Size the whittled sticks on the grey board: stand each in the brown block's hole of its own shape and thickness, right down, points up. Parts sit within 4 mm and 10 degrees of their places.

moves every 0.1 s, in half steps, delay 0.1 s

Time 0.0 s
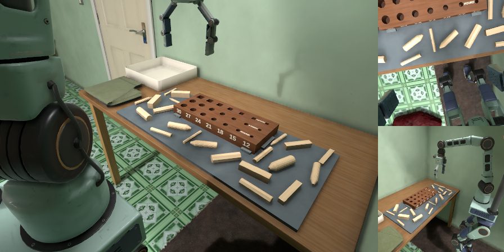C535 R499543404501600500577500436138e454461329

hold
B501502500
B503506500
B506511500
B509517500
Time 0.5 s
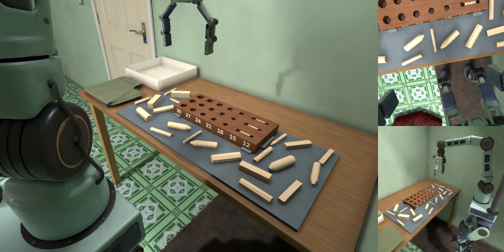C535 R499543405501600500577500436138e453461330

B512522499
B514526499
B516530499
B517533500
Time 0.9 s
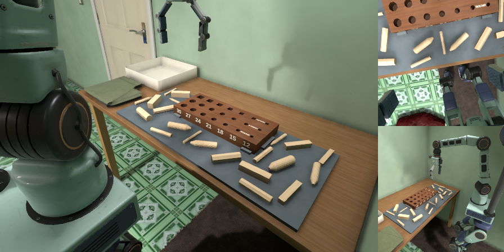C535 R494543416501600500577500436138e449461339

B518535500
B519535499
B519535499
B518534499
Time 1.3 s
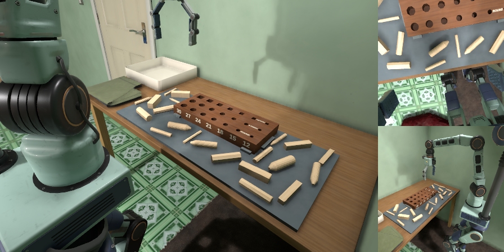C535 R488543432501600500577500436138e443461355

B517533499
B516530499
B514527500
B512523500
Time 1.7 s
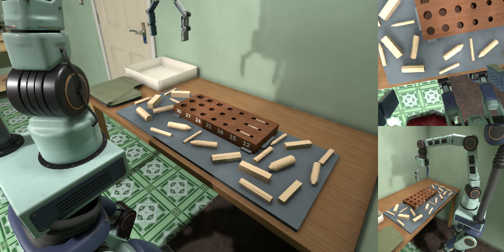C535 R482543446501600500577499436138e437461370

B510518500
B507512500
B503507500
hold
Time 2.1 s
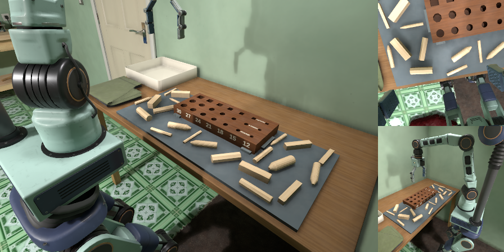C535 R479544454501600500577499436138e433461379

hold
hold
hold
hold
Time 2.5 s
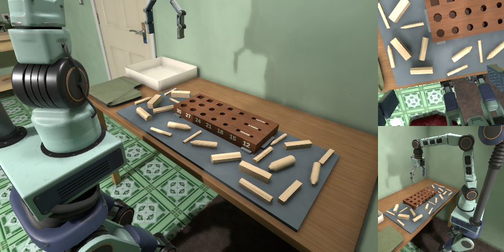C535 R479543454501600500577500436138e433461379

R508516494496500502460
R517536485492502506460
R531556472485502513460
R542566460479502517460
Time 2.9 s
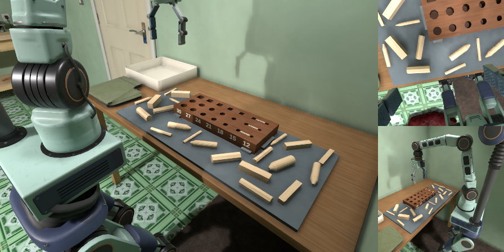C535 R481549452497600496576499435124e434462381

R548574455477502519460
R548576455477504521460
R548578455475504519460
R550580455475504519460
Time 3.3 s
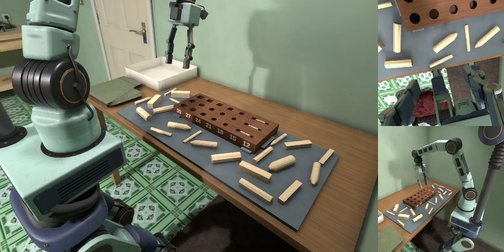C535 R491565441481596479575500434067e442468396

R548580455477504519464
R548578455477502519500
R548578455477502519500
R548580457477502519500
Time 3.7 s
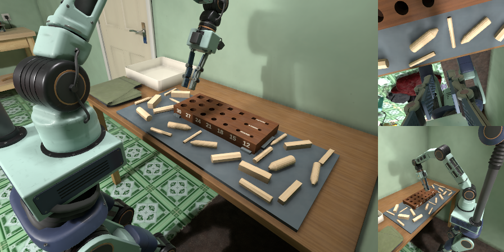C535 R502583431466586463573500432024e457482411

R540580464483502515500
R529580472487502511500
R515572485
R506566494498500500500e515542519
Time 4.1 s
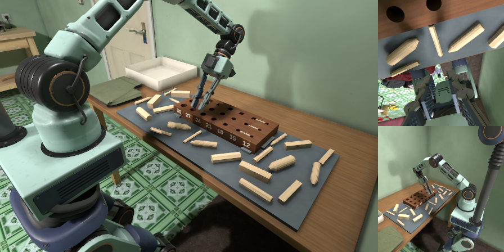C535 R509600424456577453572500431024e472501419

R500550498
R500534502
R500516502
R500506500
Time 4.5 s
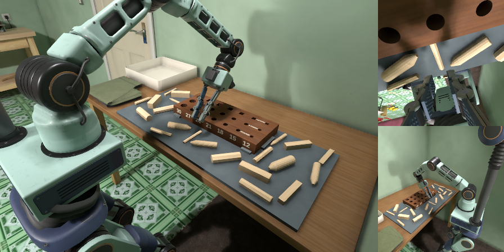C535 R510610424456576453572499431024e475508422

R500502500500500500500
hold
hold
R500510498
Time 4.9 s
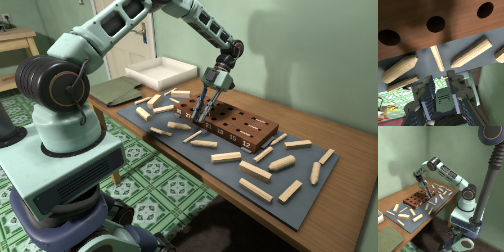C535 R510610424456576453572499431024e475508422

R500524498
R498538500
R500544500502500500500
R500546500
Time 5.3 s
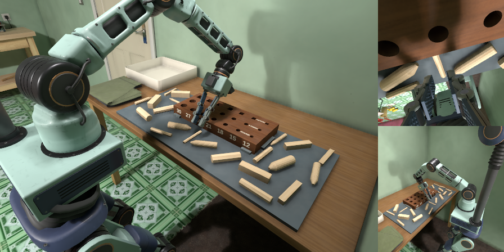C535 R509616424456576453572499431024e476511423

R500542500
R500532500
R500520500
R500510500
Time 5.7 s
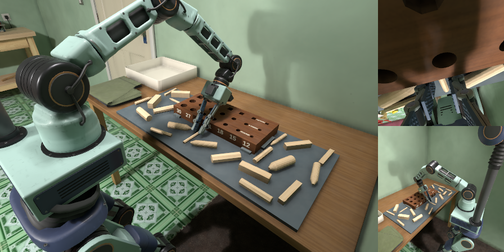C535 R509624423456577453572500431024e478516424

hold
hold
R500498500500500500476
hold
R500500500
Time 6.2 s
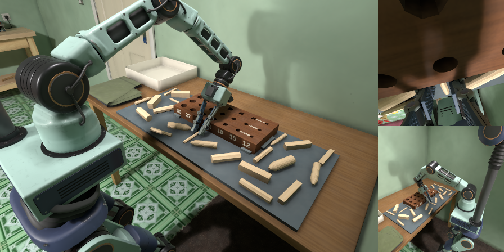C535 R509625423456577454572500431023e478517424

hold
hold
hold
hold
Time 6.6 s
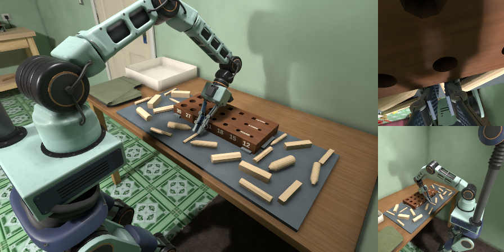C535 R509625423456577454572500431011e478517424

hold
R500478500
R502452500502500500500
R508432498506504496500
R516426497509508489500
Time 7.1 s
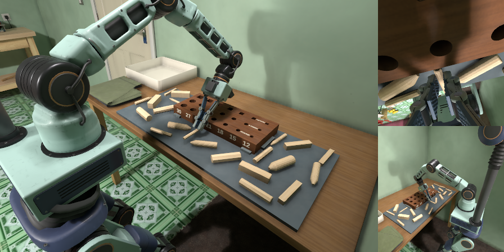C535 R510618423456578455572500431011e477513423

R526432495515512483500
R534448494519514479500e478432465
R536462494521516477500e478440465
R538470496521516475500e478444463
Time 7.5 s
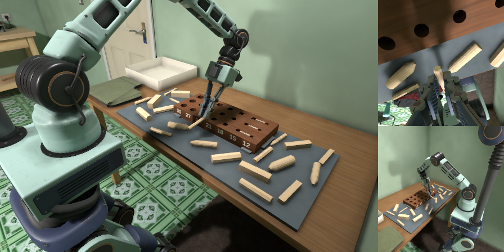C535 R516605422464588469565500424011e473498416

R538478494519516475500e478448465
R538482494519516473500e476452465
R538486496519516471500e474454465
R538486494519516471500e474460467
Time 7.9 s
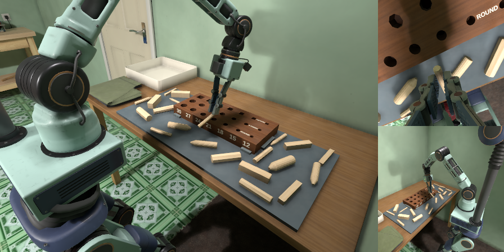C535 R524600421480597486555499417011e468486408

R538488494517516471500
R538490494517516471500
R538490496514516469500
R540490494514518469500
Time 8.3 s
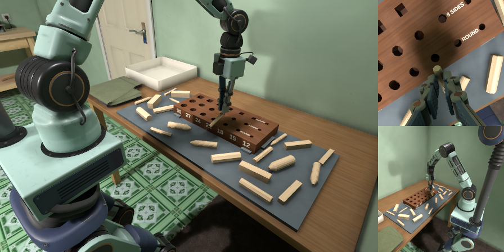C535 R533598420501600500544499410011e462478401

R540490494512518469500
R538488494512516469500
R536488494510516469500
R538486492510516467500
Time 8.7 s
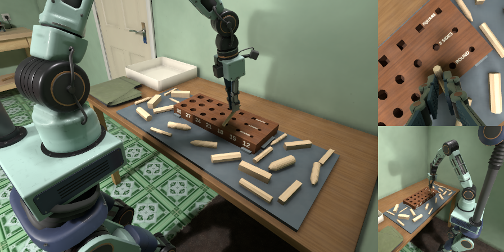C535 R541595418524597507532499405011e457473397

R538486494508516468500
R538488492508516468500
R540490494506516468500
R538490492506516468500
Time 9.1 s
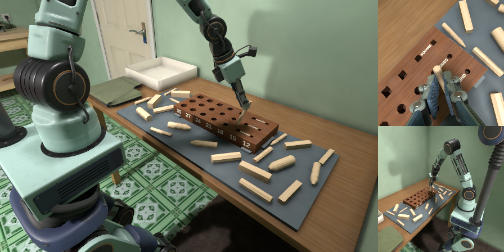C535 R549592417548587509520499402011e453471396

R538494492504516466500
R538500492502516466500
R536506494502516470500
R528514497503514474500
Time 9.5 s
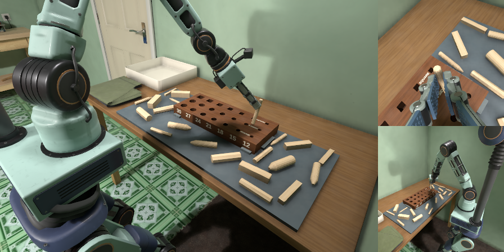C535 R558592415569572504508498400011e451474402

R518520497501508482500
R508524500500504492500
R502516498500502498500
hold
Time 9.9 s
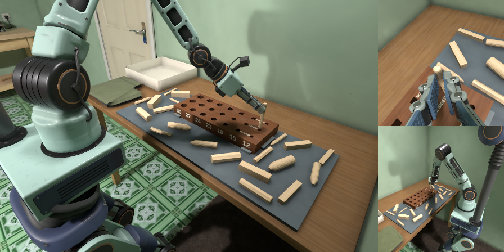C535 R561596414577564501502499400011e453481411

hold
R500500500
R500502500
R500506500
R500510498
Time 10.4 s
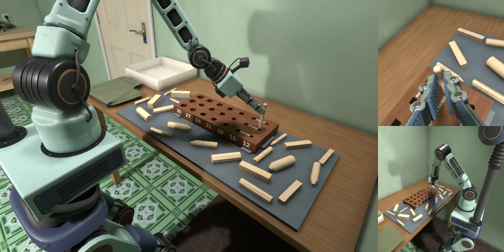C535 R561596414577564501502499400011e453481411

R500514498
R500518500
R500524500
R500528500
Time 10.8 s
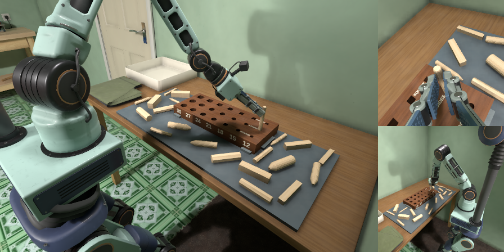C535 R561599414577564501502499400011e455482412

R502530500
R500528500
R500522500502500500500
R500514500
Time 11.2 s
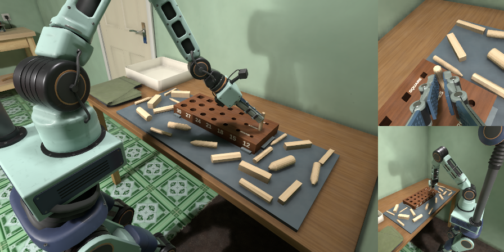C535 R561606414577564501502499400011e459486414

R500508500
hold
hold
R500502500500500500511
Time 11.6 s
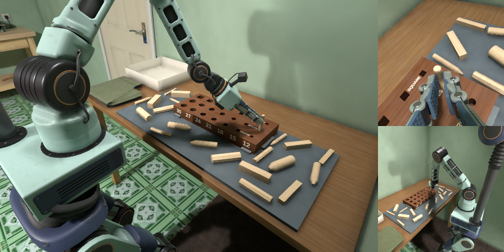C535 R561607414577564501502500400011e461487414

hold
R500500500
hold
hold
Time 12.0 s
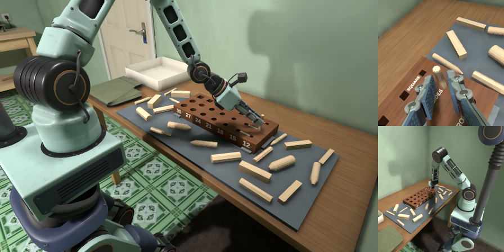C535 R561608414577564501502500400022e461487414

hold
hold
R500480500
R498462500500500502500
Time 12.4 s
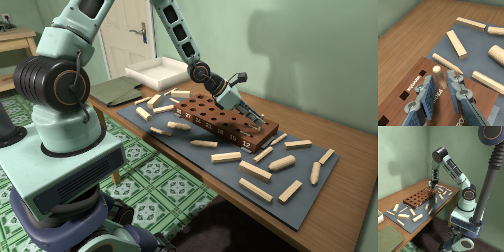C535 R561607414577564501502500400022e461487414

R488450497498500504500
R474452495498502508514
R450468493501506516500
R429490488499510524500
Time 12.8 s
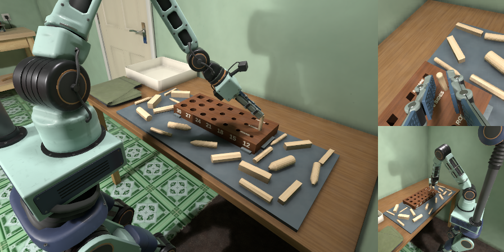C535 R558598414575567501502499400022e453480410

R415508484499510528500
R409522483500510530500
R409534481502512530500
R409540483502512530500
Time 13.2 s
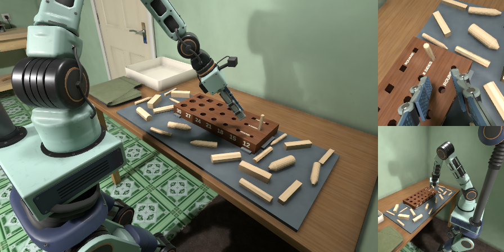C535 R541598411560580496495499400036e439476410

R411542481502510532500
R413544483502510532500
R415542484501510528500
R423538486503508526500
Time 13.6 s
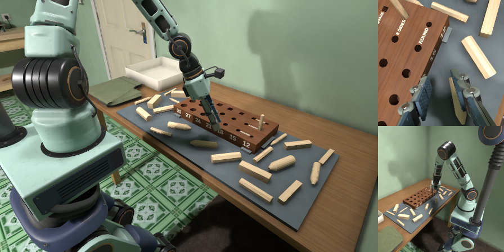C535 R521607407540592494487499401036e436475409

R445530489503506520500e512498497
R468524492501504512500
R484514499500502506500
hold
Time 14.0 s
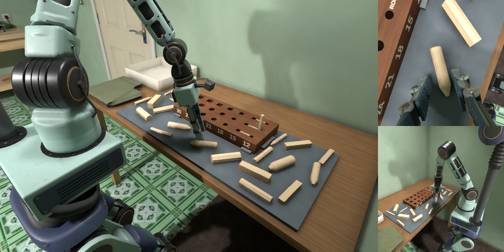C535 R509614405527596494482499402036e437475409

hold
hold
R500508500
R500516500
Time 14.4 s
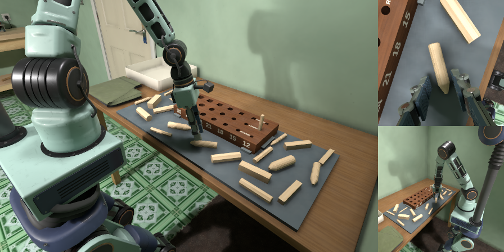C535 R508614405526597494482499402036e438475409

R502526500
R502530500
R500532500
R498528500
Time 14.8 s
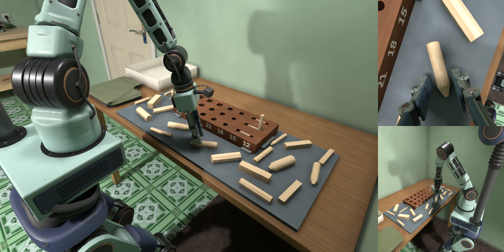C535 R508620405526597494482499402036e443477410

R500520500
R500512500
R500506500
hold
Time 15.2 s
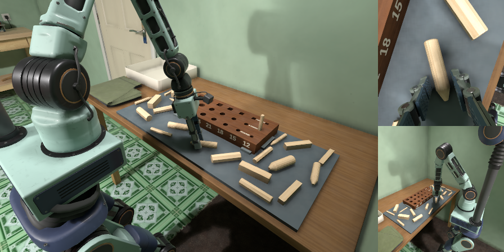C535 R508624405525597494482499402036e449479410

hold
R500500500500500500464
hold
hold
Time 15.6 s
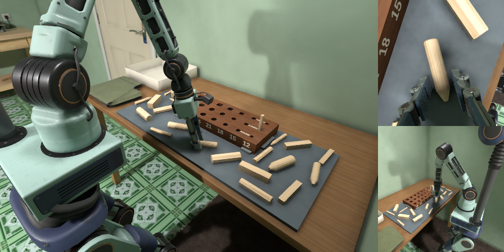C535 R508625405526597494482499402035e449479410

hold
hold
hold
hold
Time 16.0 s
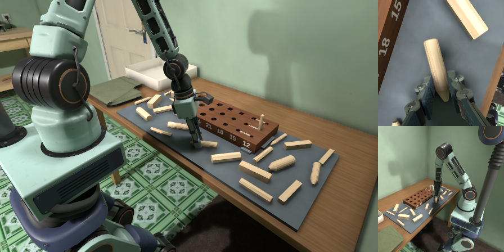C535 R508625405526597494482499402022e449479410

hold
R500478502
R500456502502500502500
R500440506502504506500
R503434510503506514500
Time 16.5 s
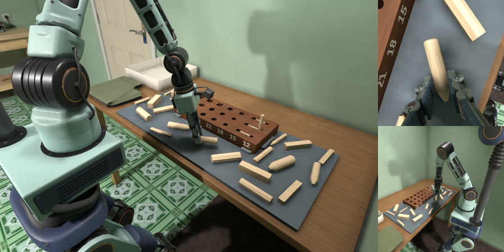C535 R508618405524597496482500402022e444477409

R505440520503508522500
R505454522503512528500
R507466524506512532500
R507474526508512534500e547518512
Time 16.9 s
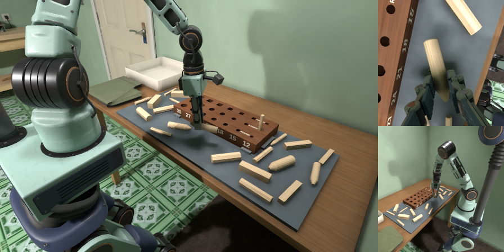C535 R509606409507600497475499403022e439475408

R507480528510514534500e555524513
R507484528512514533500e559524509
R507488526514512531500
R505492526514512531500
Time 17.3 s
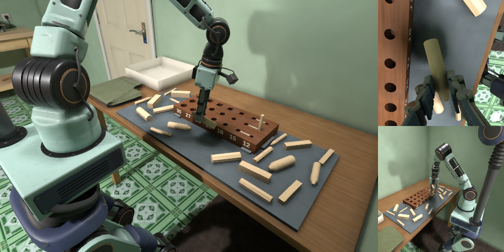C535 R510602415482598505465499406022e450480411

R505494528514512531500
R507496528514512531500
R505494528516514531500
R505494528516514529500
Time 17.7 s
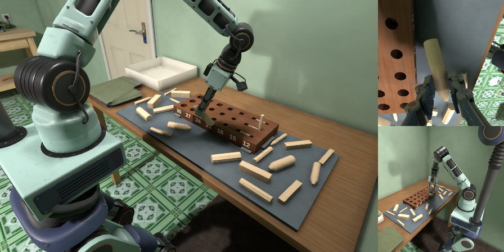C535 R512601421461590517457499410022e464487411

R505494528516514529500
R507494528518512529500
R507494528518512529500
R507492528520514529500
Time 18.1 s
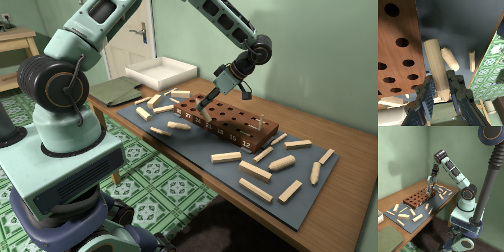C535 R513600427444577532449499414022e477494409

R507490526519514527500
R507488526519514527500e543538486
R505490528519514527500e543540484
R505492528521512527500e547536472
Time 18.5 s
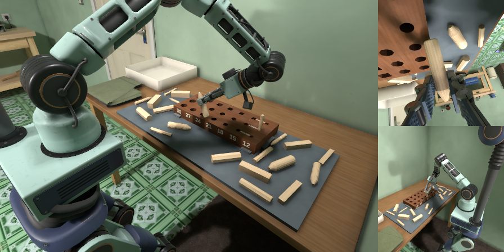C535 R514597433434558548440499420022e488503405

R507494528521512527500e550534459
R509498526521514525500e548534455
R507506524521514523500e544536458
R505512518517510517500e536534462
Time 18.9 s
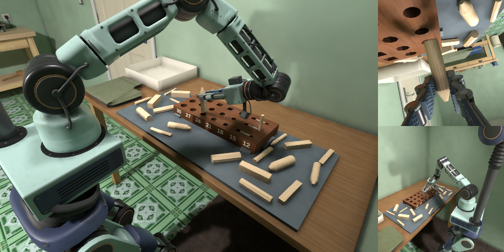C535 R516597439430536562433500426022e498511397

R505518512511506511500e526528471
R502520506504504506500e517520481
R500514504
hold
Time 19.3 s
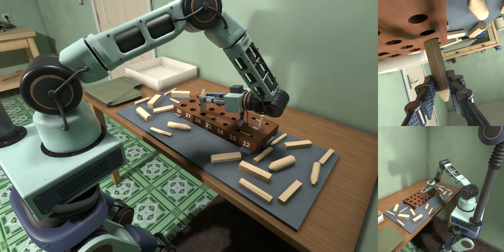C535 R517600441431525567430500428022e505517391

hold
hold
R502506498
R502512498e509508487
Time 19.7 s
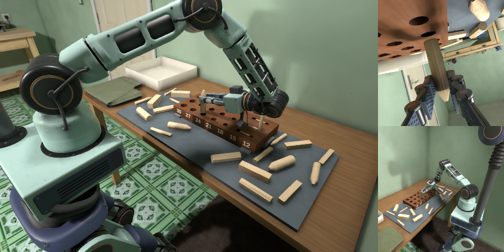C535 R517601441431526568430500429022e505518391

R502516500e511510483
R500518500e509510487
R500524500e508516496
R500526500e508520498
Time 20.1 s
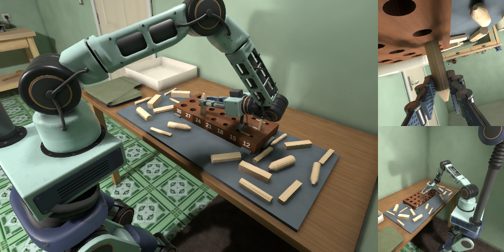C535 R517604441431526568430500428022e507520388

R502528500
R500528500
R500522500
R500516500
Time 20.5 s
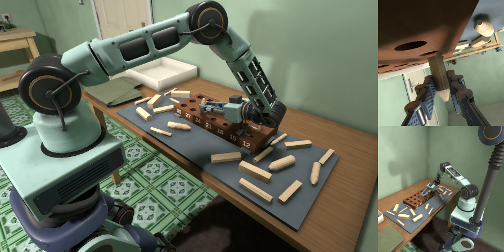C535 R517610441431526567430500428022e508525388

R500508500500500498500
hold
R500500500
hold
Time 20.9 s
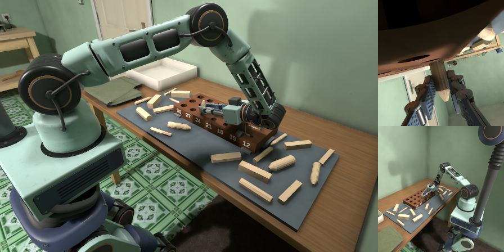C535 R517612441431526568430500429022e509526388

R500500500500500500511
hold
hold
hold
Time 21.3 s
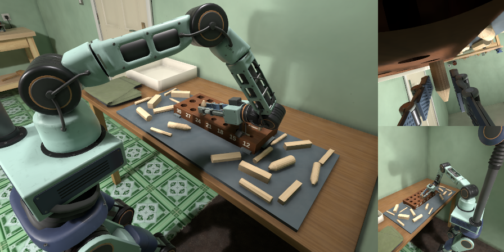C535 R517612441431526568430500429034e509526388

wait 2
R500478500
R502454498
R502434496500498500500
R503428490498494498505
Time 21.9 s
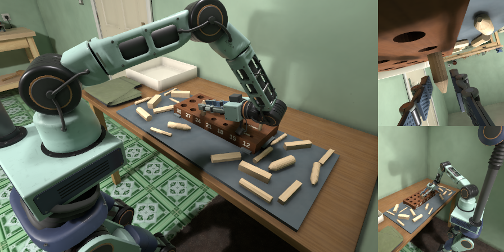C535 R517607441431526568430500429034e508522388

R509438474494488494500
R514456457491480490500
R519480447491474488500e503494484
R521498441489470485500e509506485
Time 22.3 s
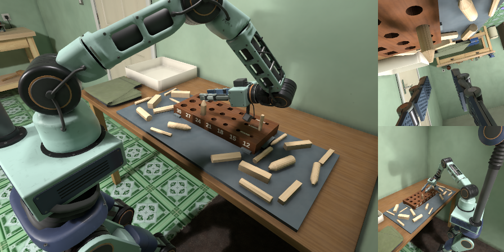C535 R519594435427532560436500423039e504513387

R521510437489468483500
R519518437491468482500
R521526437491470482500
R523532437493470482500
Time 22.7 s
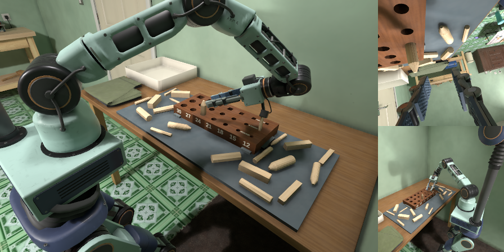C535 R523595422420546540456501410039e506514385

R521534437495470482500
R521536437495468480500
R521536437495468480500
R521536437495468480500
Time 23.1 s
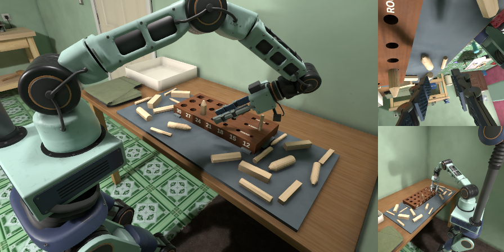C535 R528602408421558520477501403039e507518385

R523536437497470478500
R523534439499470478500
R519530443499472480500
R519528447501474482500
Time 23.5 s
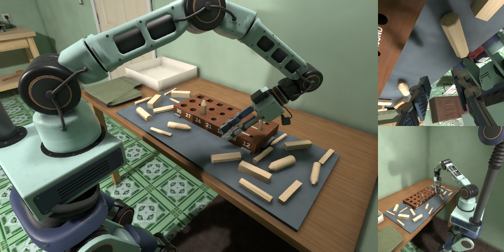C535 R533610394428570501500501400039e506517387

R512520463501482488500
R507514480500490494500
R504508492500494496500
hold
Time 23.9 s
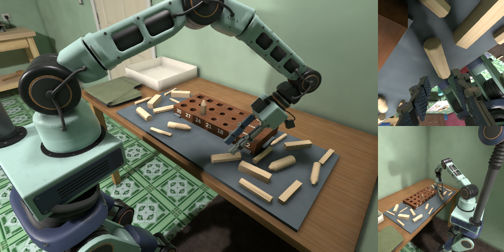C535 R535615385436576492514501401039e505515387

hold
hold
R500508502498500500500
R500516502
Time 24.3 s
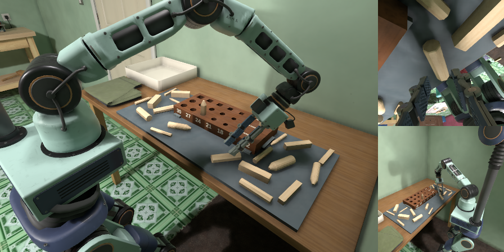C535 R535615385436577491515501401039e505514387

R500526500
R500530500
R500532500
R500528500
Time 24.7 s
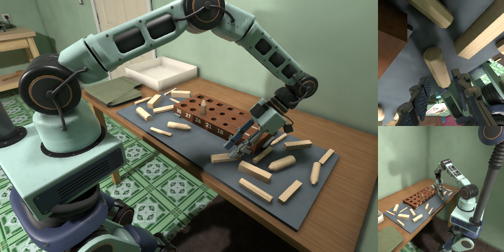C535 R535620385436576490515500401039e506518387

R500520500
R500512500
R500506500
hold
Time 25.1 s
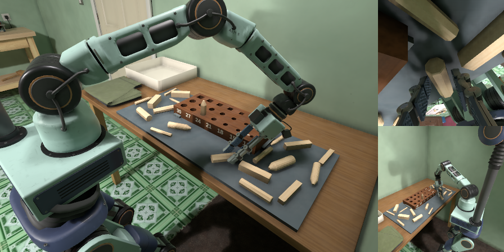C535 R535625385436576490515500401039e507521387

R500500500500502500461
hold
hold
hold
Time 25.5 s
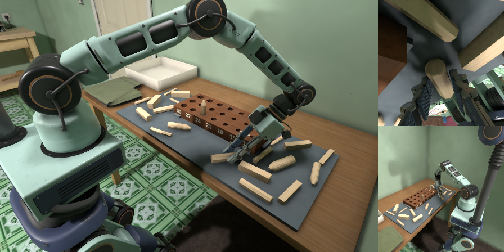C535 R535625385436576491514500401027e507521387

hold
hold
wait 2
R500478500
R500454502
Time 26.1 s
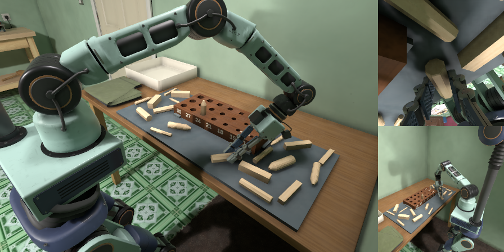C535 R535625385436577491514500401026e507521387

R496436508500502494500
R493430518499506490500e463430512
R490432535501510482500
R486442547503514476500
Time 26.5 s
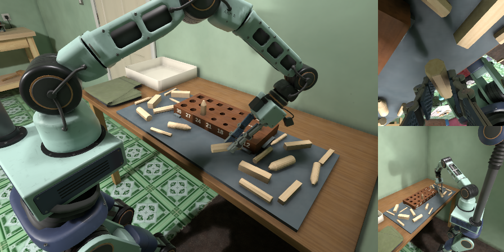C535 R535613387440579492512500401026e502510388

R483450555503516472500
R481456557502518470500
R483462559500518470500
R483466557498518470500
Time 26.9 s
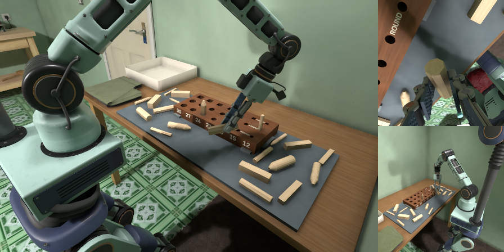C535 R532601399457590500500500400026e487490391

R483468557498518468500
R483470555498518468500
R483470557496518470500
R485472557494518470500
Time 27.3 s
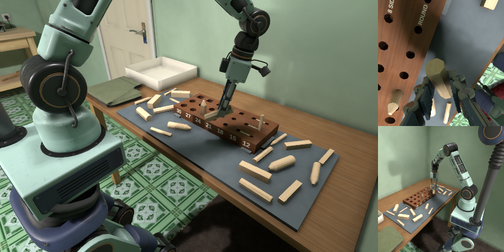C535 R528594412481598503486500401026e470477392

R483474557492518468500
R483474557492518468500
R483474557492518470500
R483476557490518470500
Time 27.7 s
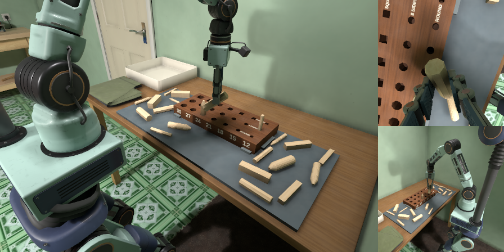C535 R525588424504600499473500404026e454470394

R483480555488518471500
R483482557488518471500
R483486557486518471500
R483490555486518471500
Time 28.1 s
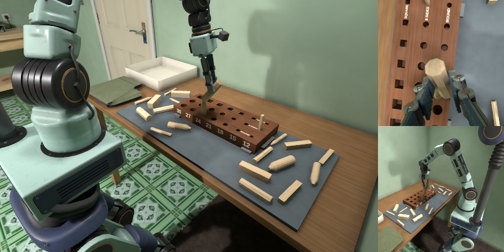C535 R521583437525596489460500408026e441471401

R483496557486518471500e438546571
R483502555484518471500
R483516555483518473500
R483528555483518473500
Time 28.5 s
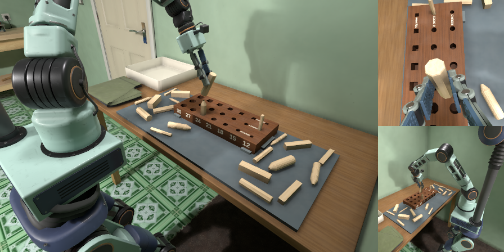C535 R517582449542587474448500415026e428480416

R483542555483518473500
R483550553483518475500
R484556547483516479500
R488554539487512483500
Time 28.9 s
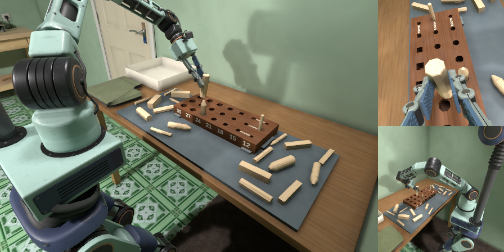C535 R513591461553572456436500423026e421502434

R491544522491506490500
R497532510496502496500
R500516502
R500506500502500500500
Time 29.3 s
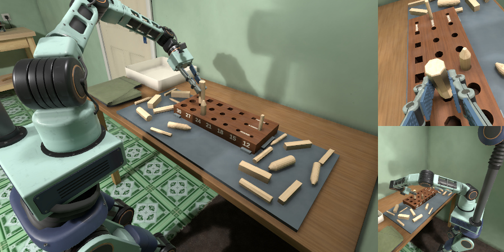C535 R512601467556564447431500427026e421518442

hold
hold
R502500502
R502502502
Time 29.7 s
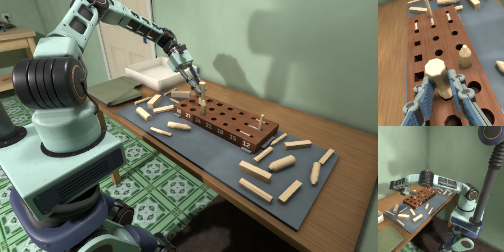C535 R512601467556564448431501427026e421518442

R500506500
R500508500
R500512500
R500516500
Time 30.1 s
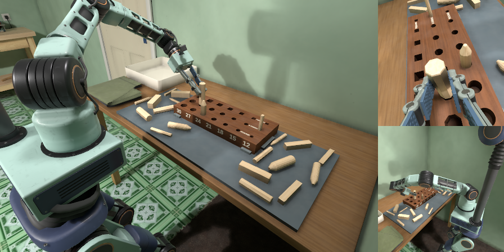C535 R512602467556564448431501427026e421519442

R500522500
R500528502502500500500
R500530502
R500528500
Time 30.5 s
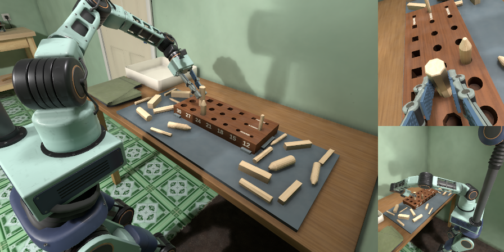C535 R512607467556564448431501427026e422522443

R500522500
R500516500
hold
hold
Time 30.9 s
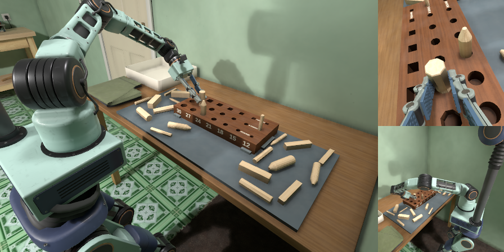C535 R512612467556565448431501427026e422525444

hold
R500500500500500500511
hold
hold
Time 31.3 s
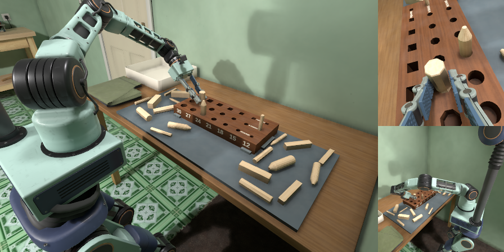C535 R512612467556565448431501427034e422525444

hold
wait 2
R500480500
R500456500
R498434502
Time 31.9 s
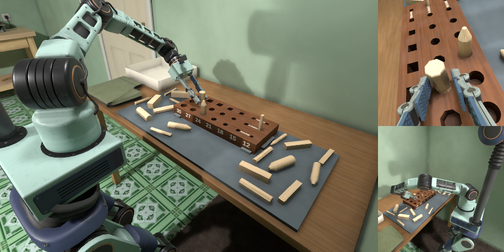C535 R512611467556565448431501427037e422524444

R496424506500498502503
R487436521502492506500
R476456537506484508500
R463484554509478512500
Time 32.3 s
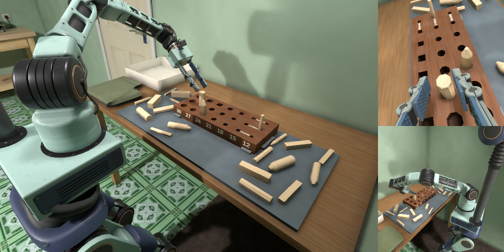C535 R511596469556566451433501425040e421514440

R455504564509472516500
R454520569509470518500
R452532569509470518500
R452540571509470518500
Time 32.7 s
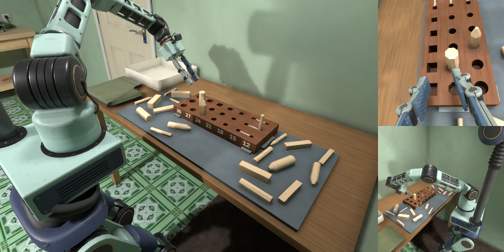C535 R502596483557575467449500414040e418508437

R454544571509470518500
R454546571507470520500
R454546569507472520500
R455546564505472520500
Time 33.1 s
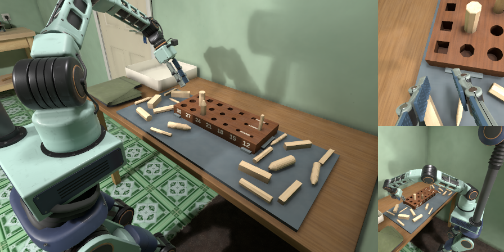C535 R491605498551584483470499405040e419509438

R459542556505474518500
R472532542503482512500
R483522523502490508500
R493512510
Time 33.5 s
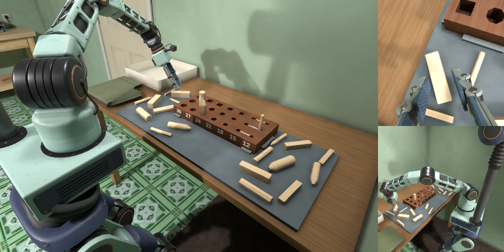C535 R483614510543590494487499401040e423514440

hold
hold
R498508500
R498516500
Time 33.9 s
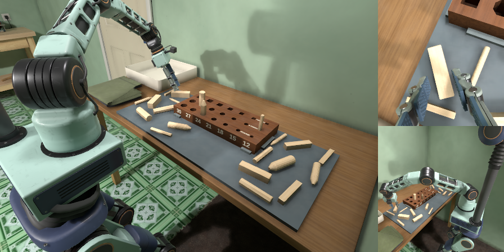C535 R482615512542591495489500401040e423514440

R498526498500498498500
R498530498
R500532500
R500528502
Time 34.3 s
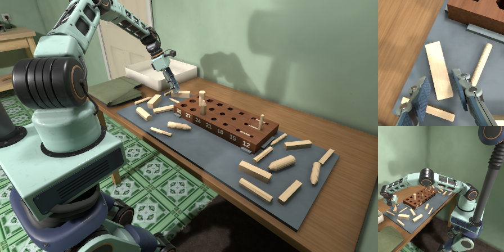C535 R482620511542590496490500401040e422516441

R500520500
R500514500
hold
hold
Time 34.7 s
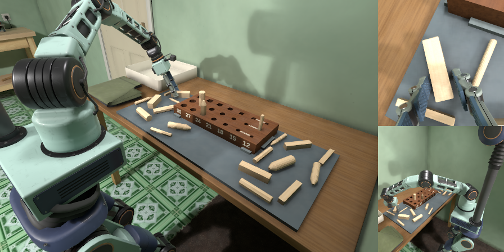C535 R482625511542590496490500401040e423520442

R500498500500500500460
hold
R500500500
hold
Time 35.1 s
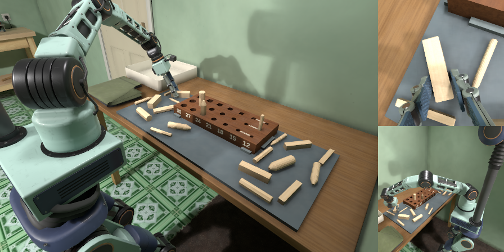C535 R482625511542590496490500401029e423520442

hold
hold
hold
hold
R500478500
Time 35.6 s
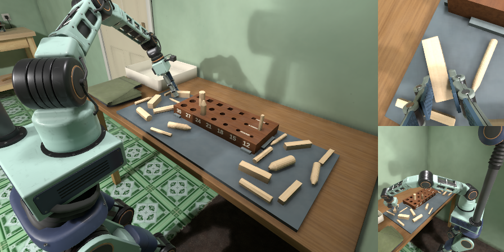C535 R482625511542590496490500401026e423520442

R500452498500500502500
R506432496500502506500
R511428489501506512500
R521436483503510520500
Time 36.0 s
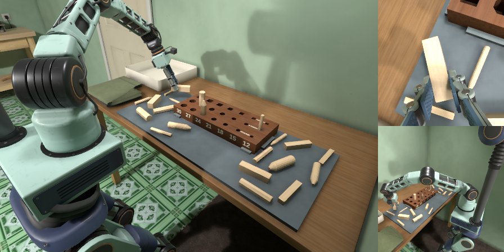C535 R482614511540592496489500401026e423514440

R529448474503512528500
R532462470504514532500
R534468470506514534500
R535476472508514534500
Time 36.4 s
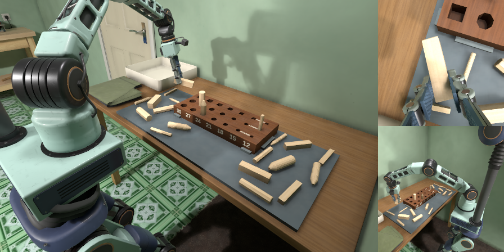C535 R489604505520598496479501402026e435504435

R534480470508514534500
R534484470508514534500
R535486472510516534500
R535488472512516533500
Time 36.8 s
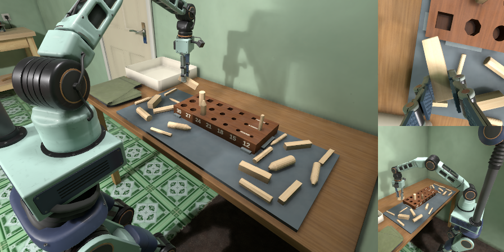C535 R496599499495600502469500405026e451500429

R534488470512514533500
R534490470512514531500
R535492472514514531500
R533492472514514531500
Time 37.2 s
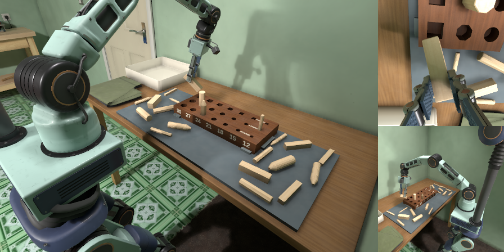C535 R503597492472595513458500409026e466499422

R534492470516516531500
R534492470516516531500
R534494470518514529500
R535494472518514529500
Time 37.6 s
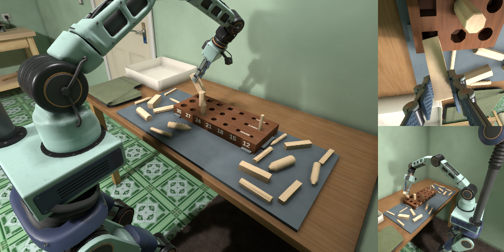C535 R511595486453584529448500415026e480502414

R535494472518514529500
R537496472520514529500
R535498472521514527500
R535502472521516527500
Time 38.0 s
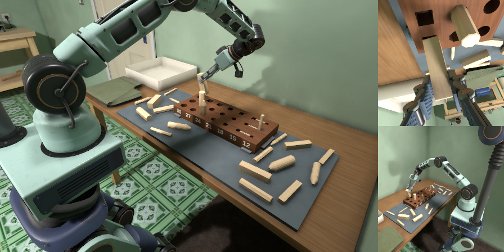C535 R518594479441567545439500421026e492508405

R533506472521514527500
R531512474519512523500
R525516481515510517500
R513522489509506512500
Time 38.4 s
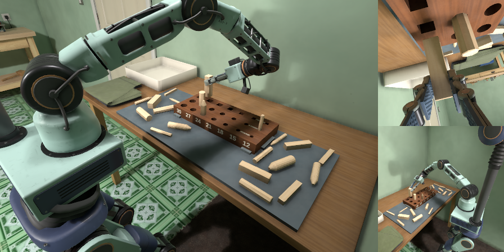C535 R525596473436548561431500428026e502516396

R506524494504504506500
R502516498
hold
hold
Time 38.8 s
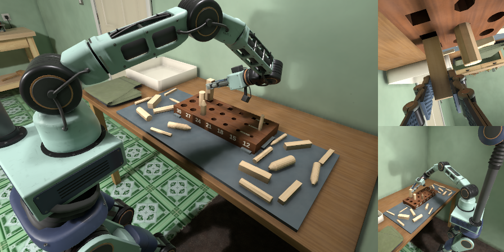C535 R527599472436543564429500429026e505522393

hold
R502498500498500494500
R504496500495498490500
R502496500496498494500
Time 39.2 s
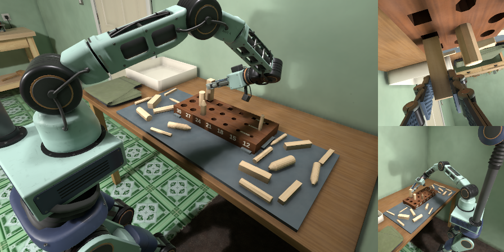C535 R527599472437545563429501429026e505521393

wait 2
R500500500
hold
R500504500
R500508500
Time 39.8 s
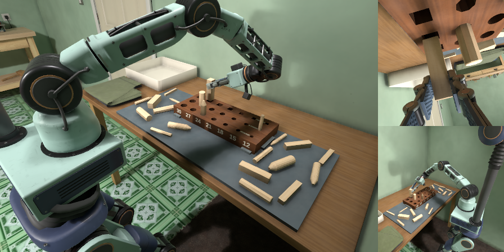C535 R527599472437547562430501429026e504520394

R500512500500502500500
R500516500
R500522500
R500528500
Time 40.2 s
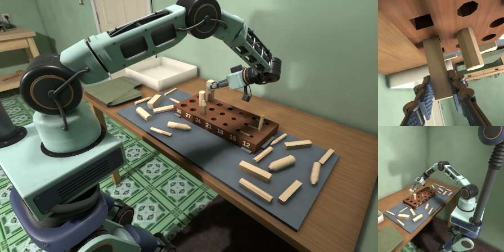C535 R527601472438547563429501429026e505521394

R500530500
R500528500
R500522500
R500516500
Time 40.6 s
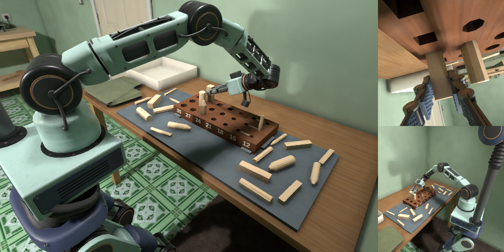C535 R527608472438547562429501429026e506525395

hold
R500502500
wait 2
R500502500500500500511
hold
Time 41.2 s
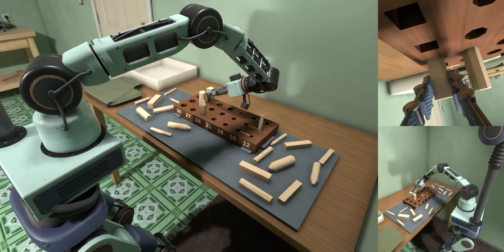C535 R527609472438547563429501429026e506527395

hold
hold
hold
hold
R500478500
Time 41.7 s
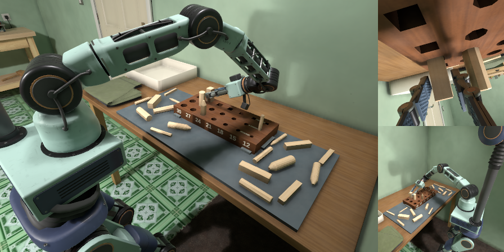C535 R527610472438547563429501429037e506527395

R498454500
R494436492498496498500
R487432481496494496503
R472442459494488494503
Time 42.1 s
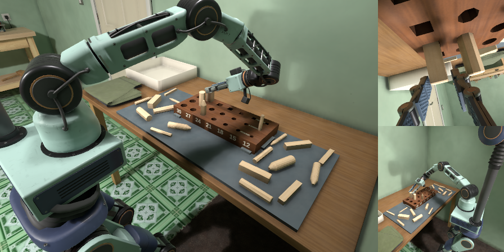C535 R527601472438548562430501429037e504520394

R457462436492480492503
R446484421491474488500
R439502413489470487500e464440498
R437518411489470487500e464450502
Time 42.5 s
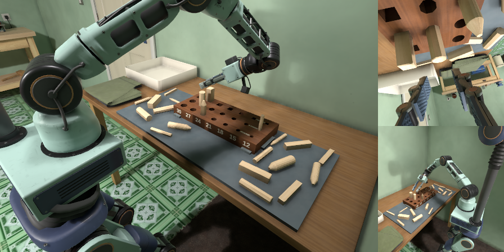C535 R518593459434555551439501421040e498505391

R439530413489470487500
R444542417491472486500
R448554423493474486500
R456566434493478488500
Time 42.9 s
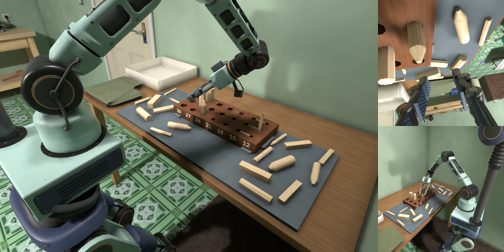C535 R504598441432566533457501410040e491494391

R467570452494484492500
R483560475496490496500
R493544490
R500522498
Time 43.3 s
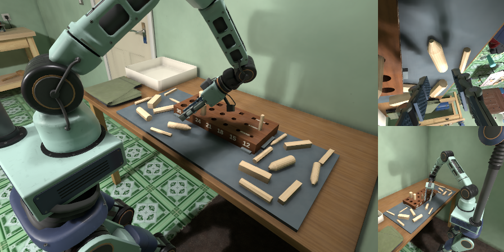C535 R497612430433571523468500405040e491496392

hold
hold
R500506502500500498500
R500516502
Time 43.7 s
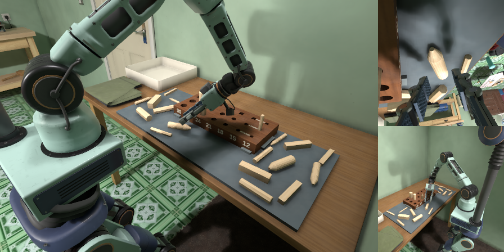C535 R497615430433571522468500405040e492497392

R500526502
R500530500
R498532500
R500528500
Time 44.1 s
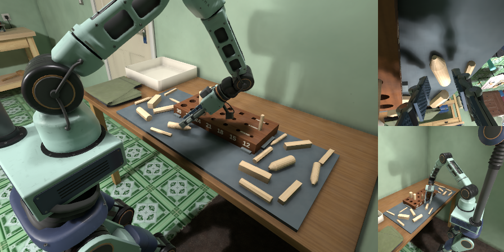C535 R497620430433571522469500405040e494500393

R500520500
R500514500
hold
hold
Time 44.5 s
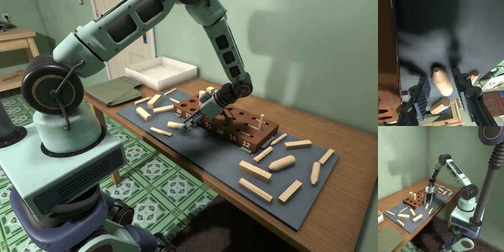C535 R497625430433571522469500405040e496503394

R500500500500500500460
hold
hold
hold
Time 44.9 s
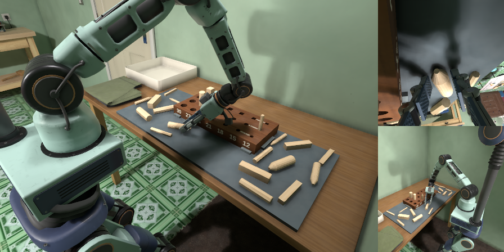C535 R497625430433571522469500405030e496504394

hold
hold
hold
hold
R500478500
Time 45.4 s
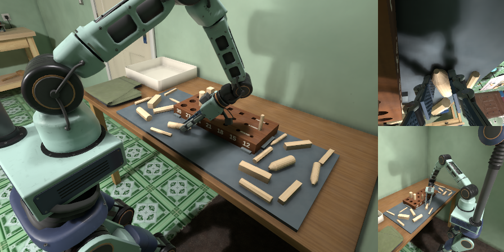C535 R497625430433571522468500405025e496504394

R500456500500500498500
R500442504498500492500
R500438508495500486500
R503444514493500478500
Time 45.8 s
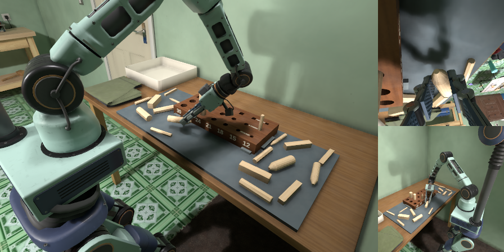C535 R497616431437574522468500405025e492497393

R503454518490500470500
R503464520488502467500
R501472520488502467500
R503476520488502467500
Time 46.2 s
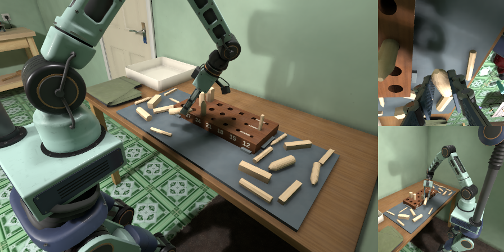C535 R498606435455588516467500406025e477483394

R503480520488500467500
R503482520488500467500
R505484520488502467500
R505486520488502465500
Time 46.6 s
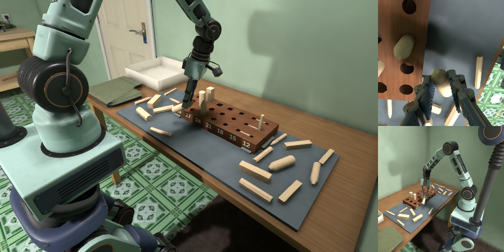C535 R498602439479597508466500406025e462474395

R503486520488500465500
R503488520488500467500
R503488520488502467500
R503488520488502467500
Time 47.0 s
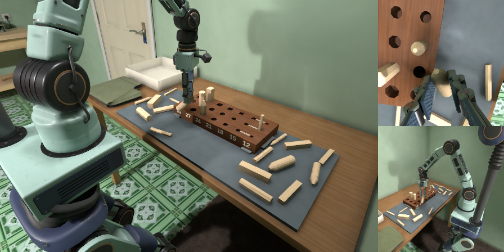C535 R499599444504600499466501406025e449471398

R503488520486502467500
R503488520486502465500
R503488520488500465500
R503488520488500467500
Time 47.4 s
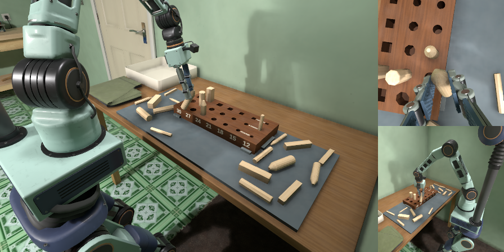C535 R500596448529595489465500406025e437472404

R503490520486502467500
R503494520486502465500
R503498520488502465500
R503504518488500467500
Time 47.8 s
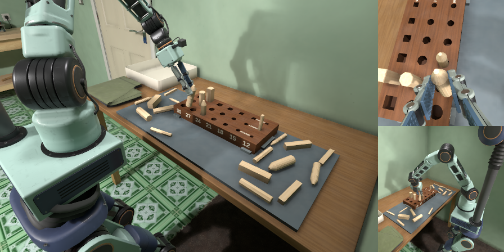C535 R501594453552583480464500407025e424477412

R503512516489500473500
R501518510493500480500
R500518506497500488500
R500510502
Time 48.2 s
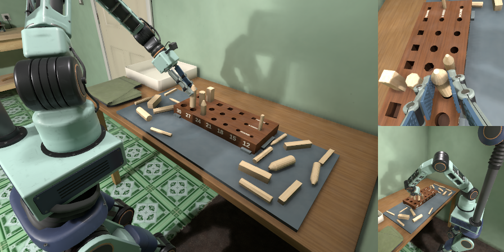C535 R501597456566571475464500407025e413488422

R500504500
hold
hold
R500508500
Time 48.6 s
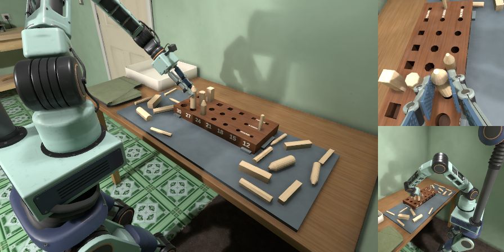C535 R501598456566571475464501407025e411489423

R500514500498500500500
R500518502
R500518500
R500522500
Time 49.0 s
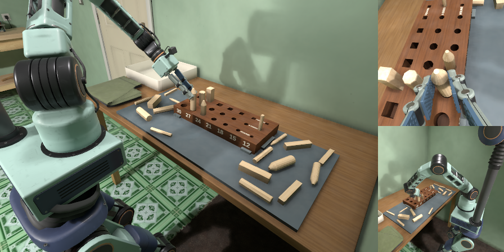C535 R501601456566570474464500407025e411491425

R500526500
R500530500
R500528500
R500524500
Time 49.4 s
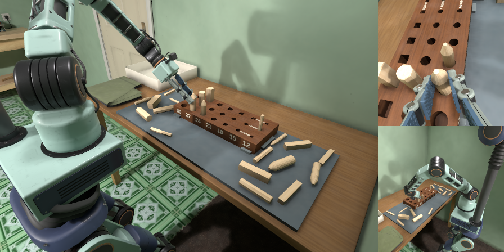C535 R501607456566570474464500407025e411495428

R500516500
hold
R500502500
hold
hold
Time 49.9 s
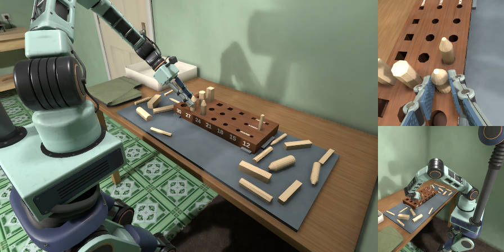C535 R501610456566570474464500407025e411497429

R500502500500500500511
hold
hold
hold
hold
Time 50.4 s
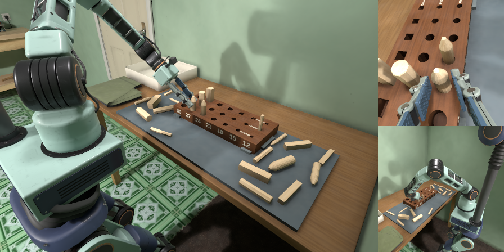C535 R501610456566570474464500407036e411498430

hold
R500478500
R500454500
R496436500500498502500
R490430503500496502500
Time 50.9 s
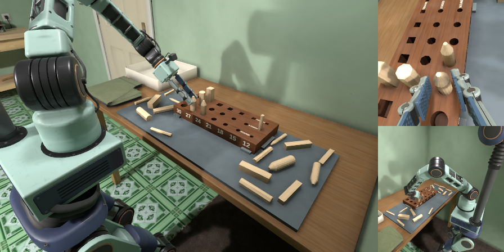C535 R501605456566570474464500407036e411494427

R476442505500488502500
R462466510502478504500
R451492515502470506500
R443510517500466508500
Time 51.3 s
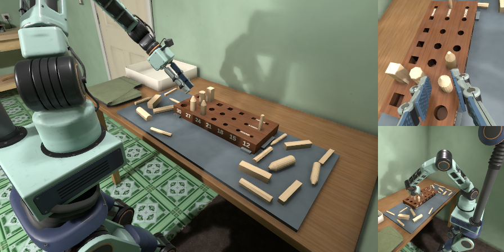C535 R496593457567572482473500404036e409484417

R439524517500466508500
R439534517500466508500
R441540517500466508500
R439544519498466508500
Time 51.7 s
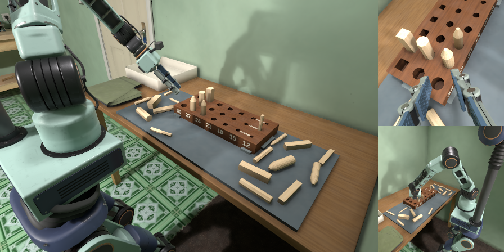C535 R483597461565576499499500400036e404480411

R439546517498466508500
R441548517499466510500
R445544515498468508500
R453538513498472506500
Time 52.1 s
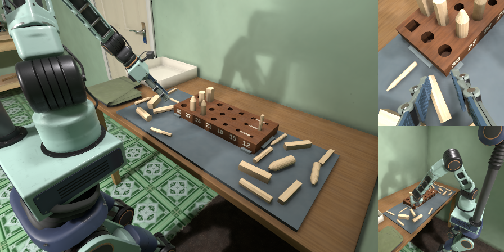C535 R470607465558580515525500403036e398481410

R466530508498480506500
R482522505500490504500
R494512502500496502500
hold
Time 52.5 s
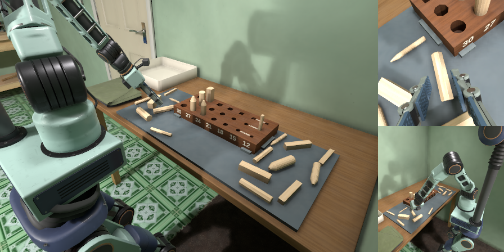C535 R462614467553582523539500408036e393485411

hold
hold
R500508500
R500516500
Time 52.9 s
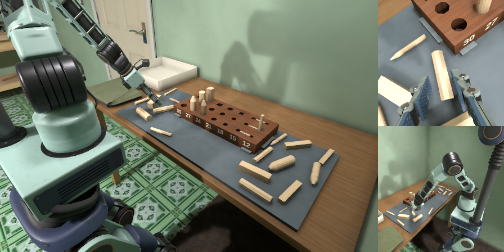C535 R462615467552582523539500408036e393485411

R500526500
R500532500
R500532500
R500528500
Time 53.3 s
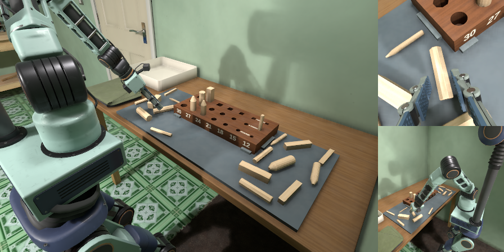C535 R462620467552582523539500408036e390490415

R500520500
R500512500
R500506500
hold
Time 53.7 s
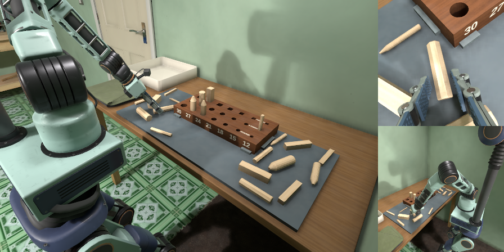C535 R462625467552582523539500408036e387495417

hold
R500500498500500500463
hold
R500500500
hold
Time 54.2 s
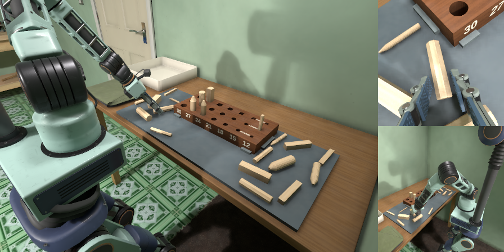C535 R462625467552582523539500408031e387495418

hold
hold
hold
hold
R500478500
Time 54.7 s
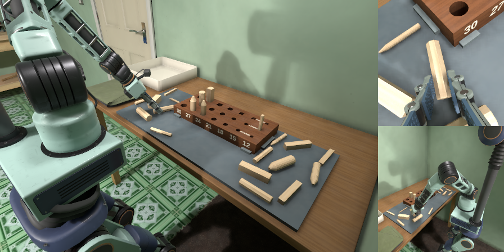C535 R462625467552582523539500408023e387495418

R502454500
R506434498498504504500
R514428495494508508500
R526428495493514516500
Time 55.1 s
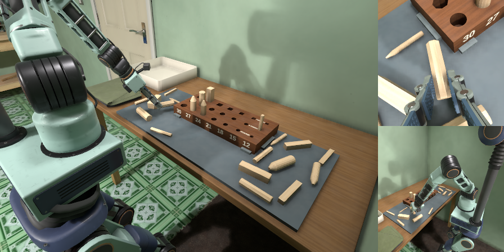C535 R462616467552583522538501408023e393486413

R538434492491518522500
R542440492491520526500
R542446490491522528500
R542452490494522530500
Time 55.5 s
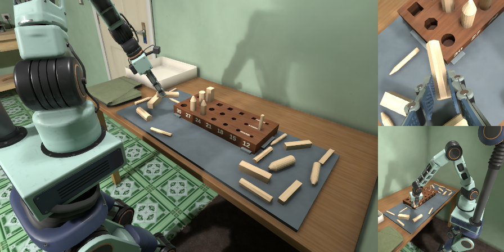C535 R470601465541590512527500404023e420471403

R542454492496522530500
R542458492496522530500
R542462490496522530500
R542466492497522528500
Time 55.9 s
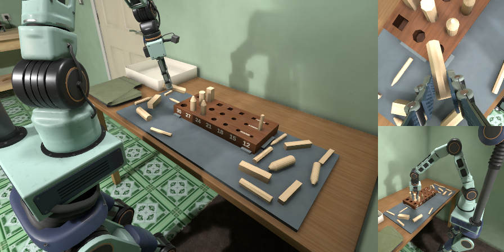C535 R479591463521598503510500400023e435468398

R542470492499522528500
R542474490502522530500
R544478490502522530500
R544482490504522530500
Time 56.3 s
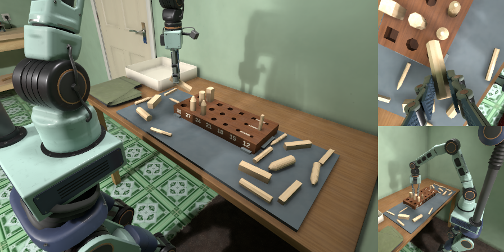C535 R488584461499600500493500400023e445470397

R542488492505522528500
R542490492505522528500
R542492492505522528500
R542496492507522528500
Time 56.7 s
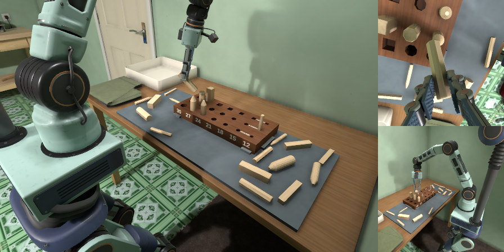C535 R497581458478597506476500403023e457474398

R542498490509522528500
R544502492511522527500
R544506492511522527500
R542510492513522527500
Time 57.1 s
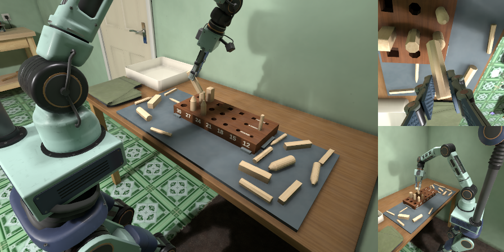C535 R507580456460590518460500408023e469480398

R542514492513522525500
R542522492515522525500
R544530492515522523500
R544536492517522523500
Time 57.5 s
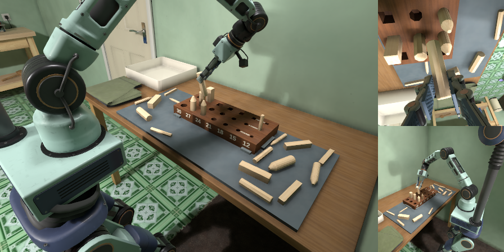C535 R516584454447578534446500416023e483488395

R540538492517522523500
R538540494517520519500
R532540494515516515500
R518534497509510510500
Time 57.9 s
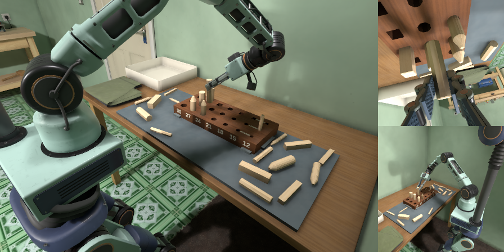C535 R525592452442563552433500425023e496500390

R508528498
R502514500500502500500
hold
R500502498
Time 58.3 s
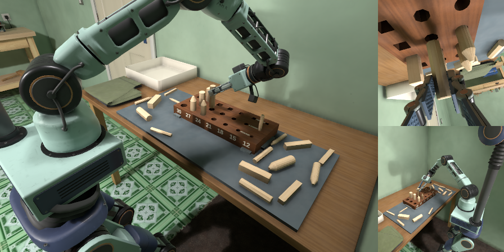C535 R527598452442558557430500429023e500506388

hold
R500500500
hold
R500502500
R500508500502500500500
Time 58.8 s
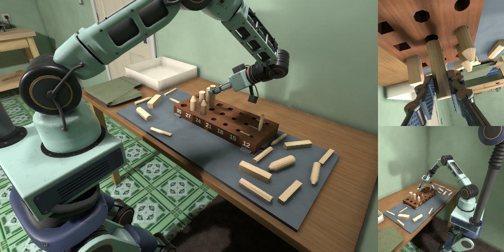C535 R527598452442558557430500429023e500506388

R502514500
R502518500
R500520500
R500524500
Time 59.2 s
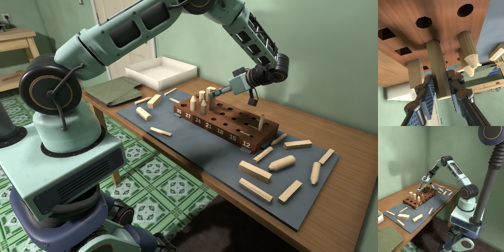C535 R528601452442557558430500429023e501508388

R500528500
R500530500
R500526500
R500520500
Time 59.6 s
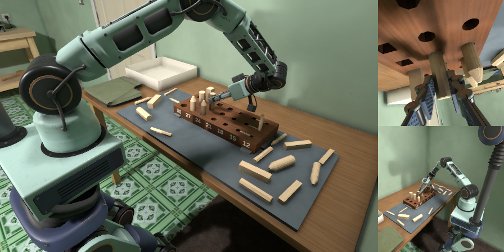C535 R528607452442557558430500429023e503511389

R500512500
hold
hold
R500502500500500500511
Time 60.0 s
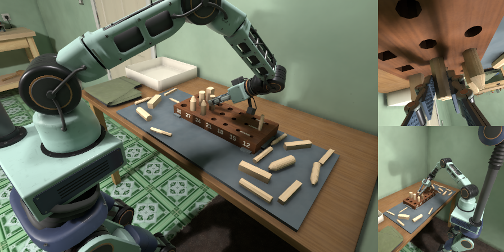C535 R528609451442557558430500429023e504513389

hold
R500500502
hold
hold
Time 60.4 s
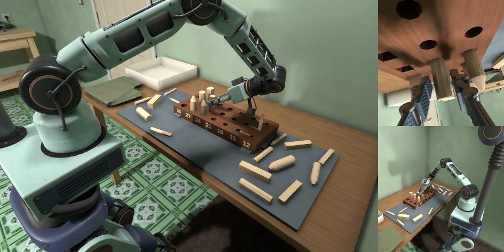C535 R528609452442557558430500429034e504513389

hold
R500478500
R498454498
R492436494
R481434487498498498493
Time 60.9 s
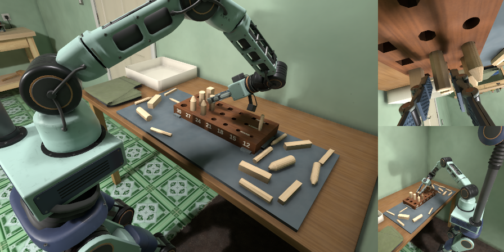C535 R528604452442557558430501429034e502510389

R458450472496492496500
R436472457496488496500
R423496446494488496500
R417516440494486494500
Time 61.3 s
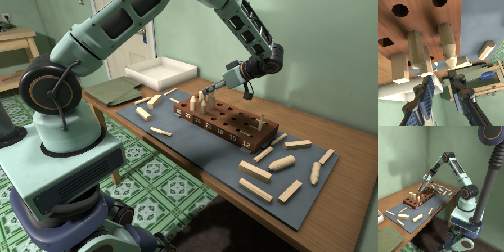C535 R519594446441560554433501426027e495496386

R415532442494484492500
R417544444494484494500
R421550446494486494500
R423552446494486494500
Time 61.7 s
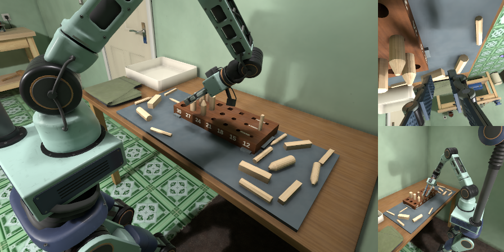C535 R500600434439565545441501419027e487487384

R425552448494486492500
R429550452496488494500
R448542465496490496500
R471532478
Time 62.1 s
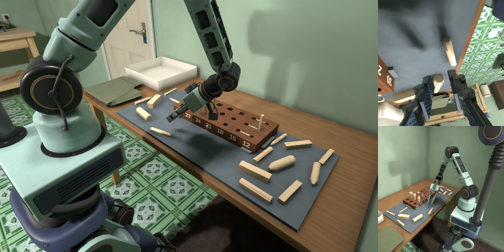C535 R483611423439570538449501414027e485485384

R487518491498496498500
hold
hold
hold
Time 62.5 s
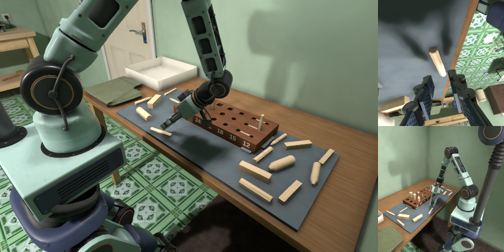C535 R479615420438571535451500413027e486486385

R500508500
R500516500
R500524500
R500530500
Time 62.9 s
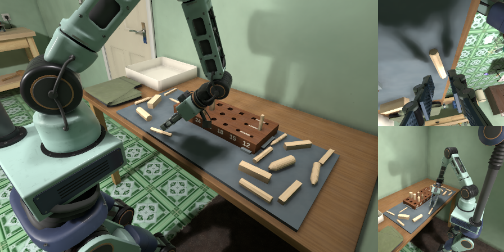C535 R479617420438571534452500413027e487487385

R500530500
R500526500
R500520500
R500514500
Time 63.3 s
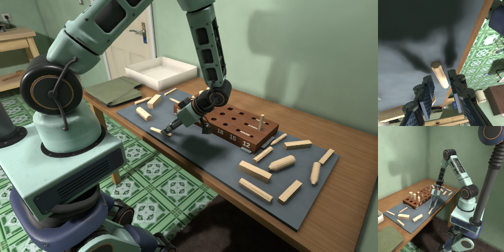C535 R479623420438571534451500413027e491492387

hold
hold
R500500500500500500473
hold
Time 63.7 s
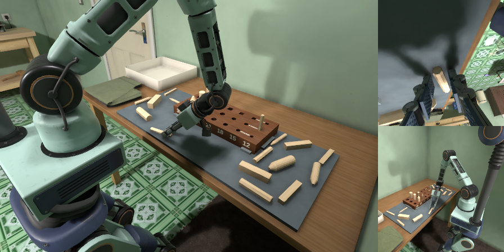C535 R479625420438571534451500413027e492493387

hold
hold
hold
hold
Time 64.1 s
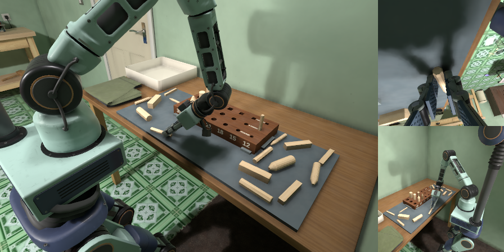C535 R479625420438571534451500413014e492493387

hold
hold
R500476500
R502452500
R508436500496496496500
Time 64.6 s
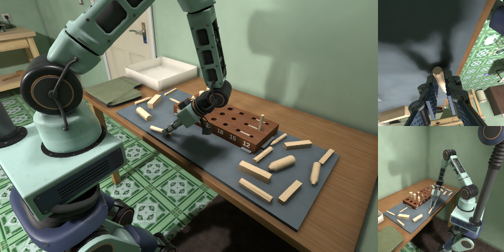C535 R480622420438571535451500413014e491492387

R516432501494492492500
R526444501493486484500
R538456500491480478500
R544470500489476477500
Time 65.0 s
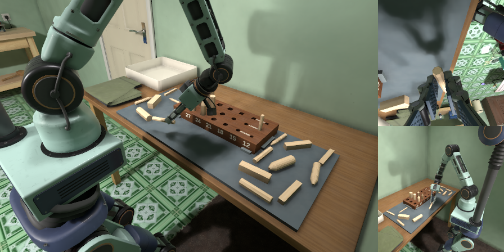C535 R484609420443578527458501409014e480481385

R546480500489474475500
R546488500491476472500
R548492499492476470500
R546494500495476472500
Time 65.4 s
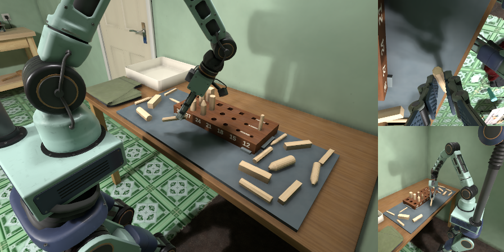C535 R494604420456589511476500403014e472476388

R548496501497476472500
R548496501496476470500
R548496499498476470500
R546494500500476470500
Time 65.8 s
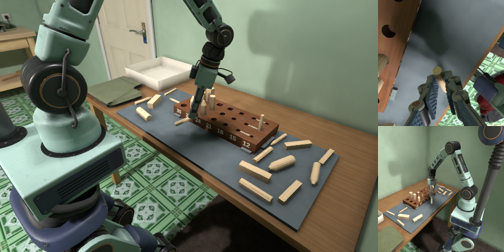C535 R505603420475597501494500400014e466474389

R546492500500476470500
R546490502500474470500
R548486501503476472500
R548484499505476472500
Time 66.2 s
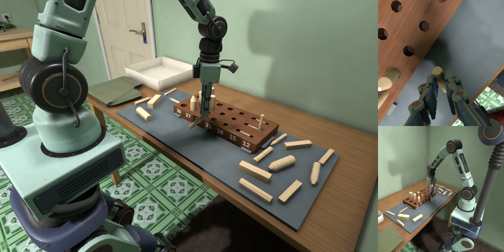C535 R515601420497600499513500401014e461471389

R546482500507476472500
R546480502509476472500
R548480501509476472500
R546482502509476474500
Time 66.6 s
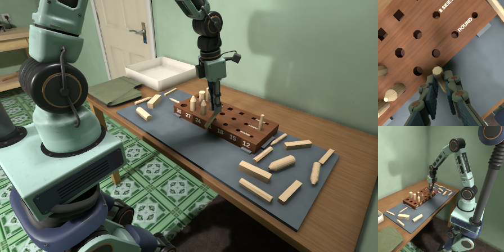C535 R526597420518598506531500405014e457468385

R546482504511476473500
R546482502513476473500
R544484502515476475500
R540488502515480477500
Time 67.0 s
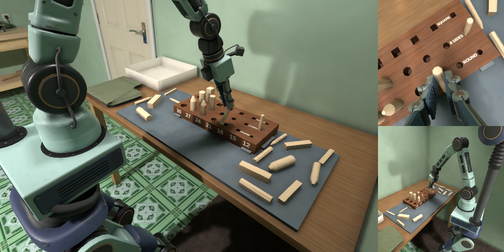C535 R536593420535592519548499412014e456466379

R538492502513482481500
R534494500511482483500
R532496500513482483500
R530498500513484485500
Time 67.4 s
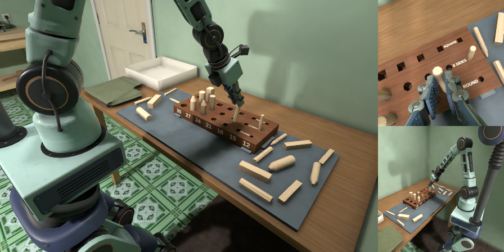C535 R544591420545584532560499420014e462466369

R532500502513484485500
R534508504515482483500
R532514502515482485500
R520520501512488491500
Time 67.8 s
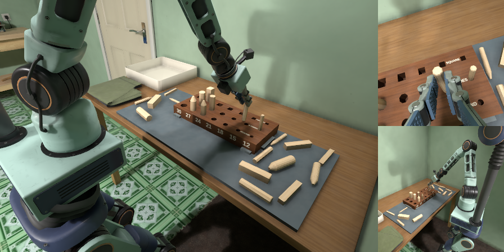C535 R551592421549574546569499428014e474471352

R508520502508494496500
R502512502
hold
hold
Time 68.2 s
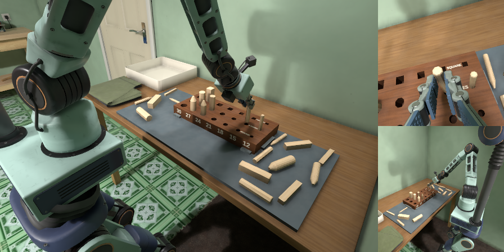C535 R553595421550570551572500431014e482478342

hold
hold
R500502498
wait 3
R500506500
R498510502
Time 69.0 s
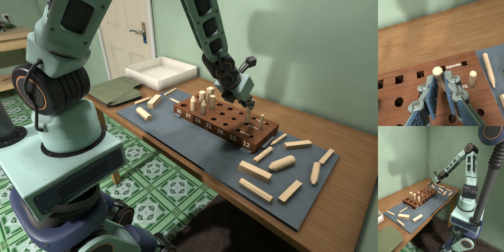C535 R553595421550570551572500431014e482478342

R500514502e507502514
R500518500e509504514
R500522500e514510507
R500526500e518514505
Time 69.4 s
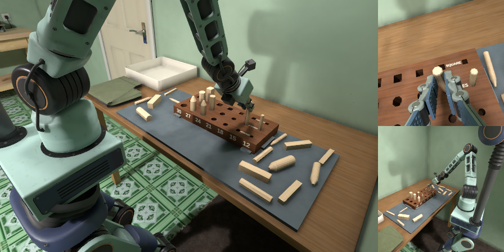C535 R553598421550570551572500431014e484479344

R500530500e520518505
R500530500e520518503
R500522500e516514503
R498514500e510508501
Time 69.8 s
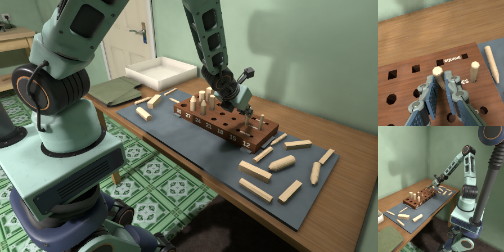C535 R553604421550570551572500431014e488483345

R500508500e504504502
Re502502502
R500502498
hold
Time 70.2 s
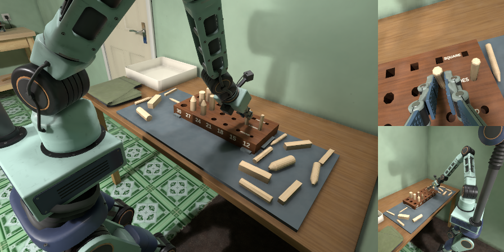C535 R553606421550570551572500431014e490484345

R500502500498502500511
R500502500
hold
hold
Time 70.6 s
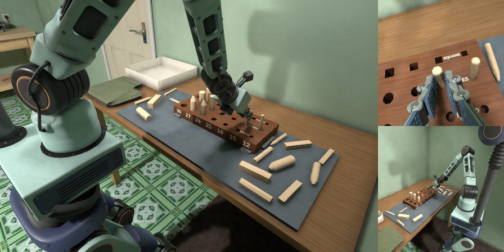C535 R553607421550570551572499430021e490484346

hold
hold
hold
hold
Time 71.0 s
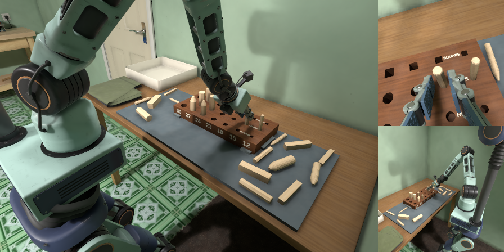C535 R553607421550570551572499430025e490484346

R500498500
hold
hold
hold
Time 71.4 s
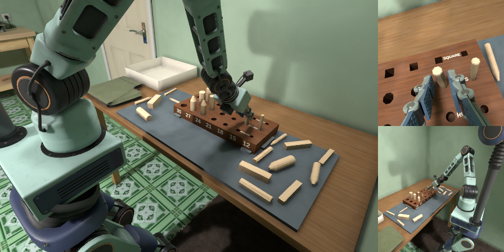C535 R553606421550570551572499430025e489484346

R500476500
R502454498
R505442484498502502500
R512446467496506506517
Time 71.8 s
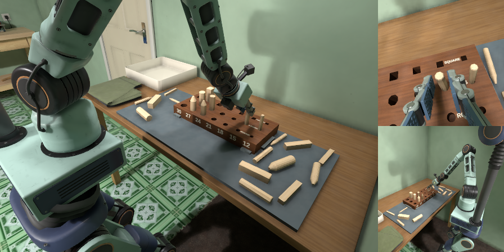C535 R553600420550571550572499430025e486481346

R523470441493514510500
R534498416489520513500
R537522406487522515500
R537538402487522517500
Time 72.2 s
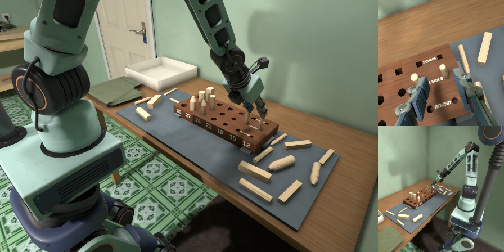C535 R559595406549578540563500423042e478475344

R537548404489522517500
R537552404489522517500
R533552410489520517500
R528550420491518515500
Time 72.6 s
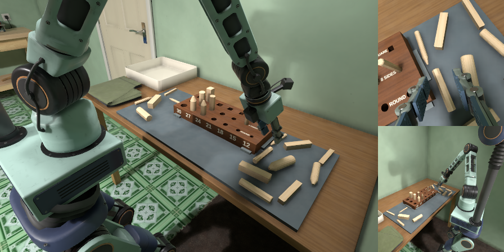C535 R566606384543586526550501413042e482478344

R519542443493514510500
R512532467496508506500
R505516488498504502500
hold
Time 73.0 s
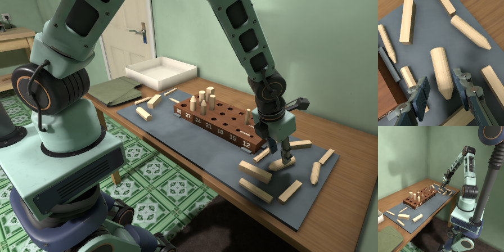C535 R570615374538590519543501410042e488483344

hold
hold
R500508500
R498518500498500498500
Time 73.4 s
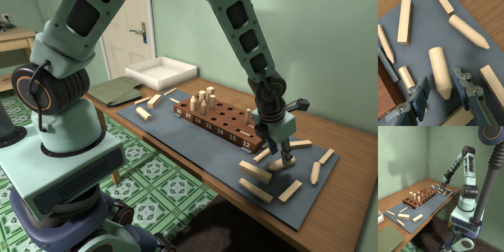C535 R570615374539590519542501409042e489483345

R498526500
R498530502498502500500
R500530500
R500528502500500500500
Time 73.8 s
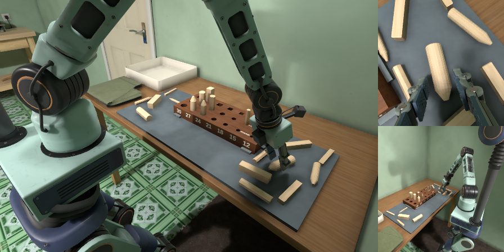C535 R569621374539590517541500409042e491486347

R500520498
R500514498
hold
hold
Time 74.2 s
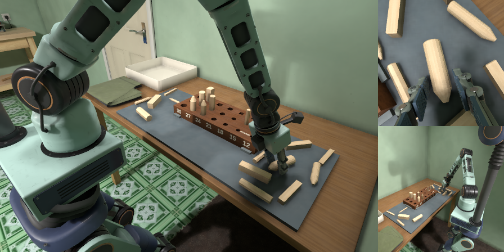C535 R569625374539590518542500409042e494489347

R500500500500500500460
R500500500500500500460
R500500500500500500460
hold
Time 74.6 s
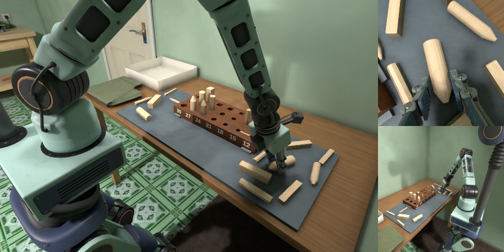C535 R570625374539590518542500409029e494489347

hold
hold
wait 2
R500476500
R498454502
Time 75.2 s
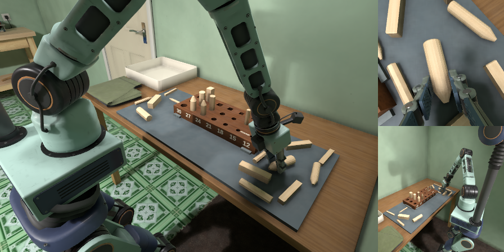C535 R569625374539590518542500409028e494489347

R492438506498496504500
R487434517496490506500
R476444529493482512500
R466464540491476517500
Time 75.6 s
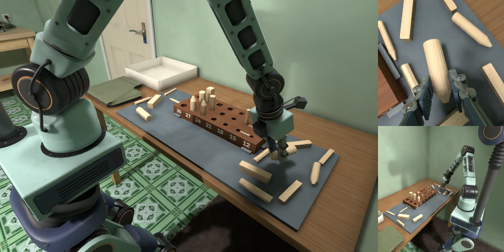C535 R568612375537591518545499411028e487481348

R462480546489474519500
R460488546487472519500
R456490548485472519500
R458490546485472517500
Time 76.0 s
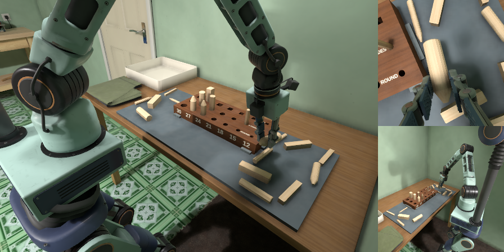C535 R560607385521597515561499421028e485479353

R458490546483472517500
R458488546483472517500
R458482546483472515500
R458478546481472513500
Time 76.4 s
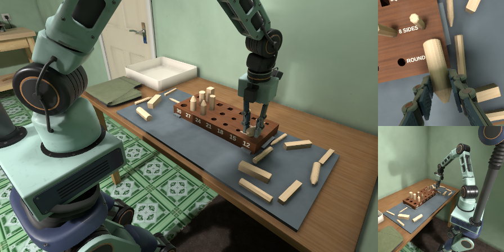C535 R551604395506600506577499436028e485479361

R458476546481472513500
R458476548479472513500
R458474546479472511500
R458472546478472509500
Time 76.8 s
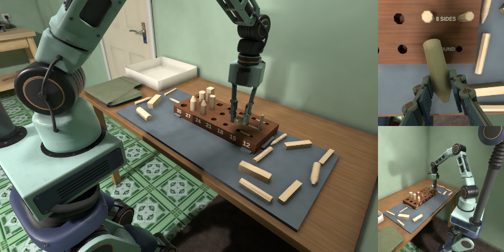C535 R542599405496600491589499454028e484480370

R458470546478472507500
R460472546478472507500
R460472546478470505500
R460474546476472505500
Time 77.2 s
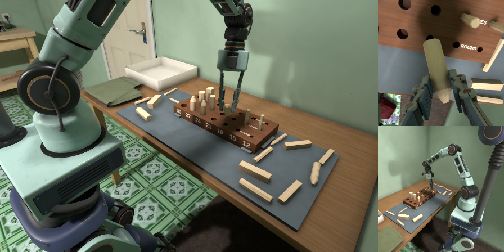C535 R533593416494596474597499474028e482481381

R460472546476472503500
R460474546476472501500
R460474544478472501500
R460476546478472499500
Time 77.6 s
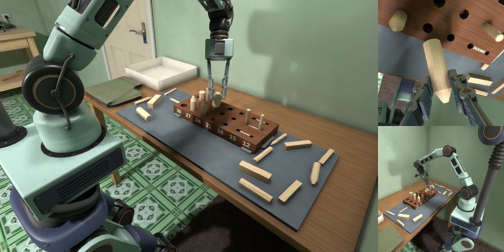C535 R524587426499590457600499496028e479484392

R460478546476472497500
R460480546476472497500
R460482546478472495500
R460484546478472495500
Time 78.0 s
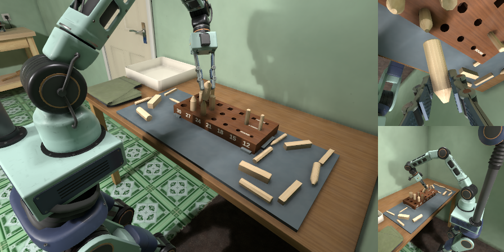C535 R516582436511581442598499518028e474488404

R460484546478472493500
R462488546478472491500
R460494546480472491500
R460500548479472489500
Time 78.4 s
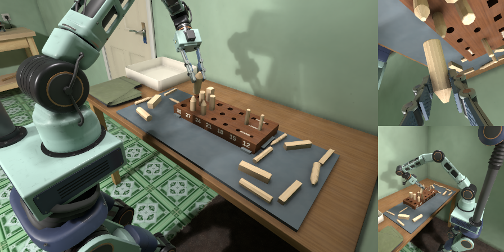C535 R507579447528569434592499538028e467493416

R462510546479472487500
R462520548481470487500
R462538548481470487500
R462556546483472487500e443556555
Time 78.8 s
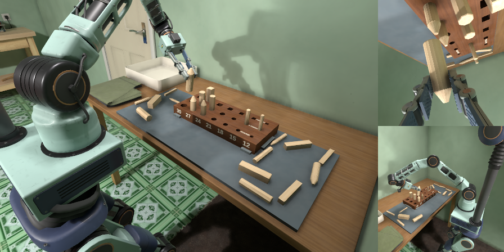C535 R499581457548556432582499557028e458501427

R470570538487478487500e446560549
R477572527491482490500
R489560515496490496500
R494542506498496498500
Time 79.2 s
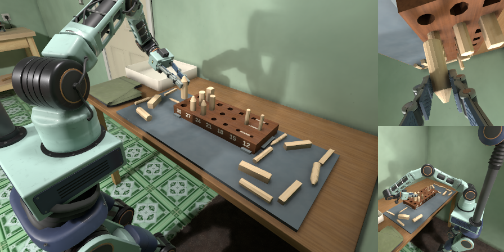C535 R492595466564543436571499570028e448514438

R498520502500498500500
R500506500
hold
hold
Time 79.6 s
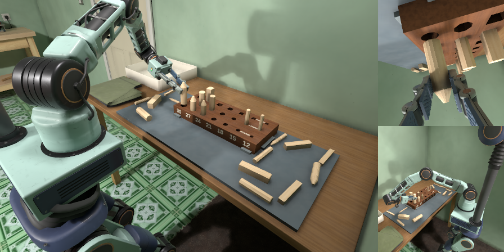C535 R491600466566542437569500572028e447518440

R500506500
R500512500502502502500
R500516500
R500518500
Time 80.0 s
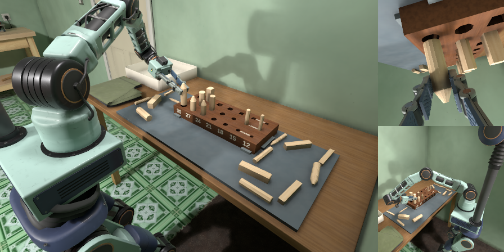C535 R492601466565543437570500572028e447519440

R500524500
R500526500
R500528500
R500530500
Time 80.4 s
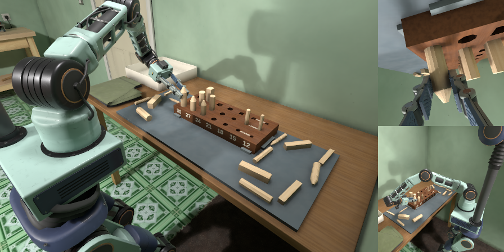C535 R492606466564543437570500571028e447522441

R500524500
R500516500
hold
hold
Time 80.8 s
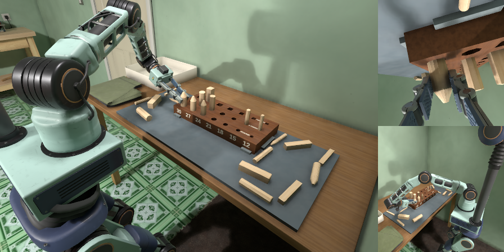C535 R491611466564543437570500571028e447526442

R500502500500500502512
hold
R502500500
hold
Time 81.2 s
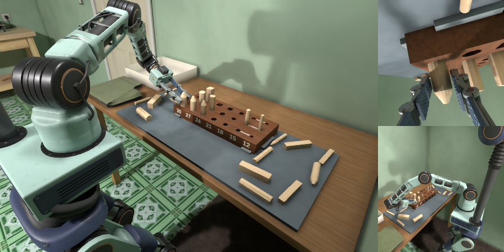C535 R491612466564544437570500571040e447526442

hold
hold
R500478500
R500454502
R498432504
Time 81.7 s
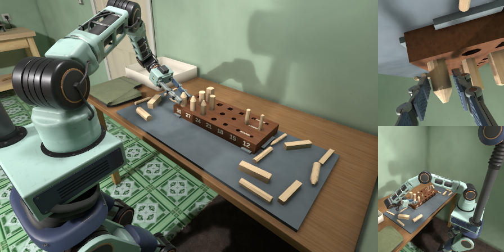C535 R492610466564544437570500571040e447524441

R495426510502500502484
R485444527509500510500
R478472545515500515500
R471506564519500521500
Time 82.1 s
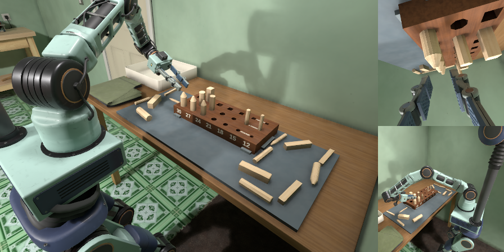C535 R490596469563548439570500572028e446515438

R468532574523500525500
R466550576523500525500e509540512
R464558576525500525500
R468562570523500523500
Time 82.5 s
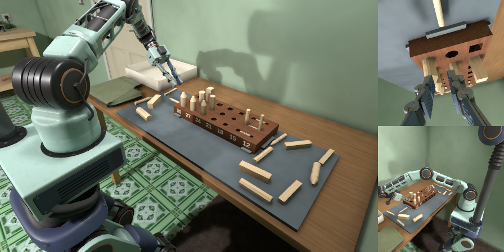C535 R484601485553567448570500571024e447519440

R471560562521500521500
R480552545515500515500
R491538524508500508500
R497522510
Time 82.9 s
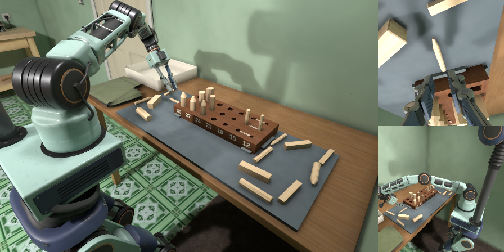C535 R478613497542581458571500571024e447530443

hold
R498500500502500502500
R500500500
hold
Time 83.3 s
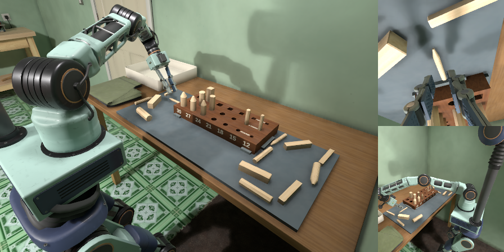C535 R477615499541582460571500571024e447531443

R500502500
R500508500
R502516500
R502526500
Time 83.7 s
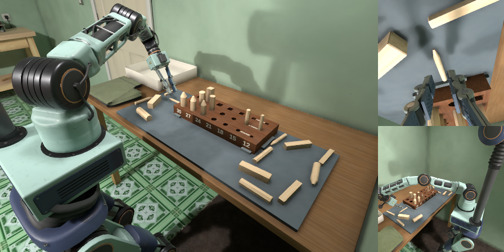C535 R477616499540582460571500571024e447531443

R500530500
R500530500
R500528500
R500522500
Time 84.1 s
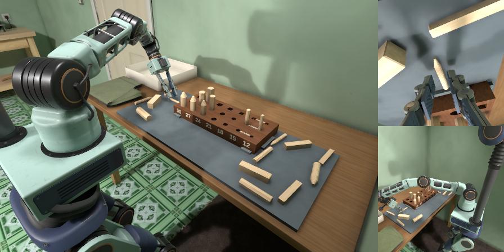C535 R478622499540582460571500571024e447535444

R500514502
R500506502
hold
hold
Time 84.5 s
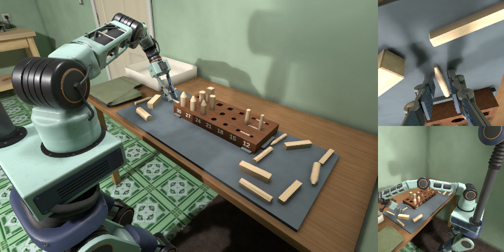C535 R478625499540582460571500571024e446538444

R500500500500500500476
hold
hold
hold
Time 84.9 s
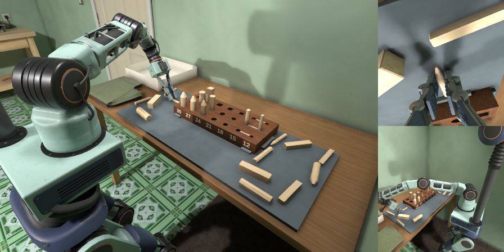C535 R478625499540582460571500571011e446538444

hold
hold
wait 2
R500478498
R502454498
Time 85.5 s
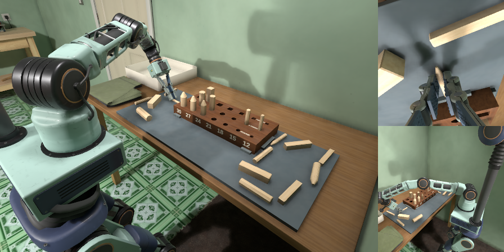C535 R478625499540582460571500571011e446538444

R509430489504500504500
R519420475508502508500
R534416458513506513500e565382443
R543420446515508519500e576382422
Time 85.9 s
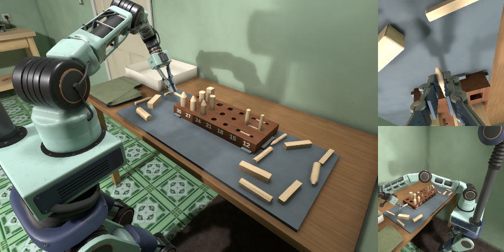C535 R480612496539584463571499571011e451522440

R551426439519508521500e573388408
R553432437521508521500
R555438433521508521500
R558442431521508523500
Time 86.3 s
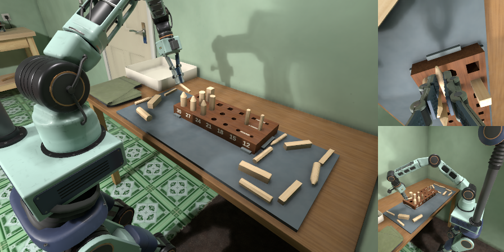C535 R490596484525593475574498567011e466497420

R560454427523508523500
R564464425525508523500
R566474422527508525500
R566484422527508525500
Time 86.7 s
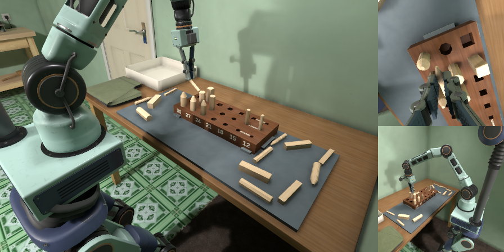C535 R503585468509599492578498562011e474481395

R568494422529508522500e538486392
R566500422529508522500e540498394
R566504422529510521500e539510400
R566508422529508521500
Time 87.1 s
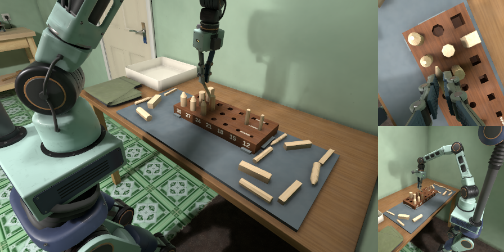C535 R517583450492599515582498557011e481478371

R568512420529508521500
R568514420529508521500
R566516422531508518500
R566516422531508518500
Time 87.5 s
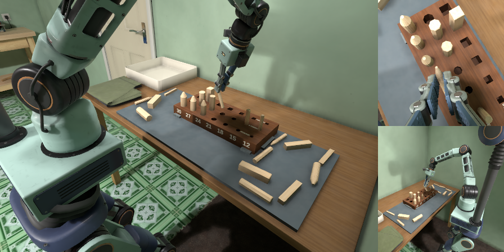C535 R532585433480591537586498551011e490484350

R566518420531508518500
R566518422531508516500
R566520422531510516500
R564522427531508514500
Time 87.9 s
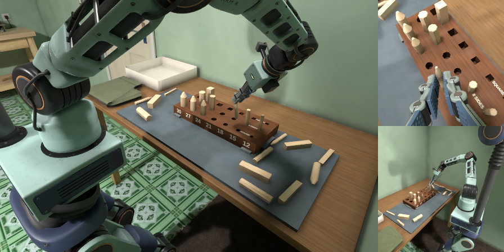C535 R546588415472576559589498545011e498500329

R555526435527506513500
R541528450521506511500
R524528471512504505500
R509526489
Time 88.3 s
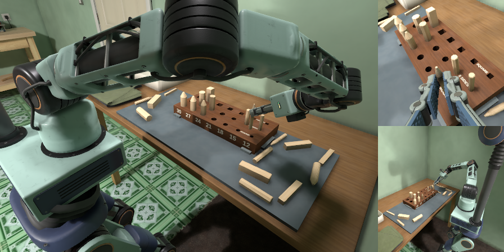C535 R558594400469559574592498540011e504519319

R502514500
hold
R500500500
hold
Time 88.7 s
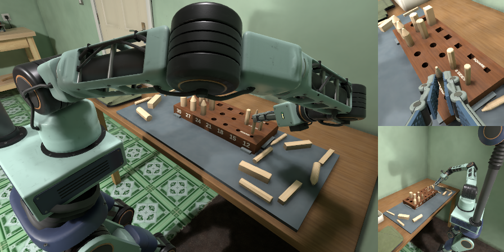C535 R559597399469558576592497539011e505523318

hold
R498502498496502500500
R498504498494502500500
R498506498
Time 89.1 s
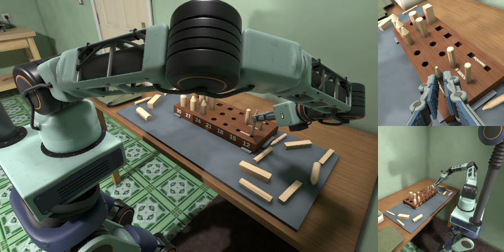C535 R559597398470559575592498539011e504522318

R500510500498500500500
R500514500
R500516502
R500522500
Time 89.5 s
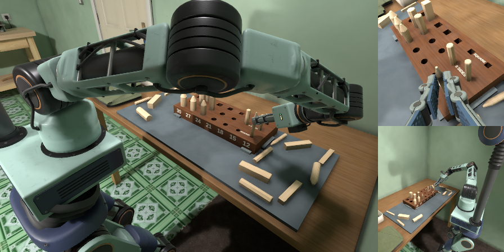C535 R559600398470560574592499539011e505522318

R500528500
R500530500
R500530500
R500522500
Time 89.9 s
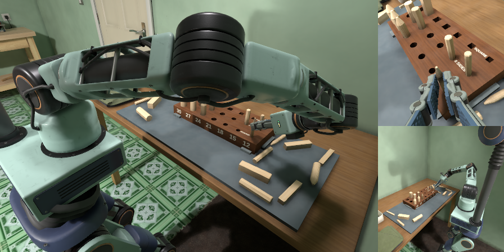C535 R559606399470560574592499539011e506526319

R500514500
R500506500
R500502500
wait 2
R500502500500500500511
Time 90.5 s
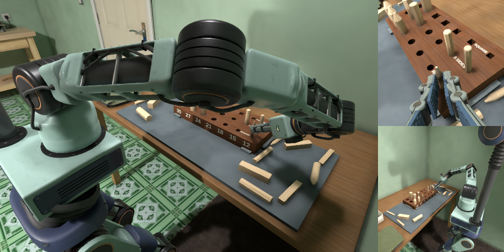C535 R559608399470560574592499539011e506528319

hold
hold
hold
hold
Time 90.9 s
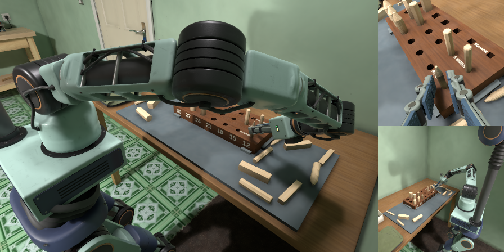C535 R559609399470560574592499539022e506528319

hold
R500476500
R500452498498500500500
R498434496494498498500
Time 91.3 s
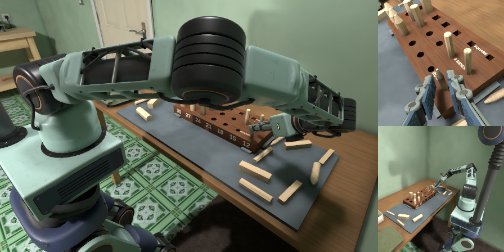C535 R559605398470560574592499538022e506527319

R496430494488496495514
R493442488480494491500
R489460485473490487500e479432523
R489482483469488486500e479438527
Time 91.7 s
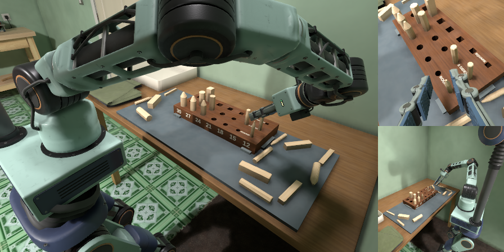C535 R557592396471570565591499542036e502513321

R491494480467490484500e480442531
R491502480467490482500e478444533
R489508483469490482500e478448535
R489514481469488482500
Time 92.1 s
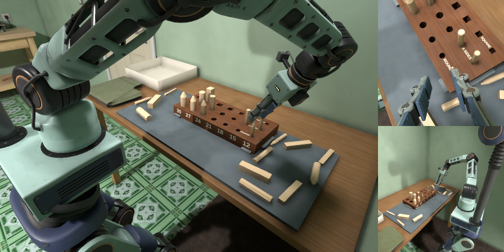C535 R555591393477587544587499549036e497500327

R489518481469488482500
R491520480469490480500
R491522480469490480500
R489522481471490479500
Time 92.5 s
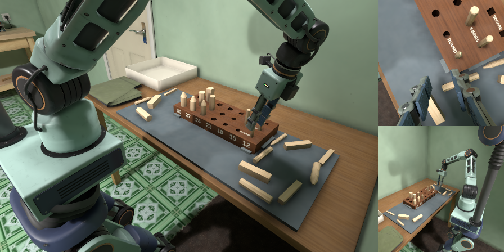C535 R553595388487597521583499556036e493490335

R489524481471490478500
R491524480471490478500
R491524482471490478500
R491524480471490476500
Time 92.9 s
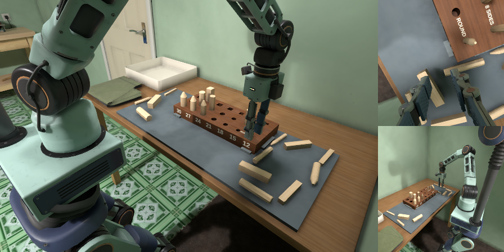C535 R551600385502600499578499563036e488483345

R489524481473490475500
R489524483473490475500
R491524482473490475500
R491524482473488473500
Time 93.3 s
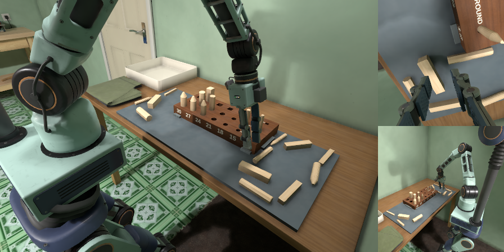C535 R548606381521595479573499569036e483478357

R489524481475490473500
R489522481475490473500
R491520482475490473500e505514556
R491518484477490475500
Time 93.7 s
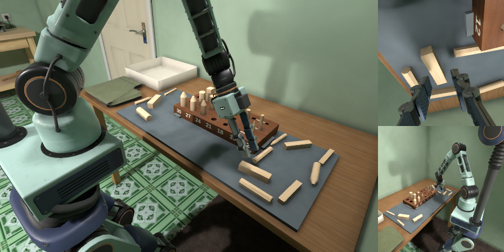C535 R546611377541584464567500575036e481477371

R491516484481492477500
R495512490487494483500
R498508496493496490500
hold
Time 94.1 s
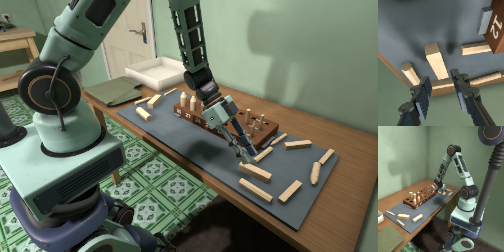C535 R544615374554572457562500578036e483482380

hold
hold
R500508498
R500518498498502500500
R500528500
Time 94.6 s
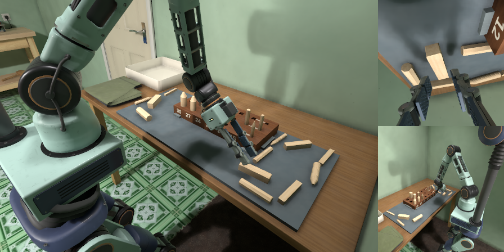C535 R544616374555572457562500578036e484483381

R500532500
R500532498
R500528500
R500522500
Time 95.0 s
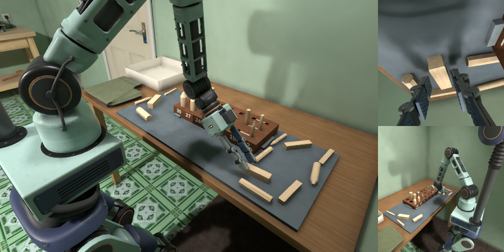C535 R544622374554571456563500578036e489488384

R498514500
hold
hold
R500500500500500500464
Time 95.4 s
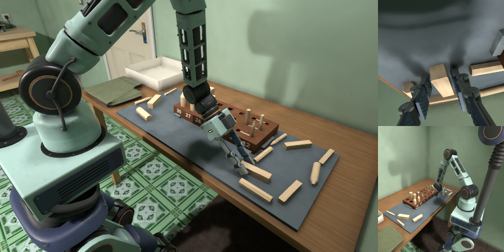C535 R544625374554571456563500578036e491491385

hold
hold
hold
hold
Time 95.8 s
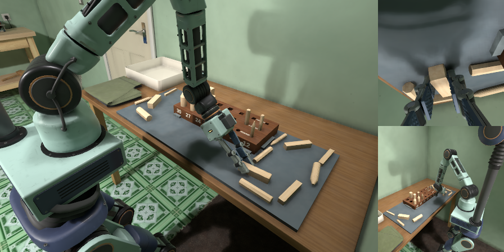C535 R544626374554571456563501578023e491491385

hold
hold
hold
R500478500
R500452502502500500500
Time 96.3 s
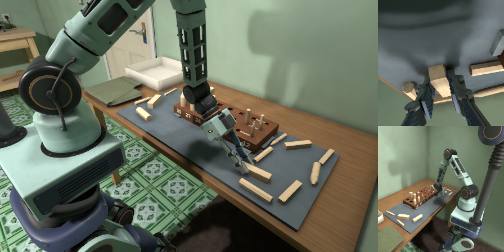C535 R544625374554571455563501578023e491491385

R499430510504500504500
R499418522507500510500
R496418540511502517500
R495426556517502523500e451452450
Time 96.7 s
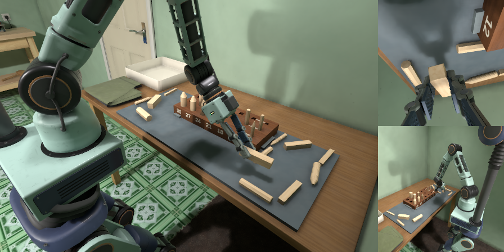C535 R544609377551575459563500578023e480479380

R496430568522502529500
R496436572524502531500
R494442576524502529500
R494448574524502529500
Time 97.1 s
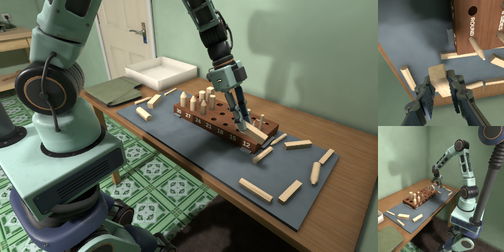C535 R543594392534590472564500577023e472471370

R494454574524502531500
R494462572524502531500
R494472574526502531500
R494482574526502531500
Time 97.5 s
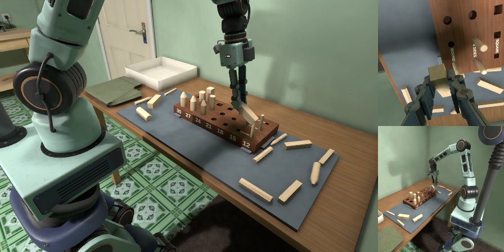C535 R542584408514598488565500576023e474472365

R494494572524502529500
R492502575524502529500e560546491
R492508575526502529500e562552493
R494512572526502529500
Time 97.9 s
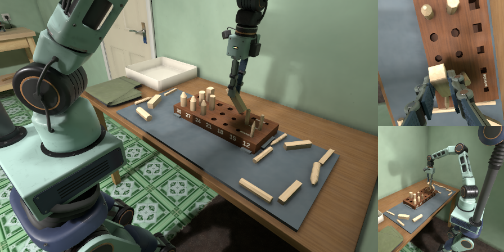C535 R540582424492599506566501575023e485479364

R494514572526502529500
R494516572524502529500
R494518574526502529500
R494522574525502527500
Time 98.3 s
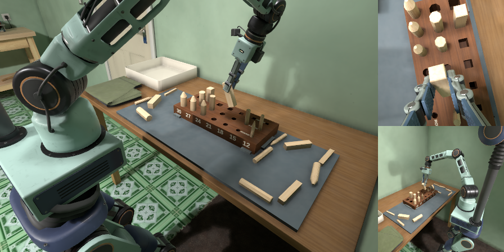C535 R539585440471593524567501575023e498493365

R494522572525502527500
R494524572523504527500
R493526566523502525500
R495528554519502521500
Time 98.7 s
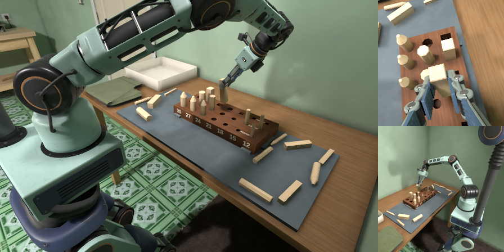C535 R538590456454579541567502574023e508510369

R498528534513502513500
R497526516506502506500
R498514506
hold
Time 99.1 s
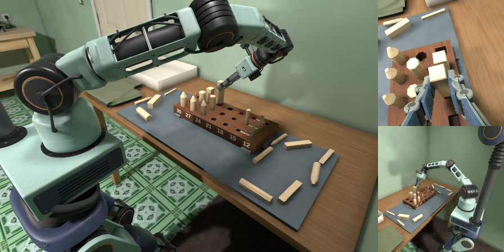C535 R538596462448571547568501573023e512522372

hold
R502508500
R502516500
R500520500
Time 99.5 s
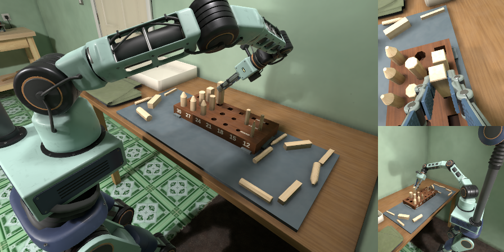C535 R538597462448571547568501573023e512522372

R500518500
R500522500
R500528500
R500530500
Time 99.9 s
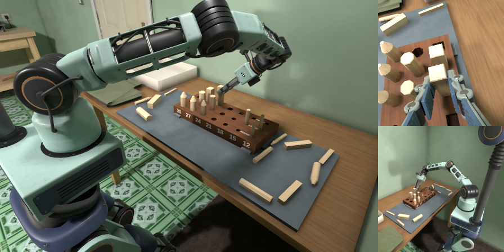C535 R538602462448571547568501573023e513525373

R500528500
R500522500
R500516500
hold
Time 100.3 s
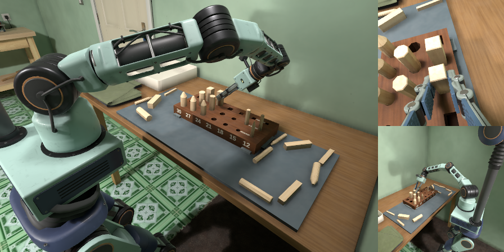C535 R538608462448571547568501573023e513528373

hold
R500502500500500500511
hold
hold
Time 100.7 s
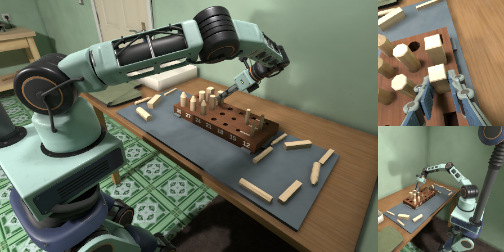C535 R538608462448571548568501573029e514529373

hold
hold
hold
R500478500
R500452500
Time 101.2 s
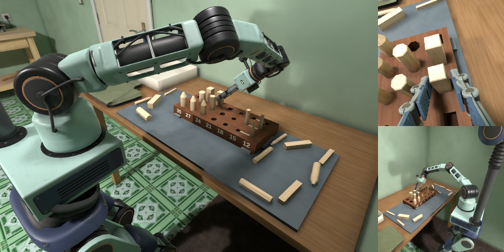C535 R538608462448571547568501573034e514529373

R504432496498500496500
R507426490496496494500
R517438477489490489500
R528460466485486483500
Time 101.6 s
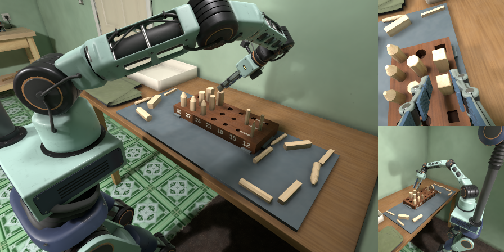C535 R539593461450574545567500574034e511520372

R536480458483482479500
R540492454483480475500
R540504454483480473500
R540510452483480473500
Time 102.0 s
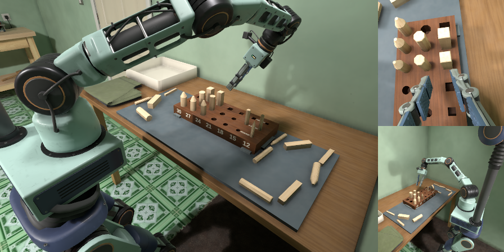C535 R547589451459587528556500583034e509515377

R542516452483480473500
R542516454484480471500
R540518454486480471500
R540516452486480471500
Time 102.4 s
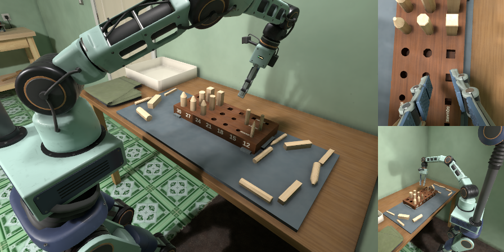C535 R556593441475596512543500590034e506511378

R542514452488482469500
R542508454490482468500
R540502454490480468500e483462475
R540498456492480468500e481460475
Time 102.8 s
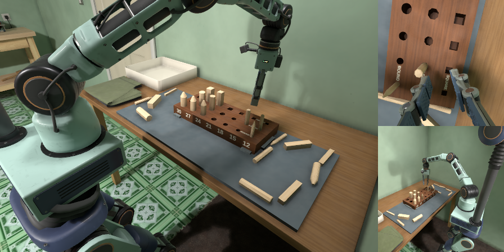C535 R564595430497600501530500596034e503503375

R540498456494482468500e477458475
R542500454494482468500e477460477
R542512452494482468500
R542524454496480468500
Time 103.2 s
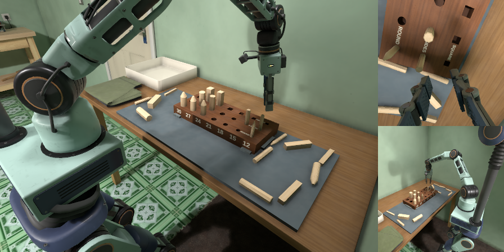C535 R573595420521598497515500599034e498494370

R542534454498480468500
R542538456498482468500
R540542456500482468500
R538542460500482470500
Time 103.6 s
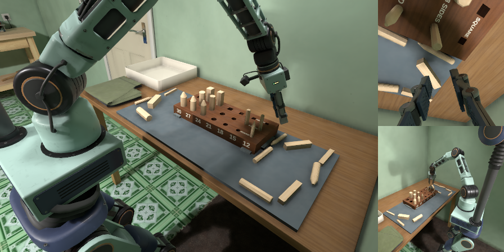C535 R582603410544590500501500600034e495489367

R526534469501486478500
R517522481501490484500
R515514485501494488500
R509520482500494492500e503506514
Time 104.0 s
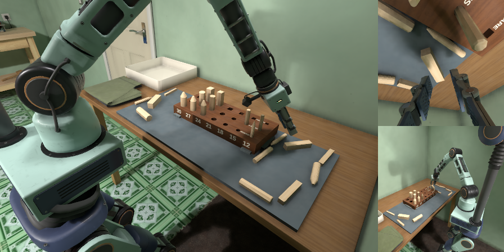C535 R587610404557582506490500600034e493488373

R509520482500494492500e524514459
R515516485501494490500e531520436
R517512489503496488500e525522447
R510508497504496492500e514514469
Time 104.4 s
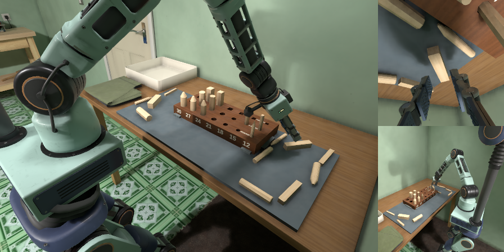C535 R590614400562578508486500599034e496491368

hold
hold
hold
R502510500
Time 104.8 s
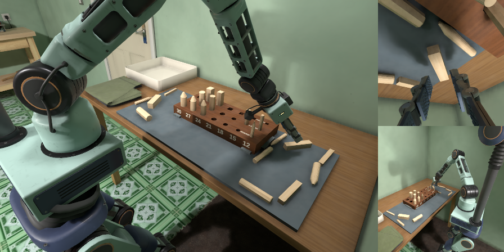C535 R590615400563577510485499599034e498493364

R502518500
R502526500
R500532500
R500532500
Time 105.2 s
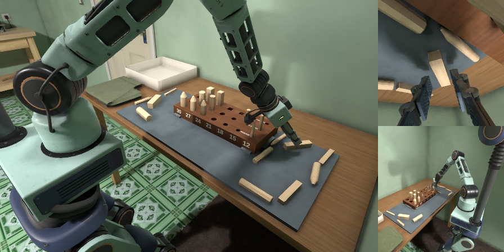C535 R591619400563577510485499599034e500496363

R500530498
R500522500
R500514502
R500506500
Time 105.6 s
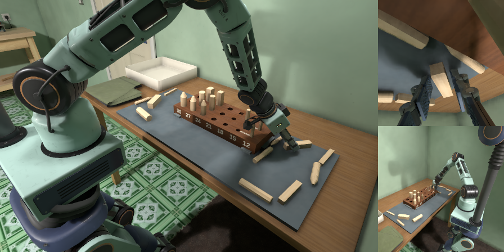C535 R591625400563577510485499599034e503500361

hold
hold
R500500500500500500466
hold
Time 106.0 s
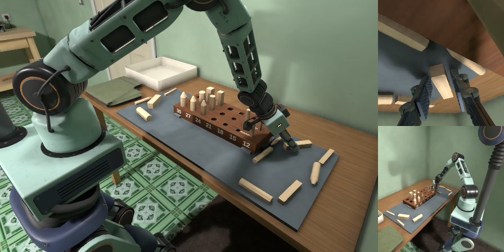C535 R591625400563577510485499599034e504501361

hold
hold
hold
hold
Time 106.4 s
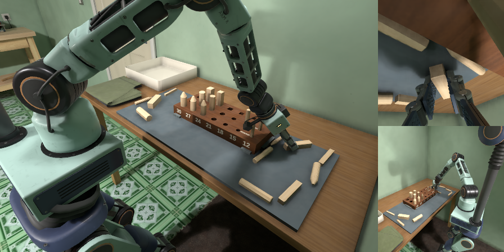C535 R591625400563577510485499599020e504501361

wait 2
R500480500
R498458500
R494444502498502506500
R490442509497504510500e450446571
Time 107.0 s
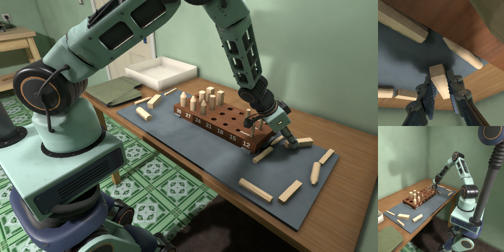C535 R591621400564576510485499599020e501498362

R493450512497506510500e455460564
R493468514498506508500e472478540
R493480512500506508500e492490502
R491482511501506510500e503496474
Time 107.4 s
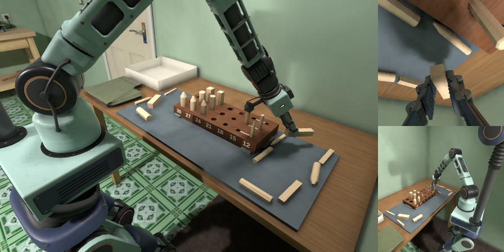C535 R589611402558581507488500599020e493489374

R491482511499506510500e506498466
R489480515499508514500e508502468
R481474523499514522500e512508469
R472470532499516528500
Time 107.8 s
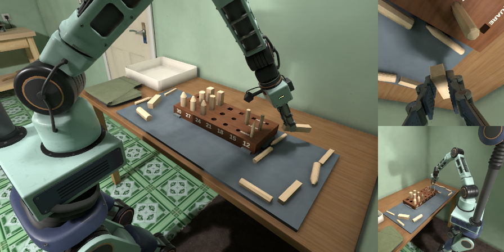C535 R587606405552585504494500600020e494488368

R468470536500518532500
R468474536500518532500
R468478536502518532500
R468482536504518532500
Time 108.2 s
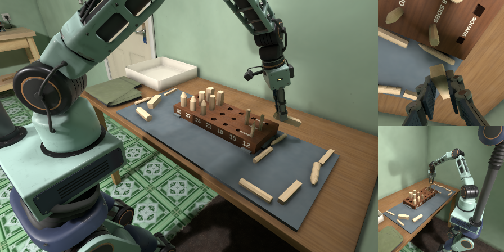C535 R581600412532595498507500600020e497492366

R470484536504518532500
R470488536504518532500
R470490538506518532500
R470492536508518532500
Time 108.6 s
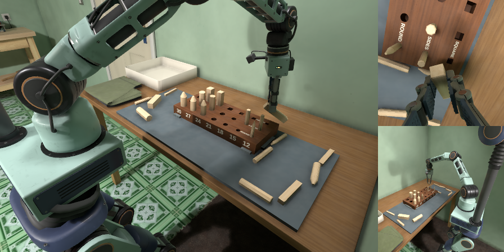C535 R574596420508600499521500598020e502500370

R470492536510518532500
R470492536510518530500
R470492536510520530500
R468492538510518530500
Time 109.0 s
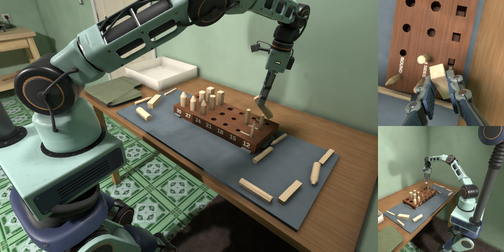C535 R567594428485599506534499594020e507510374

R468494538512518529500
R470494538514518529500
R470494536516518529500
R470496536516518529500
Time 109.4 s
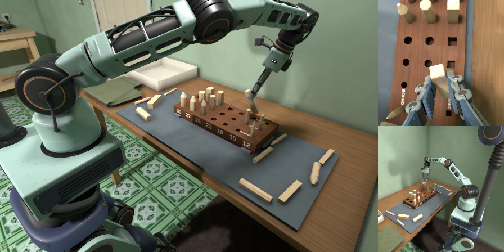C535 R561592436465592518547500588020e510520378

R470496536515518527500
R470500538517518527500
R468502538519520527500
R472506536519520525500
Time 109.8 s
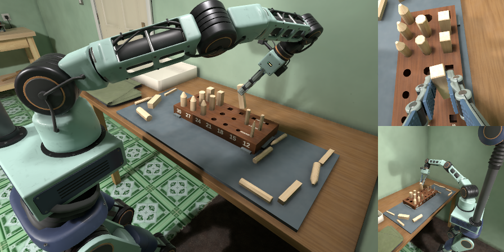C535 R554592444451580535558501581020e512527377

R476510529517516519500
R481516523513512515500
R491522513509506510500
R496524506504502504500
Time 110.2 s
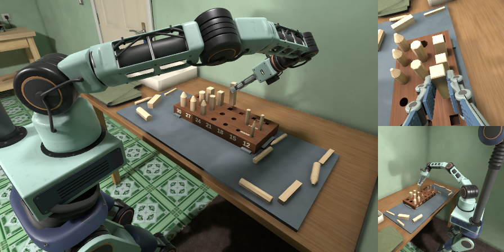C535 R549594451445566550568501573020e514530371

hold
R500504500
hold
hold
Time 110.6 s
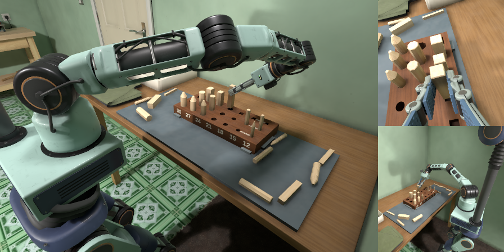C535 R548597452444564552569501573020e515532370

R500502500500502498500
R502504500
R502506500
R500508500502500500500
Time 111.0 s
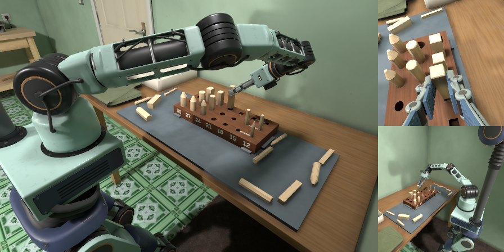C535 R548598452445565553569500572020e515531369

R500512500
R500516500
R500524500
R500528500
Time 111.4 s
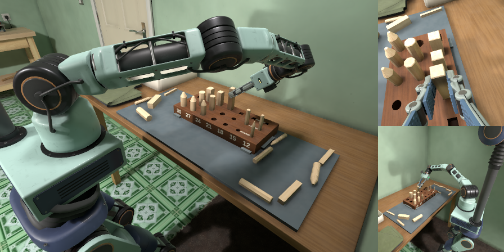C535 R549600452445564553569499572020e515533369

R500530500
R500528500
R500524500
R500516500
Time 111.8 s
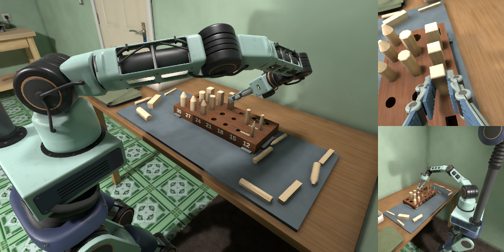C535 R548606452445564553569499572020e516537370

hold
hold
R500502500498500500511
hold
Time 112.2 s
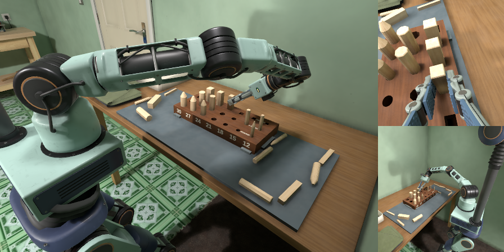C535 R548608452445564553569499572020e516538370

hold
hold
hold
hold
R500476500
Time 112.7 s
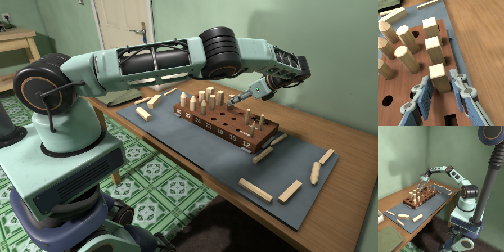C535 R548609452445565553569500572031e516538370

R502452498
R504432492500502498500
R507426484500508498503
R520436463500516498500e493444440
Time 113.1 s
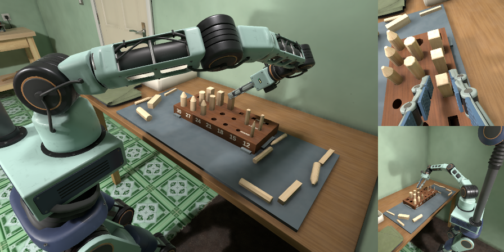C535 R549598451446565553570499571031e515532369

R531456442498524498500e490448422
R538478426496532498500
R540492422496534498500
R542504420494534496500
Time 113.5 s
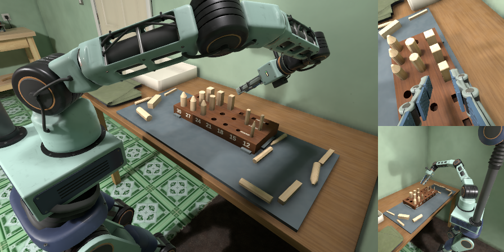C535 R556589437460568562583499556034e512519353

R542512420494536496500
R542518418494536498500
R542522418494534498500
R544528420494534498500
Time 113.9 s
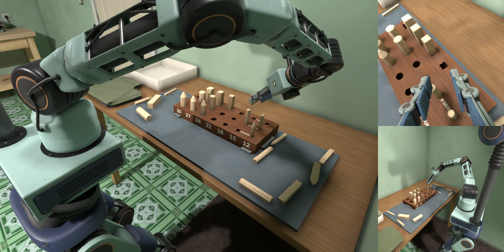C535 R565592419478571567595499531034e507511338

R542528420494536498500
R542530418494536498500
R542532418494536498500
R544534418492534500500
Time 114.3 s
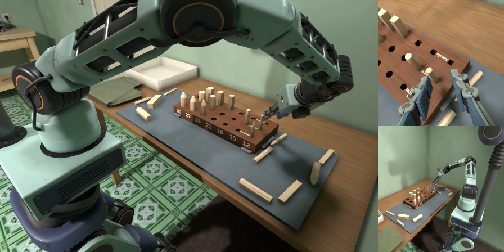C535 R574598401497574567600499505034e502508328

R544532420492534500500
R544534420492536500500
R542534418494536500500
R540532420494536500500
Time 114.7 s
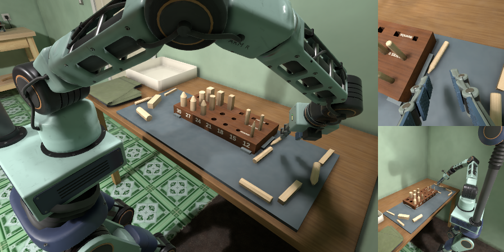C535 R583606383514577562598500478034e500507322

R542530418492536502500
R540526424492534502500
R538524428494532502500
R527520446496524502500
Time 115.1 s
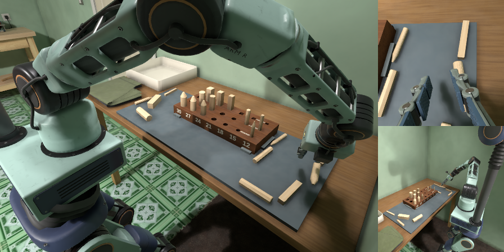C535 R591612366528580553589500454034e499508319

R516514467496514500500
R507506486
R502502496498502500500
hold
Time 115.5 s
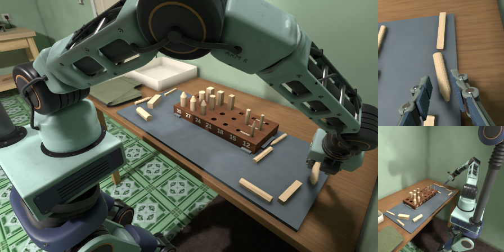C535 R594615359532581549584500446034e499509318

R500500502
R500500500
R500506500
R498516500
R498526500
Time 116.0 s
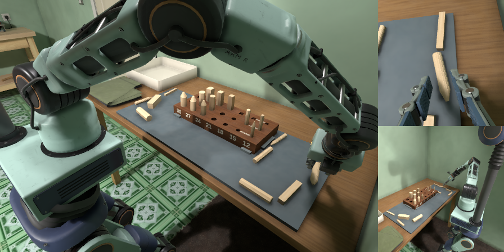C535 R594615359532582548584500446034e499509319

R498530500
R500530500
R500528500
R500522500
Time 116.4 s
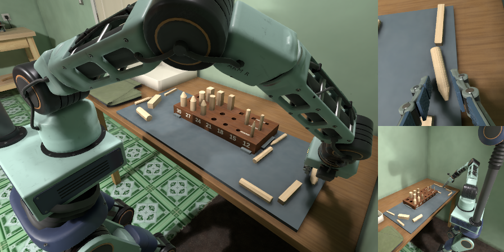C535 R594621359532582548584500446034e501513318

R500512500
R500506500
hold
hold
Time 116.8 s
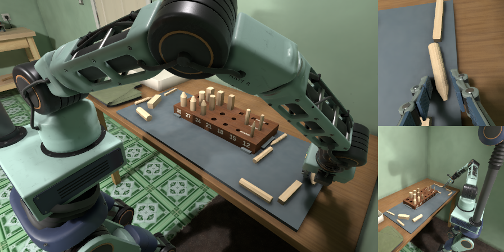C535 R594625359532582548584500446034e501515317

R500500500500502500466
hold
hold
hold
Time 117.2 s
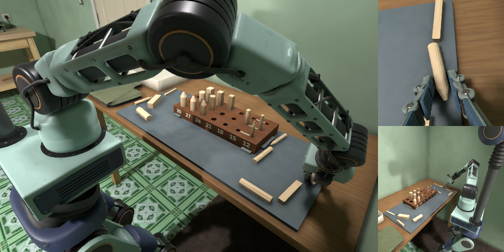C535 R594625359532582548583500445020e501515318

hold
hold
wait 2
R500478500
R498454500
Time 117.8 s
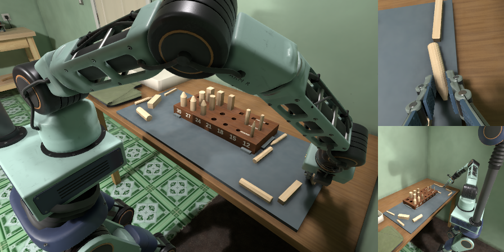C535 R594625359532582548583500445019e501515318

R494436504496502502500
R489432513494508504500
R479436523488516509500
R472446530485522513500
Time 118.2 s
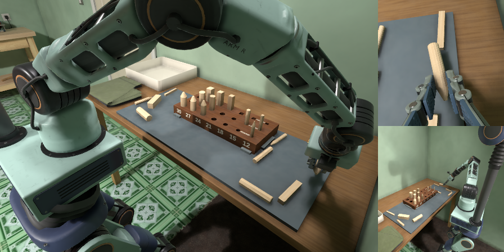C535 R593612360532583545582500442019e498505321

R468454534483524515500
R466460536481526517500
R464464536481526519500
R464468536483526519500
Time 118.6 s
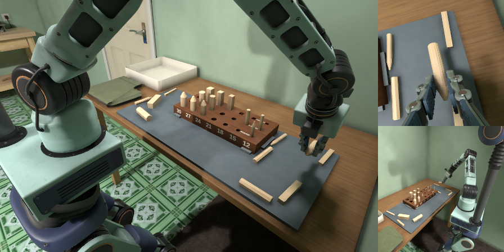C535 R586602368530591530570500429019e493489340

R466470536483528519500
R466474536483528519500
R464476538485526521500
R464476536487526523500
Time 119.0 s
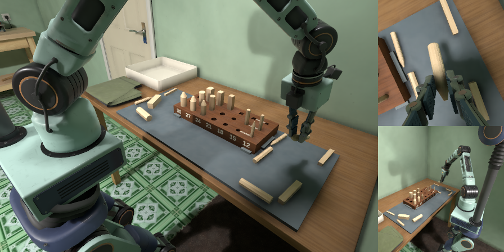C535 R578595376521597513554499416019e488482358

R464478536489528523500
R464478536489528523500
R464478538491526522500
R464480538491526524500
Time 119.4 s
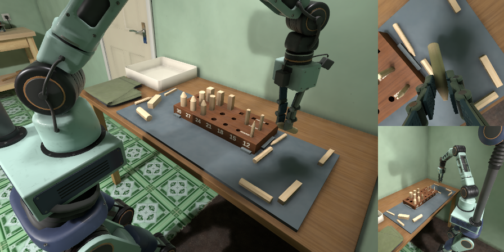C535 R570590384506600502536500407019e487482369

R464480536493528524500
R464482538495528524500
R464480538497526524500
R464484536497526524500
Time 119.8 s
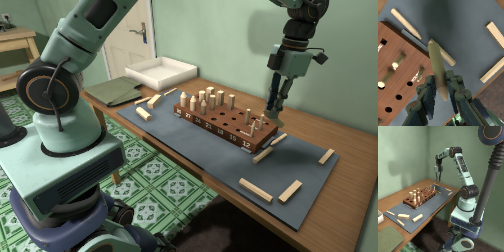C535 R563585392488599498516500401019e490486376

R464486538499526526500
R464486538499526526500
R464490538501528524500
R464494538503528524500
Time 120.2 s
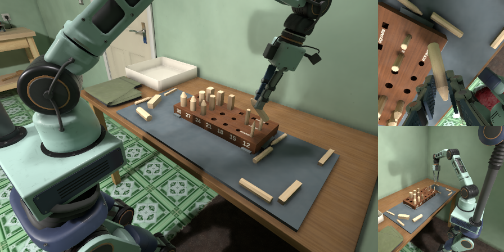C535 R555582401470595501496499400019e494491379

R462500538505528526500
R464506538505528526500
R464512538507526524500
R466516538507526524500
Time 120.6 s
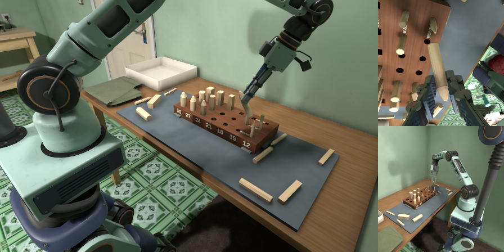C535 R547582409454588511475499403019e497496379

R464520538509528524500
R464522540511528521500
R466524538511528521500
R466526538511528521500
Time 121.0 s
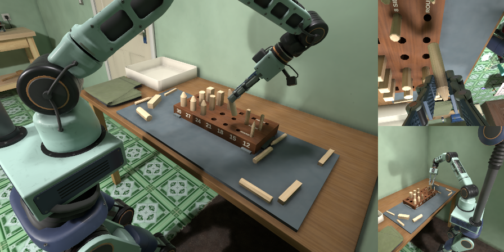C535 R539586418444578528456500410019e499498378

R466528540513528521500
R466528538515526519500
R470528532513524515500
R475530527511520511500
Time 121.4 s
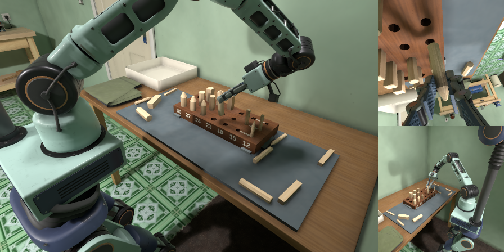C535 R532592426440565547438499421019e501500375

R485528517506512508500
R492524508504506504500
R498514504
hold
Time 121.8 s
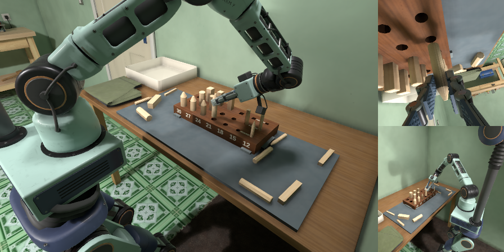C535 R528598431441558557430499428019e503502374

hold
R502506500
R502512500498500500500
R502516500
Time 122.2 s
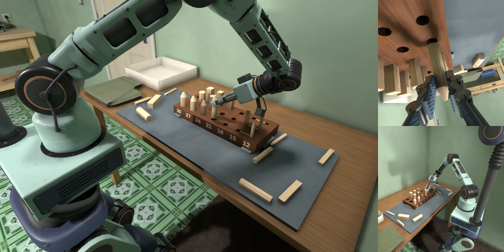C535 R528599431441558557430500428019e503502374

R500518500
R500524500
R500528500
R500528500
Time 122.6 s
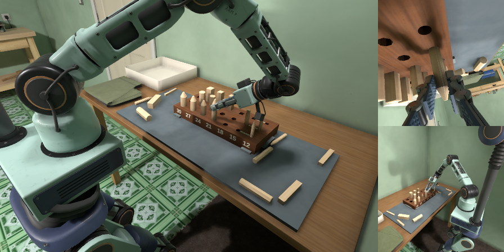C535 R528604431441558556430499428019e504505374

R500528500
R500524500
R500516498
hold
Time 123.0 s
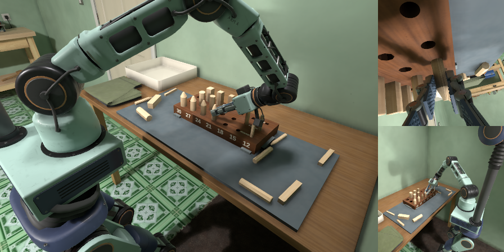C535 R528610431441558556430499428019e506509375

R500502500
hold
hold
R500502500500500500511
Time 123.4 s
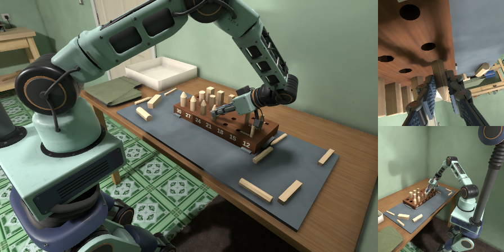C535 R528610431441558556430499428019e506509375

hold
hold
hold
hold
hold
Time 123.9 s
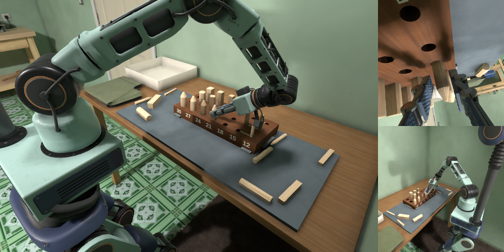C535 R528610431441558556430499428031e507509375

R500478500
R500456500
R504436498498500498500
R512430495496500496540
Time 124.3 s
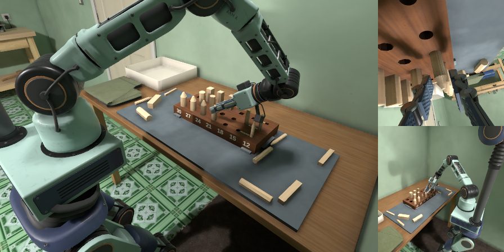C535 R528604431441558556430499428031e505506374

R530434490491500488540
R549448483485500483540
R563464479479498479540
R573478476477498475540
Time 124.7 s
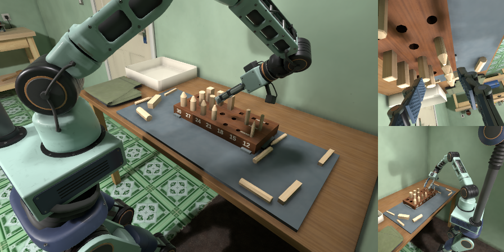C535 R536591428448569551430500429065e499497375

R573490476477500475537
R573496476477500473500
R575504476477500473500
R575510474475500473500
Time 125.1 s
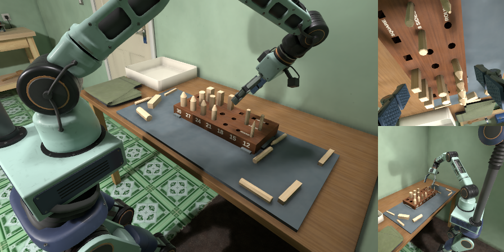C535 R552588422462585536431500428108e498497378

R575518474475500473500
R575526476477500473500
R577540474476500471500
R575552474476500471500
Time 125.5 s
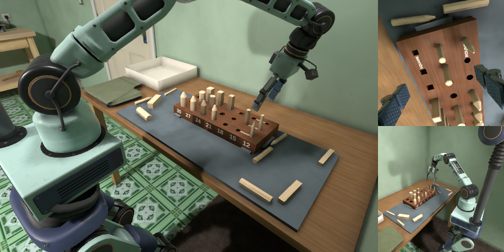C535 R569593416480596519431500428109e499501384

R569562476477500473500
R563572479479500477500
R547578484485500483500
R528572491491500488500
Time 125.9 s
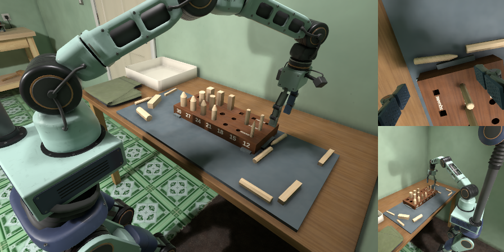C535 R583607411496600503431500428108e502510389

R512558497496500492500
R502542500
R498522498
hold
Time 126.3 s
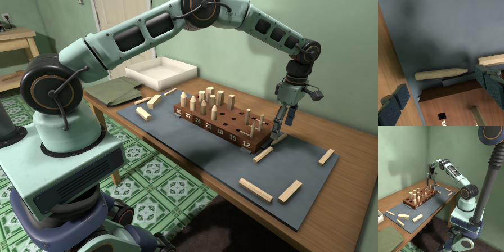C535 R585618410500600500431500428108e504517392

hold
R500500502
R500502502
R500508500
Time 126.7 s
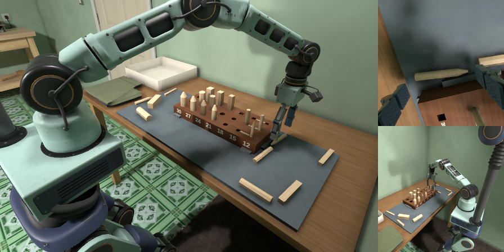C535 R585618410501600500431501428108e504517392

R500516500
R500526500
R500530500500500502500
R500530500
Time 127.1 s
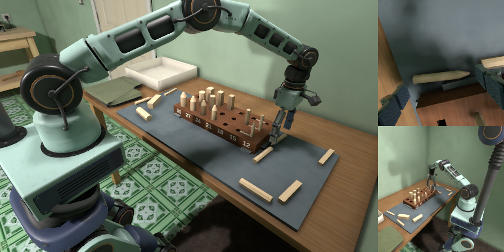C535 R585622410501600500431500428108e504518392

R500528500
R500520500
R500514500
hold
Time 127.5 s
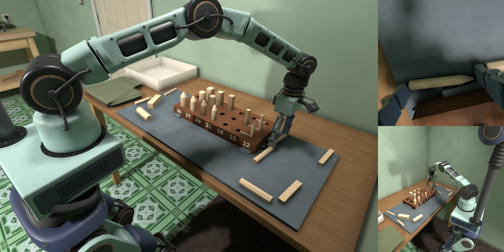C535 R585627410500600500431500428109e506522392

hold
R500500500500500498484
R500500500
R500500500500500500500
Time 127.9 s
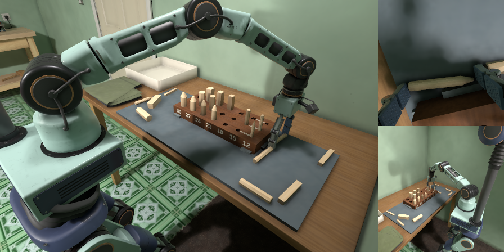C535 R585628410500600500431500428104e506523392

hold
hold
R500500500
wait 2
R504494496
R511488489
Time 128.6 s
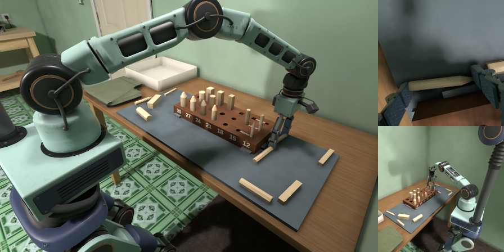C535 R585628410500600500431500428099e506523392

R519490481
R523500479
R515508487
R506510494
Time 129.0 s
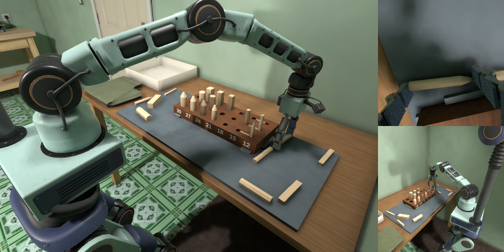C535 R589626407500600500431500428099e508525390

R500506500
hold
hold
hold
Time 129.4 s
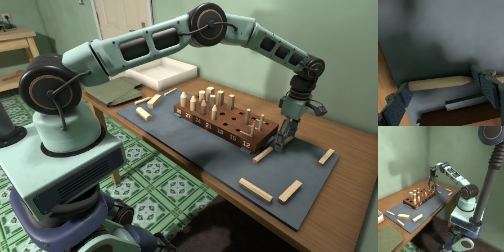C535 R589628406500600500431500428099e508526389

R500500500500500500510
hold
hold
hold
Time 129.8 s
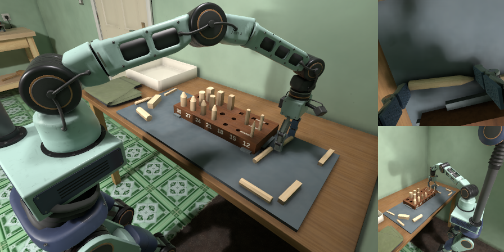C535 R589628406500600500431500428109e508526390

hold
hold
R500478500
R500454500500502500500
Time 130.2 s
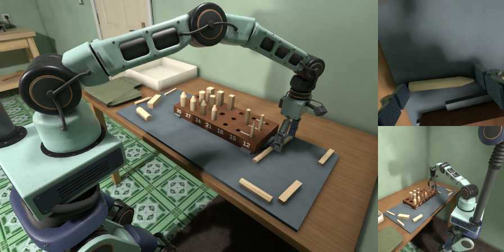C535 R589628406500600500431500428109e508526390

R500436498502508502500
R498434498504514506460
R496442496508524508460
R494454496511530509460
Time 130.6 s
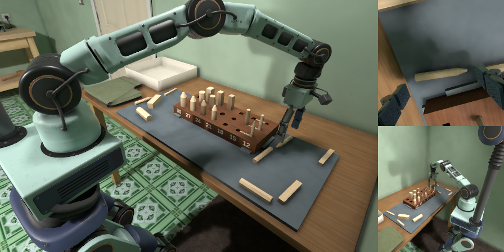C535 R589616406499600502427500432106e507520388

R494464496513534509460
R494474496515534509460
R494480496515534509460
R496484496514534507473
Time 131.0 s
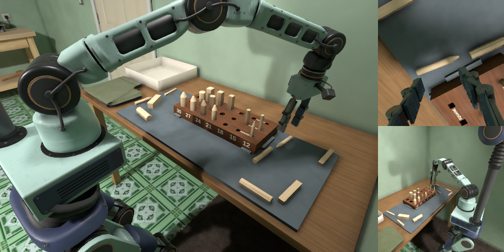C535 R588607405494599512412501452054e507516383

R494488496514534505500
R494488496514534505500
R494490496516534505500
R496492496516534503500
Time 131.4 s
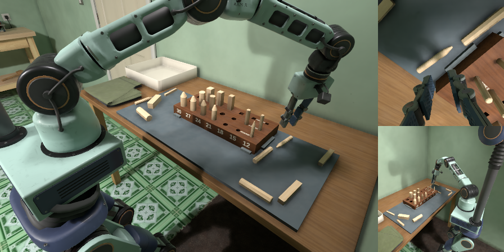C535 R587604404494597525403500477027e506511379

R496492496516532501500
R494492498516534501500
R494494496516534499500
R496494494514534499500
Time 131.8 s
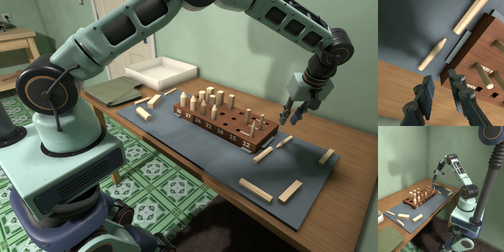C535 R585602404501593537400500502027e503503375

R496492496514534499500
R496490496516534497500
R496488494516534495500
R496484494514534493500
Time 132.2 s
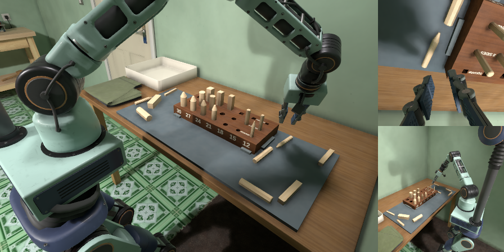C535 R584601403513588546404500528027e498495371

R496482498514532493500
R496480496514534493500
R496484494514534493500
R496490496514534491500
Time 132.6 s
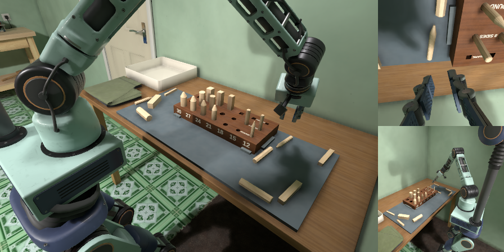C535 R584597402531582549415500552027e492486367

R498500496513532489500
R496510496511532489500
R496528496510528491500
R496548496506522494500e518516495
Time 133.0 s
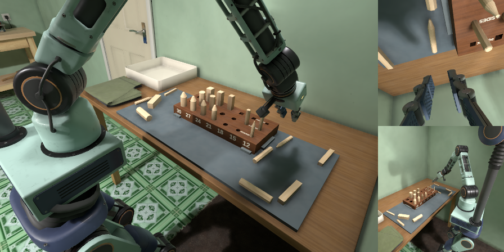C535 R583597401549574547430500572027e488481361

R498566496504514498500
R500570500
R502560498500502498500
R502540500
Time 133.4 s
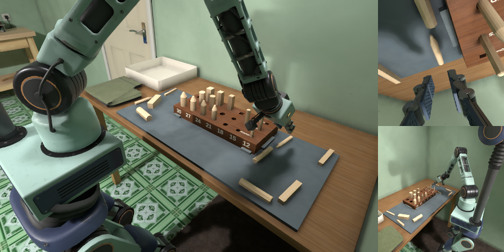C535 R582610401555571544439499579027e493487362

R500520502
hold
R500500500
hold
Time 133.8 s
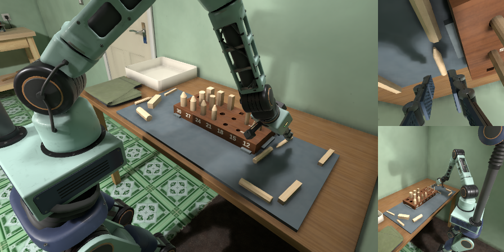C535 R582615400556571543439500579027e496491365

hold
R498500502
R496504504
R498512502
R500520502
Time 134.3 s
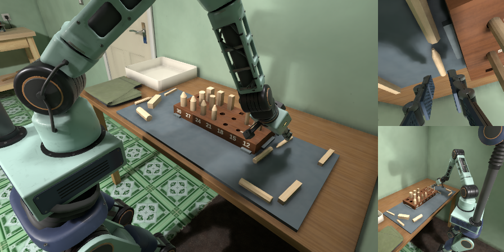C535 R581616401556571543439500579027e496491365

R500526500
R500528500
R500526500
R500526500
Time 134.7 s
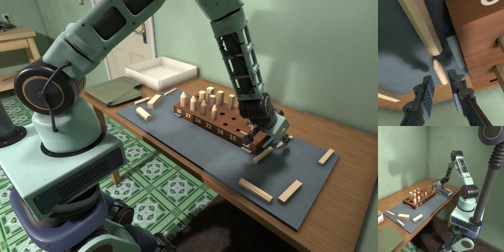C535 R582622401556571543439500579027e499494367

R500520500
R500512500
hold
hold
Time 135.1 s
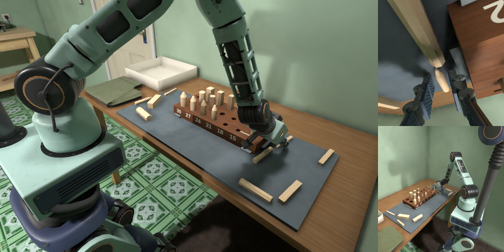C535 R581625401556571543439500579027e501498368

R500500500500500500473
hold
hold
hold
hold
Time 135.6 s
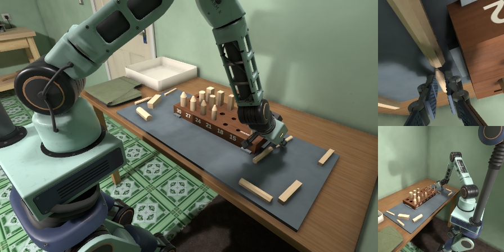C535 R581625401556571543439500579014e501498368

hold
hold
hold
R500476500
R500452500500500502500
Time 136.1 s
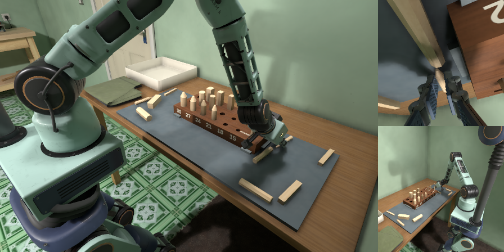C535 R581625401556571543439500579014e501498368

R494432502496496504500
R490428505494492508500
R488438507493488510500e466458464
R488454505491486513500e472470495
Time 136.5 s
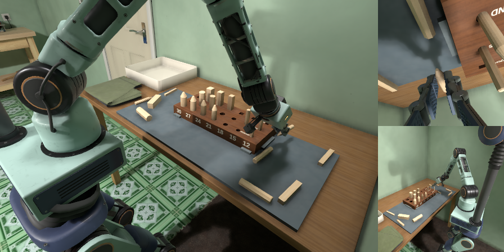C535 R580610402552574543436500577014e494488363

R486462507489486513500e472476534
R481462511485482515500e469480562
R477458513479478519500e470484570
R475460511477476521500e473492565
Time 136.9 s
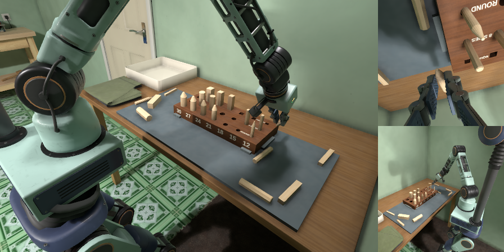C535 R577601404538583541427500568014e488482368

R474462509475476519500
R472466509475474517500
R473468511475474517500
R475470511475476515500
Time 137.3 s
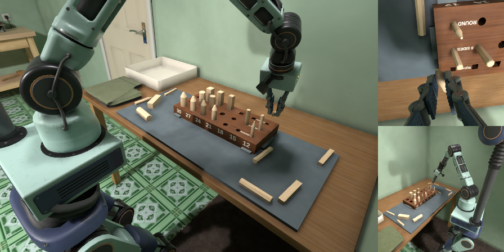C535 R571593406519593530415500553014e483481380

R475472511475476515500
R475474511473474513500
R475476511473474511500
R475478511472476509500
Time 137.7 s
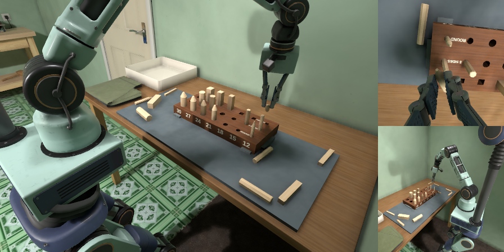C535 R566587408505599513407500537014e481483388

R475480511472476509500
R477482511472476509500
R477486511472476507500
R474488509472474505500
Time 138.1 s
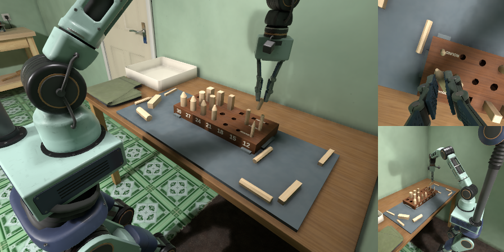C535 R561582411498600493402499519014e480486395

R474492509470474504500
R477496511470476502500
R477502511470476500500
R476510509472476499500
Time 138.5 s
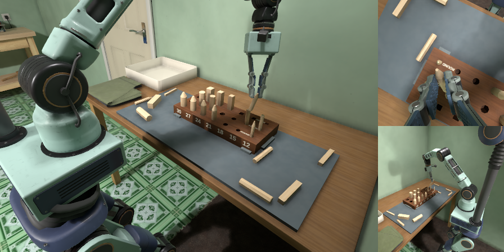C535 R555581413499596471400499501014e477489403

R476516509472476499500
R477522511472476497500
R477528511470474496500
R479530511472474493500
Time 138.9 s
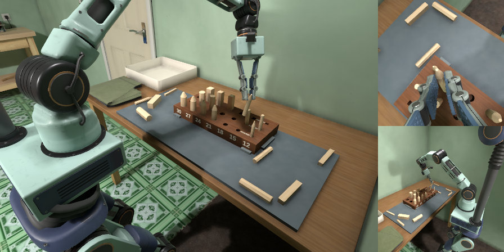C535 R550585415507587452402498482014e471492412

R478534509472476491500
R480532509476478491500
R480534509478480493500
R486532507486486495500
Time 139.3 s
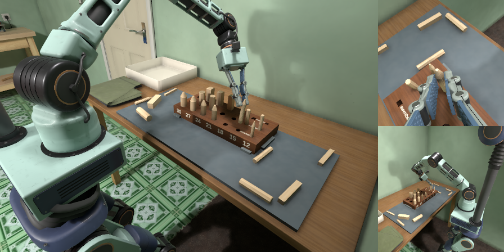C535 R546592418521575438406498465014e463497422

R494528502492492496500
R498516500
hold
hold
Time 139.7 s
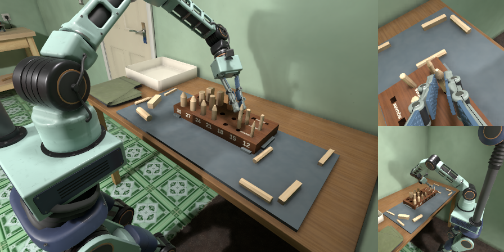C535 R544597418526571435408498460014e460501427

hold
R500506498
R498512498
R498516500500500498500
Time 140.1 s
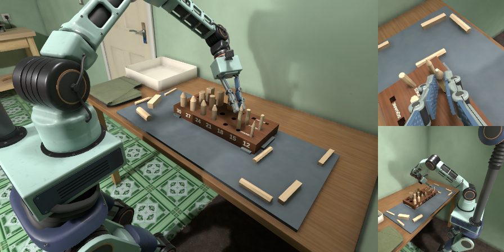C535 R544597418526571435408498460014e460501427

R500518502
R500524500
R500528500
R500528500
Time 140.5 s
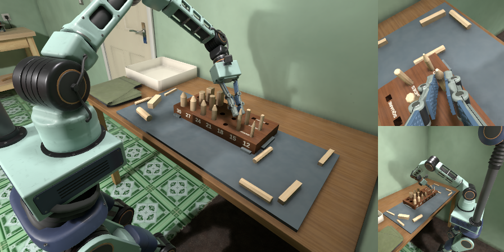C535 R544602418527571435408498460014e460504428

R500528500
R500524500502498500500
R500514500
R500506500
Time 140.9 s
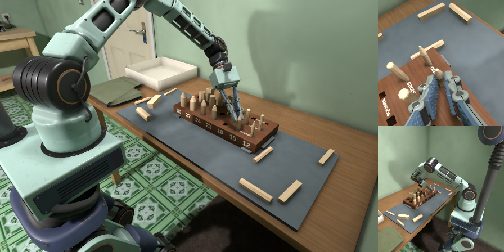C535 R544608418527571435408499460014e461507429

hold
hold
R500502500500500500511
hold
hold
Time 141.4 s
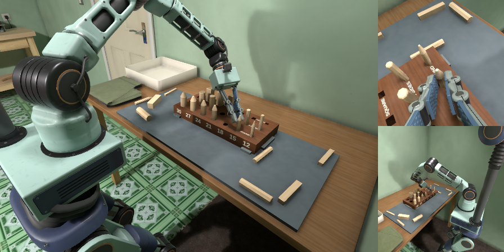C535 R544608418527571435408499460014e461507430

hold
hold
hold
R500478500
R500454502
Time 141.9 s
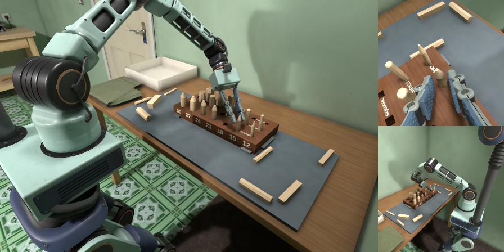C535 R544608418527571435408499460025e461507430

R494438508504504502500
R485436517506506504500
R472446532514512507500
R458462548522516509500
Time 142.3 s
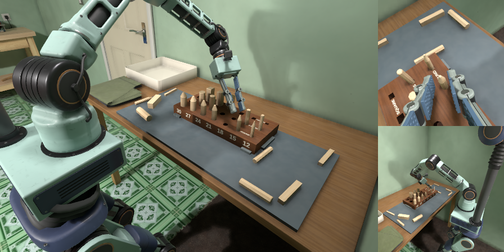C535 R543596420525573437408499462025e459500426

R453474559526520509500
R447486563526522509500
R445494565528522509500
R447498565530522508500
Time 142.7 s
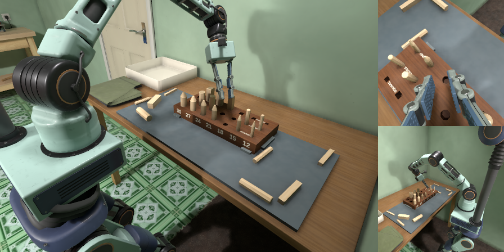C535 R533590432513585449403499475025e458493421

R447502563530520506500
R447506565530520504500
R445508565532522504500
R447512565532522502500
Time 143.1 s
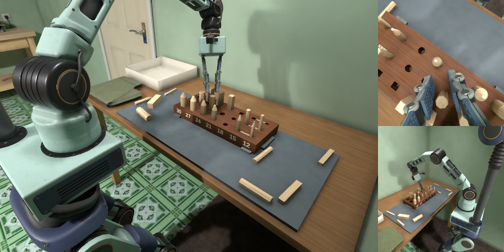C535 R521590447503595469401500490025e456488418

R449512565532522500500
R447512565530520500500
R447514565532520498500
R449518563532520496500e481476479
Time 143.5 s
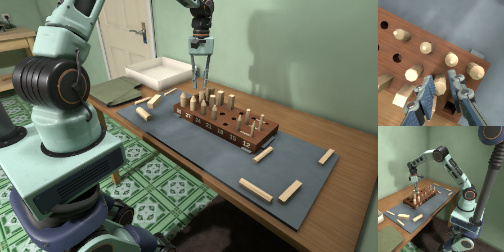C535 R510593461499600492400500506025e451483415

R449520563530520496500
R447524565532520494500
R447526565532520494500
R449528563530520492500
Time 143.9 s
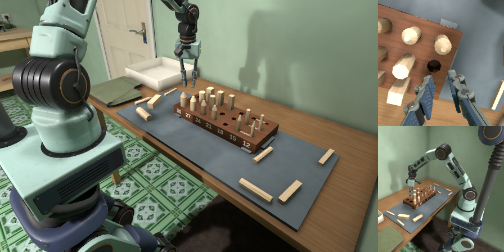C535 R499597476503599515402500522025e446479411

R449530565530522490500
R447532565530522490500
R449532563529520488500
R449532565529520486500
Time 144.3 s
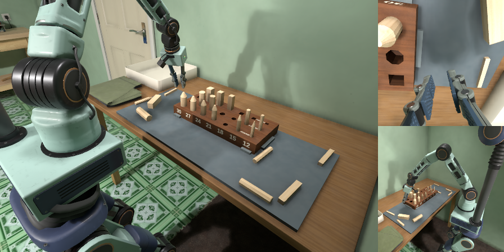C535 R487604490514593535407500537025e440479413

R447530565527520487500
R447530565527520485500e468530538
R449528563527518485500
R457526554523518485500
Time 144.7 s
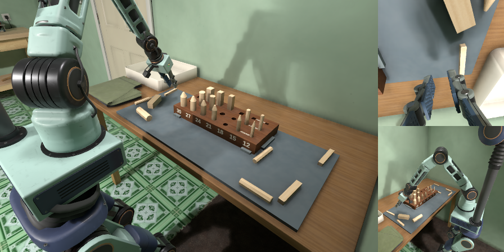C535 R476610505529581550414500551025e432484420

R468518542517514489500
R475512525510508491500
R489506513
hold
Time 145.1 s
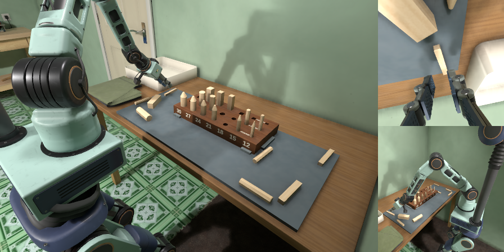C535 R469615513542571556420500560025e427491427

R500500500502500500500
hold
R500500500
R502502502
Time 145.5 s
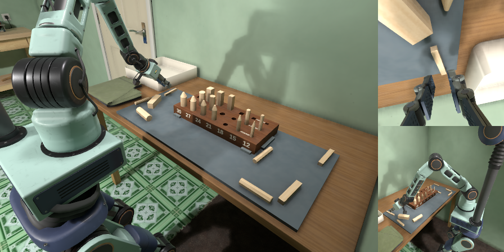C535 R468615514543570557420500560025e427491427

R500508502
R498516500500498500500
R498526500
R500532500
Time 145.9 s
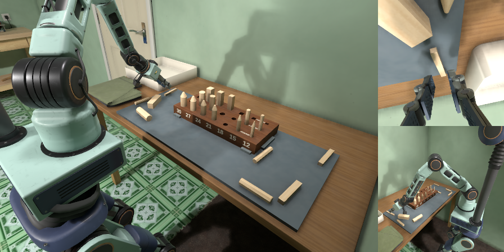C535 R468616514543570557420500560025e428493428

R498532500
R500530498e521520513
R500522500e526514509
R500514500e520508505
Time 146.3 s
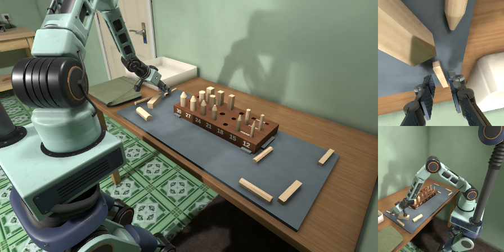C535 R468623514542570557420500560025e431497431

hold
R500502500
hold
R500500500500500502475
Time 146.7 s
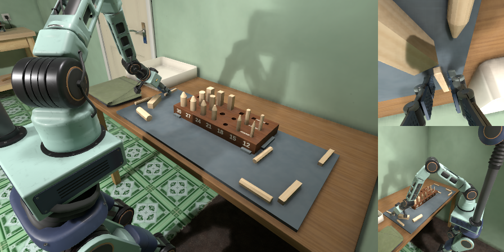C535 R468625514542570557420500560025e433498432

hold
hold
hold
hold
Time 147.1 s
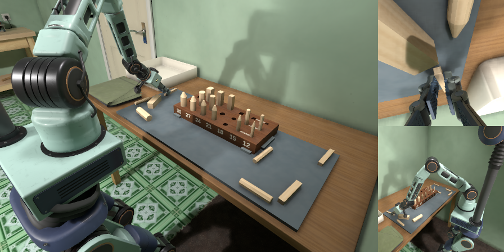C535 R468625514542571557420499560011e434498432

hold
hold
hold
R500478500
R502452500498500500500
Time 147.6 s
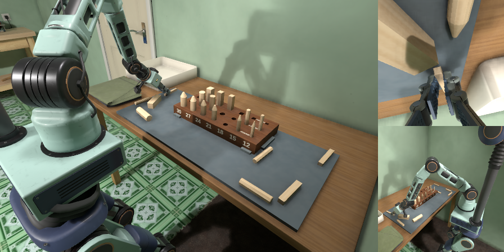C535 R468625514542571557420499560011e434498432

R510432491496496502500
R519424483492492504500
R538426470486486509500
R552438459479480511500
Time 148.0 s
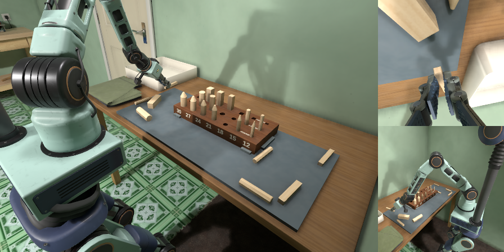C535 R470612512539573556418500557011e433488424

R560448455477476513500
R560452455477474513500
R561458449475476511500
R563462447472476509500
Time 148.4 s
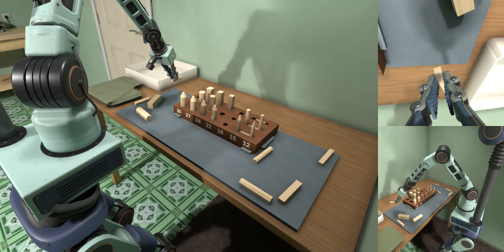C535 R482599503522584549409500542011e429480416

R563464449472476507500
R565466448472476505500
R567468446472474505500
R567470446470474506500
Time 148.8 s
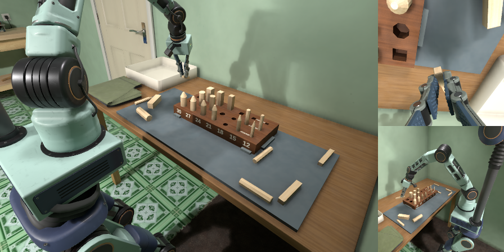C535 R496591491509594534403500524011e434480415

R565472448470476504500
R563474451472476501500
R563474449472474501500
R565476448472474499500
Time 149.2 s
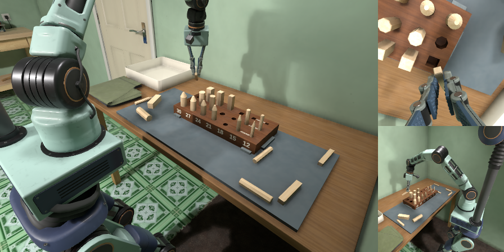C535 R510584479501599514400500505011e444484418

R565480448472476497500
R563484449472476497500
R565488448474474495500
R565492448474474493500
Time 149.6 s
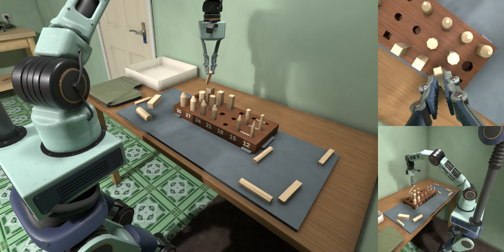C535 R524580468501600493401500486011e453491422

R563494449474476493500
R565494448474476491500
R567494448473474489500
R563498451473474489500
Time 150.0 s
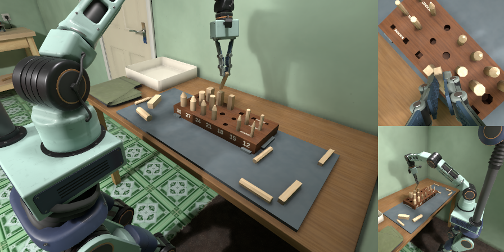C535 R538578456508596474405499468011e460498424

R563508451475476487500
R565518450475474485500
R565526448475474485500
R565532450477474483500
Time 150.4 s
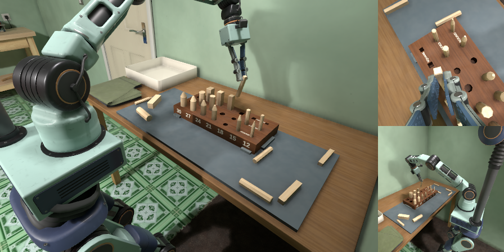C535 R552580445522588459413499450011e463503426

R565536450479474481500
R563538451479474481500
R556540459483478483500
R544540468487482487500
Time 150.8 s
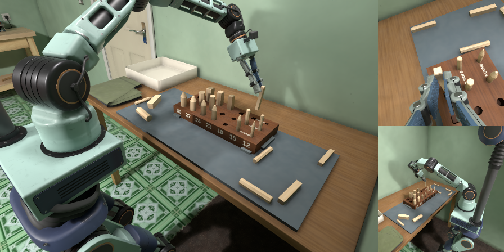C535 R566587433541577451424498435011e462508430

R527534479491488490500
R512526491
R502516498
hold
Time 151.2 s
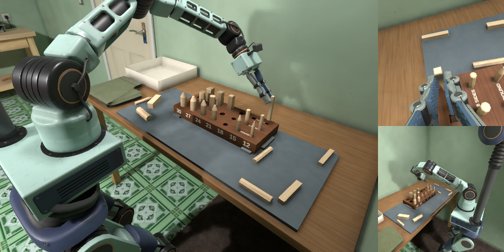C535 R573594428551570450431498428011e461512432

R498502500
hold
hold
hold
R500504500504500502500
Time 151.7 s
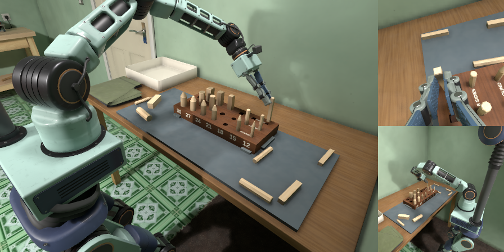C535 R573595428551570450431499428011e461513432

R500506500508500506500
R502508498
R502508498
R500514502
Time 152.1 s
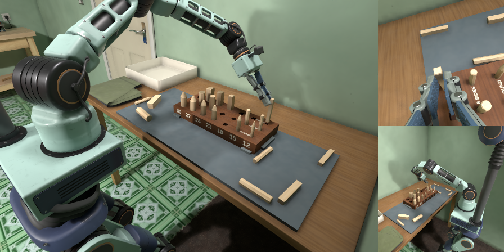C535 R573596428549573452431500428011e463511431

R498518502
R500522500
R500526500
R500530500
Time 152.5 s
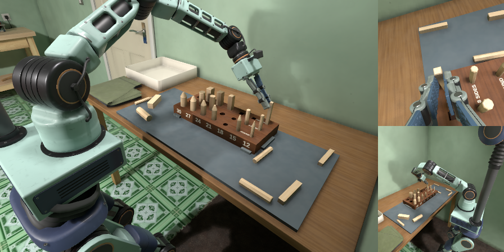C535 R573600428549573452431500428011e463513432

R500530500
R500522500
R500514500
R500508500
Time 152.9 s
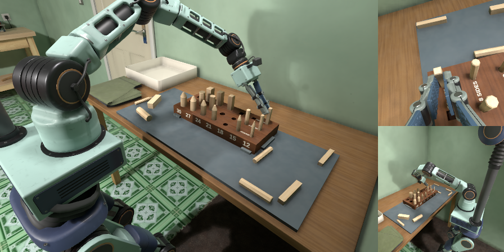C535 R573606428549573452430499428011e464517433

hold
hold
R500500500500500500511
hold
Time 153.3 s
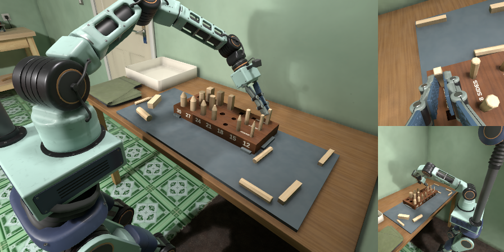C535 R573607428549573452431500428011e464517433

hold
hold
hold
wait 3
R500478500
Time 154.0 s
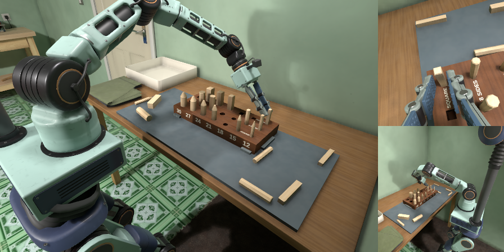C535 R573607428549573452431500428022e464517433

R500456498
R495440488
R489438475502500502511
R479452451502500504500
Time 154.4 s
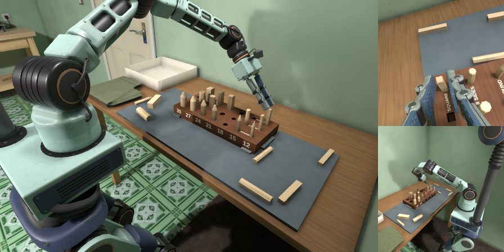C535 R572597426549573453431500428022e462512431

R470472427502500504500
R463496412502500504500
R461510408502502504500
R463522408502502504500
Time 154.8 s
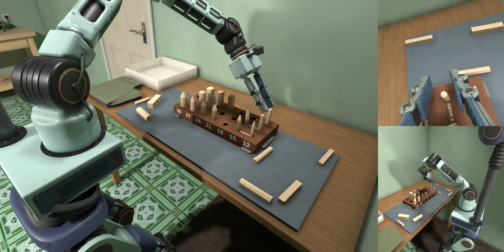C535 R565593410547576455431500428033e457498426

R461528408502502504500
R461534410504502504500
R463536412504502504500
R463538412502502504500
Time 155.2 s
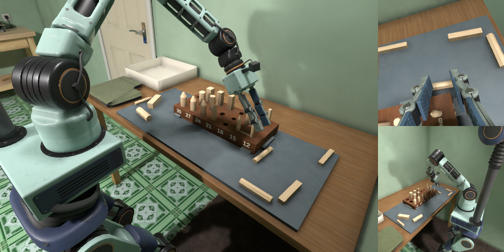C535 R557599391545578457430500428033e454491421

R463540414502502504500
R463540414502502504500
R463538414502500504500
R464534416504500504500
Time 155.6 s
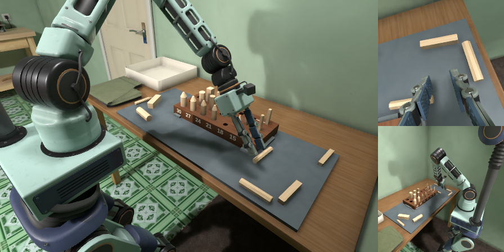C535 R549608371543580458430500429033e458489418

R468532424504502504500
R477526445502502504500
R486518469
R493510486
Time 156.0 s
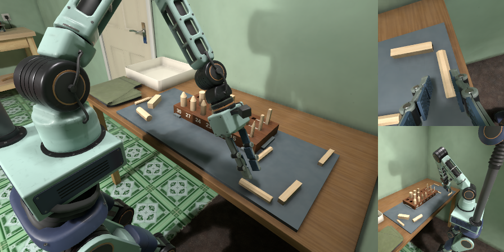C535 R542614357541582460430500429033e464488413

hold
hold
hold
R498506500
R498516500
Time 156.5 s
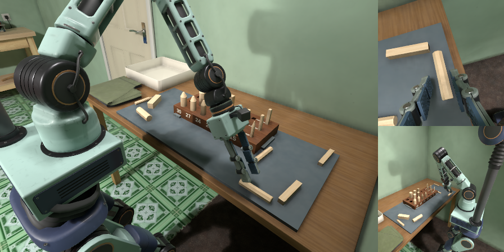C535 R542615356541582459429500429033e465488413

R498526500
R500530500
R500530500
R500528500
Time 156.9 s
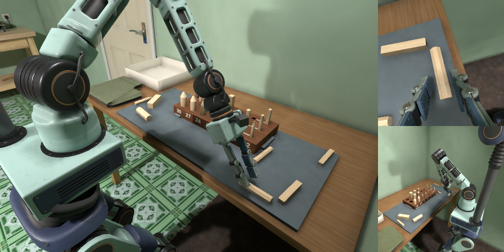C535 R541620356540582459429500429033e468492415

R500522500
R500514502
hold
hold
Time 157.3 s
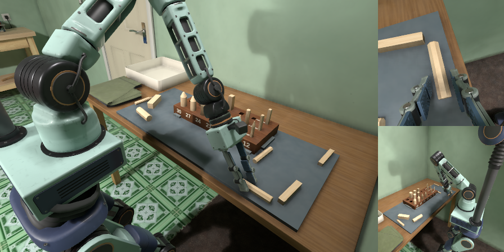C535 R541625356540582459429500429033e471496417

R500500498500500500467
hold
hold
hold
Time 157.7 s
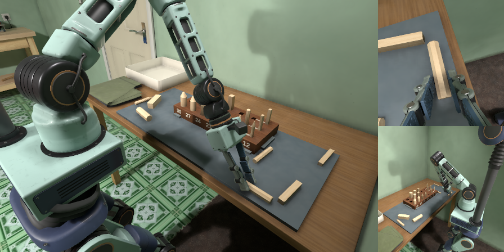C535 R541625356540582459429500429021e471496417

hold
hold
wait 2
R500478500
R500452502502500500500
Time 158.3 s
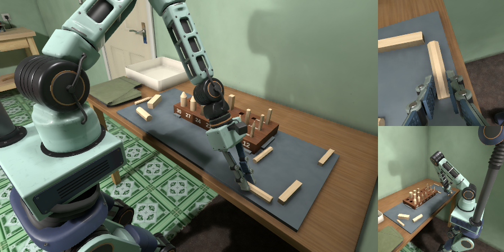C535 R541625356540582459429500429020e471496417

R499434512504500504500
R497426522509500510500
R498428540515500515500
R497436556521500521500
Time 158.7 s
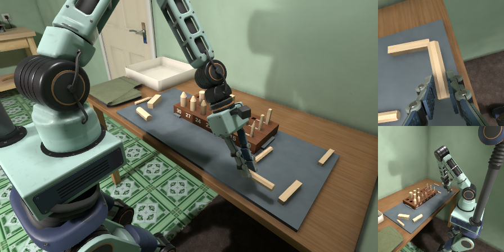C535 R541612359538584462430500429020e464483407

R497442566523500527500
R498446570526500529500
R498450572528500529500
R498454572527500527500
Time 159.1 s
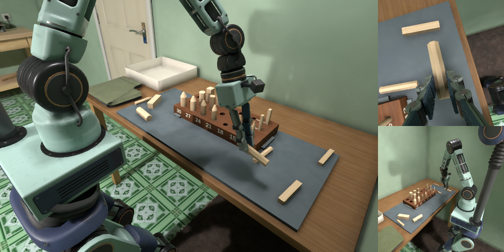C535 R541598372523595477429500429020e461470387

R498458572527500527500
R498460572527498527500
R496462572530498528500
R496466572530500528500
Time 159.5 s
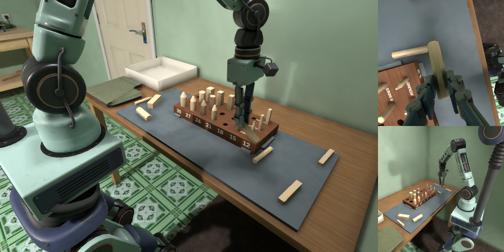C535 R540588387504600496430500429020e465469380

R498470574528500529500
R496476572528500529500
R496482570527500527500
R498486572527500527500
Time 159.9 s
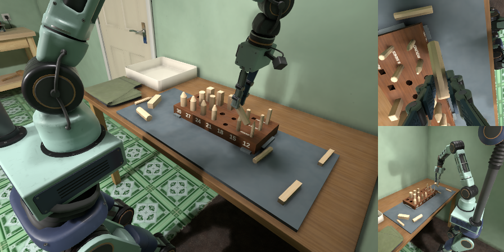C535 R540582402483597516430500429020e473474379

R498498572527500527500
R496512572527500527500
R496524570527500527500
R498534570527500527500
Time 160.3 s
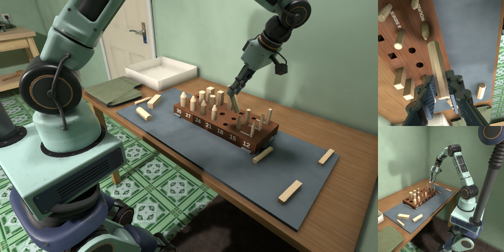C535 R539581418465587535430500429020e485483380

R498540568527500527500
R498544568525502527500
R497546562523502525500
R497544552521500519500
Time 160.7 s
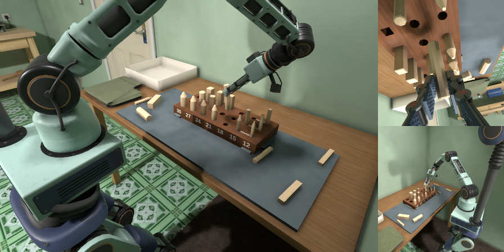C535 R538589433448569550430500428020e498498381

R498538532515500511500
R499530516506502506500
R500516506
hold
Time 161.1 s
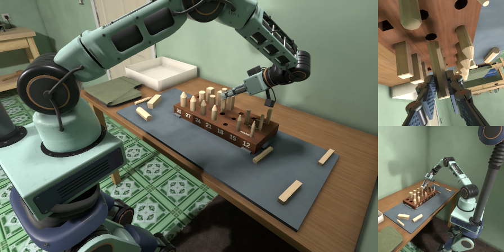C535 R538597441442558558430501429020e505511382

hold
hold
R500506498
R500514498
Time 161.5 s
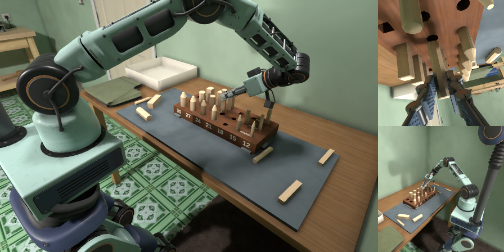C535 R538598441442558558430501429020e506511382

R500518498
R500518500
R500522500
R500526500
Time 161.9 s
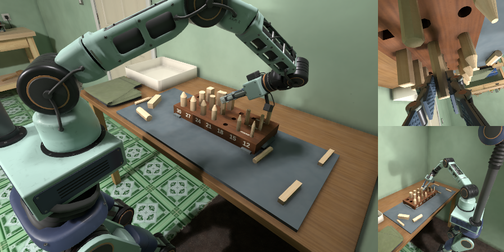C535 R538601441442558558430501429020e506513382

R500530500
R500528500
R500522500
R500516500
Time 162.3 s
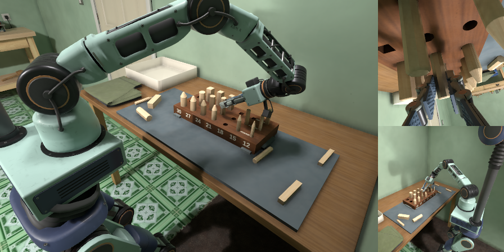C535 R538607441442558558430501429020e508517382

hold
hold
R500502500498500500500
hold
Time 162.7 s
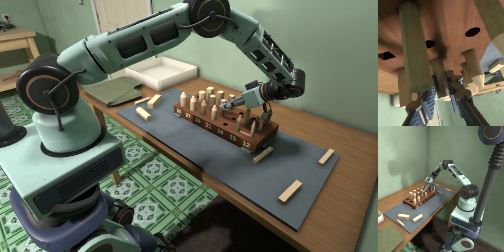C535 R538609441442558558430501429020e508518382

hold
R500502498500500500511
hold
hold
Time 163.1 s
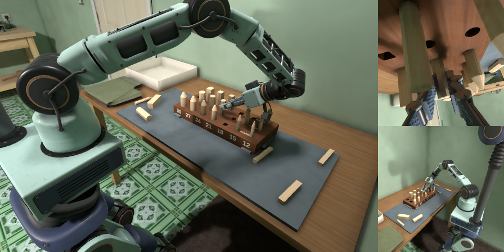C535 R538609441442558558430500429022e508518382

hold
hold
hold
R500478500
R500456500
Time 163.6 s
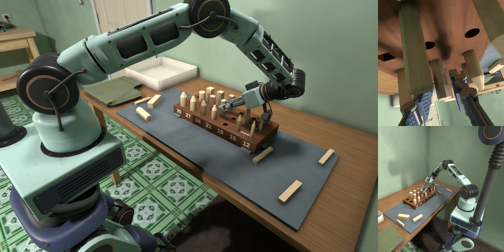C535 R538609441442558557430500429031e508518382

R504438498500502500500
R510436491500506500496
R525442481498516500500
R538456468498524498500
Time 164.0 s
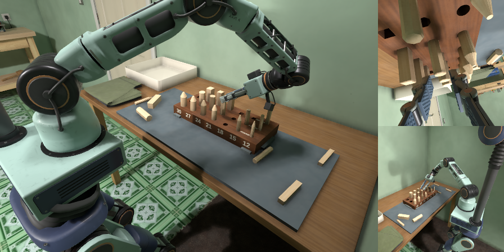C535 R539597440443558559428500430031e506511381

R550470459498530498500
R552482457498534498500
R554494457498536498500
R554500457498536498500
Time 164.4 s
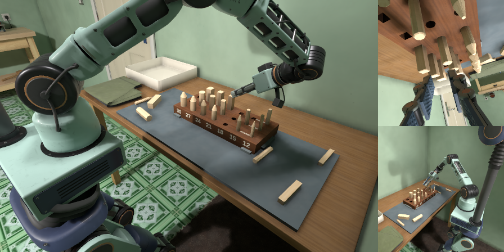C535 R549590432458560568415500448027e503503374

R556504455496536498500
R556508455496536498500
R556512455496536498500
R554514455496536500500
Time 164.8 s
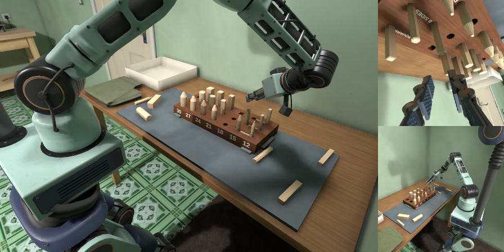C535 R561591422479562576404500473027e502499368

R554518455496536500500
R554520453496536498500
R556522455496536498500
R554524455496536500500
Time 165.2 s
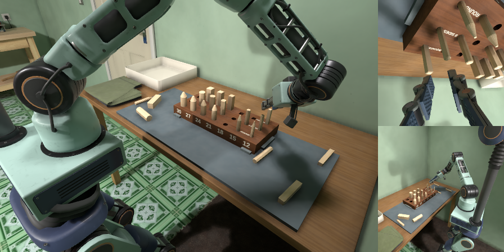C535 R573595412500564577400500500027e502498363

R556528453496536500500
R554530453496536500500
R554532455496536500500
R554532455496536500500
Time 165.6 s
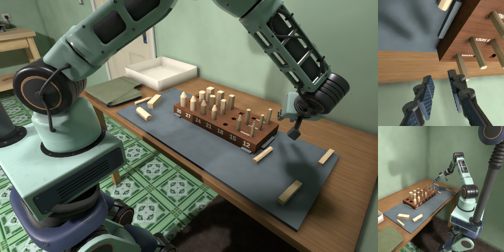C535 R584601401519566572404500526027e503499361

R556530453496536500500
R554530453496536500500
R554530455496536502500
R554528455496536502500
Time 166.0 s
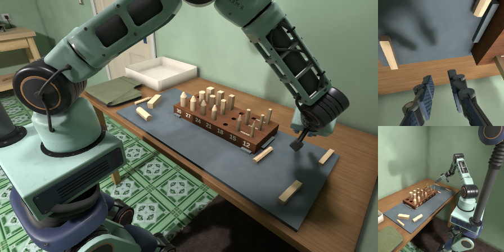C535 R596608391537568563414499551027e505502359

R552526457496534500500
R546524462496532500500
R533516472496524500500
R519512483498514500500
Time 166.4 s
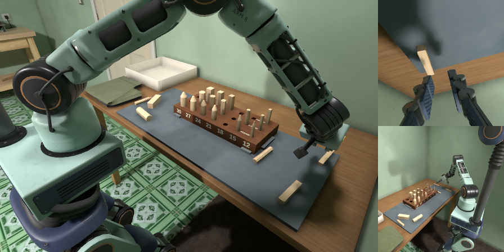C535 R607614381550570550430500571027e507506359

R510506491
R504502498500502500500
hold
hold
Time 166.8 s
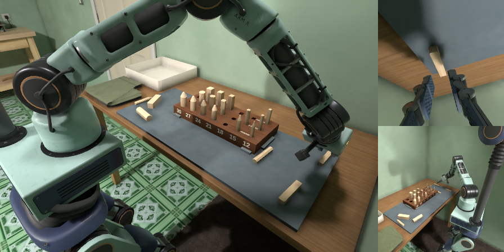C535 R610615379553571546434500575027e507507359

R500508500
R498516500
R498526500
R500532500
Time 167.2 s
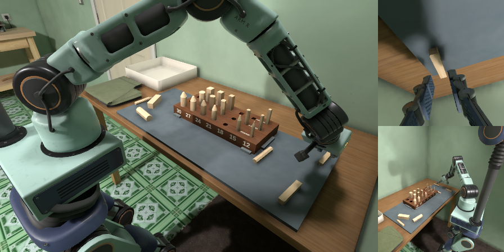C535 R610617379553571546434500576027e508508359

R500532498
R500528498
R498522498
R500512500
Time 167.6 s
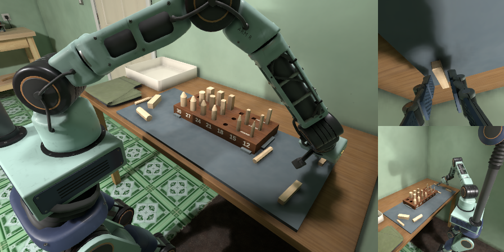C535 R609624379553571546434500576027e510512358

R500506500498500500500
hold
hold
R500500500500500500473
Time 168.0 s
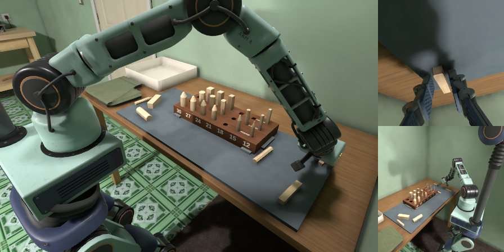C535 R609625379553571546434500575027e510513358

hold
hold
hold
hold
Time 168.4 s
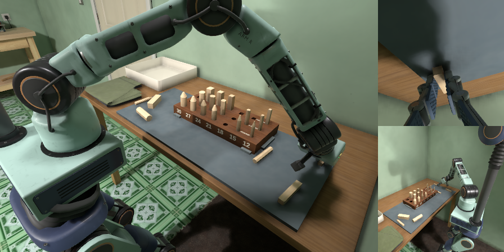C535 R609625379553571546434500575014e510513358

hold
hold
hold
R500476500
R498452500
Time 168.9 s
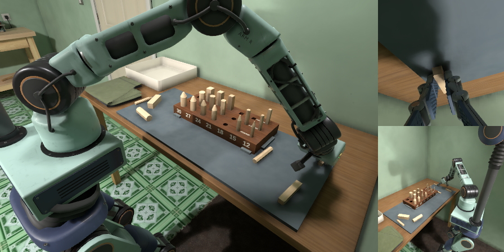C535 R609625379553571546434500576014e510513358

R494432504498496502500
R491424513494490506500
R485428523489484511500e476464543
R478440529485478515500
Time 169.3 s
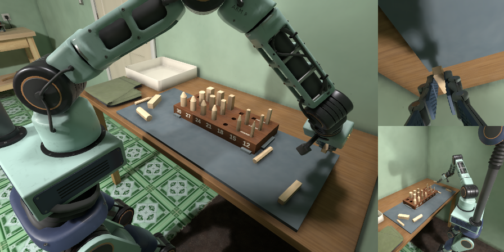C535 R608610380549574546431501572014e506505361

R472450534483474517500
R472458532479474517500
R470464534477472515500
R470468536477472515500
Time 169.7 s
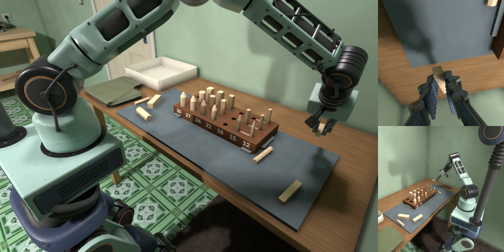C535 R602599387531585542418501558014e502501371

R472470534479474513500
R472472534479472513500
R472474534477472511500
R474476533476474509500
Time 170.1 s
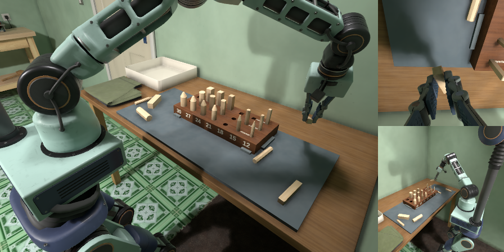C535 R596593394515594532408501540014e501502379

R472476534476474507500
R472476534474472507500
R472476534474472507500
R472478534474474505500
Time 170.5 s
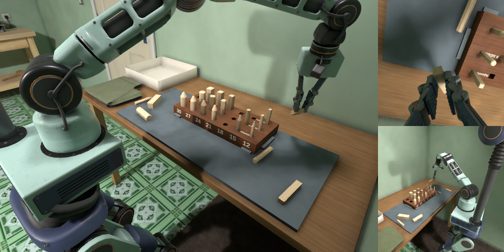C535 R590587402504599515402501520014e500504386

R472480532474474503500
R474478531474472501500
R474480533474472501500
R472482534474474499500
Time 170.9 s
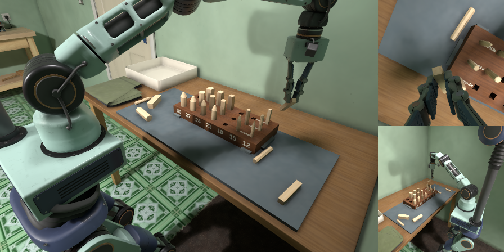C535 R584582409501600496400501499014e497506395

R474484531474474497500
R474484531476474495500
R474490531476472495500
R472494534474472493500
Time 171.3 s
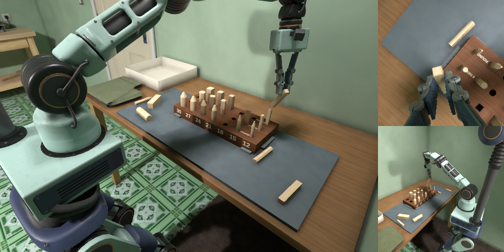C535 R579579416506597478402501479014e491507404

R474498533474474493500
R474502533476474491500
R476512531477474489500
R474518533477474487500
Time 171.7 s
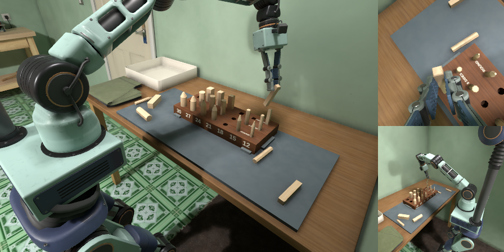C535 R573579424517591462409500459014e481506415

R474526535477472487500
R474532533477472487500
R474536533479474485500e433516550
R476536533481474483500
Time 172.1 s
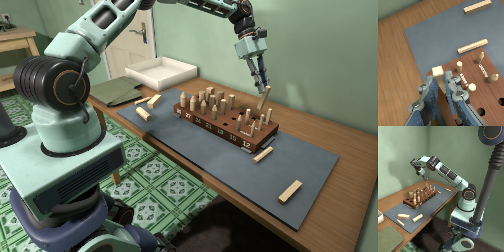C535 R567585431535581453419500441014e468506425

R478538529483476485500
R481538523485482489500
R489534515492490492500
R496528508498494496500
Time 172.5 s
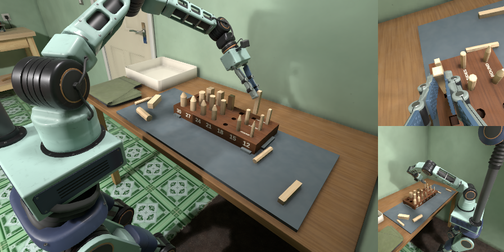C535 R563593437550571450430500429014e455511434

R498516500
hold
hold
hold
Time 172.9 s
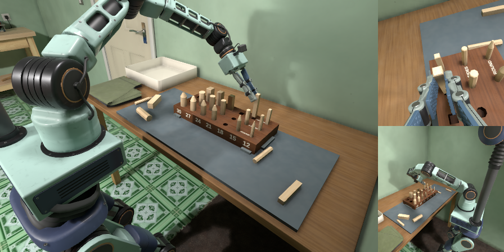C535 R563596438552570451431500428014e453513435

R502506500
R502512500498502502500
R502516500
R500518502500500500500
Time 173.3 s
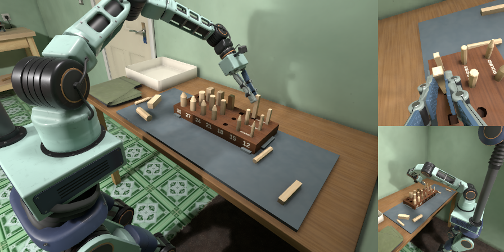C535 R563598438550570450430499428014e454514436

R500522500
R500528500
R500530500
R500530500
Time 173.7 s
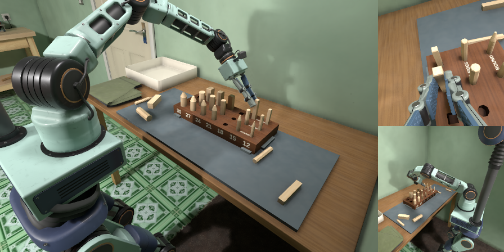C535 R563603438551570450430499428014e455517437

R500522500
R500514500
hold
R500502500
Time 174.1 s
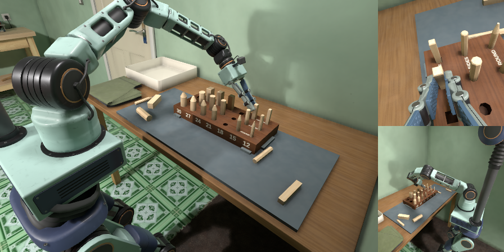C535 R563608438551570450430499428014e456519437

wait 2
R500502498500500500511
hold
R500500500
hold
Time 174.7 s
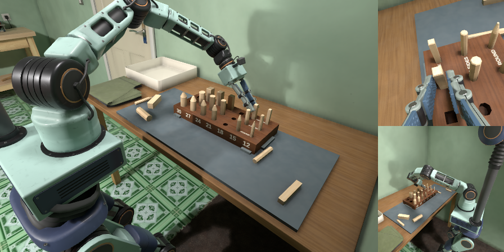C535 R563608438551570450430499428025e456520438

hold
hold
R500478500
R500454498
R500436492502504502500
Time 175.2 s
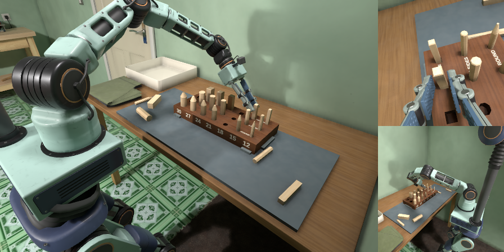C535 R563606438551570450430499428025e455519437

R501434486504508506505
R501446472511514509500
R500462458515520513500
R501478450517526515500
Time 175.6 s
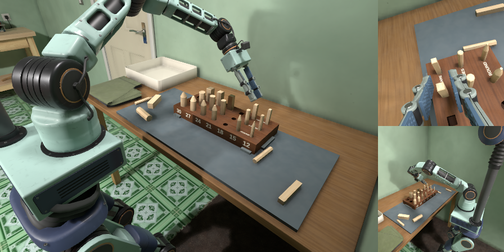C535 R563593434545574450426500432030e457509433

R501488448519528515500
R499498448521528515500
R499502448523526513500
R501508446523526513500
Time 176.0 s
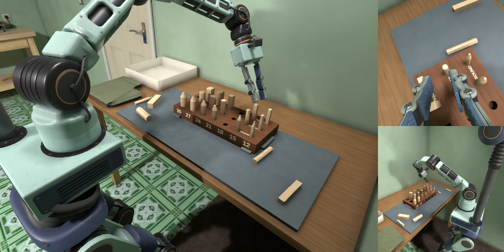C535 R563590423527585455414500448030e465502424

R501512446523528513500
R501512448523528511500
R501514448524528509500
R499516446526526507500
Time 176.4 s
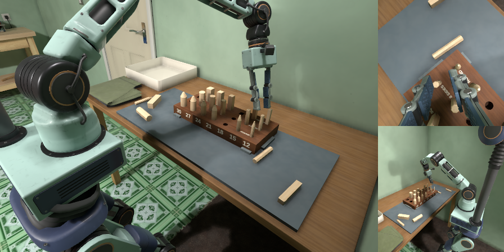C535 R563592411511594466406499467030e473497415

R501516446524526505500
R501516448524526505500
R501518448526528505500
R501520446526528503500
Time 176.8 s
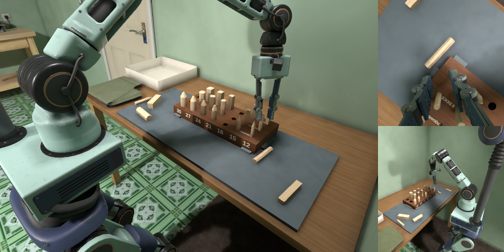C535 R563595400502599484401500487030e479492405

R501518450524526501500
R501518448524526499500
R501520448526526497500
R501520446526528497500
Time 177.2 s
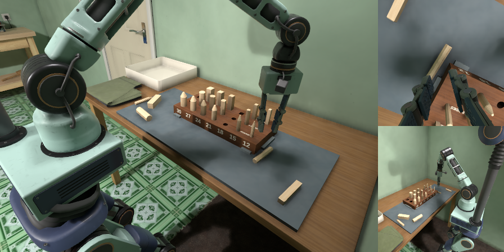C535 R563600388500600503400500507030e484489393

R503520448526528497500
R503518448524526495500
R501518448524526493500
R501518446524528491500
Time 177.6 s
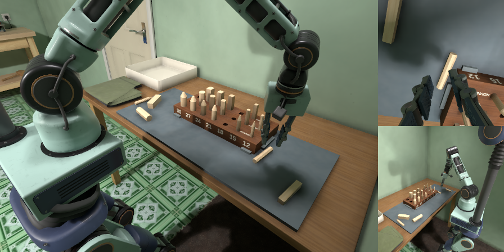C535 R563604376506598521404500528030e488486381

R503518446523528489500
R503520448523526489500
R503520448523526489500
R503518448521526487500
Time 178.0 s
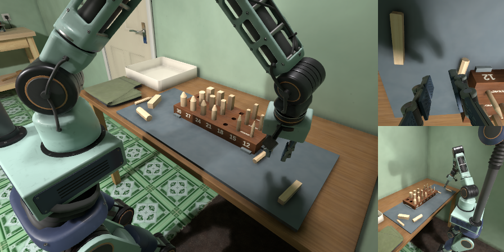C535 R563608365519591536412500547030e490484367

R503516446521528485500
R503516446519528485500
R503516446519526485500
R503514452517524483500
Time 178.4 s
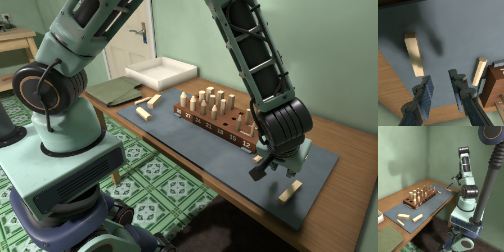C535 R564612353537582544424500565030e492485353

R502512456515522485500
R500510468509516489500
R501506482506510494500
R502502492
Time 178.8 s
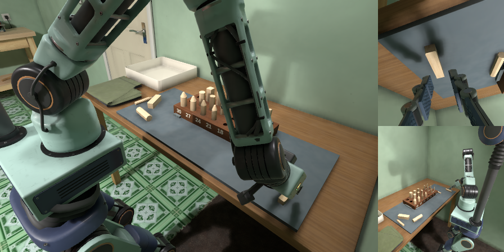C535 R564615343552572545435500576030e493488343

R500502496
hold
hold
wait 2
R500508500
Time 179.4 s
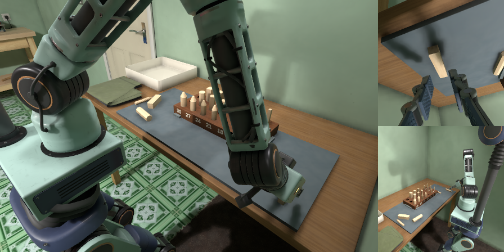C535 R564615343554571545436500577030e494489342

R500516500
R500526500
R502530500500500498500
R500530502
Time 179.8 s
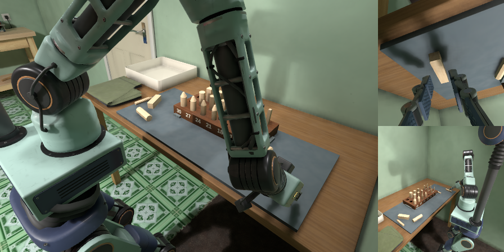C535 R564620343554571545436500577030e496491341

R500528502
R500522500
R500514500
hold
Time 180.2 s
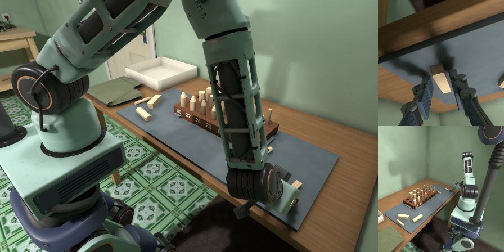C535 R564625343554571545436500577030e499496340

hold
hold
R500500500500500500470
hold
hold
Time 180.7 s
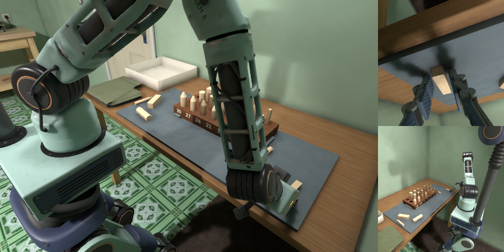C535 R564625343554571545436500577025e499496340

hold
hold
hold
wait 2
R500476500
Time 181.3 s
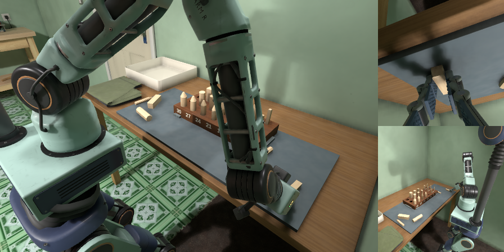C535 R564625343554571545436500577017e499496340

R500452500
R498434506498494502500
R499428512496488504500
R497434522494480508500
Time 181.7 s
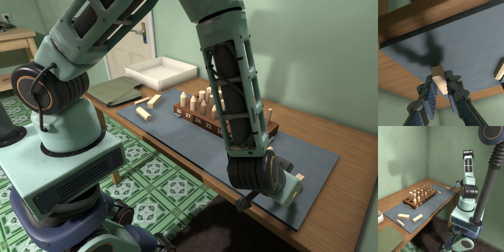C535 R564616343554571545435501576017e494490342

R496446530491472511500
R496458534489468511500
R494464534489466511500
R494472534488466509500
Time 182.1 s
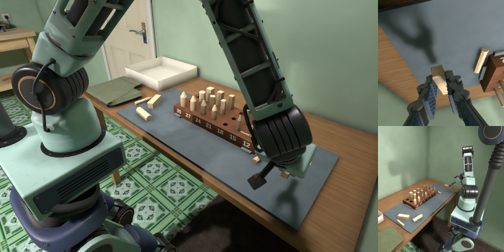C535 R563604349540578549422501562017e488482348

R494476536486466507500
R494478536484466507500
R494480534484466507500
R494482534486466507500
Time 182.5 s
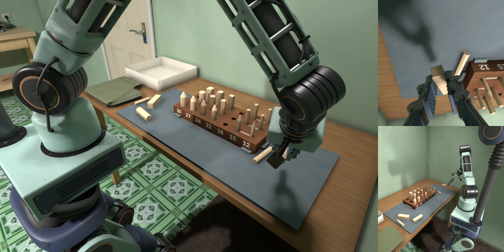C535 R562598357522585548409501540017e488481355

R494484536486466505500
R494484534484466503500
R494484534484466503500
R496484534484466501500
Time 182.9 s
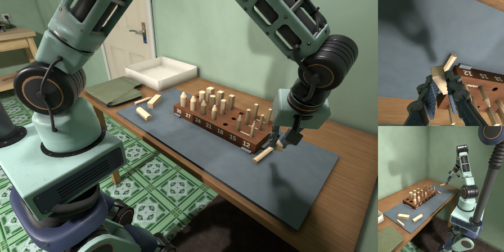C535 R561594364507591542401500515017e488481362

R496484536484466499500
R494484536484466499500
R494484536484466499500
R496486534484468497500
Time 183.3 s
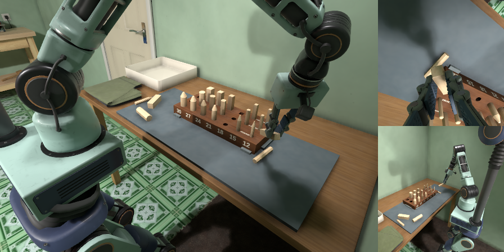C535 R560591372497595531401500490017e486481369

R496486534486468497500
R496484534486466495500e486500535
R494486534486466495500
R494486536486466493500
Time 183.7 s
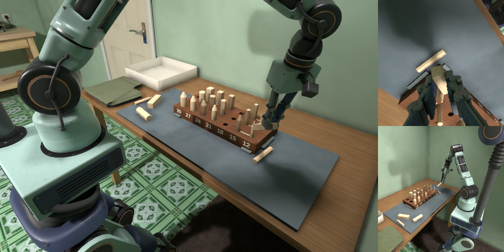C535 R559587379494598518406500465017e484481376

R496486534486466493500
R496486534485466491500
R498486534487466491500
R496488534487468489500
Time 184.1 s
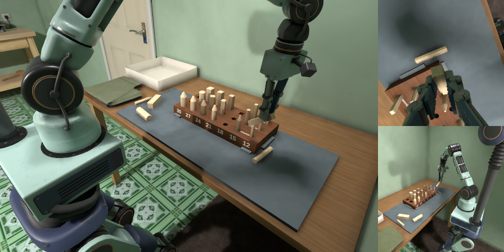C535 R558584387496600505419500442017e479479382

R496490536487468489500
R496490536489466489500
R496494534491466488500
R496494534491466486500
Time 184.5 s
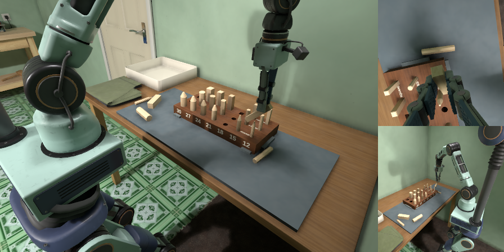C535 R558582395505600496436500423017e474477386

R496496534491466484500
R496498536491466484500
R496498536493468486500
R496496536495468486500
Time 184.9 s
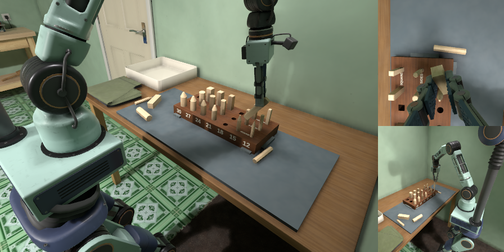C535 R557581403517598492458500409017e467474388

R498496534497466484500
R498494534497466484500
R496492536497468484500
R496492536499468484500
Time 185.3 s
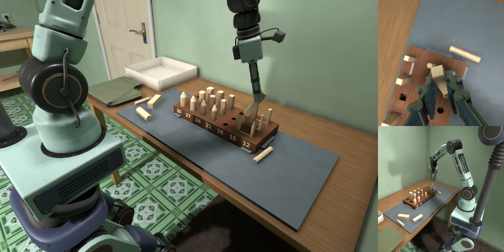C535 R556580411530595495483500402017e462471388

R494492536499466484500
R496490534501466484500
R496490536503466484500
R496494536503466484500
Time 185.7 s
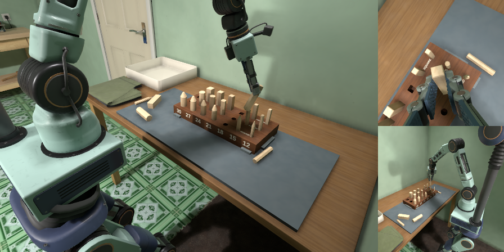C535 R555578419542591503508500400017e457468386

R496498536503466484500
R496504538505466484500
R496512536507468486500
R496522536507466486500
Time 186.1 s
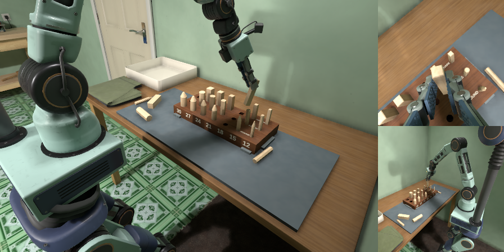C535 R555578427550585517533500406017e455467382

R496532536507466486500
R496542536509466485500
R494548536511466487500
R496548534511468489500
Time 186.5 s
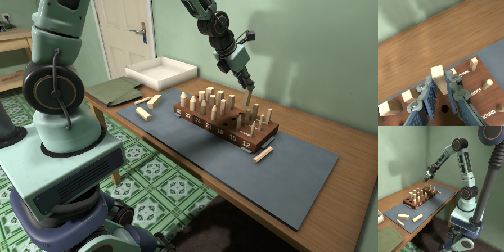C535 R554584435553578535556499417017e463468377

R496544530510474491500
R495536520508482496500
R497528510504490498500
R498516504
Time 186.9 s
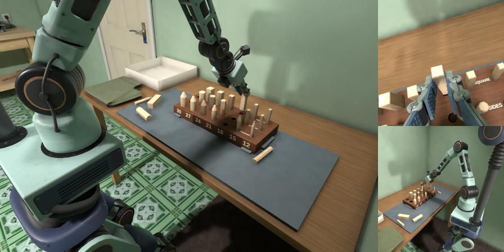C535 R553593441550571550570500429017e478475369

hold
R500502500500500500500
hold
hold
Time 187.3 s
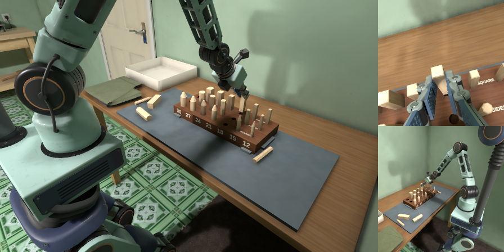C535 R553595442549570551572500430017e480476369

R500508498
R500514498
R502518500
R500518500
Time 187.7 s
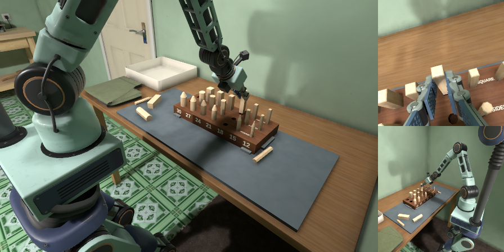C535 R553597442549570551572500430017e481477369

R500522500
R500528500
R502528500
R500528500
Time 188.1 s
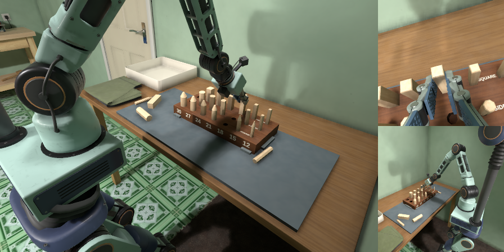C535 R553602442549570551572500430017e484480371

R500522500
R500516500
hold
hold
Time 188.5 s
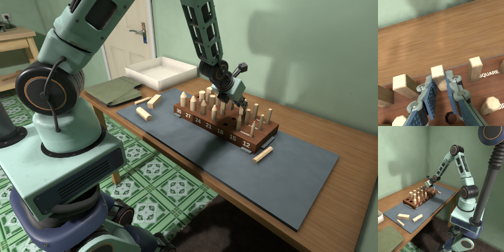C535 R553607442549570551572500430017e487483373

hold
hold
R500502500500500500511
hold
hold
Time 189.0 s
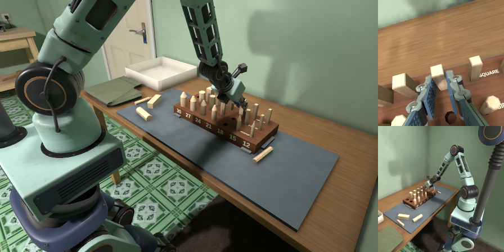C535 R553607442550570551572500430023e487483373

hold
hold
R500500500
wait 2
R500476500
R498452502
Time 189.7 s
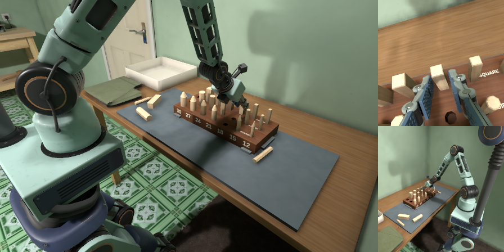C535 R553607442549570551572500430028e487483373

R488434505496500504500
R475430513492500508500
R449438527487500513500
R424458540481502517500
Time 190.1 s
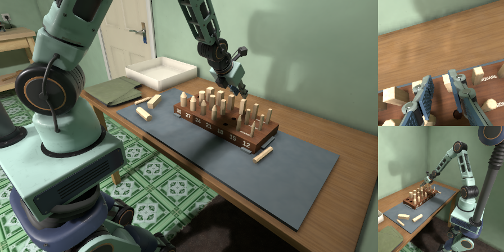C535 R549593444547574548572500430028e477475370

R408476549477502521500
R403488551475502523500
R402498549475502523500
R399506551475502525500e472504548
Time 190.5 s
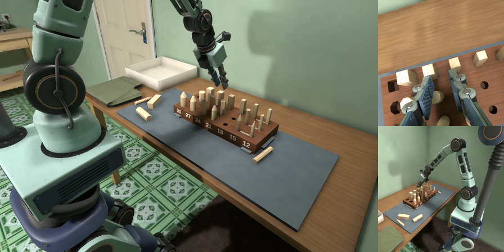C535 R529588454534588534571500429028e461468382

R400512549475502525500
R402516549475502523500
R402518549475502523500
R400522549475502525500
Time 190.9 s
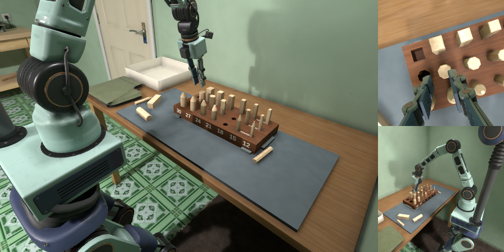C535 R507591466517597517570500428028e456470392

R404526549477502525500
R404530549477502525500
R404532547477502525500
R406536547479502523500
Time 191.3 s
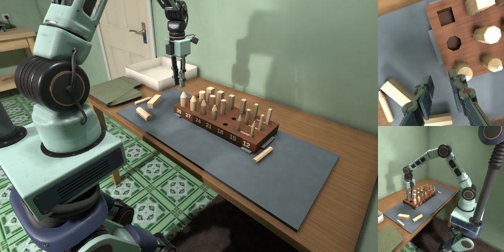C535 R486597477499600498568500427028e457479407

R408540547479502523500
R408540547479502523500
R408540547479502525500
R406538547479502525500
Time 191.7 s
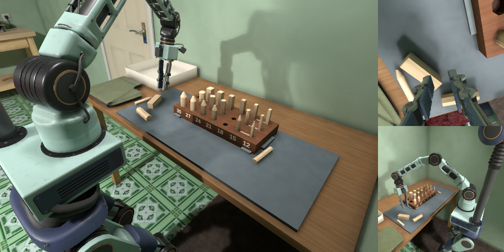C535 R466605487481596482567500426028e458494422

R410538545481502523500
R418536540483502521500
R439528529487500517500
R465520518493500510500
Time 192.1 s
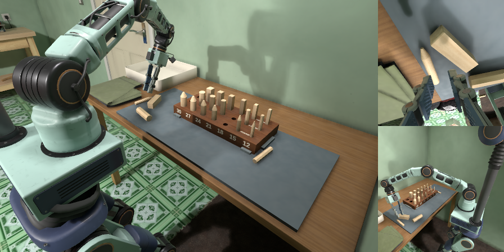C535 R448613496465588469566500425028e456517436

R484510509
hold
hold
hold
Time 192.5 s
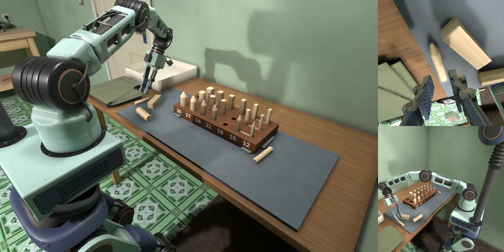C535 R444615498462587467566500425028e454525440

R502508502
R502516502500502500500
R502526502
R502530502
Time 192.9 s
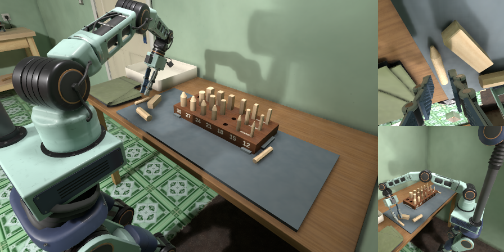C535 R445617498462587468565500424028e454526440

R502534500
R500530500
R500520500
R500514500
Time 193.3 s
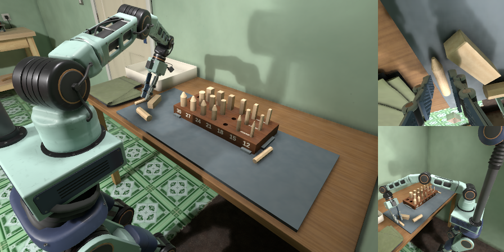C535 R445624498462587467565500424028e455530441

hold
hold
R500500500502500500472
R500500500
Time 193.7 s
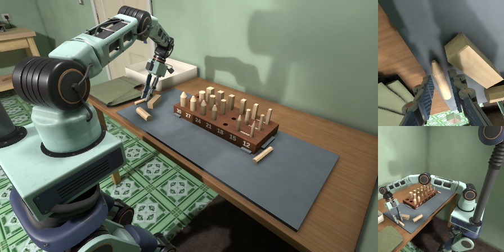C535 R445625498462587468565501424028e455531441

hold
hold
hold
hold
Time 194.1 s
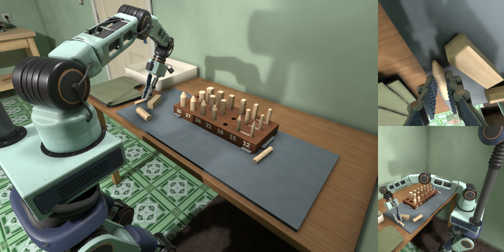C535 R445625498462587468565501424017e455530441

R500476500
R502452500
R512432491504500496500
R523426481508496492500
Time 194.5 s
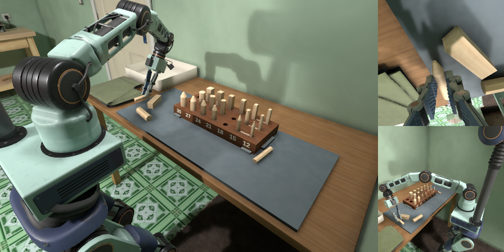C535 R445618498462587469565501424017e455527440

R542428464513494485500
R559438449517492479500
R567446440521490477500
R569454440525488475500
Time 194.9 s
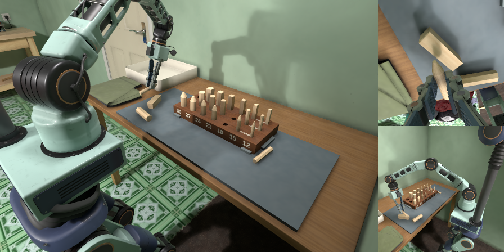C535 R456604489475594478569501428017e455503429

R571458438525488475500
R571460438523490475500
R569464440525490477500
R571466438525490477500
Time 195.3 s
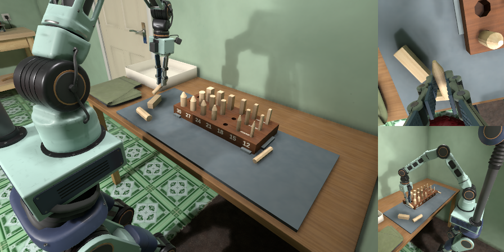C535 R471594476496600496575501434017e452480410

R571466438525490479500
R571468440527490479500
R569470440527488479500
R569472438527488479500
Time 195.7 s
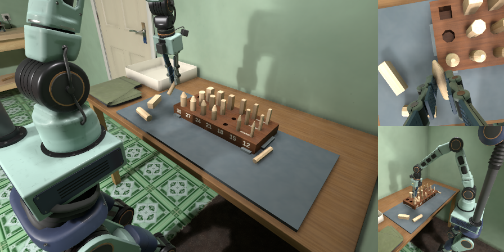C535 R486587462512598517580501441017e447467390

R571472438529490480500
R567476442529490482500
R554482455521492485500
R540488468515494489500
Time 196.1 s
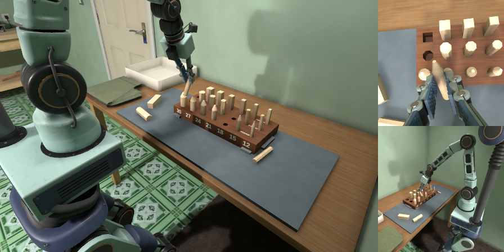C535 R501581449524589538585500447017e443461372

R533492474512496491500
R531492472514496491500
R529492472514494491500
R531494474514494493500
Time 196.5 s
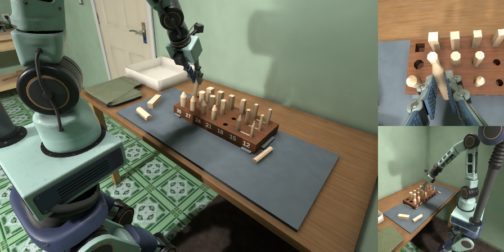C535 R508579443528583548586499450017e443460366

R531498476514494493500
R531498476514496493500e526504467
R531494474514496491500e524504467
R536498468516494491500e529506472
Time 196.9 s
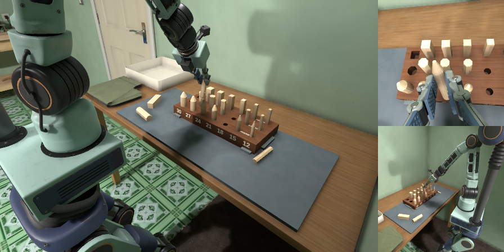C535 R514579437531576557588500453017e447460359

R548504461521494489500e543512476
R560514453525492487500
R565532445527492485500
R563550445527492487500
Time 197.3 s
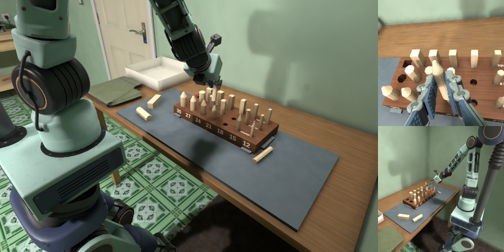C535 R525581428533563570591500458017e457463352

R546560458519494489500
R529560472512496493500
R517556485508498496500e563544517
R510546491e542522572
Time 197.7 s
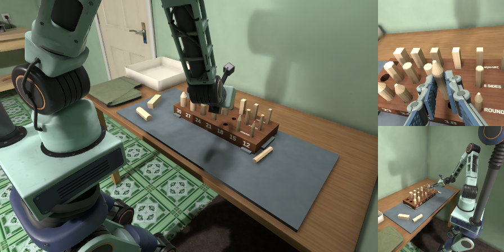C535 R534594419534550580592499461017e480477339

R502532500e522508579
R502512500e506500544
R500504500
R500500500
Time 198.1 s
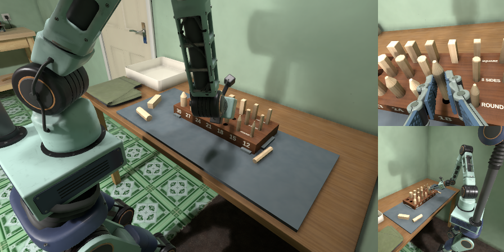C535 R534600419534550580592499462017e487481352

hold
hold
R498504502
R496508502500498500500
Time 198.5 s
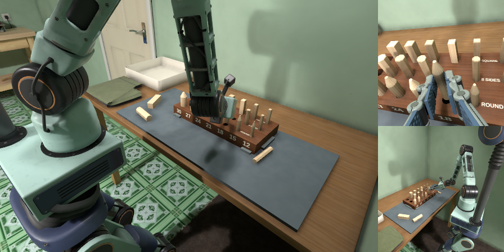C535 R534600419534550580592499462017e487481352

R496508504e505504514
R496508502498498500500e503504518
R498506502
hold
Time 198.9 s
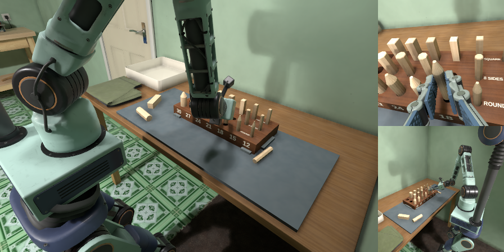C535 R533601419532550580593499463017e488481354

hold
hold
R498504500502500500500
R498508500502500502500e509508512
R500512500e509508528
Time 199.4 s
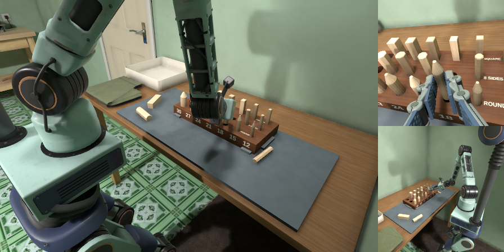C535 R533602419532550580593499463017e488482354

R500516502e512512537
R500522500e515516547
R500528500e515522555
R500530502e517528557
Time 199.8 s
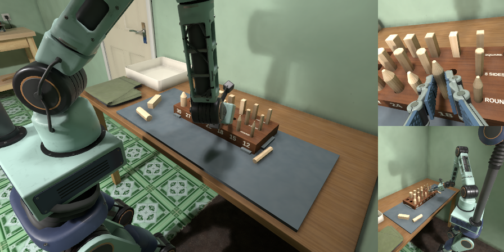C535 R533605419532550581593500463017e491484362

R500528500e515528553
R500522500e512524539
R500516500e509518526
R500508500e505508512
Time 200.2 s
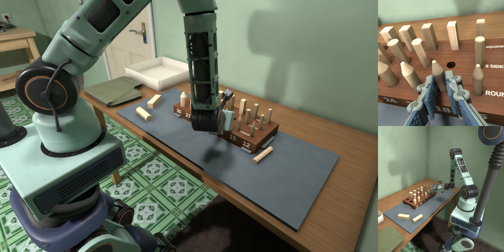C535 R533611419532550581593500463017e494490373

hold
hold
hold
R500500500500500500511
hold
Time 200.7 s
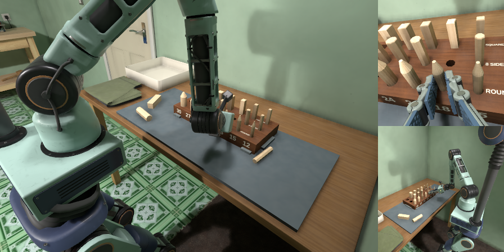C535 R533612419532550581593500463017e495491374

hold
hold
hold
hold
R500478500
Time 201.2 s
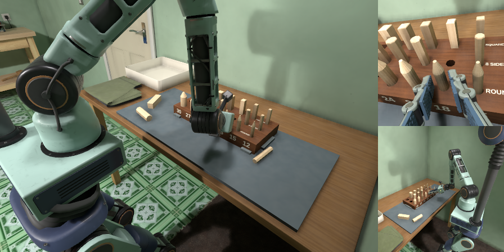C535 R533612419532550581593500463028e495491374

R500454500
R500428498
R504418492496502500503
R515436475492508502500
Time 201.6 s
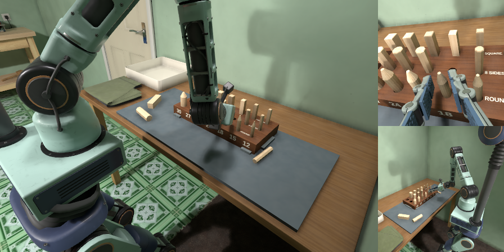C535 R533603419532550580593500463028e488483373

R526464459488516507500
R537496444482522509500
R543520434481524511500
R546536429479526513500
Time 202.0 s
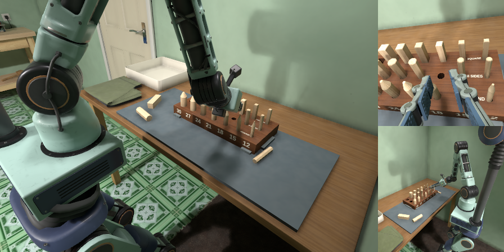C535 R538595411538559571588500453031e476473370

R546546425479528513500
R544550428481528513500
R544552428481528515500
R541550434483524515500
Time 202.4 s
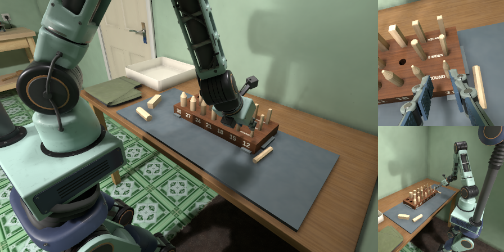C535 R548604395544572553577500436031e478475370

R533544444485522513500
R522536461488516509500
R511524479494508504500
R504512492
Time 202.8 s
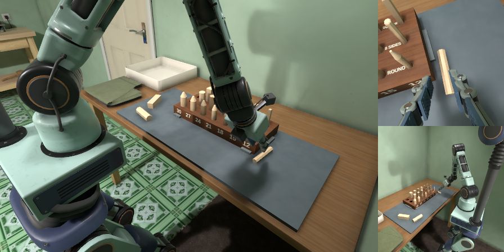C535 R555613382543581539567500425031e484479372

R502504498498502500500
hold
hold
R498506502
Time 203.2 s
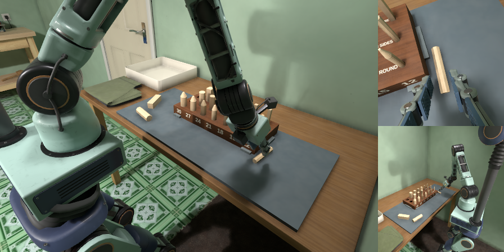C535 R556615381543582537565500424031e485480372

R498516502
R500526502
R500530500
R500530500
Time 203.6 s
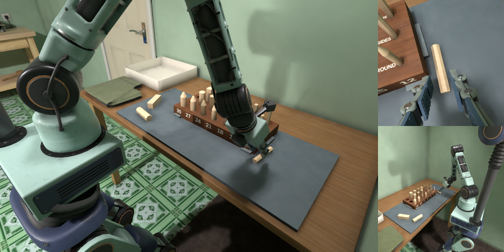C535 R555618382543582537565499424031e487483373

R500528500e520520497
R500522500e516516495
R500512498e508510500
R500506500e504506502
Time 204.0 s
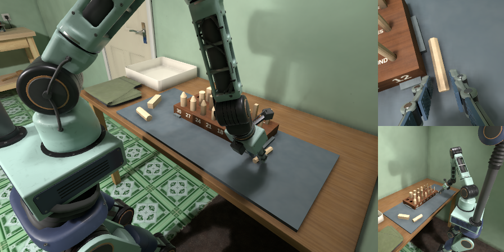C535 R555624382543582537565500424031e491487373

R500502500e502502500
hold
R500500500500500500469
R500500500
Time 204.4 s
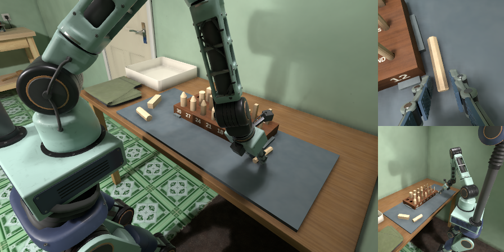C535 R555625382543582537565500424031e492487373

hold
hold
hold
hold
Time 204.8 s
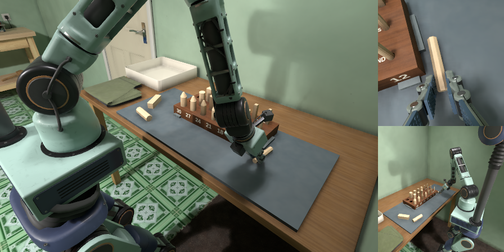C535 R555625382543582537565500424017e492487373

hold
hold
R500480500
R500458502500500502500
R498440506496504506500
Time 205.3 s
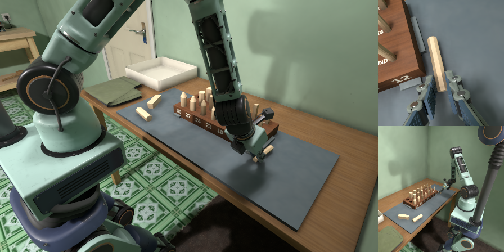C535 R555622382543582537565500424017e491486373

R497436512493510510500
R497440518491516513500
R497450522489520515500e446470531
R499456524487520519500e451486563
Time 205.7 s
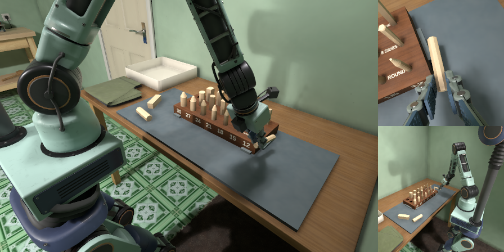C535 R555609385540587529558500419017e479476373

R497458526487522521500
R497462526487524523500
R495464524487526523500
R495466526487526525500
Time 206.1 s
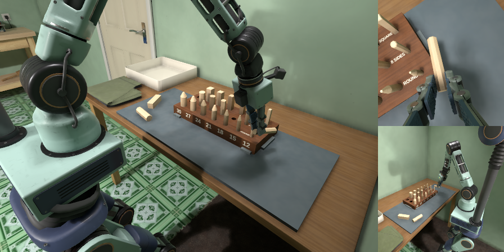C535 R555600390529595514544500410017e469475388

R495468526489526527500
R495468526491526526500
R493470528491526526500
R493470528493526526500
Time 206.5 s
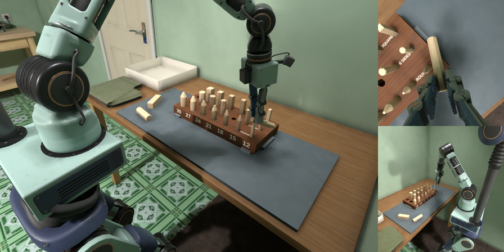C535 R554592396513599503526500403017e467480401

R493472528495526526500
R493474528497524528500
R495476528499524528500
R495476528501526528500
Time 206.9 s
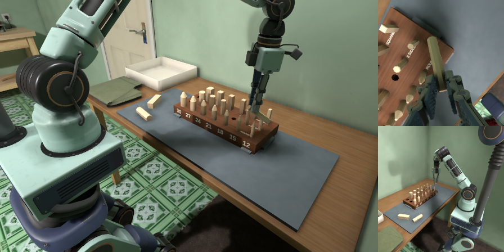C535 R552586402493600499507499400017e472488406

R495478528501526528500
R496478530501524528500
R496478530503524528500
R494480530505526526500
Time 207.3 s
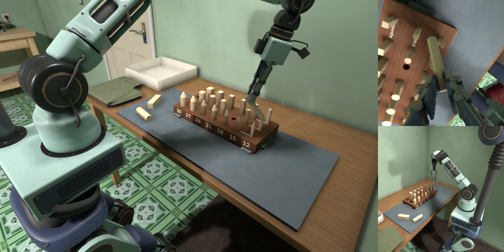C535 R552581409472596502488499401017e482496405

R494482530507526526500
R496484530509526526500
R498486530511526525500
R496490530511526525500
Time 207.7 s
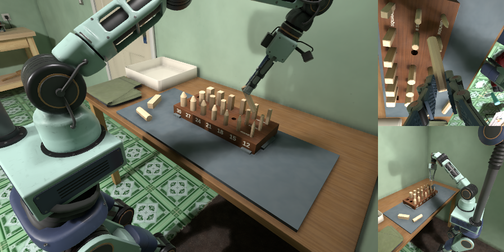C535 R551577415456589514468500405017e492504401

R496496530511526525500e540522456
R496504530513526525500e537518450
R497512528515526523500e530518460
R496526530515526523500
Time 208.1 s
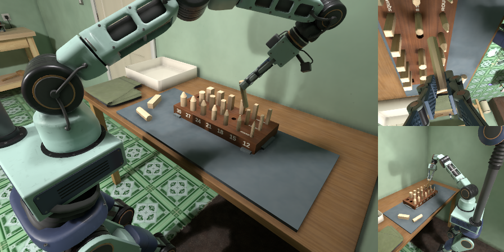C535 R550576422445577531451500413017e500509392

R496542532515526523500
R498554530515524521500
R499558526515522517500
R499554520513518511500
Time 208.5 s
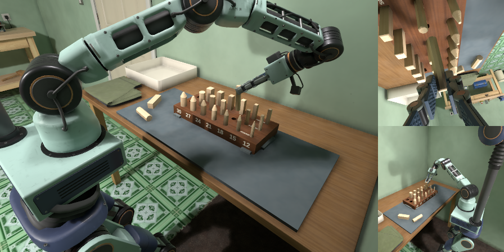C535 R549586428440563550436500423017e505516388

R499546512508510506500
R498532506502504502500
R500514502500502500500
hold
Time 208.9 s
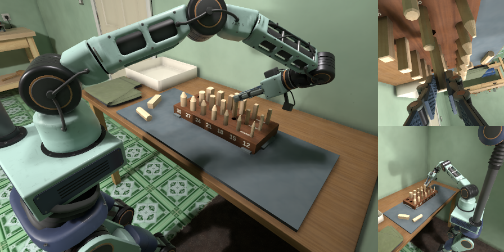C535 R549595431441557557431500428017e508521387

hold
R500504500498498500500
R500506500
R502508500
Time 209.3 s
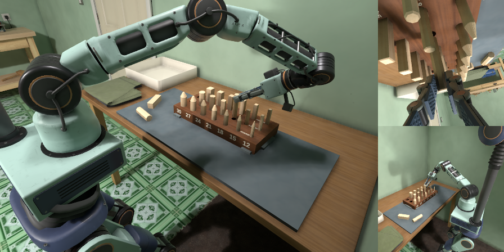C535 R549595431441558556431500428017e508521387

R502508498
R500512500
R500516500
R500522500
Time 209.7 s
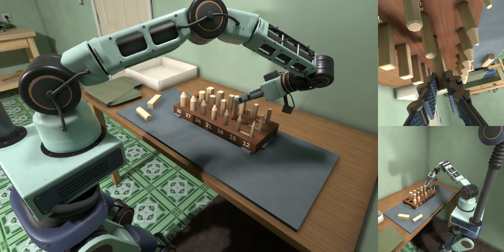C535 R549597431441558556431500428017e508523387

R500528500
R500530500
R500528500
R502522500
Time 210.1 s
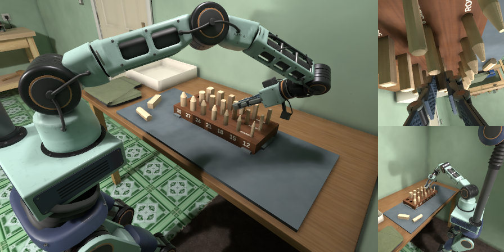C535 R549603431441558556431500428017e509526387

R502516500
hold
R500502500
hold
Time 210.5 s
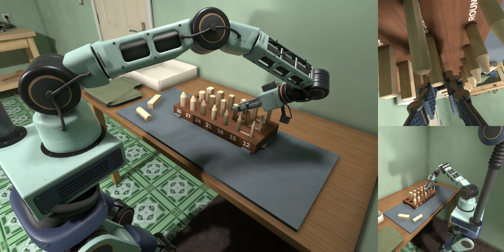C535 R549606431441558557431500428017e510529386

hold
R500500500500500500511
hold
hold
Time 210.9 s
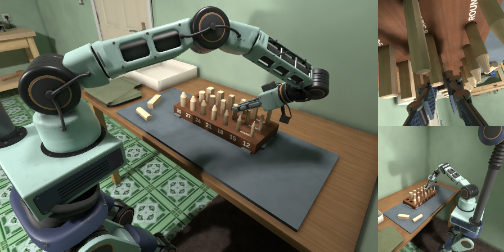C535 R549606431441558556431500428021e510529387

hold
hold
hold
R500488500
R500472500
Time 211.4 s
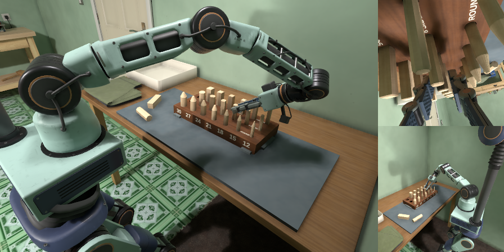C535 R549606431441558557431500428028e510529387

R500450500
R500438500e488466505
R500446500
R500464500
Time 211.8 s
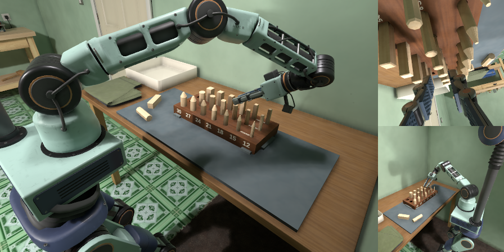C535 R549595431441558557431500428028e508523387

R500482500
hold
hold
hold
B500501500
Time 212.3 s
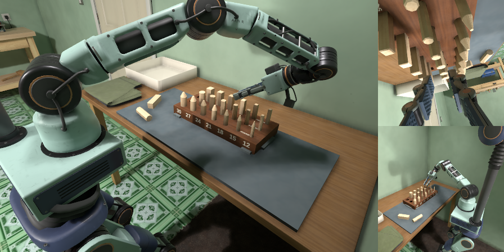C535 R549592431441558556431500428028e507520387

B500506500
B501514500
B502521500
B502527500
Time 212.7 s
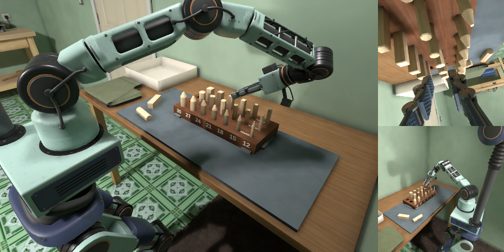C535 R546592433441558557431500428028e505520389

B502530500
B502532500
B502533500
B502531500
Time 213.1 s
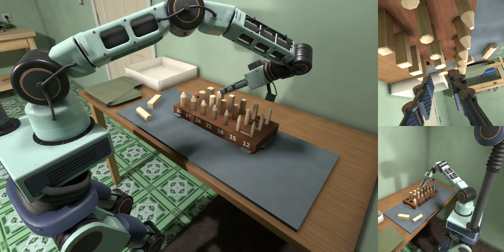C535 R536592443441558556431500428028e496520397

B502528500
B502523500
B502518500
B501511500
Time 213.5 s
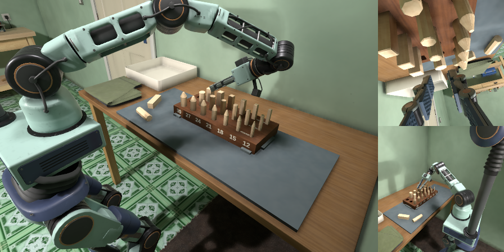C535 R528592451441558556431500428028e487520406

hold
hold
hold
hold
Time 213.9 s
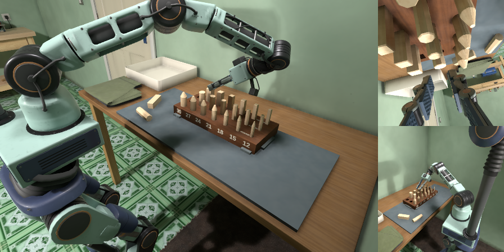C535 R527592452441558556431500428028e485520408

hold
hold
R488500501500500500514
R472500499498502498500
R446500499498504496500
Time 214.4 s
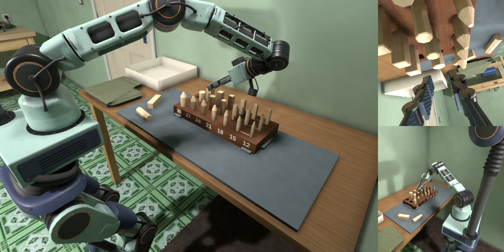C535 R525592452441558557431500428030e485519408

R424502498496504496500
R410504499496504496500
R404506499494506496500
R402510497494506496500
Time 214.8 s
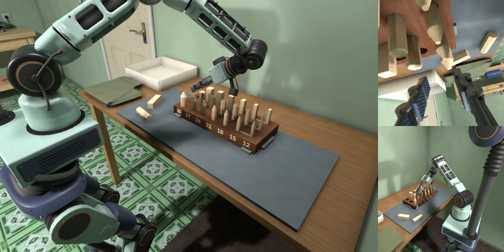C535 R508593452445561558428501431042e474503413

R404516497494504494500
R406524497494504496500e443452515
R406528497494504496500
R410536499494504496500
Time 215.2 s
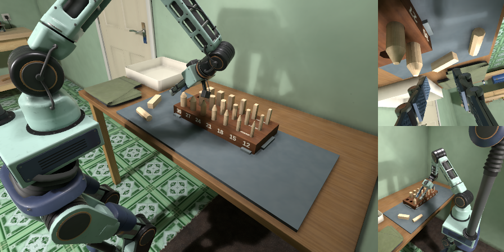C535 R486597452450565558424500435042e461489416

R412540499494504496500
R412544499494504496500
R414544499496504496500
R418546498496504498500
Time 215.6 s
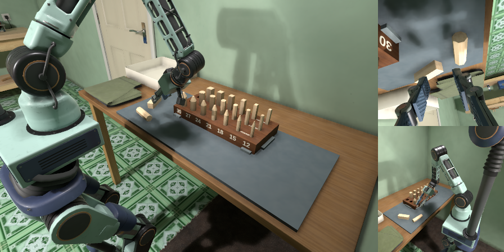C535 R467606452455569557422501437042e452483418

R428542498496502498500
R452534499496502498500
R474526499
R490514499
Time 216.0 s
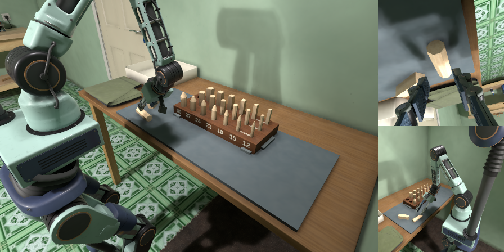C535 R453614452457571556420500439042e450483420

hold
hold
hold
R500508502
R500516502e505514516
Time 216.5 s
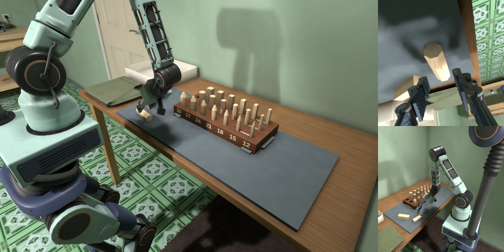C535 R453615452457571556421500439042e451484421

R500524500e511520519
R500530500498498500500e517524515
R500532500e519524513
R500528498
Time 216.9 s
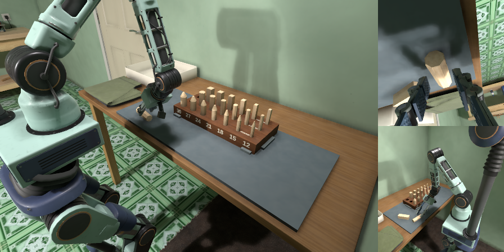C535 R453620452457571556421500439042e453488424

R500520498
R500512500
R500506500
R500502500
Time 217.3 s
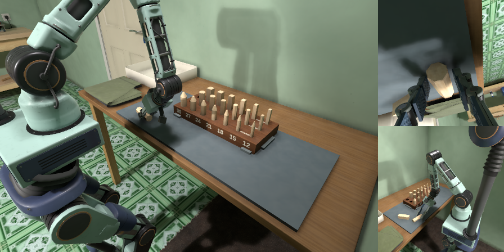C535 R452625452456571555421499439042e456492426

hold
R500500500500500500460
R500500500500500500460
R500500500500500500460
R500500500500500500466
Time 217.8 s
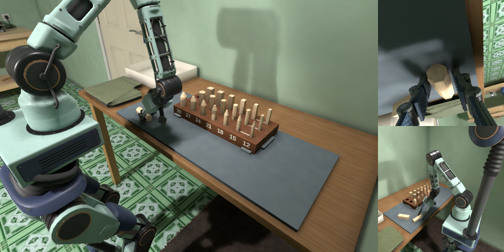C535 R452625452456571555421499439034e457492426

hold
hold
hold
hold
R500476500
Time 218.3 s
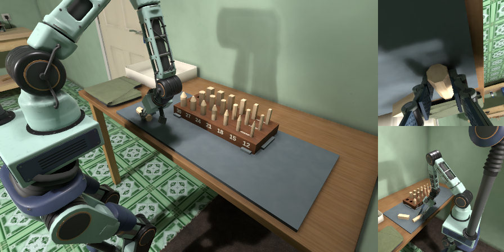C535 R453625452456571555421499439029e457492426

R502452500500500498500
R506438504496500496500
R512438507490498493500
R523450513481496487500
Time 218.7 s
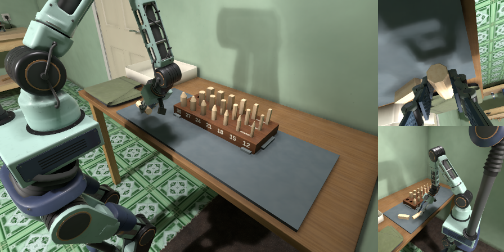C535 R454615452458573554421500439029e450484422

R533464518475496481500
R537480520473498477500
R541486522473498475500
R541490522473496475500
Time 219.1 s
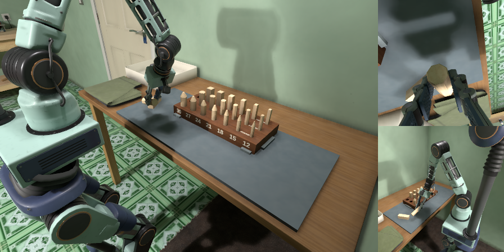C535 R461608456469587537422500437029e435474420

R539492522473496475500e447500529
R539486522471496474500
R539478522471496474500
R541466522473498473500
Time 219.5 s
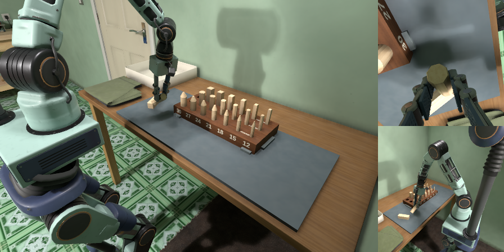C535 R470605461486598516424500435029e424473425

R541456520473498475500
R541448520473496475500
R541444520473496473500
R539442520473498473500
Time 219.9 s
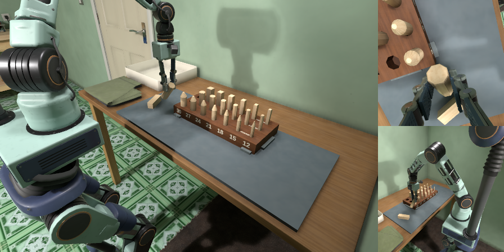C535 R479594465504600496426500433029e413476431

R539444520471498474500
R539450520471496474500
R539458520473496473500
R541470520473496473500
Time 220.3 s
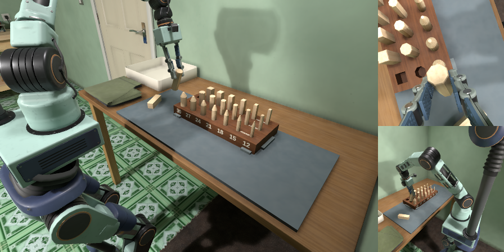C535 R488582470524594476428500431029e404482439

R541486520473496473500
R541516520473496473500e481580563
R539542520475496473500e483594565
R533566518479496477500
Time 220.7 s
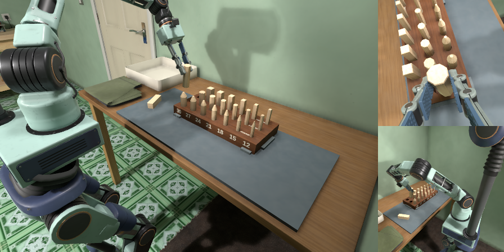C535 R497582474542581458430500429029e400495451

R527574513485498481500
R516562507491498488500
R506546504
R500524500
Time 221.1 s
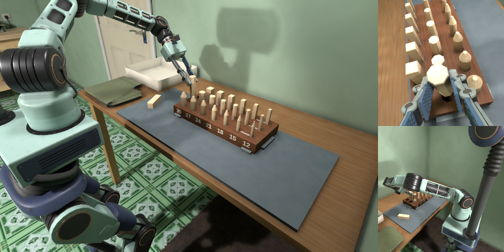C535 R502596477551570450431500428029e399514461

hold
hold
hold
R500494500
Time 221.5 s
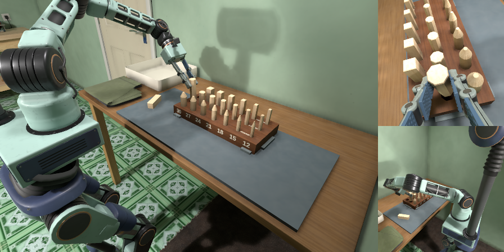C535 R502598477551571451431500428029e399515462

R500490500
R500494500502500504500
R500500500506500508500
R500506500506500508500
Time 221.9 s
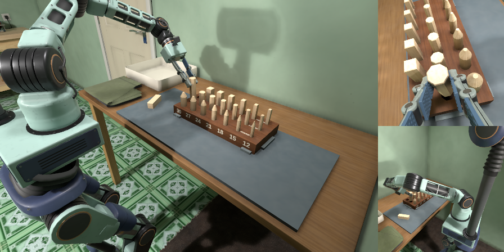C535 R502597477550572452431500428029e400514462

R500510500504500506500
hold
hold
hold
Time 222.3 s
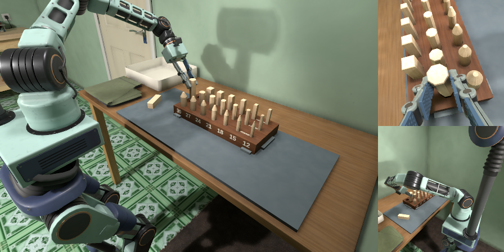C535 R502598477547575454431499428029e402512461

R500504500502500500500
R500508500
R500514502
R500518500
R500522500
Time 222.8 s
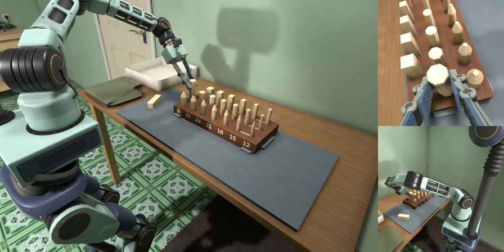C535 R502600477547576455431500428029e402513461

R500526500
R500530500
R500530500
R500522500
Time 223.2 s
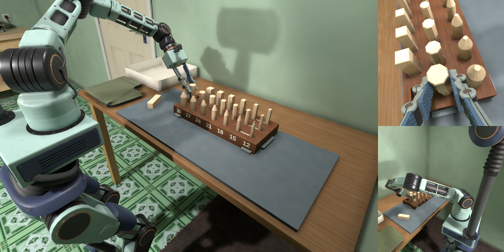C535 R502605477547576455431500428029e402516462

R500514500
R500508500
hold
hold
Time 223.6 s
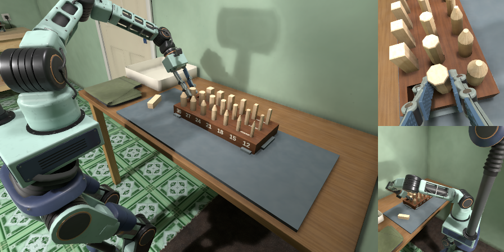C535 R502609477547576455431500428029e403518463

R500502500500500500511
hold
hold
hold
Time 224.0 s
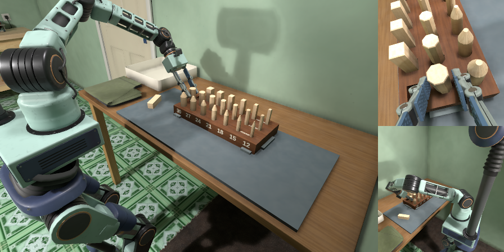C535 R502609477547576455431500428040e403518463

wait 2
R500476500
R500452500
R496432502502496502500
R492426502504490506503
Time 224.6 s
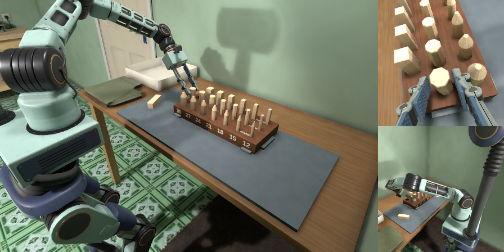C535 R502604477548576455431500428040e402515462

R486438505507482510500
R482464507509476514500
R479490511511472515500
R477506511511470515500
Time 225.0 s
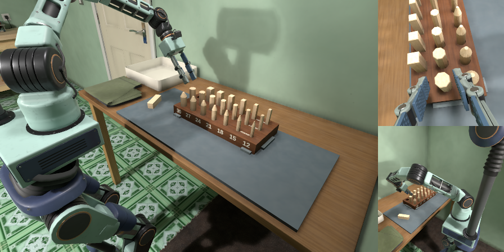C535 R499591478547581465441500420043e400500454

R476518509509470518500
R478524509509470518500
R478528509507470520500
R477530511507470520500
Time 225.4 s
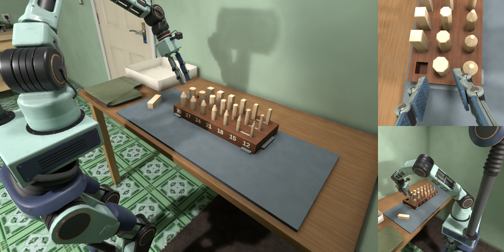C535 R494594480543588482461500408043e402490447

R477528511507470520500
R476524509505470520500
R476518509503470520500
R476516509501470522500
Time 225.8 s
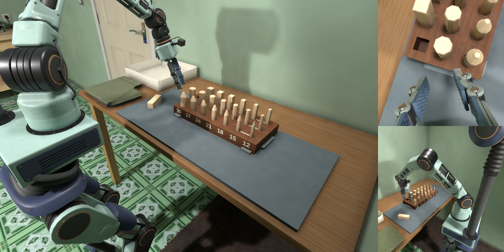C535 R489600483532594494482500402043e409484441

R476514509501470522500
R476514509501470520500
R476512509501470520500
R476512509499470520500
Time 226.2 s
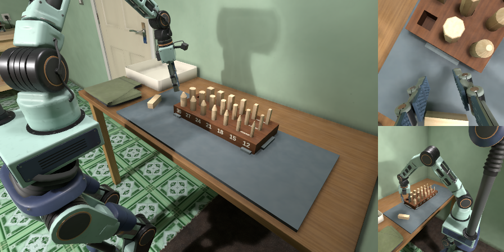C535 R484604485518598501506500400043e419481437

R476512507497470520500
R474512507495470520500
R476510507493470520500
R476510507493470520500
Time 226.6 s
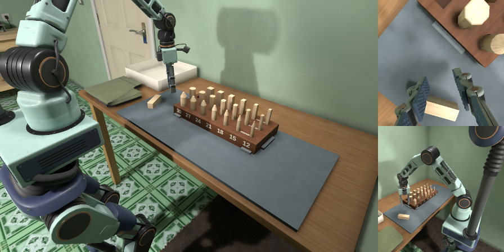C535 R478606486503600501528500404043e427482436

R476512507493470518500
R476510507491470518500
R476510507489470517500
R478510507489470517500
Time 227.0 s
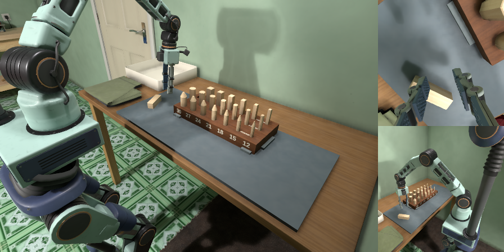C535 R473609488489599494550500413043e433488439

R476510507489470517500
R478510507487470515500
R476510507487470515500
R476510507487470513500
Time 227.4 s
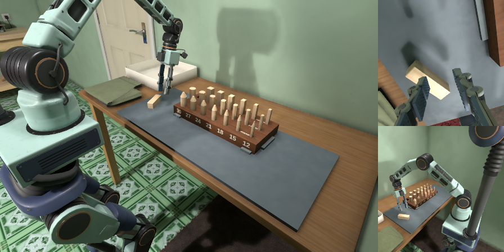C535 R468611490480596481568500427043e437495444

R478510507485470513500
R478510507483468511500
R478510507483470511500
R476508507485470511500
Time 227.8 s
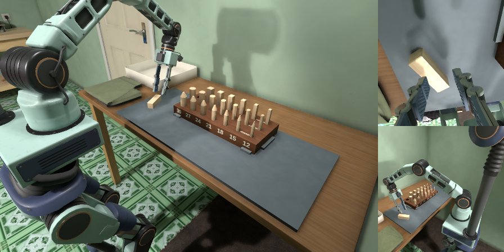C535 R464613491477591465583500445043e438506451

R478508507484472509500
R480506505484474505500
R484506505488480503500
R490504503492488502500
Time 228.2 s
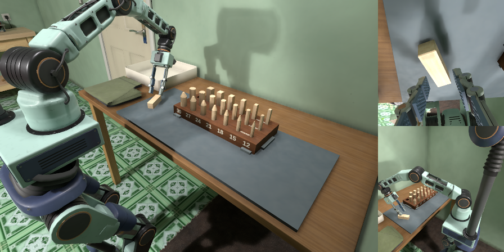C535 R459614493480584450593500464043e436517457

R498502500496494502500
hold
hold
R498508498
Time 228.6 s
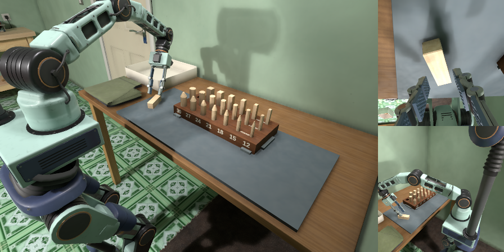C535 R458615493482582446595500470043e435521459

R498516498
R500526500
R500532500500502498500
R500532500
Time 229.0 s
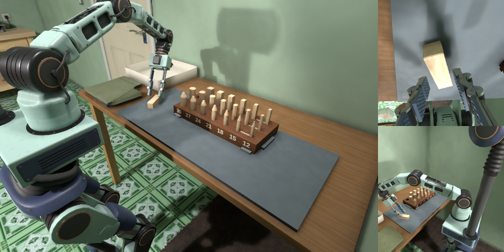C535 R457618493482582446595500469043e435523459

R500528500500500500500
R500522500
R500514500
R500506500
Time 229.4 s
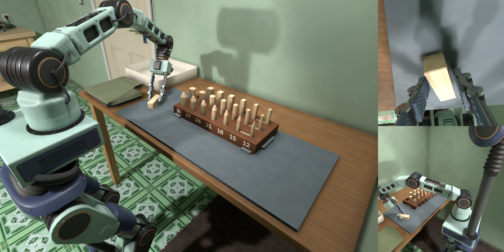C535 R457624493482582446595500469043e435527460

hold
hold
R500500500500500500460
R500500500500500500460
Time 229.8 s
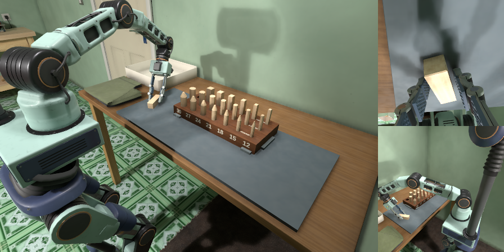C535 R457625493482582446595500469043e436527460

R500500500500500500460
hold
hold
hold
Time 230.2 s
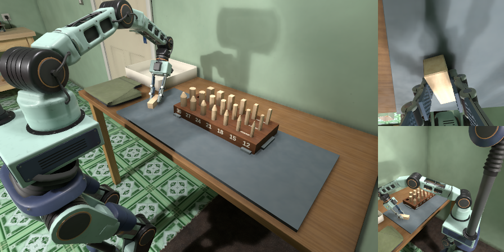C535 R457625493482582446595500469029e436527460

hold
hold
R500476500
R502452500502502500500
R506434500506506498500
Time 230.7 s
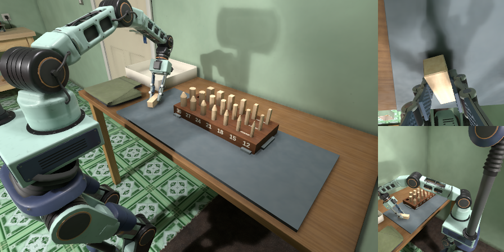C535 R457622493482582446595500469029e435526460

R512430499508512498500
R518436499512520495500
R522448499516526493500e500434468
R524462499520528491500
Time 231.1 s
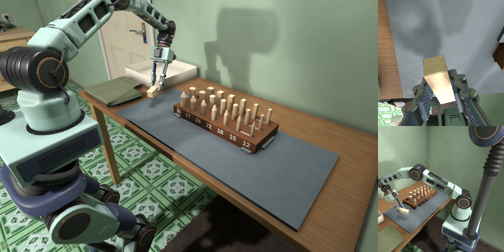C535 R461608493479587455591500458029e436512455

R526470499519528489500
R528476499517528489500
R528482501517528487500
R526488501517528485500
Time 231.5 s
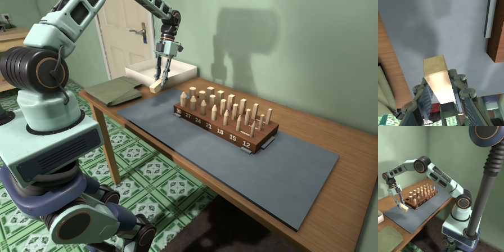C535 R466602493479594473580500439029e436499447

R526488499517528485500
R528490499517528485500
R528492499515528483500
R526492499513528481500
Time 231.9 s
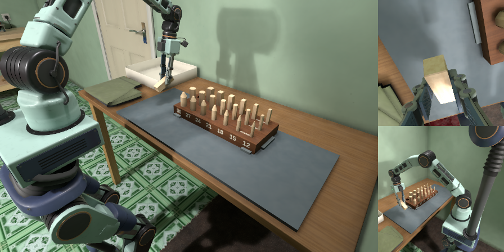C535 R472599492486598489565500424029e434489440

R526492499513528481500
R528494499513528481500
R526496499511528481500
R528496499509530480500
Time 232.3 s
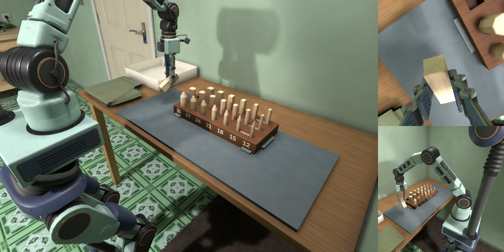C535 R478598492499600500547501412029e429483435

R528494499509528480500
R528494497507528478500
R526496497505528478500
R526496499505528478500
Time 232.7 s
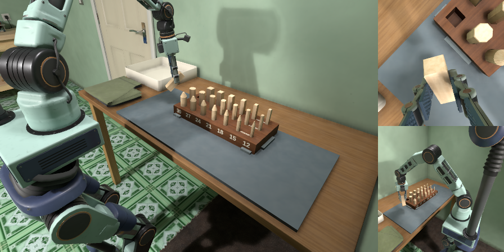C535 R484597491516599505526500403029e423480434

R528496499505528478500
R528496497503530478500
R528496497501530476500
R528498497499528476500
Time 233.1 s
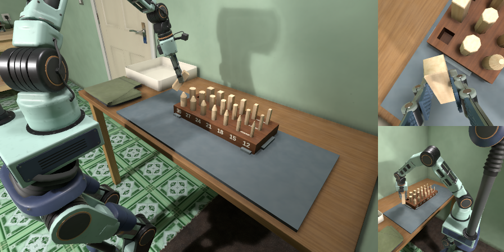C535 R490596491532595502504500400029e415481437

R528496499499528476500
R528496497497528476500
R526496497497528476500
R528498497497528476500
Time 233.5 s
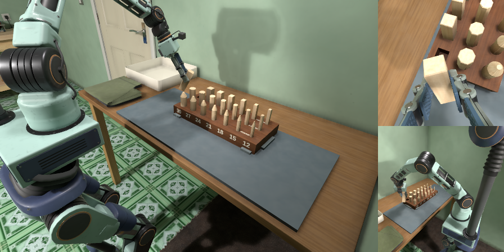C535 R496595490548587492483500401029e406488445

R528498497495528478500
R528498497493530478500
R526500497491530478500
R526502497491528478500
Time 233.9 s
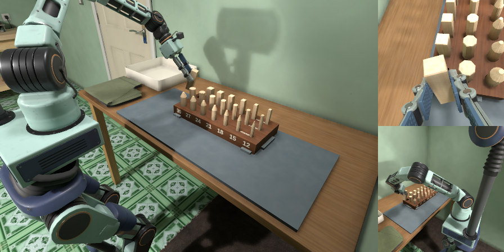C535 R502595489558578476462500408029e400500454

R528502495489528479500
R528506495489528481500
R526510497489528481500
R524514495489524483500
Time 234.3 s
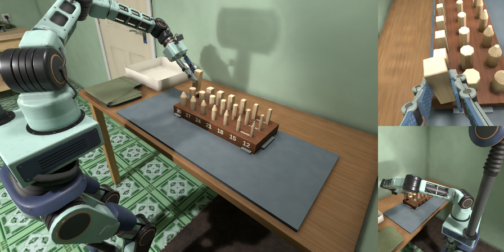C535 R508596488561566457442500418029e401517463

R520520495489520487500
R512524497492514492500
R506524498496508496500
R502514498
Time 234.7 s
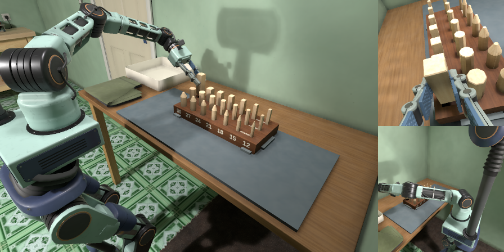C535 R512601487560558444432500427029e409532467

hold
hold
hold
R500506502
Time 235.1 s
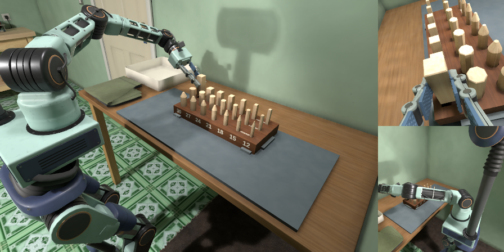C535 R512602487560557444431500427029e410534467

R500512504500502500500
R500516502
R500518500
R500522500
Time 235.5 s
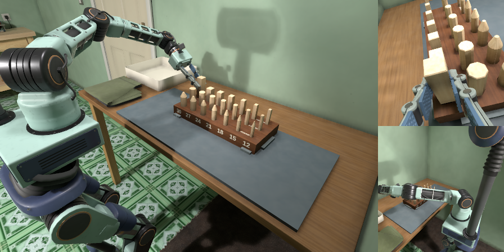C535 R512605487559557443431500428029e411536467

R500528500
R500530500
R500528500
R500522500
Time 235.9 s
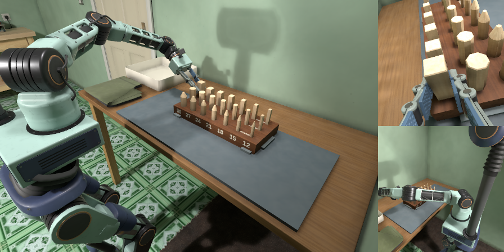C535 R512610487559557443431500428029e412539468

R500516500
R500508502
hold
hold
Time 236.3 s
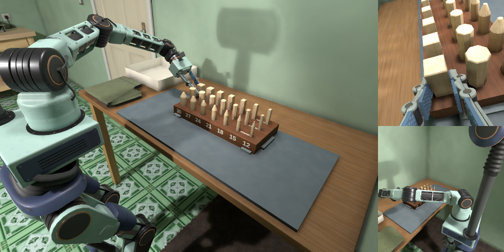C535 R512613487559557443431500428029e412541468

R500500500500500500511
hold
hold
hold
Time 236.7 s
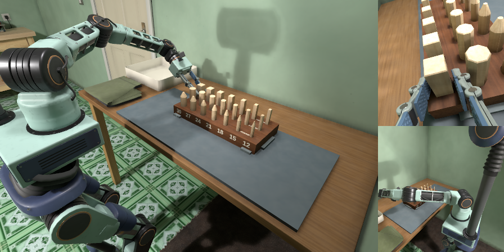C535 R512613487559557443431500428040e412541468

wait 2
R500478500
R500454500
R498432498
R494422492500500500530
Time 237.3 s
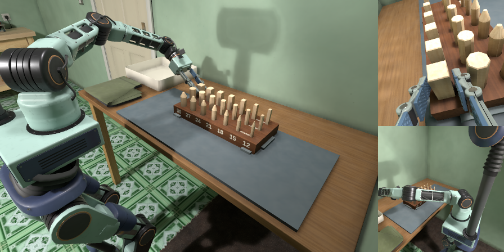C535 R512608487559557443431500428040e412538468

R477424475e451444491
R460434456e431438486
R443448441
R436464429
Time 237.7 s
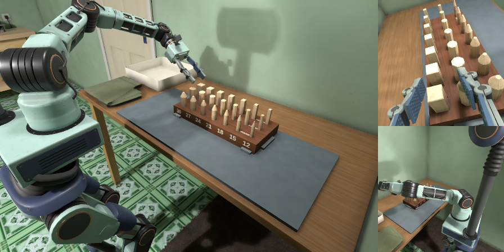C535 R507592482559558444431500427064e402525465

R434474427
R438480433
R456488454
R475492473
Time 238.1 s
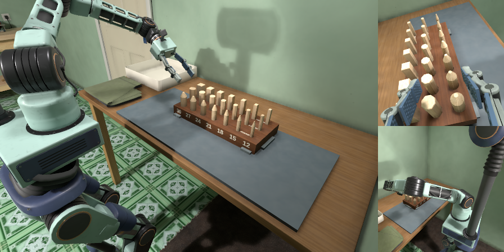C535 R493586467560558444432501427070e384513458

R489498487
R498500496
hold
hold
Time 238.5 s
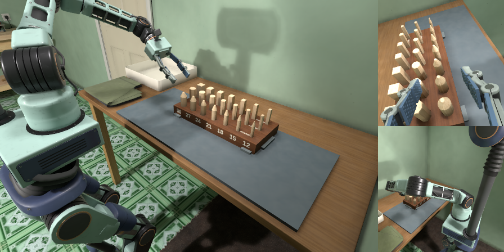C535 R490585464560557444431500427070e380510456

hold
hold
hold
hold
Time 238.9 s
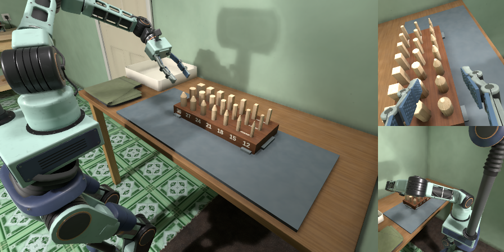C535 R490585464559557443431500428070e381511457

hold
hold
hold
hold
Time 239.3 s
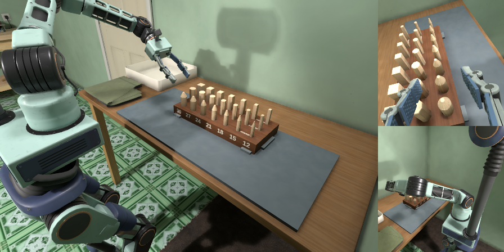C535 R490585464559557443431500428070e381511457

done
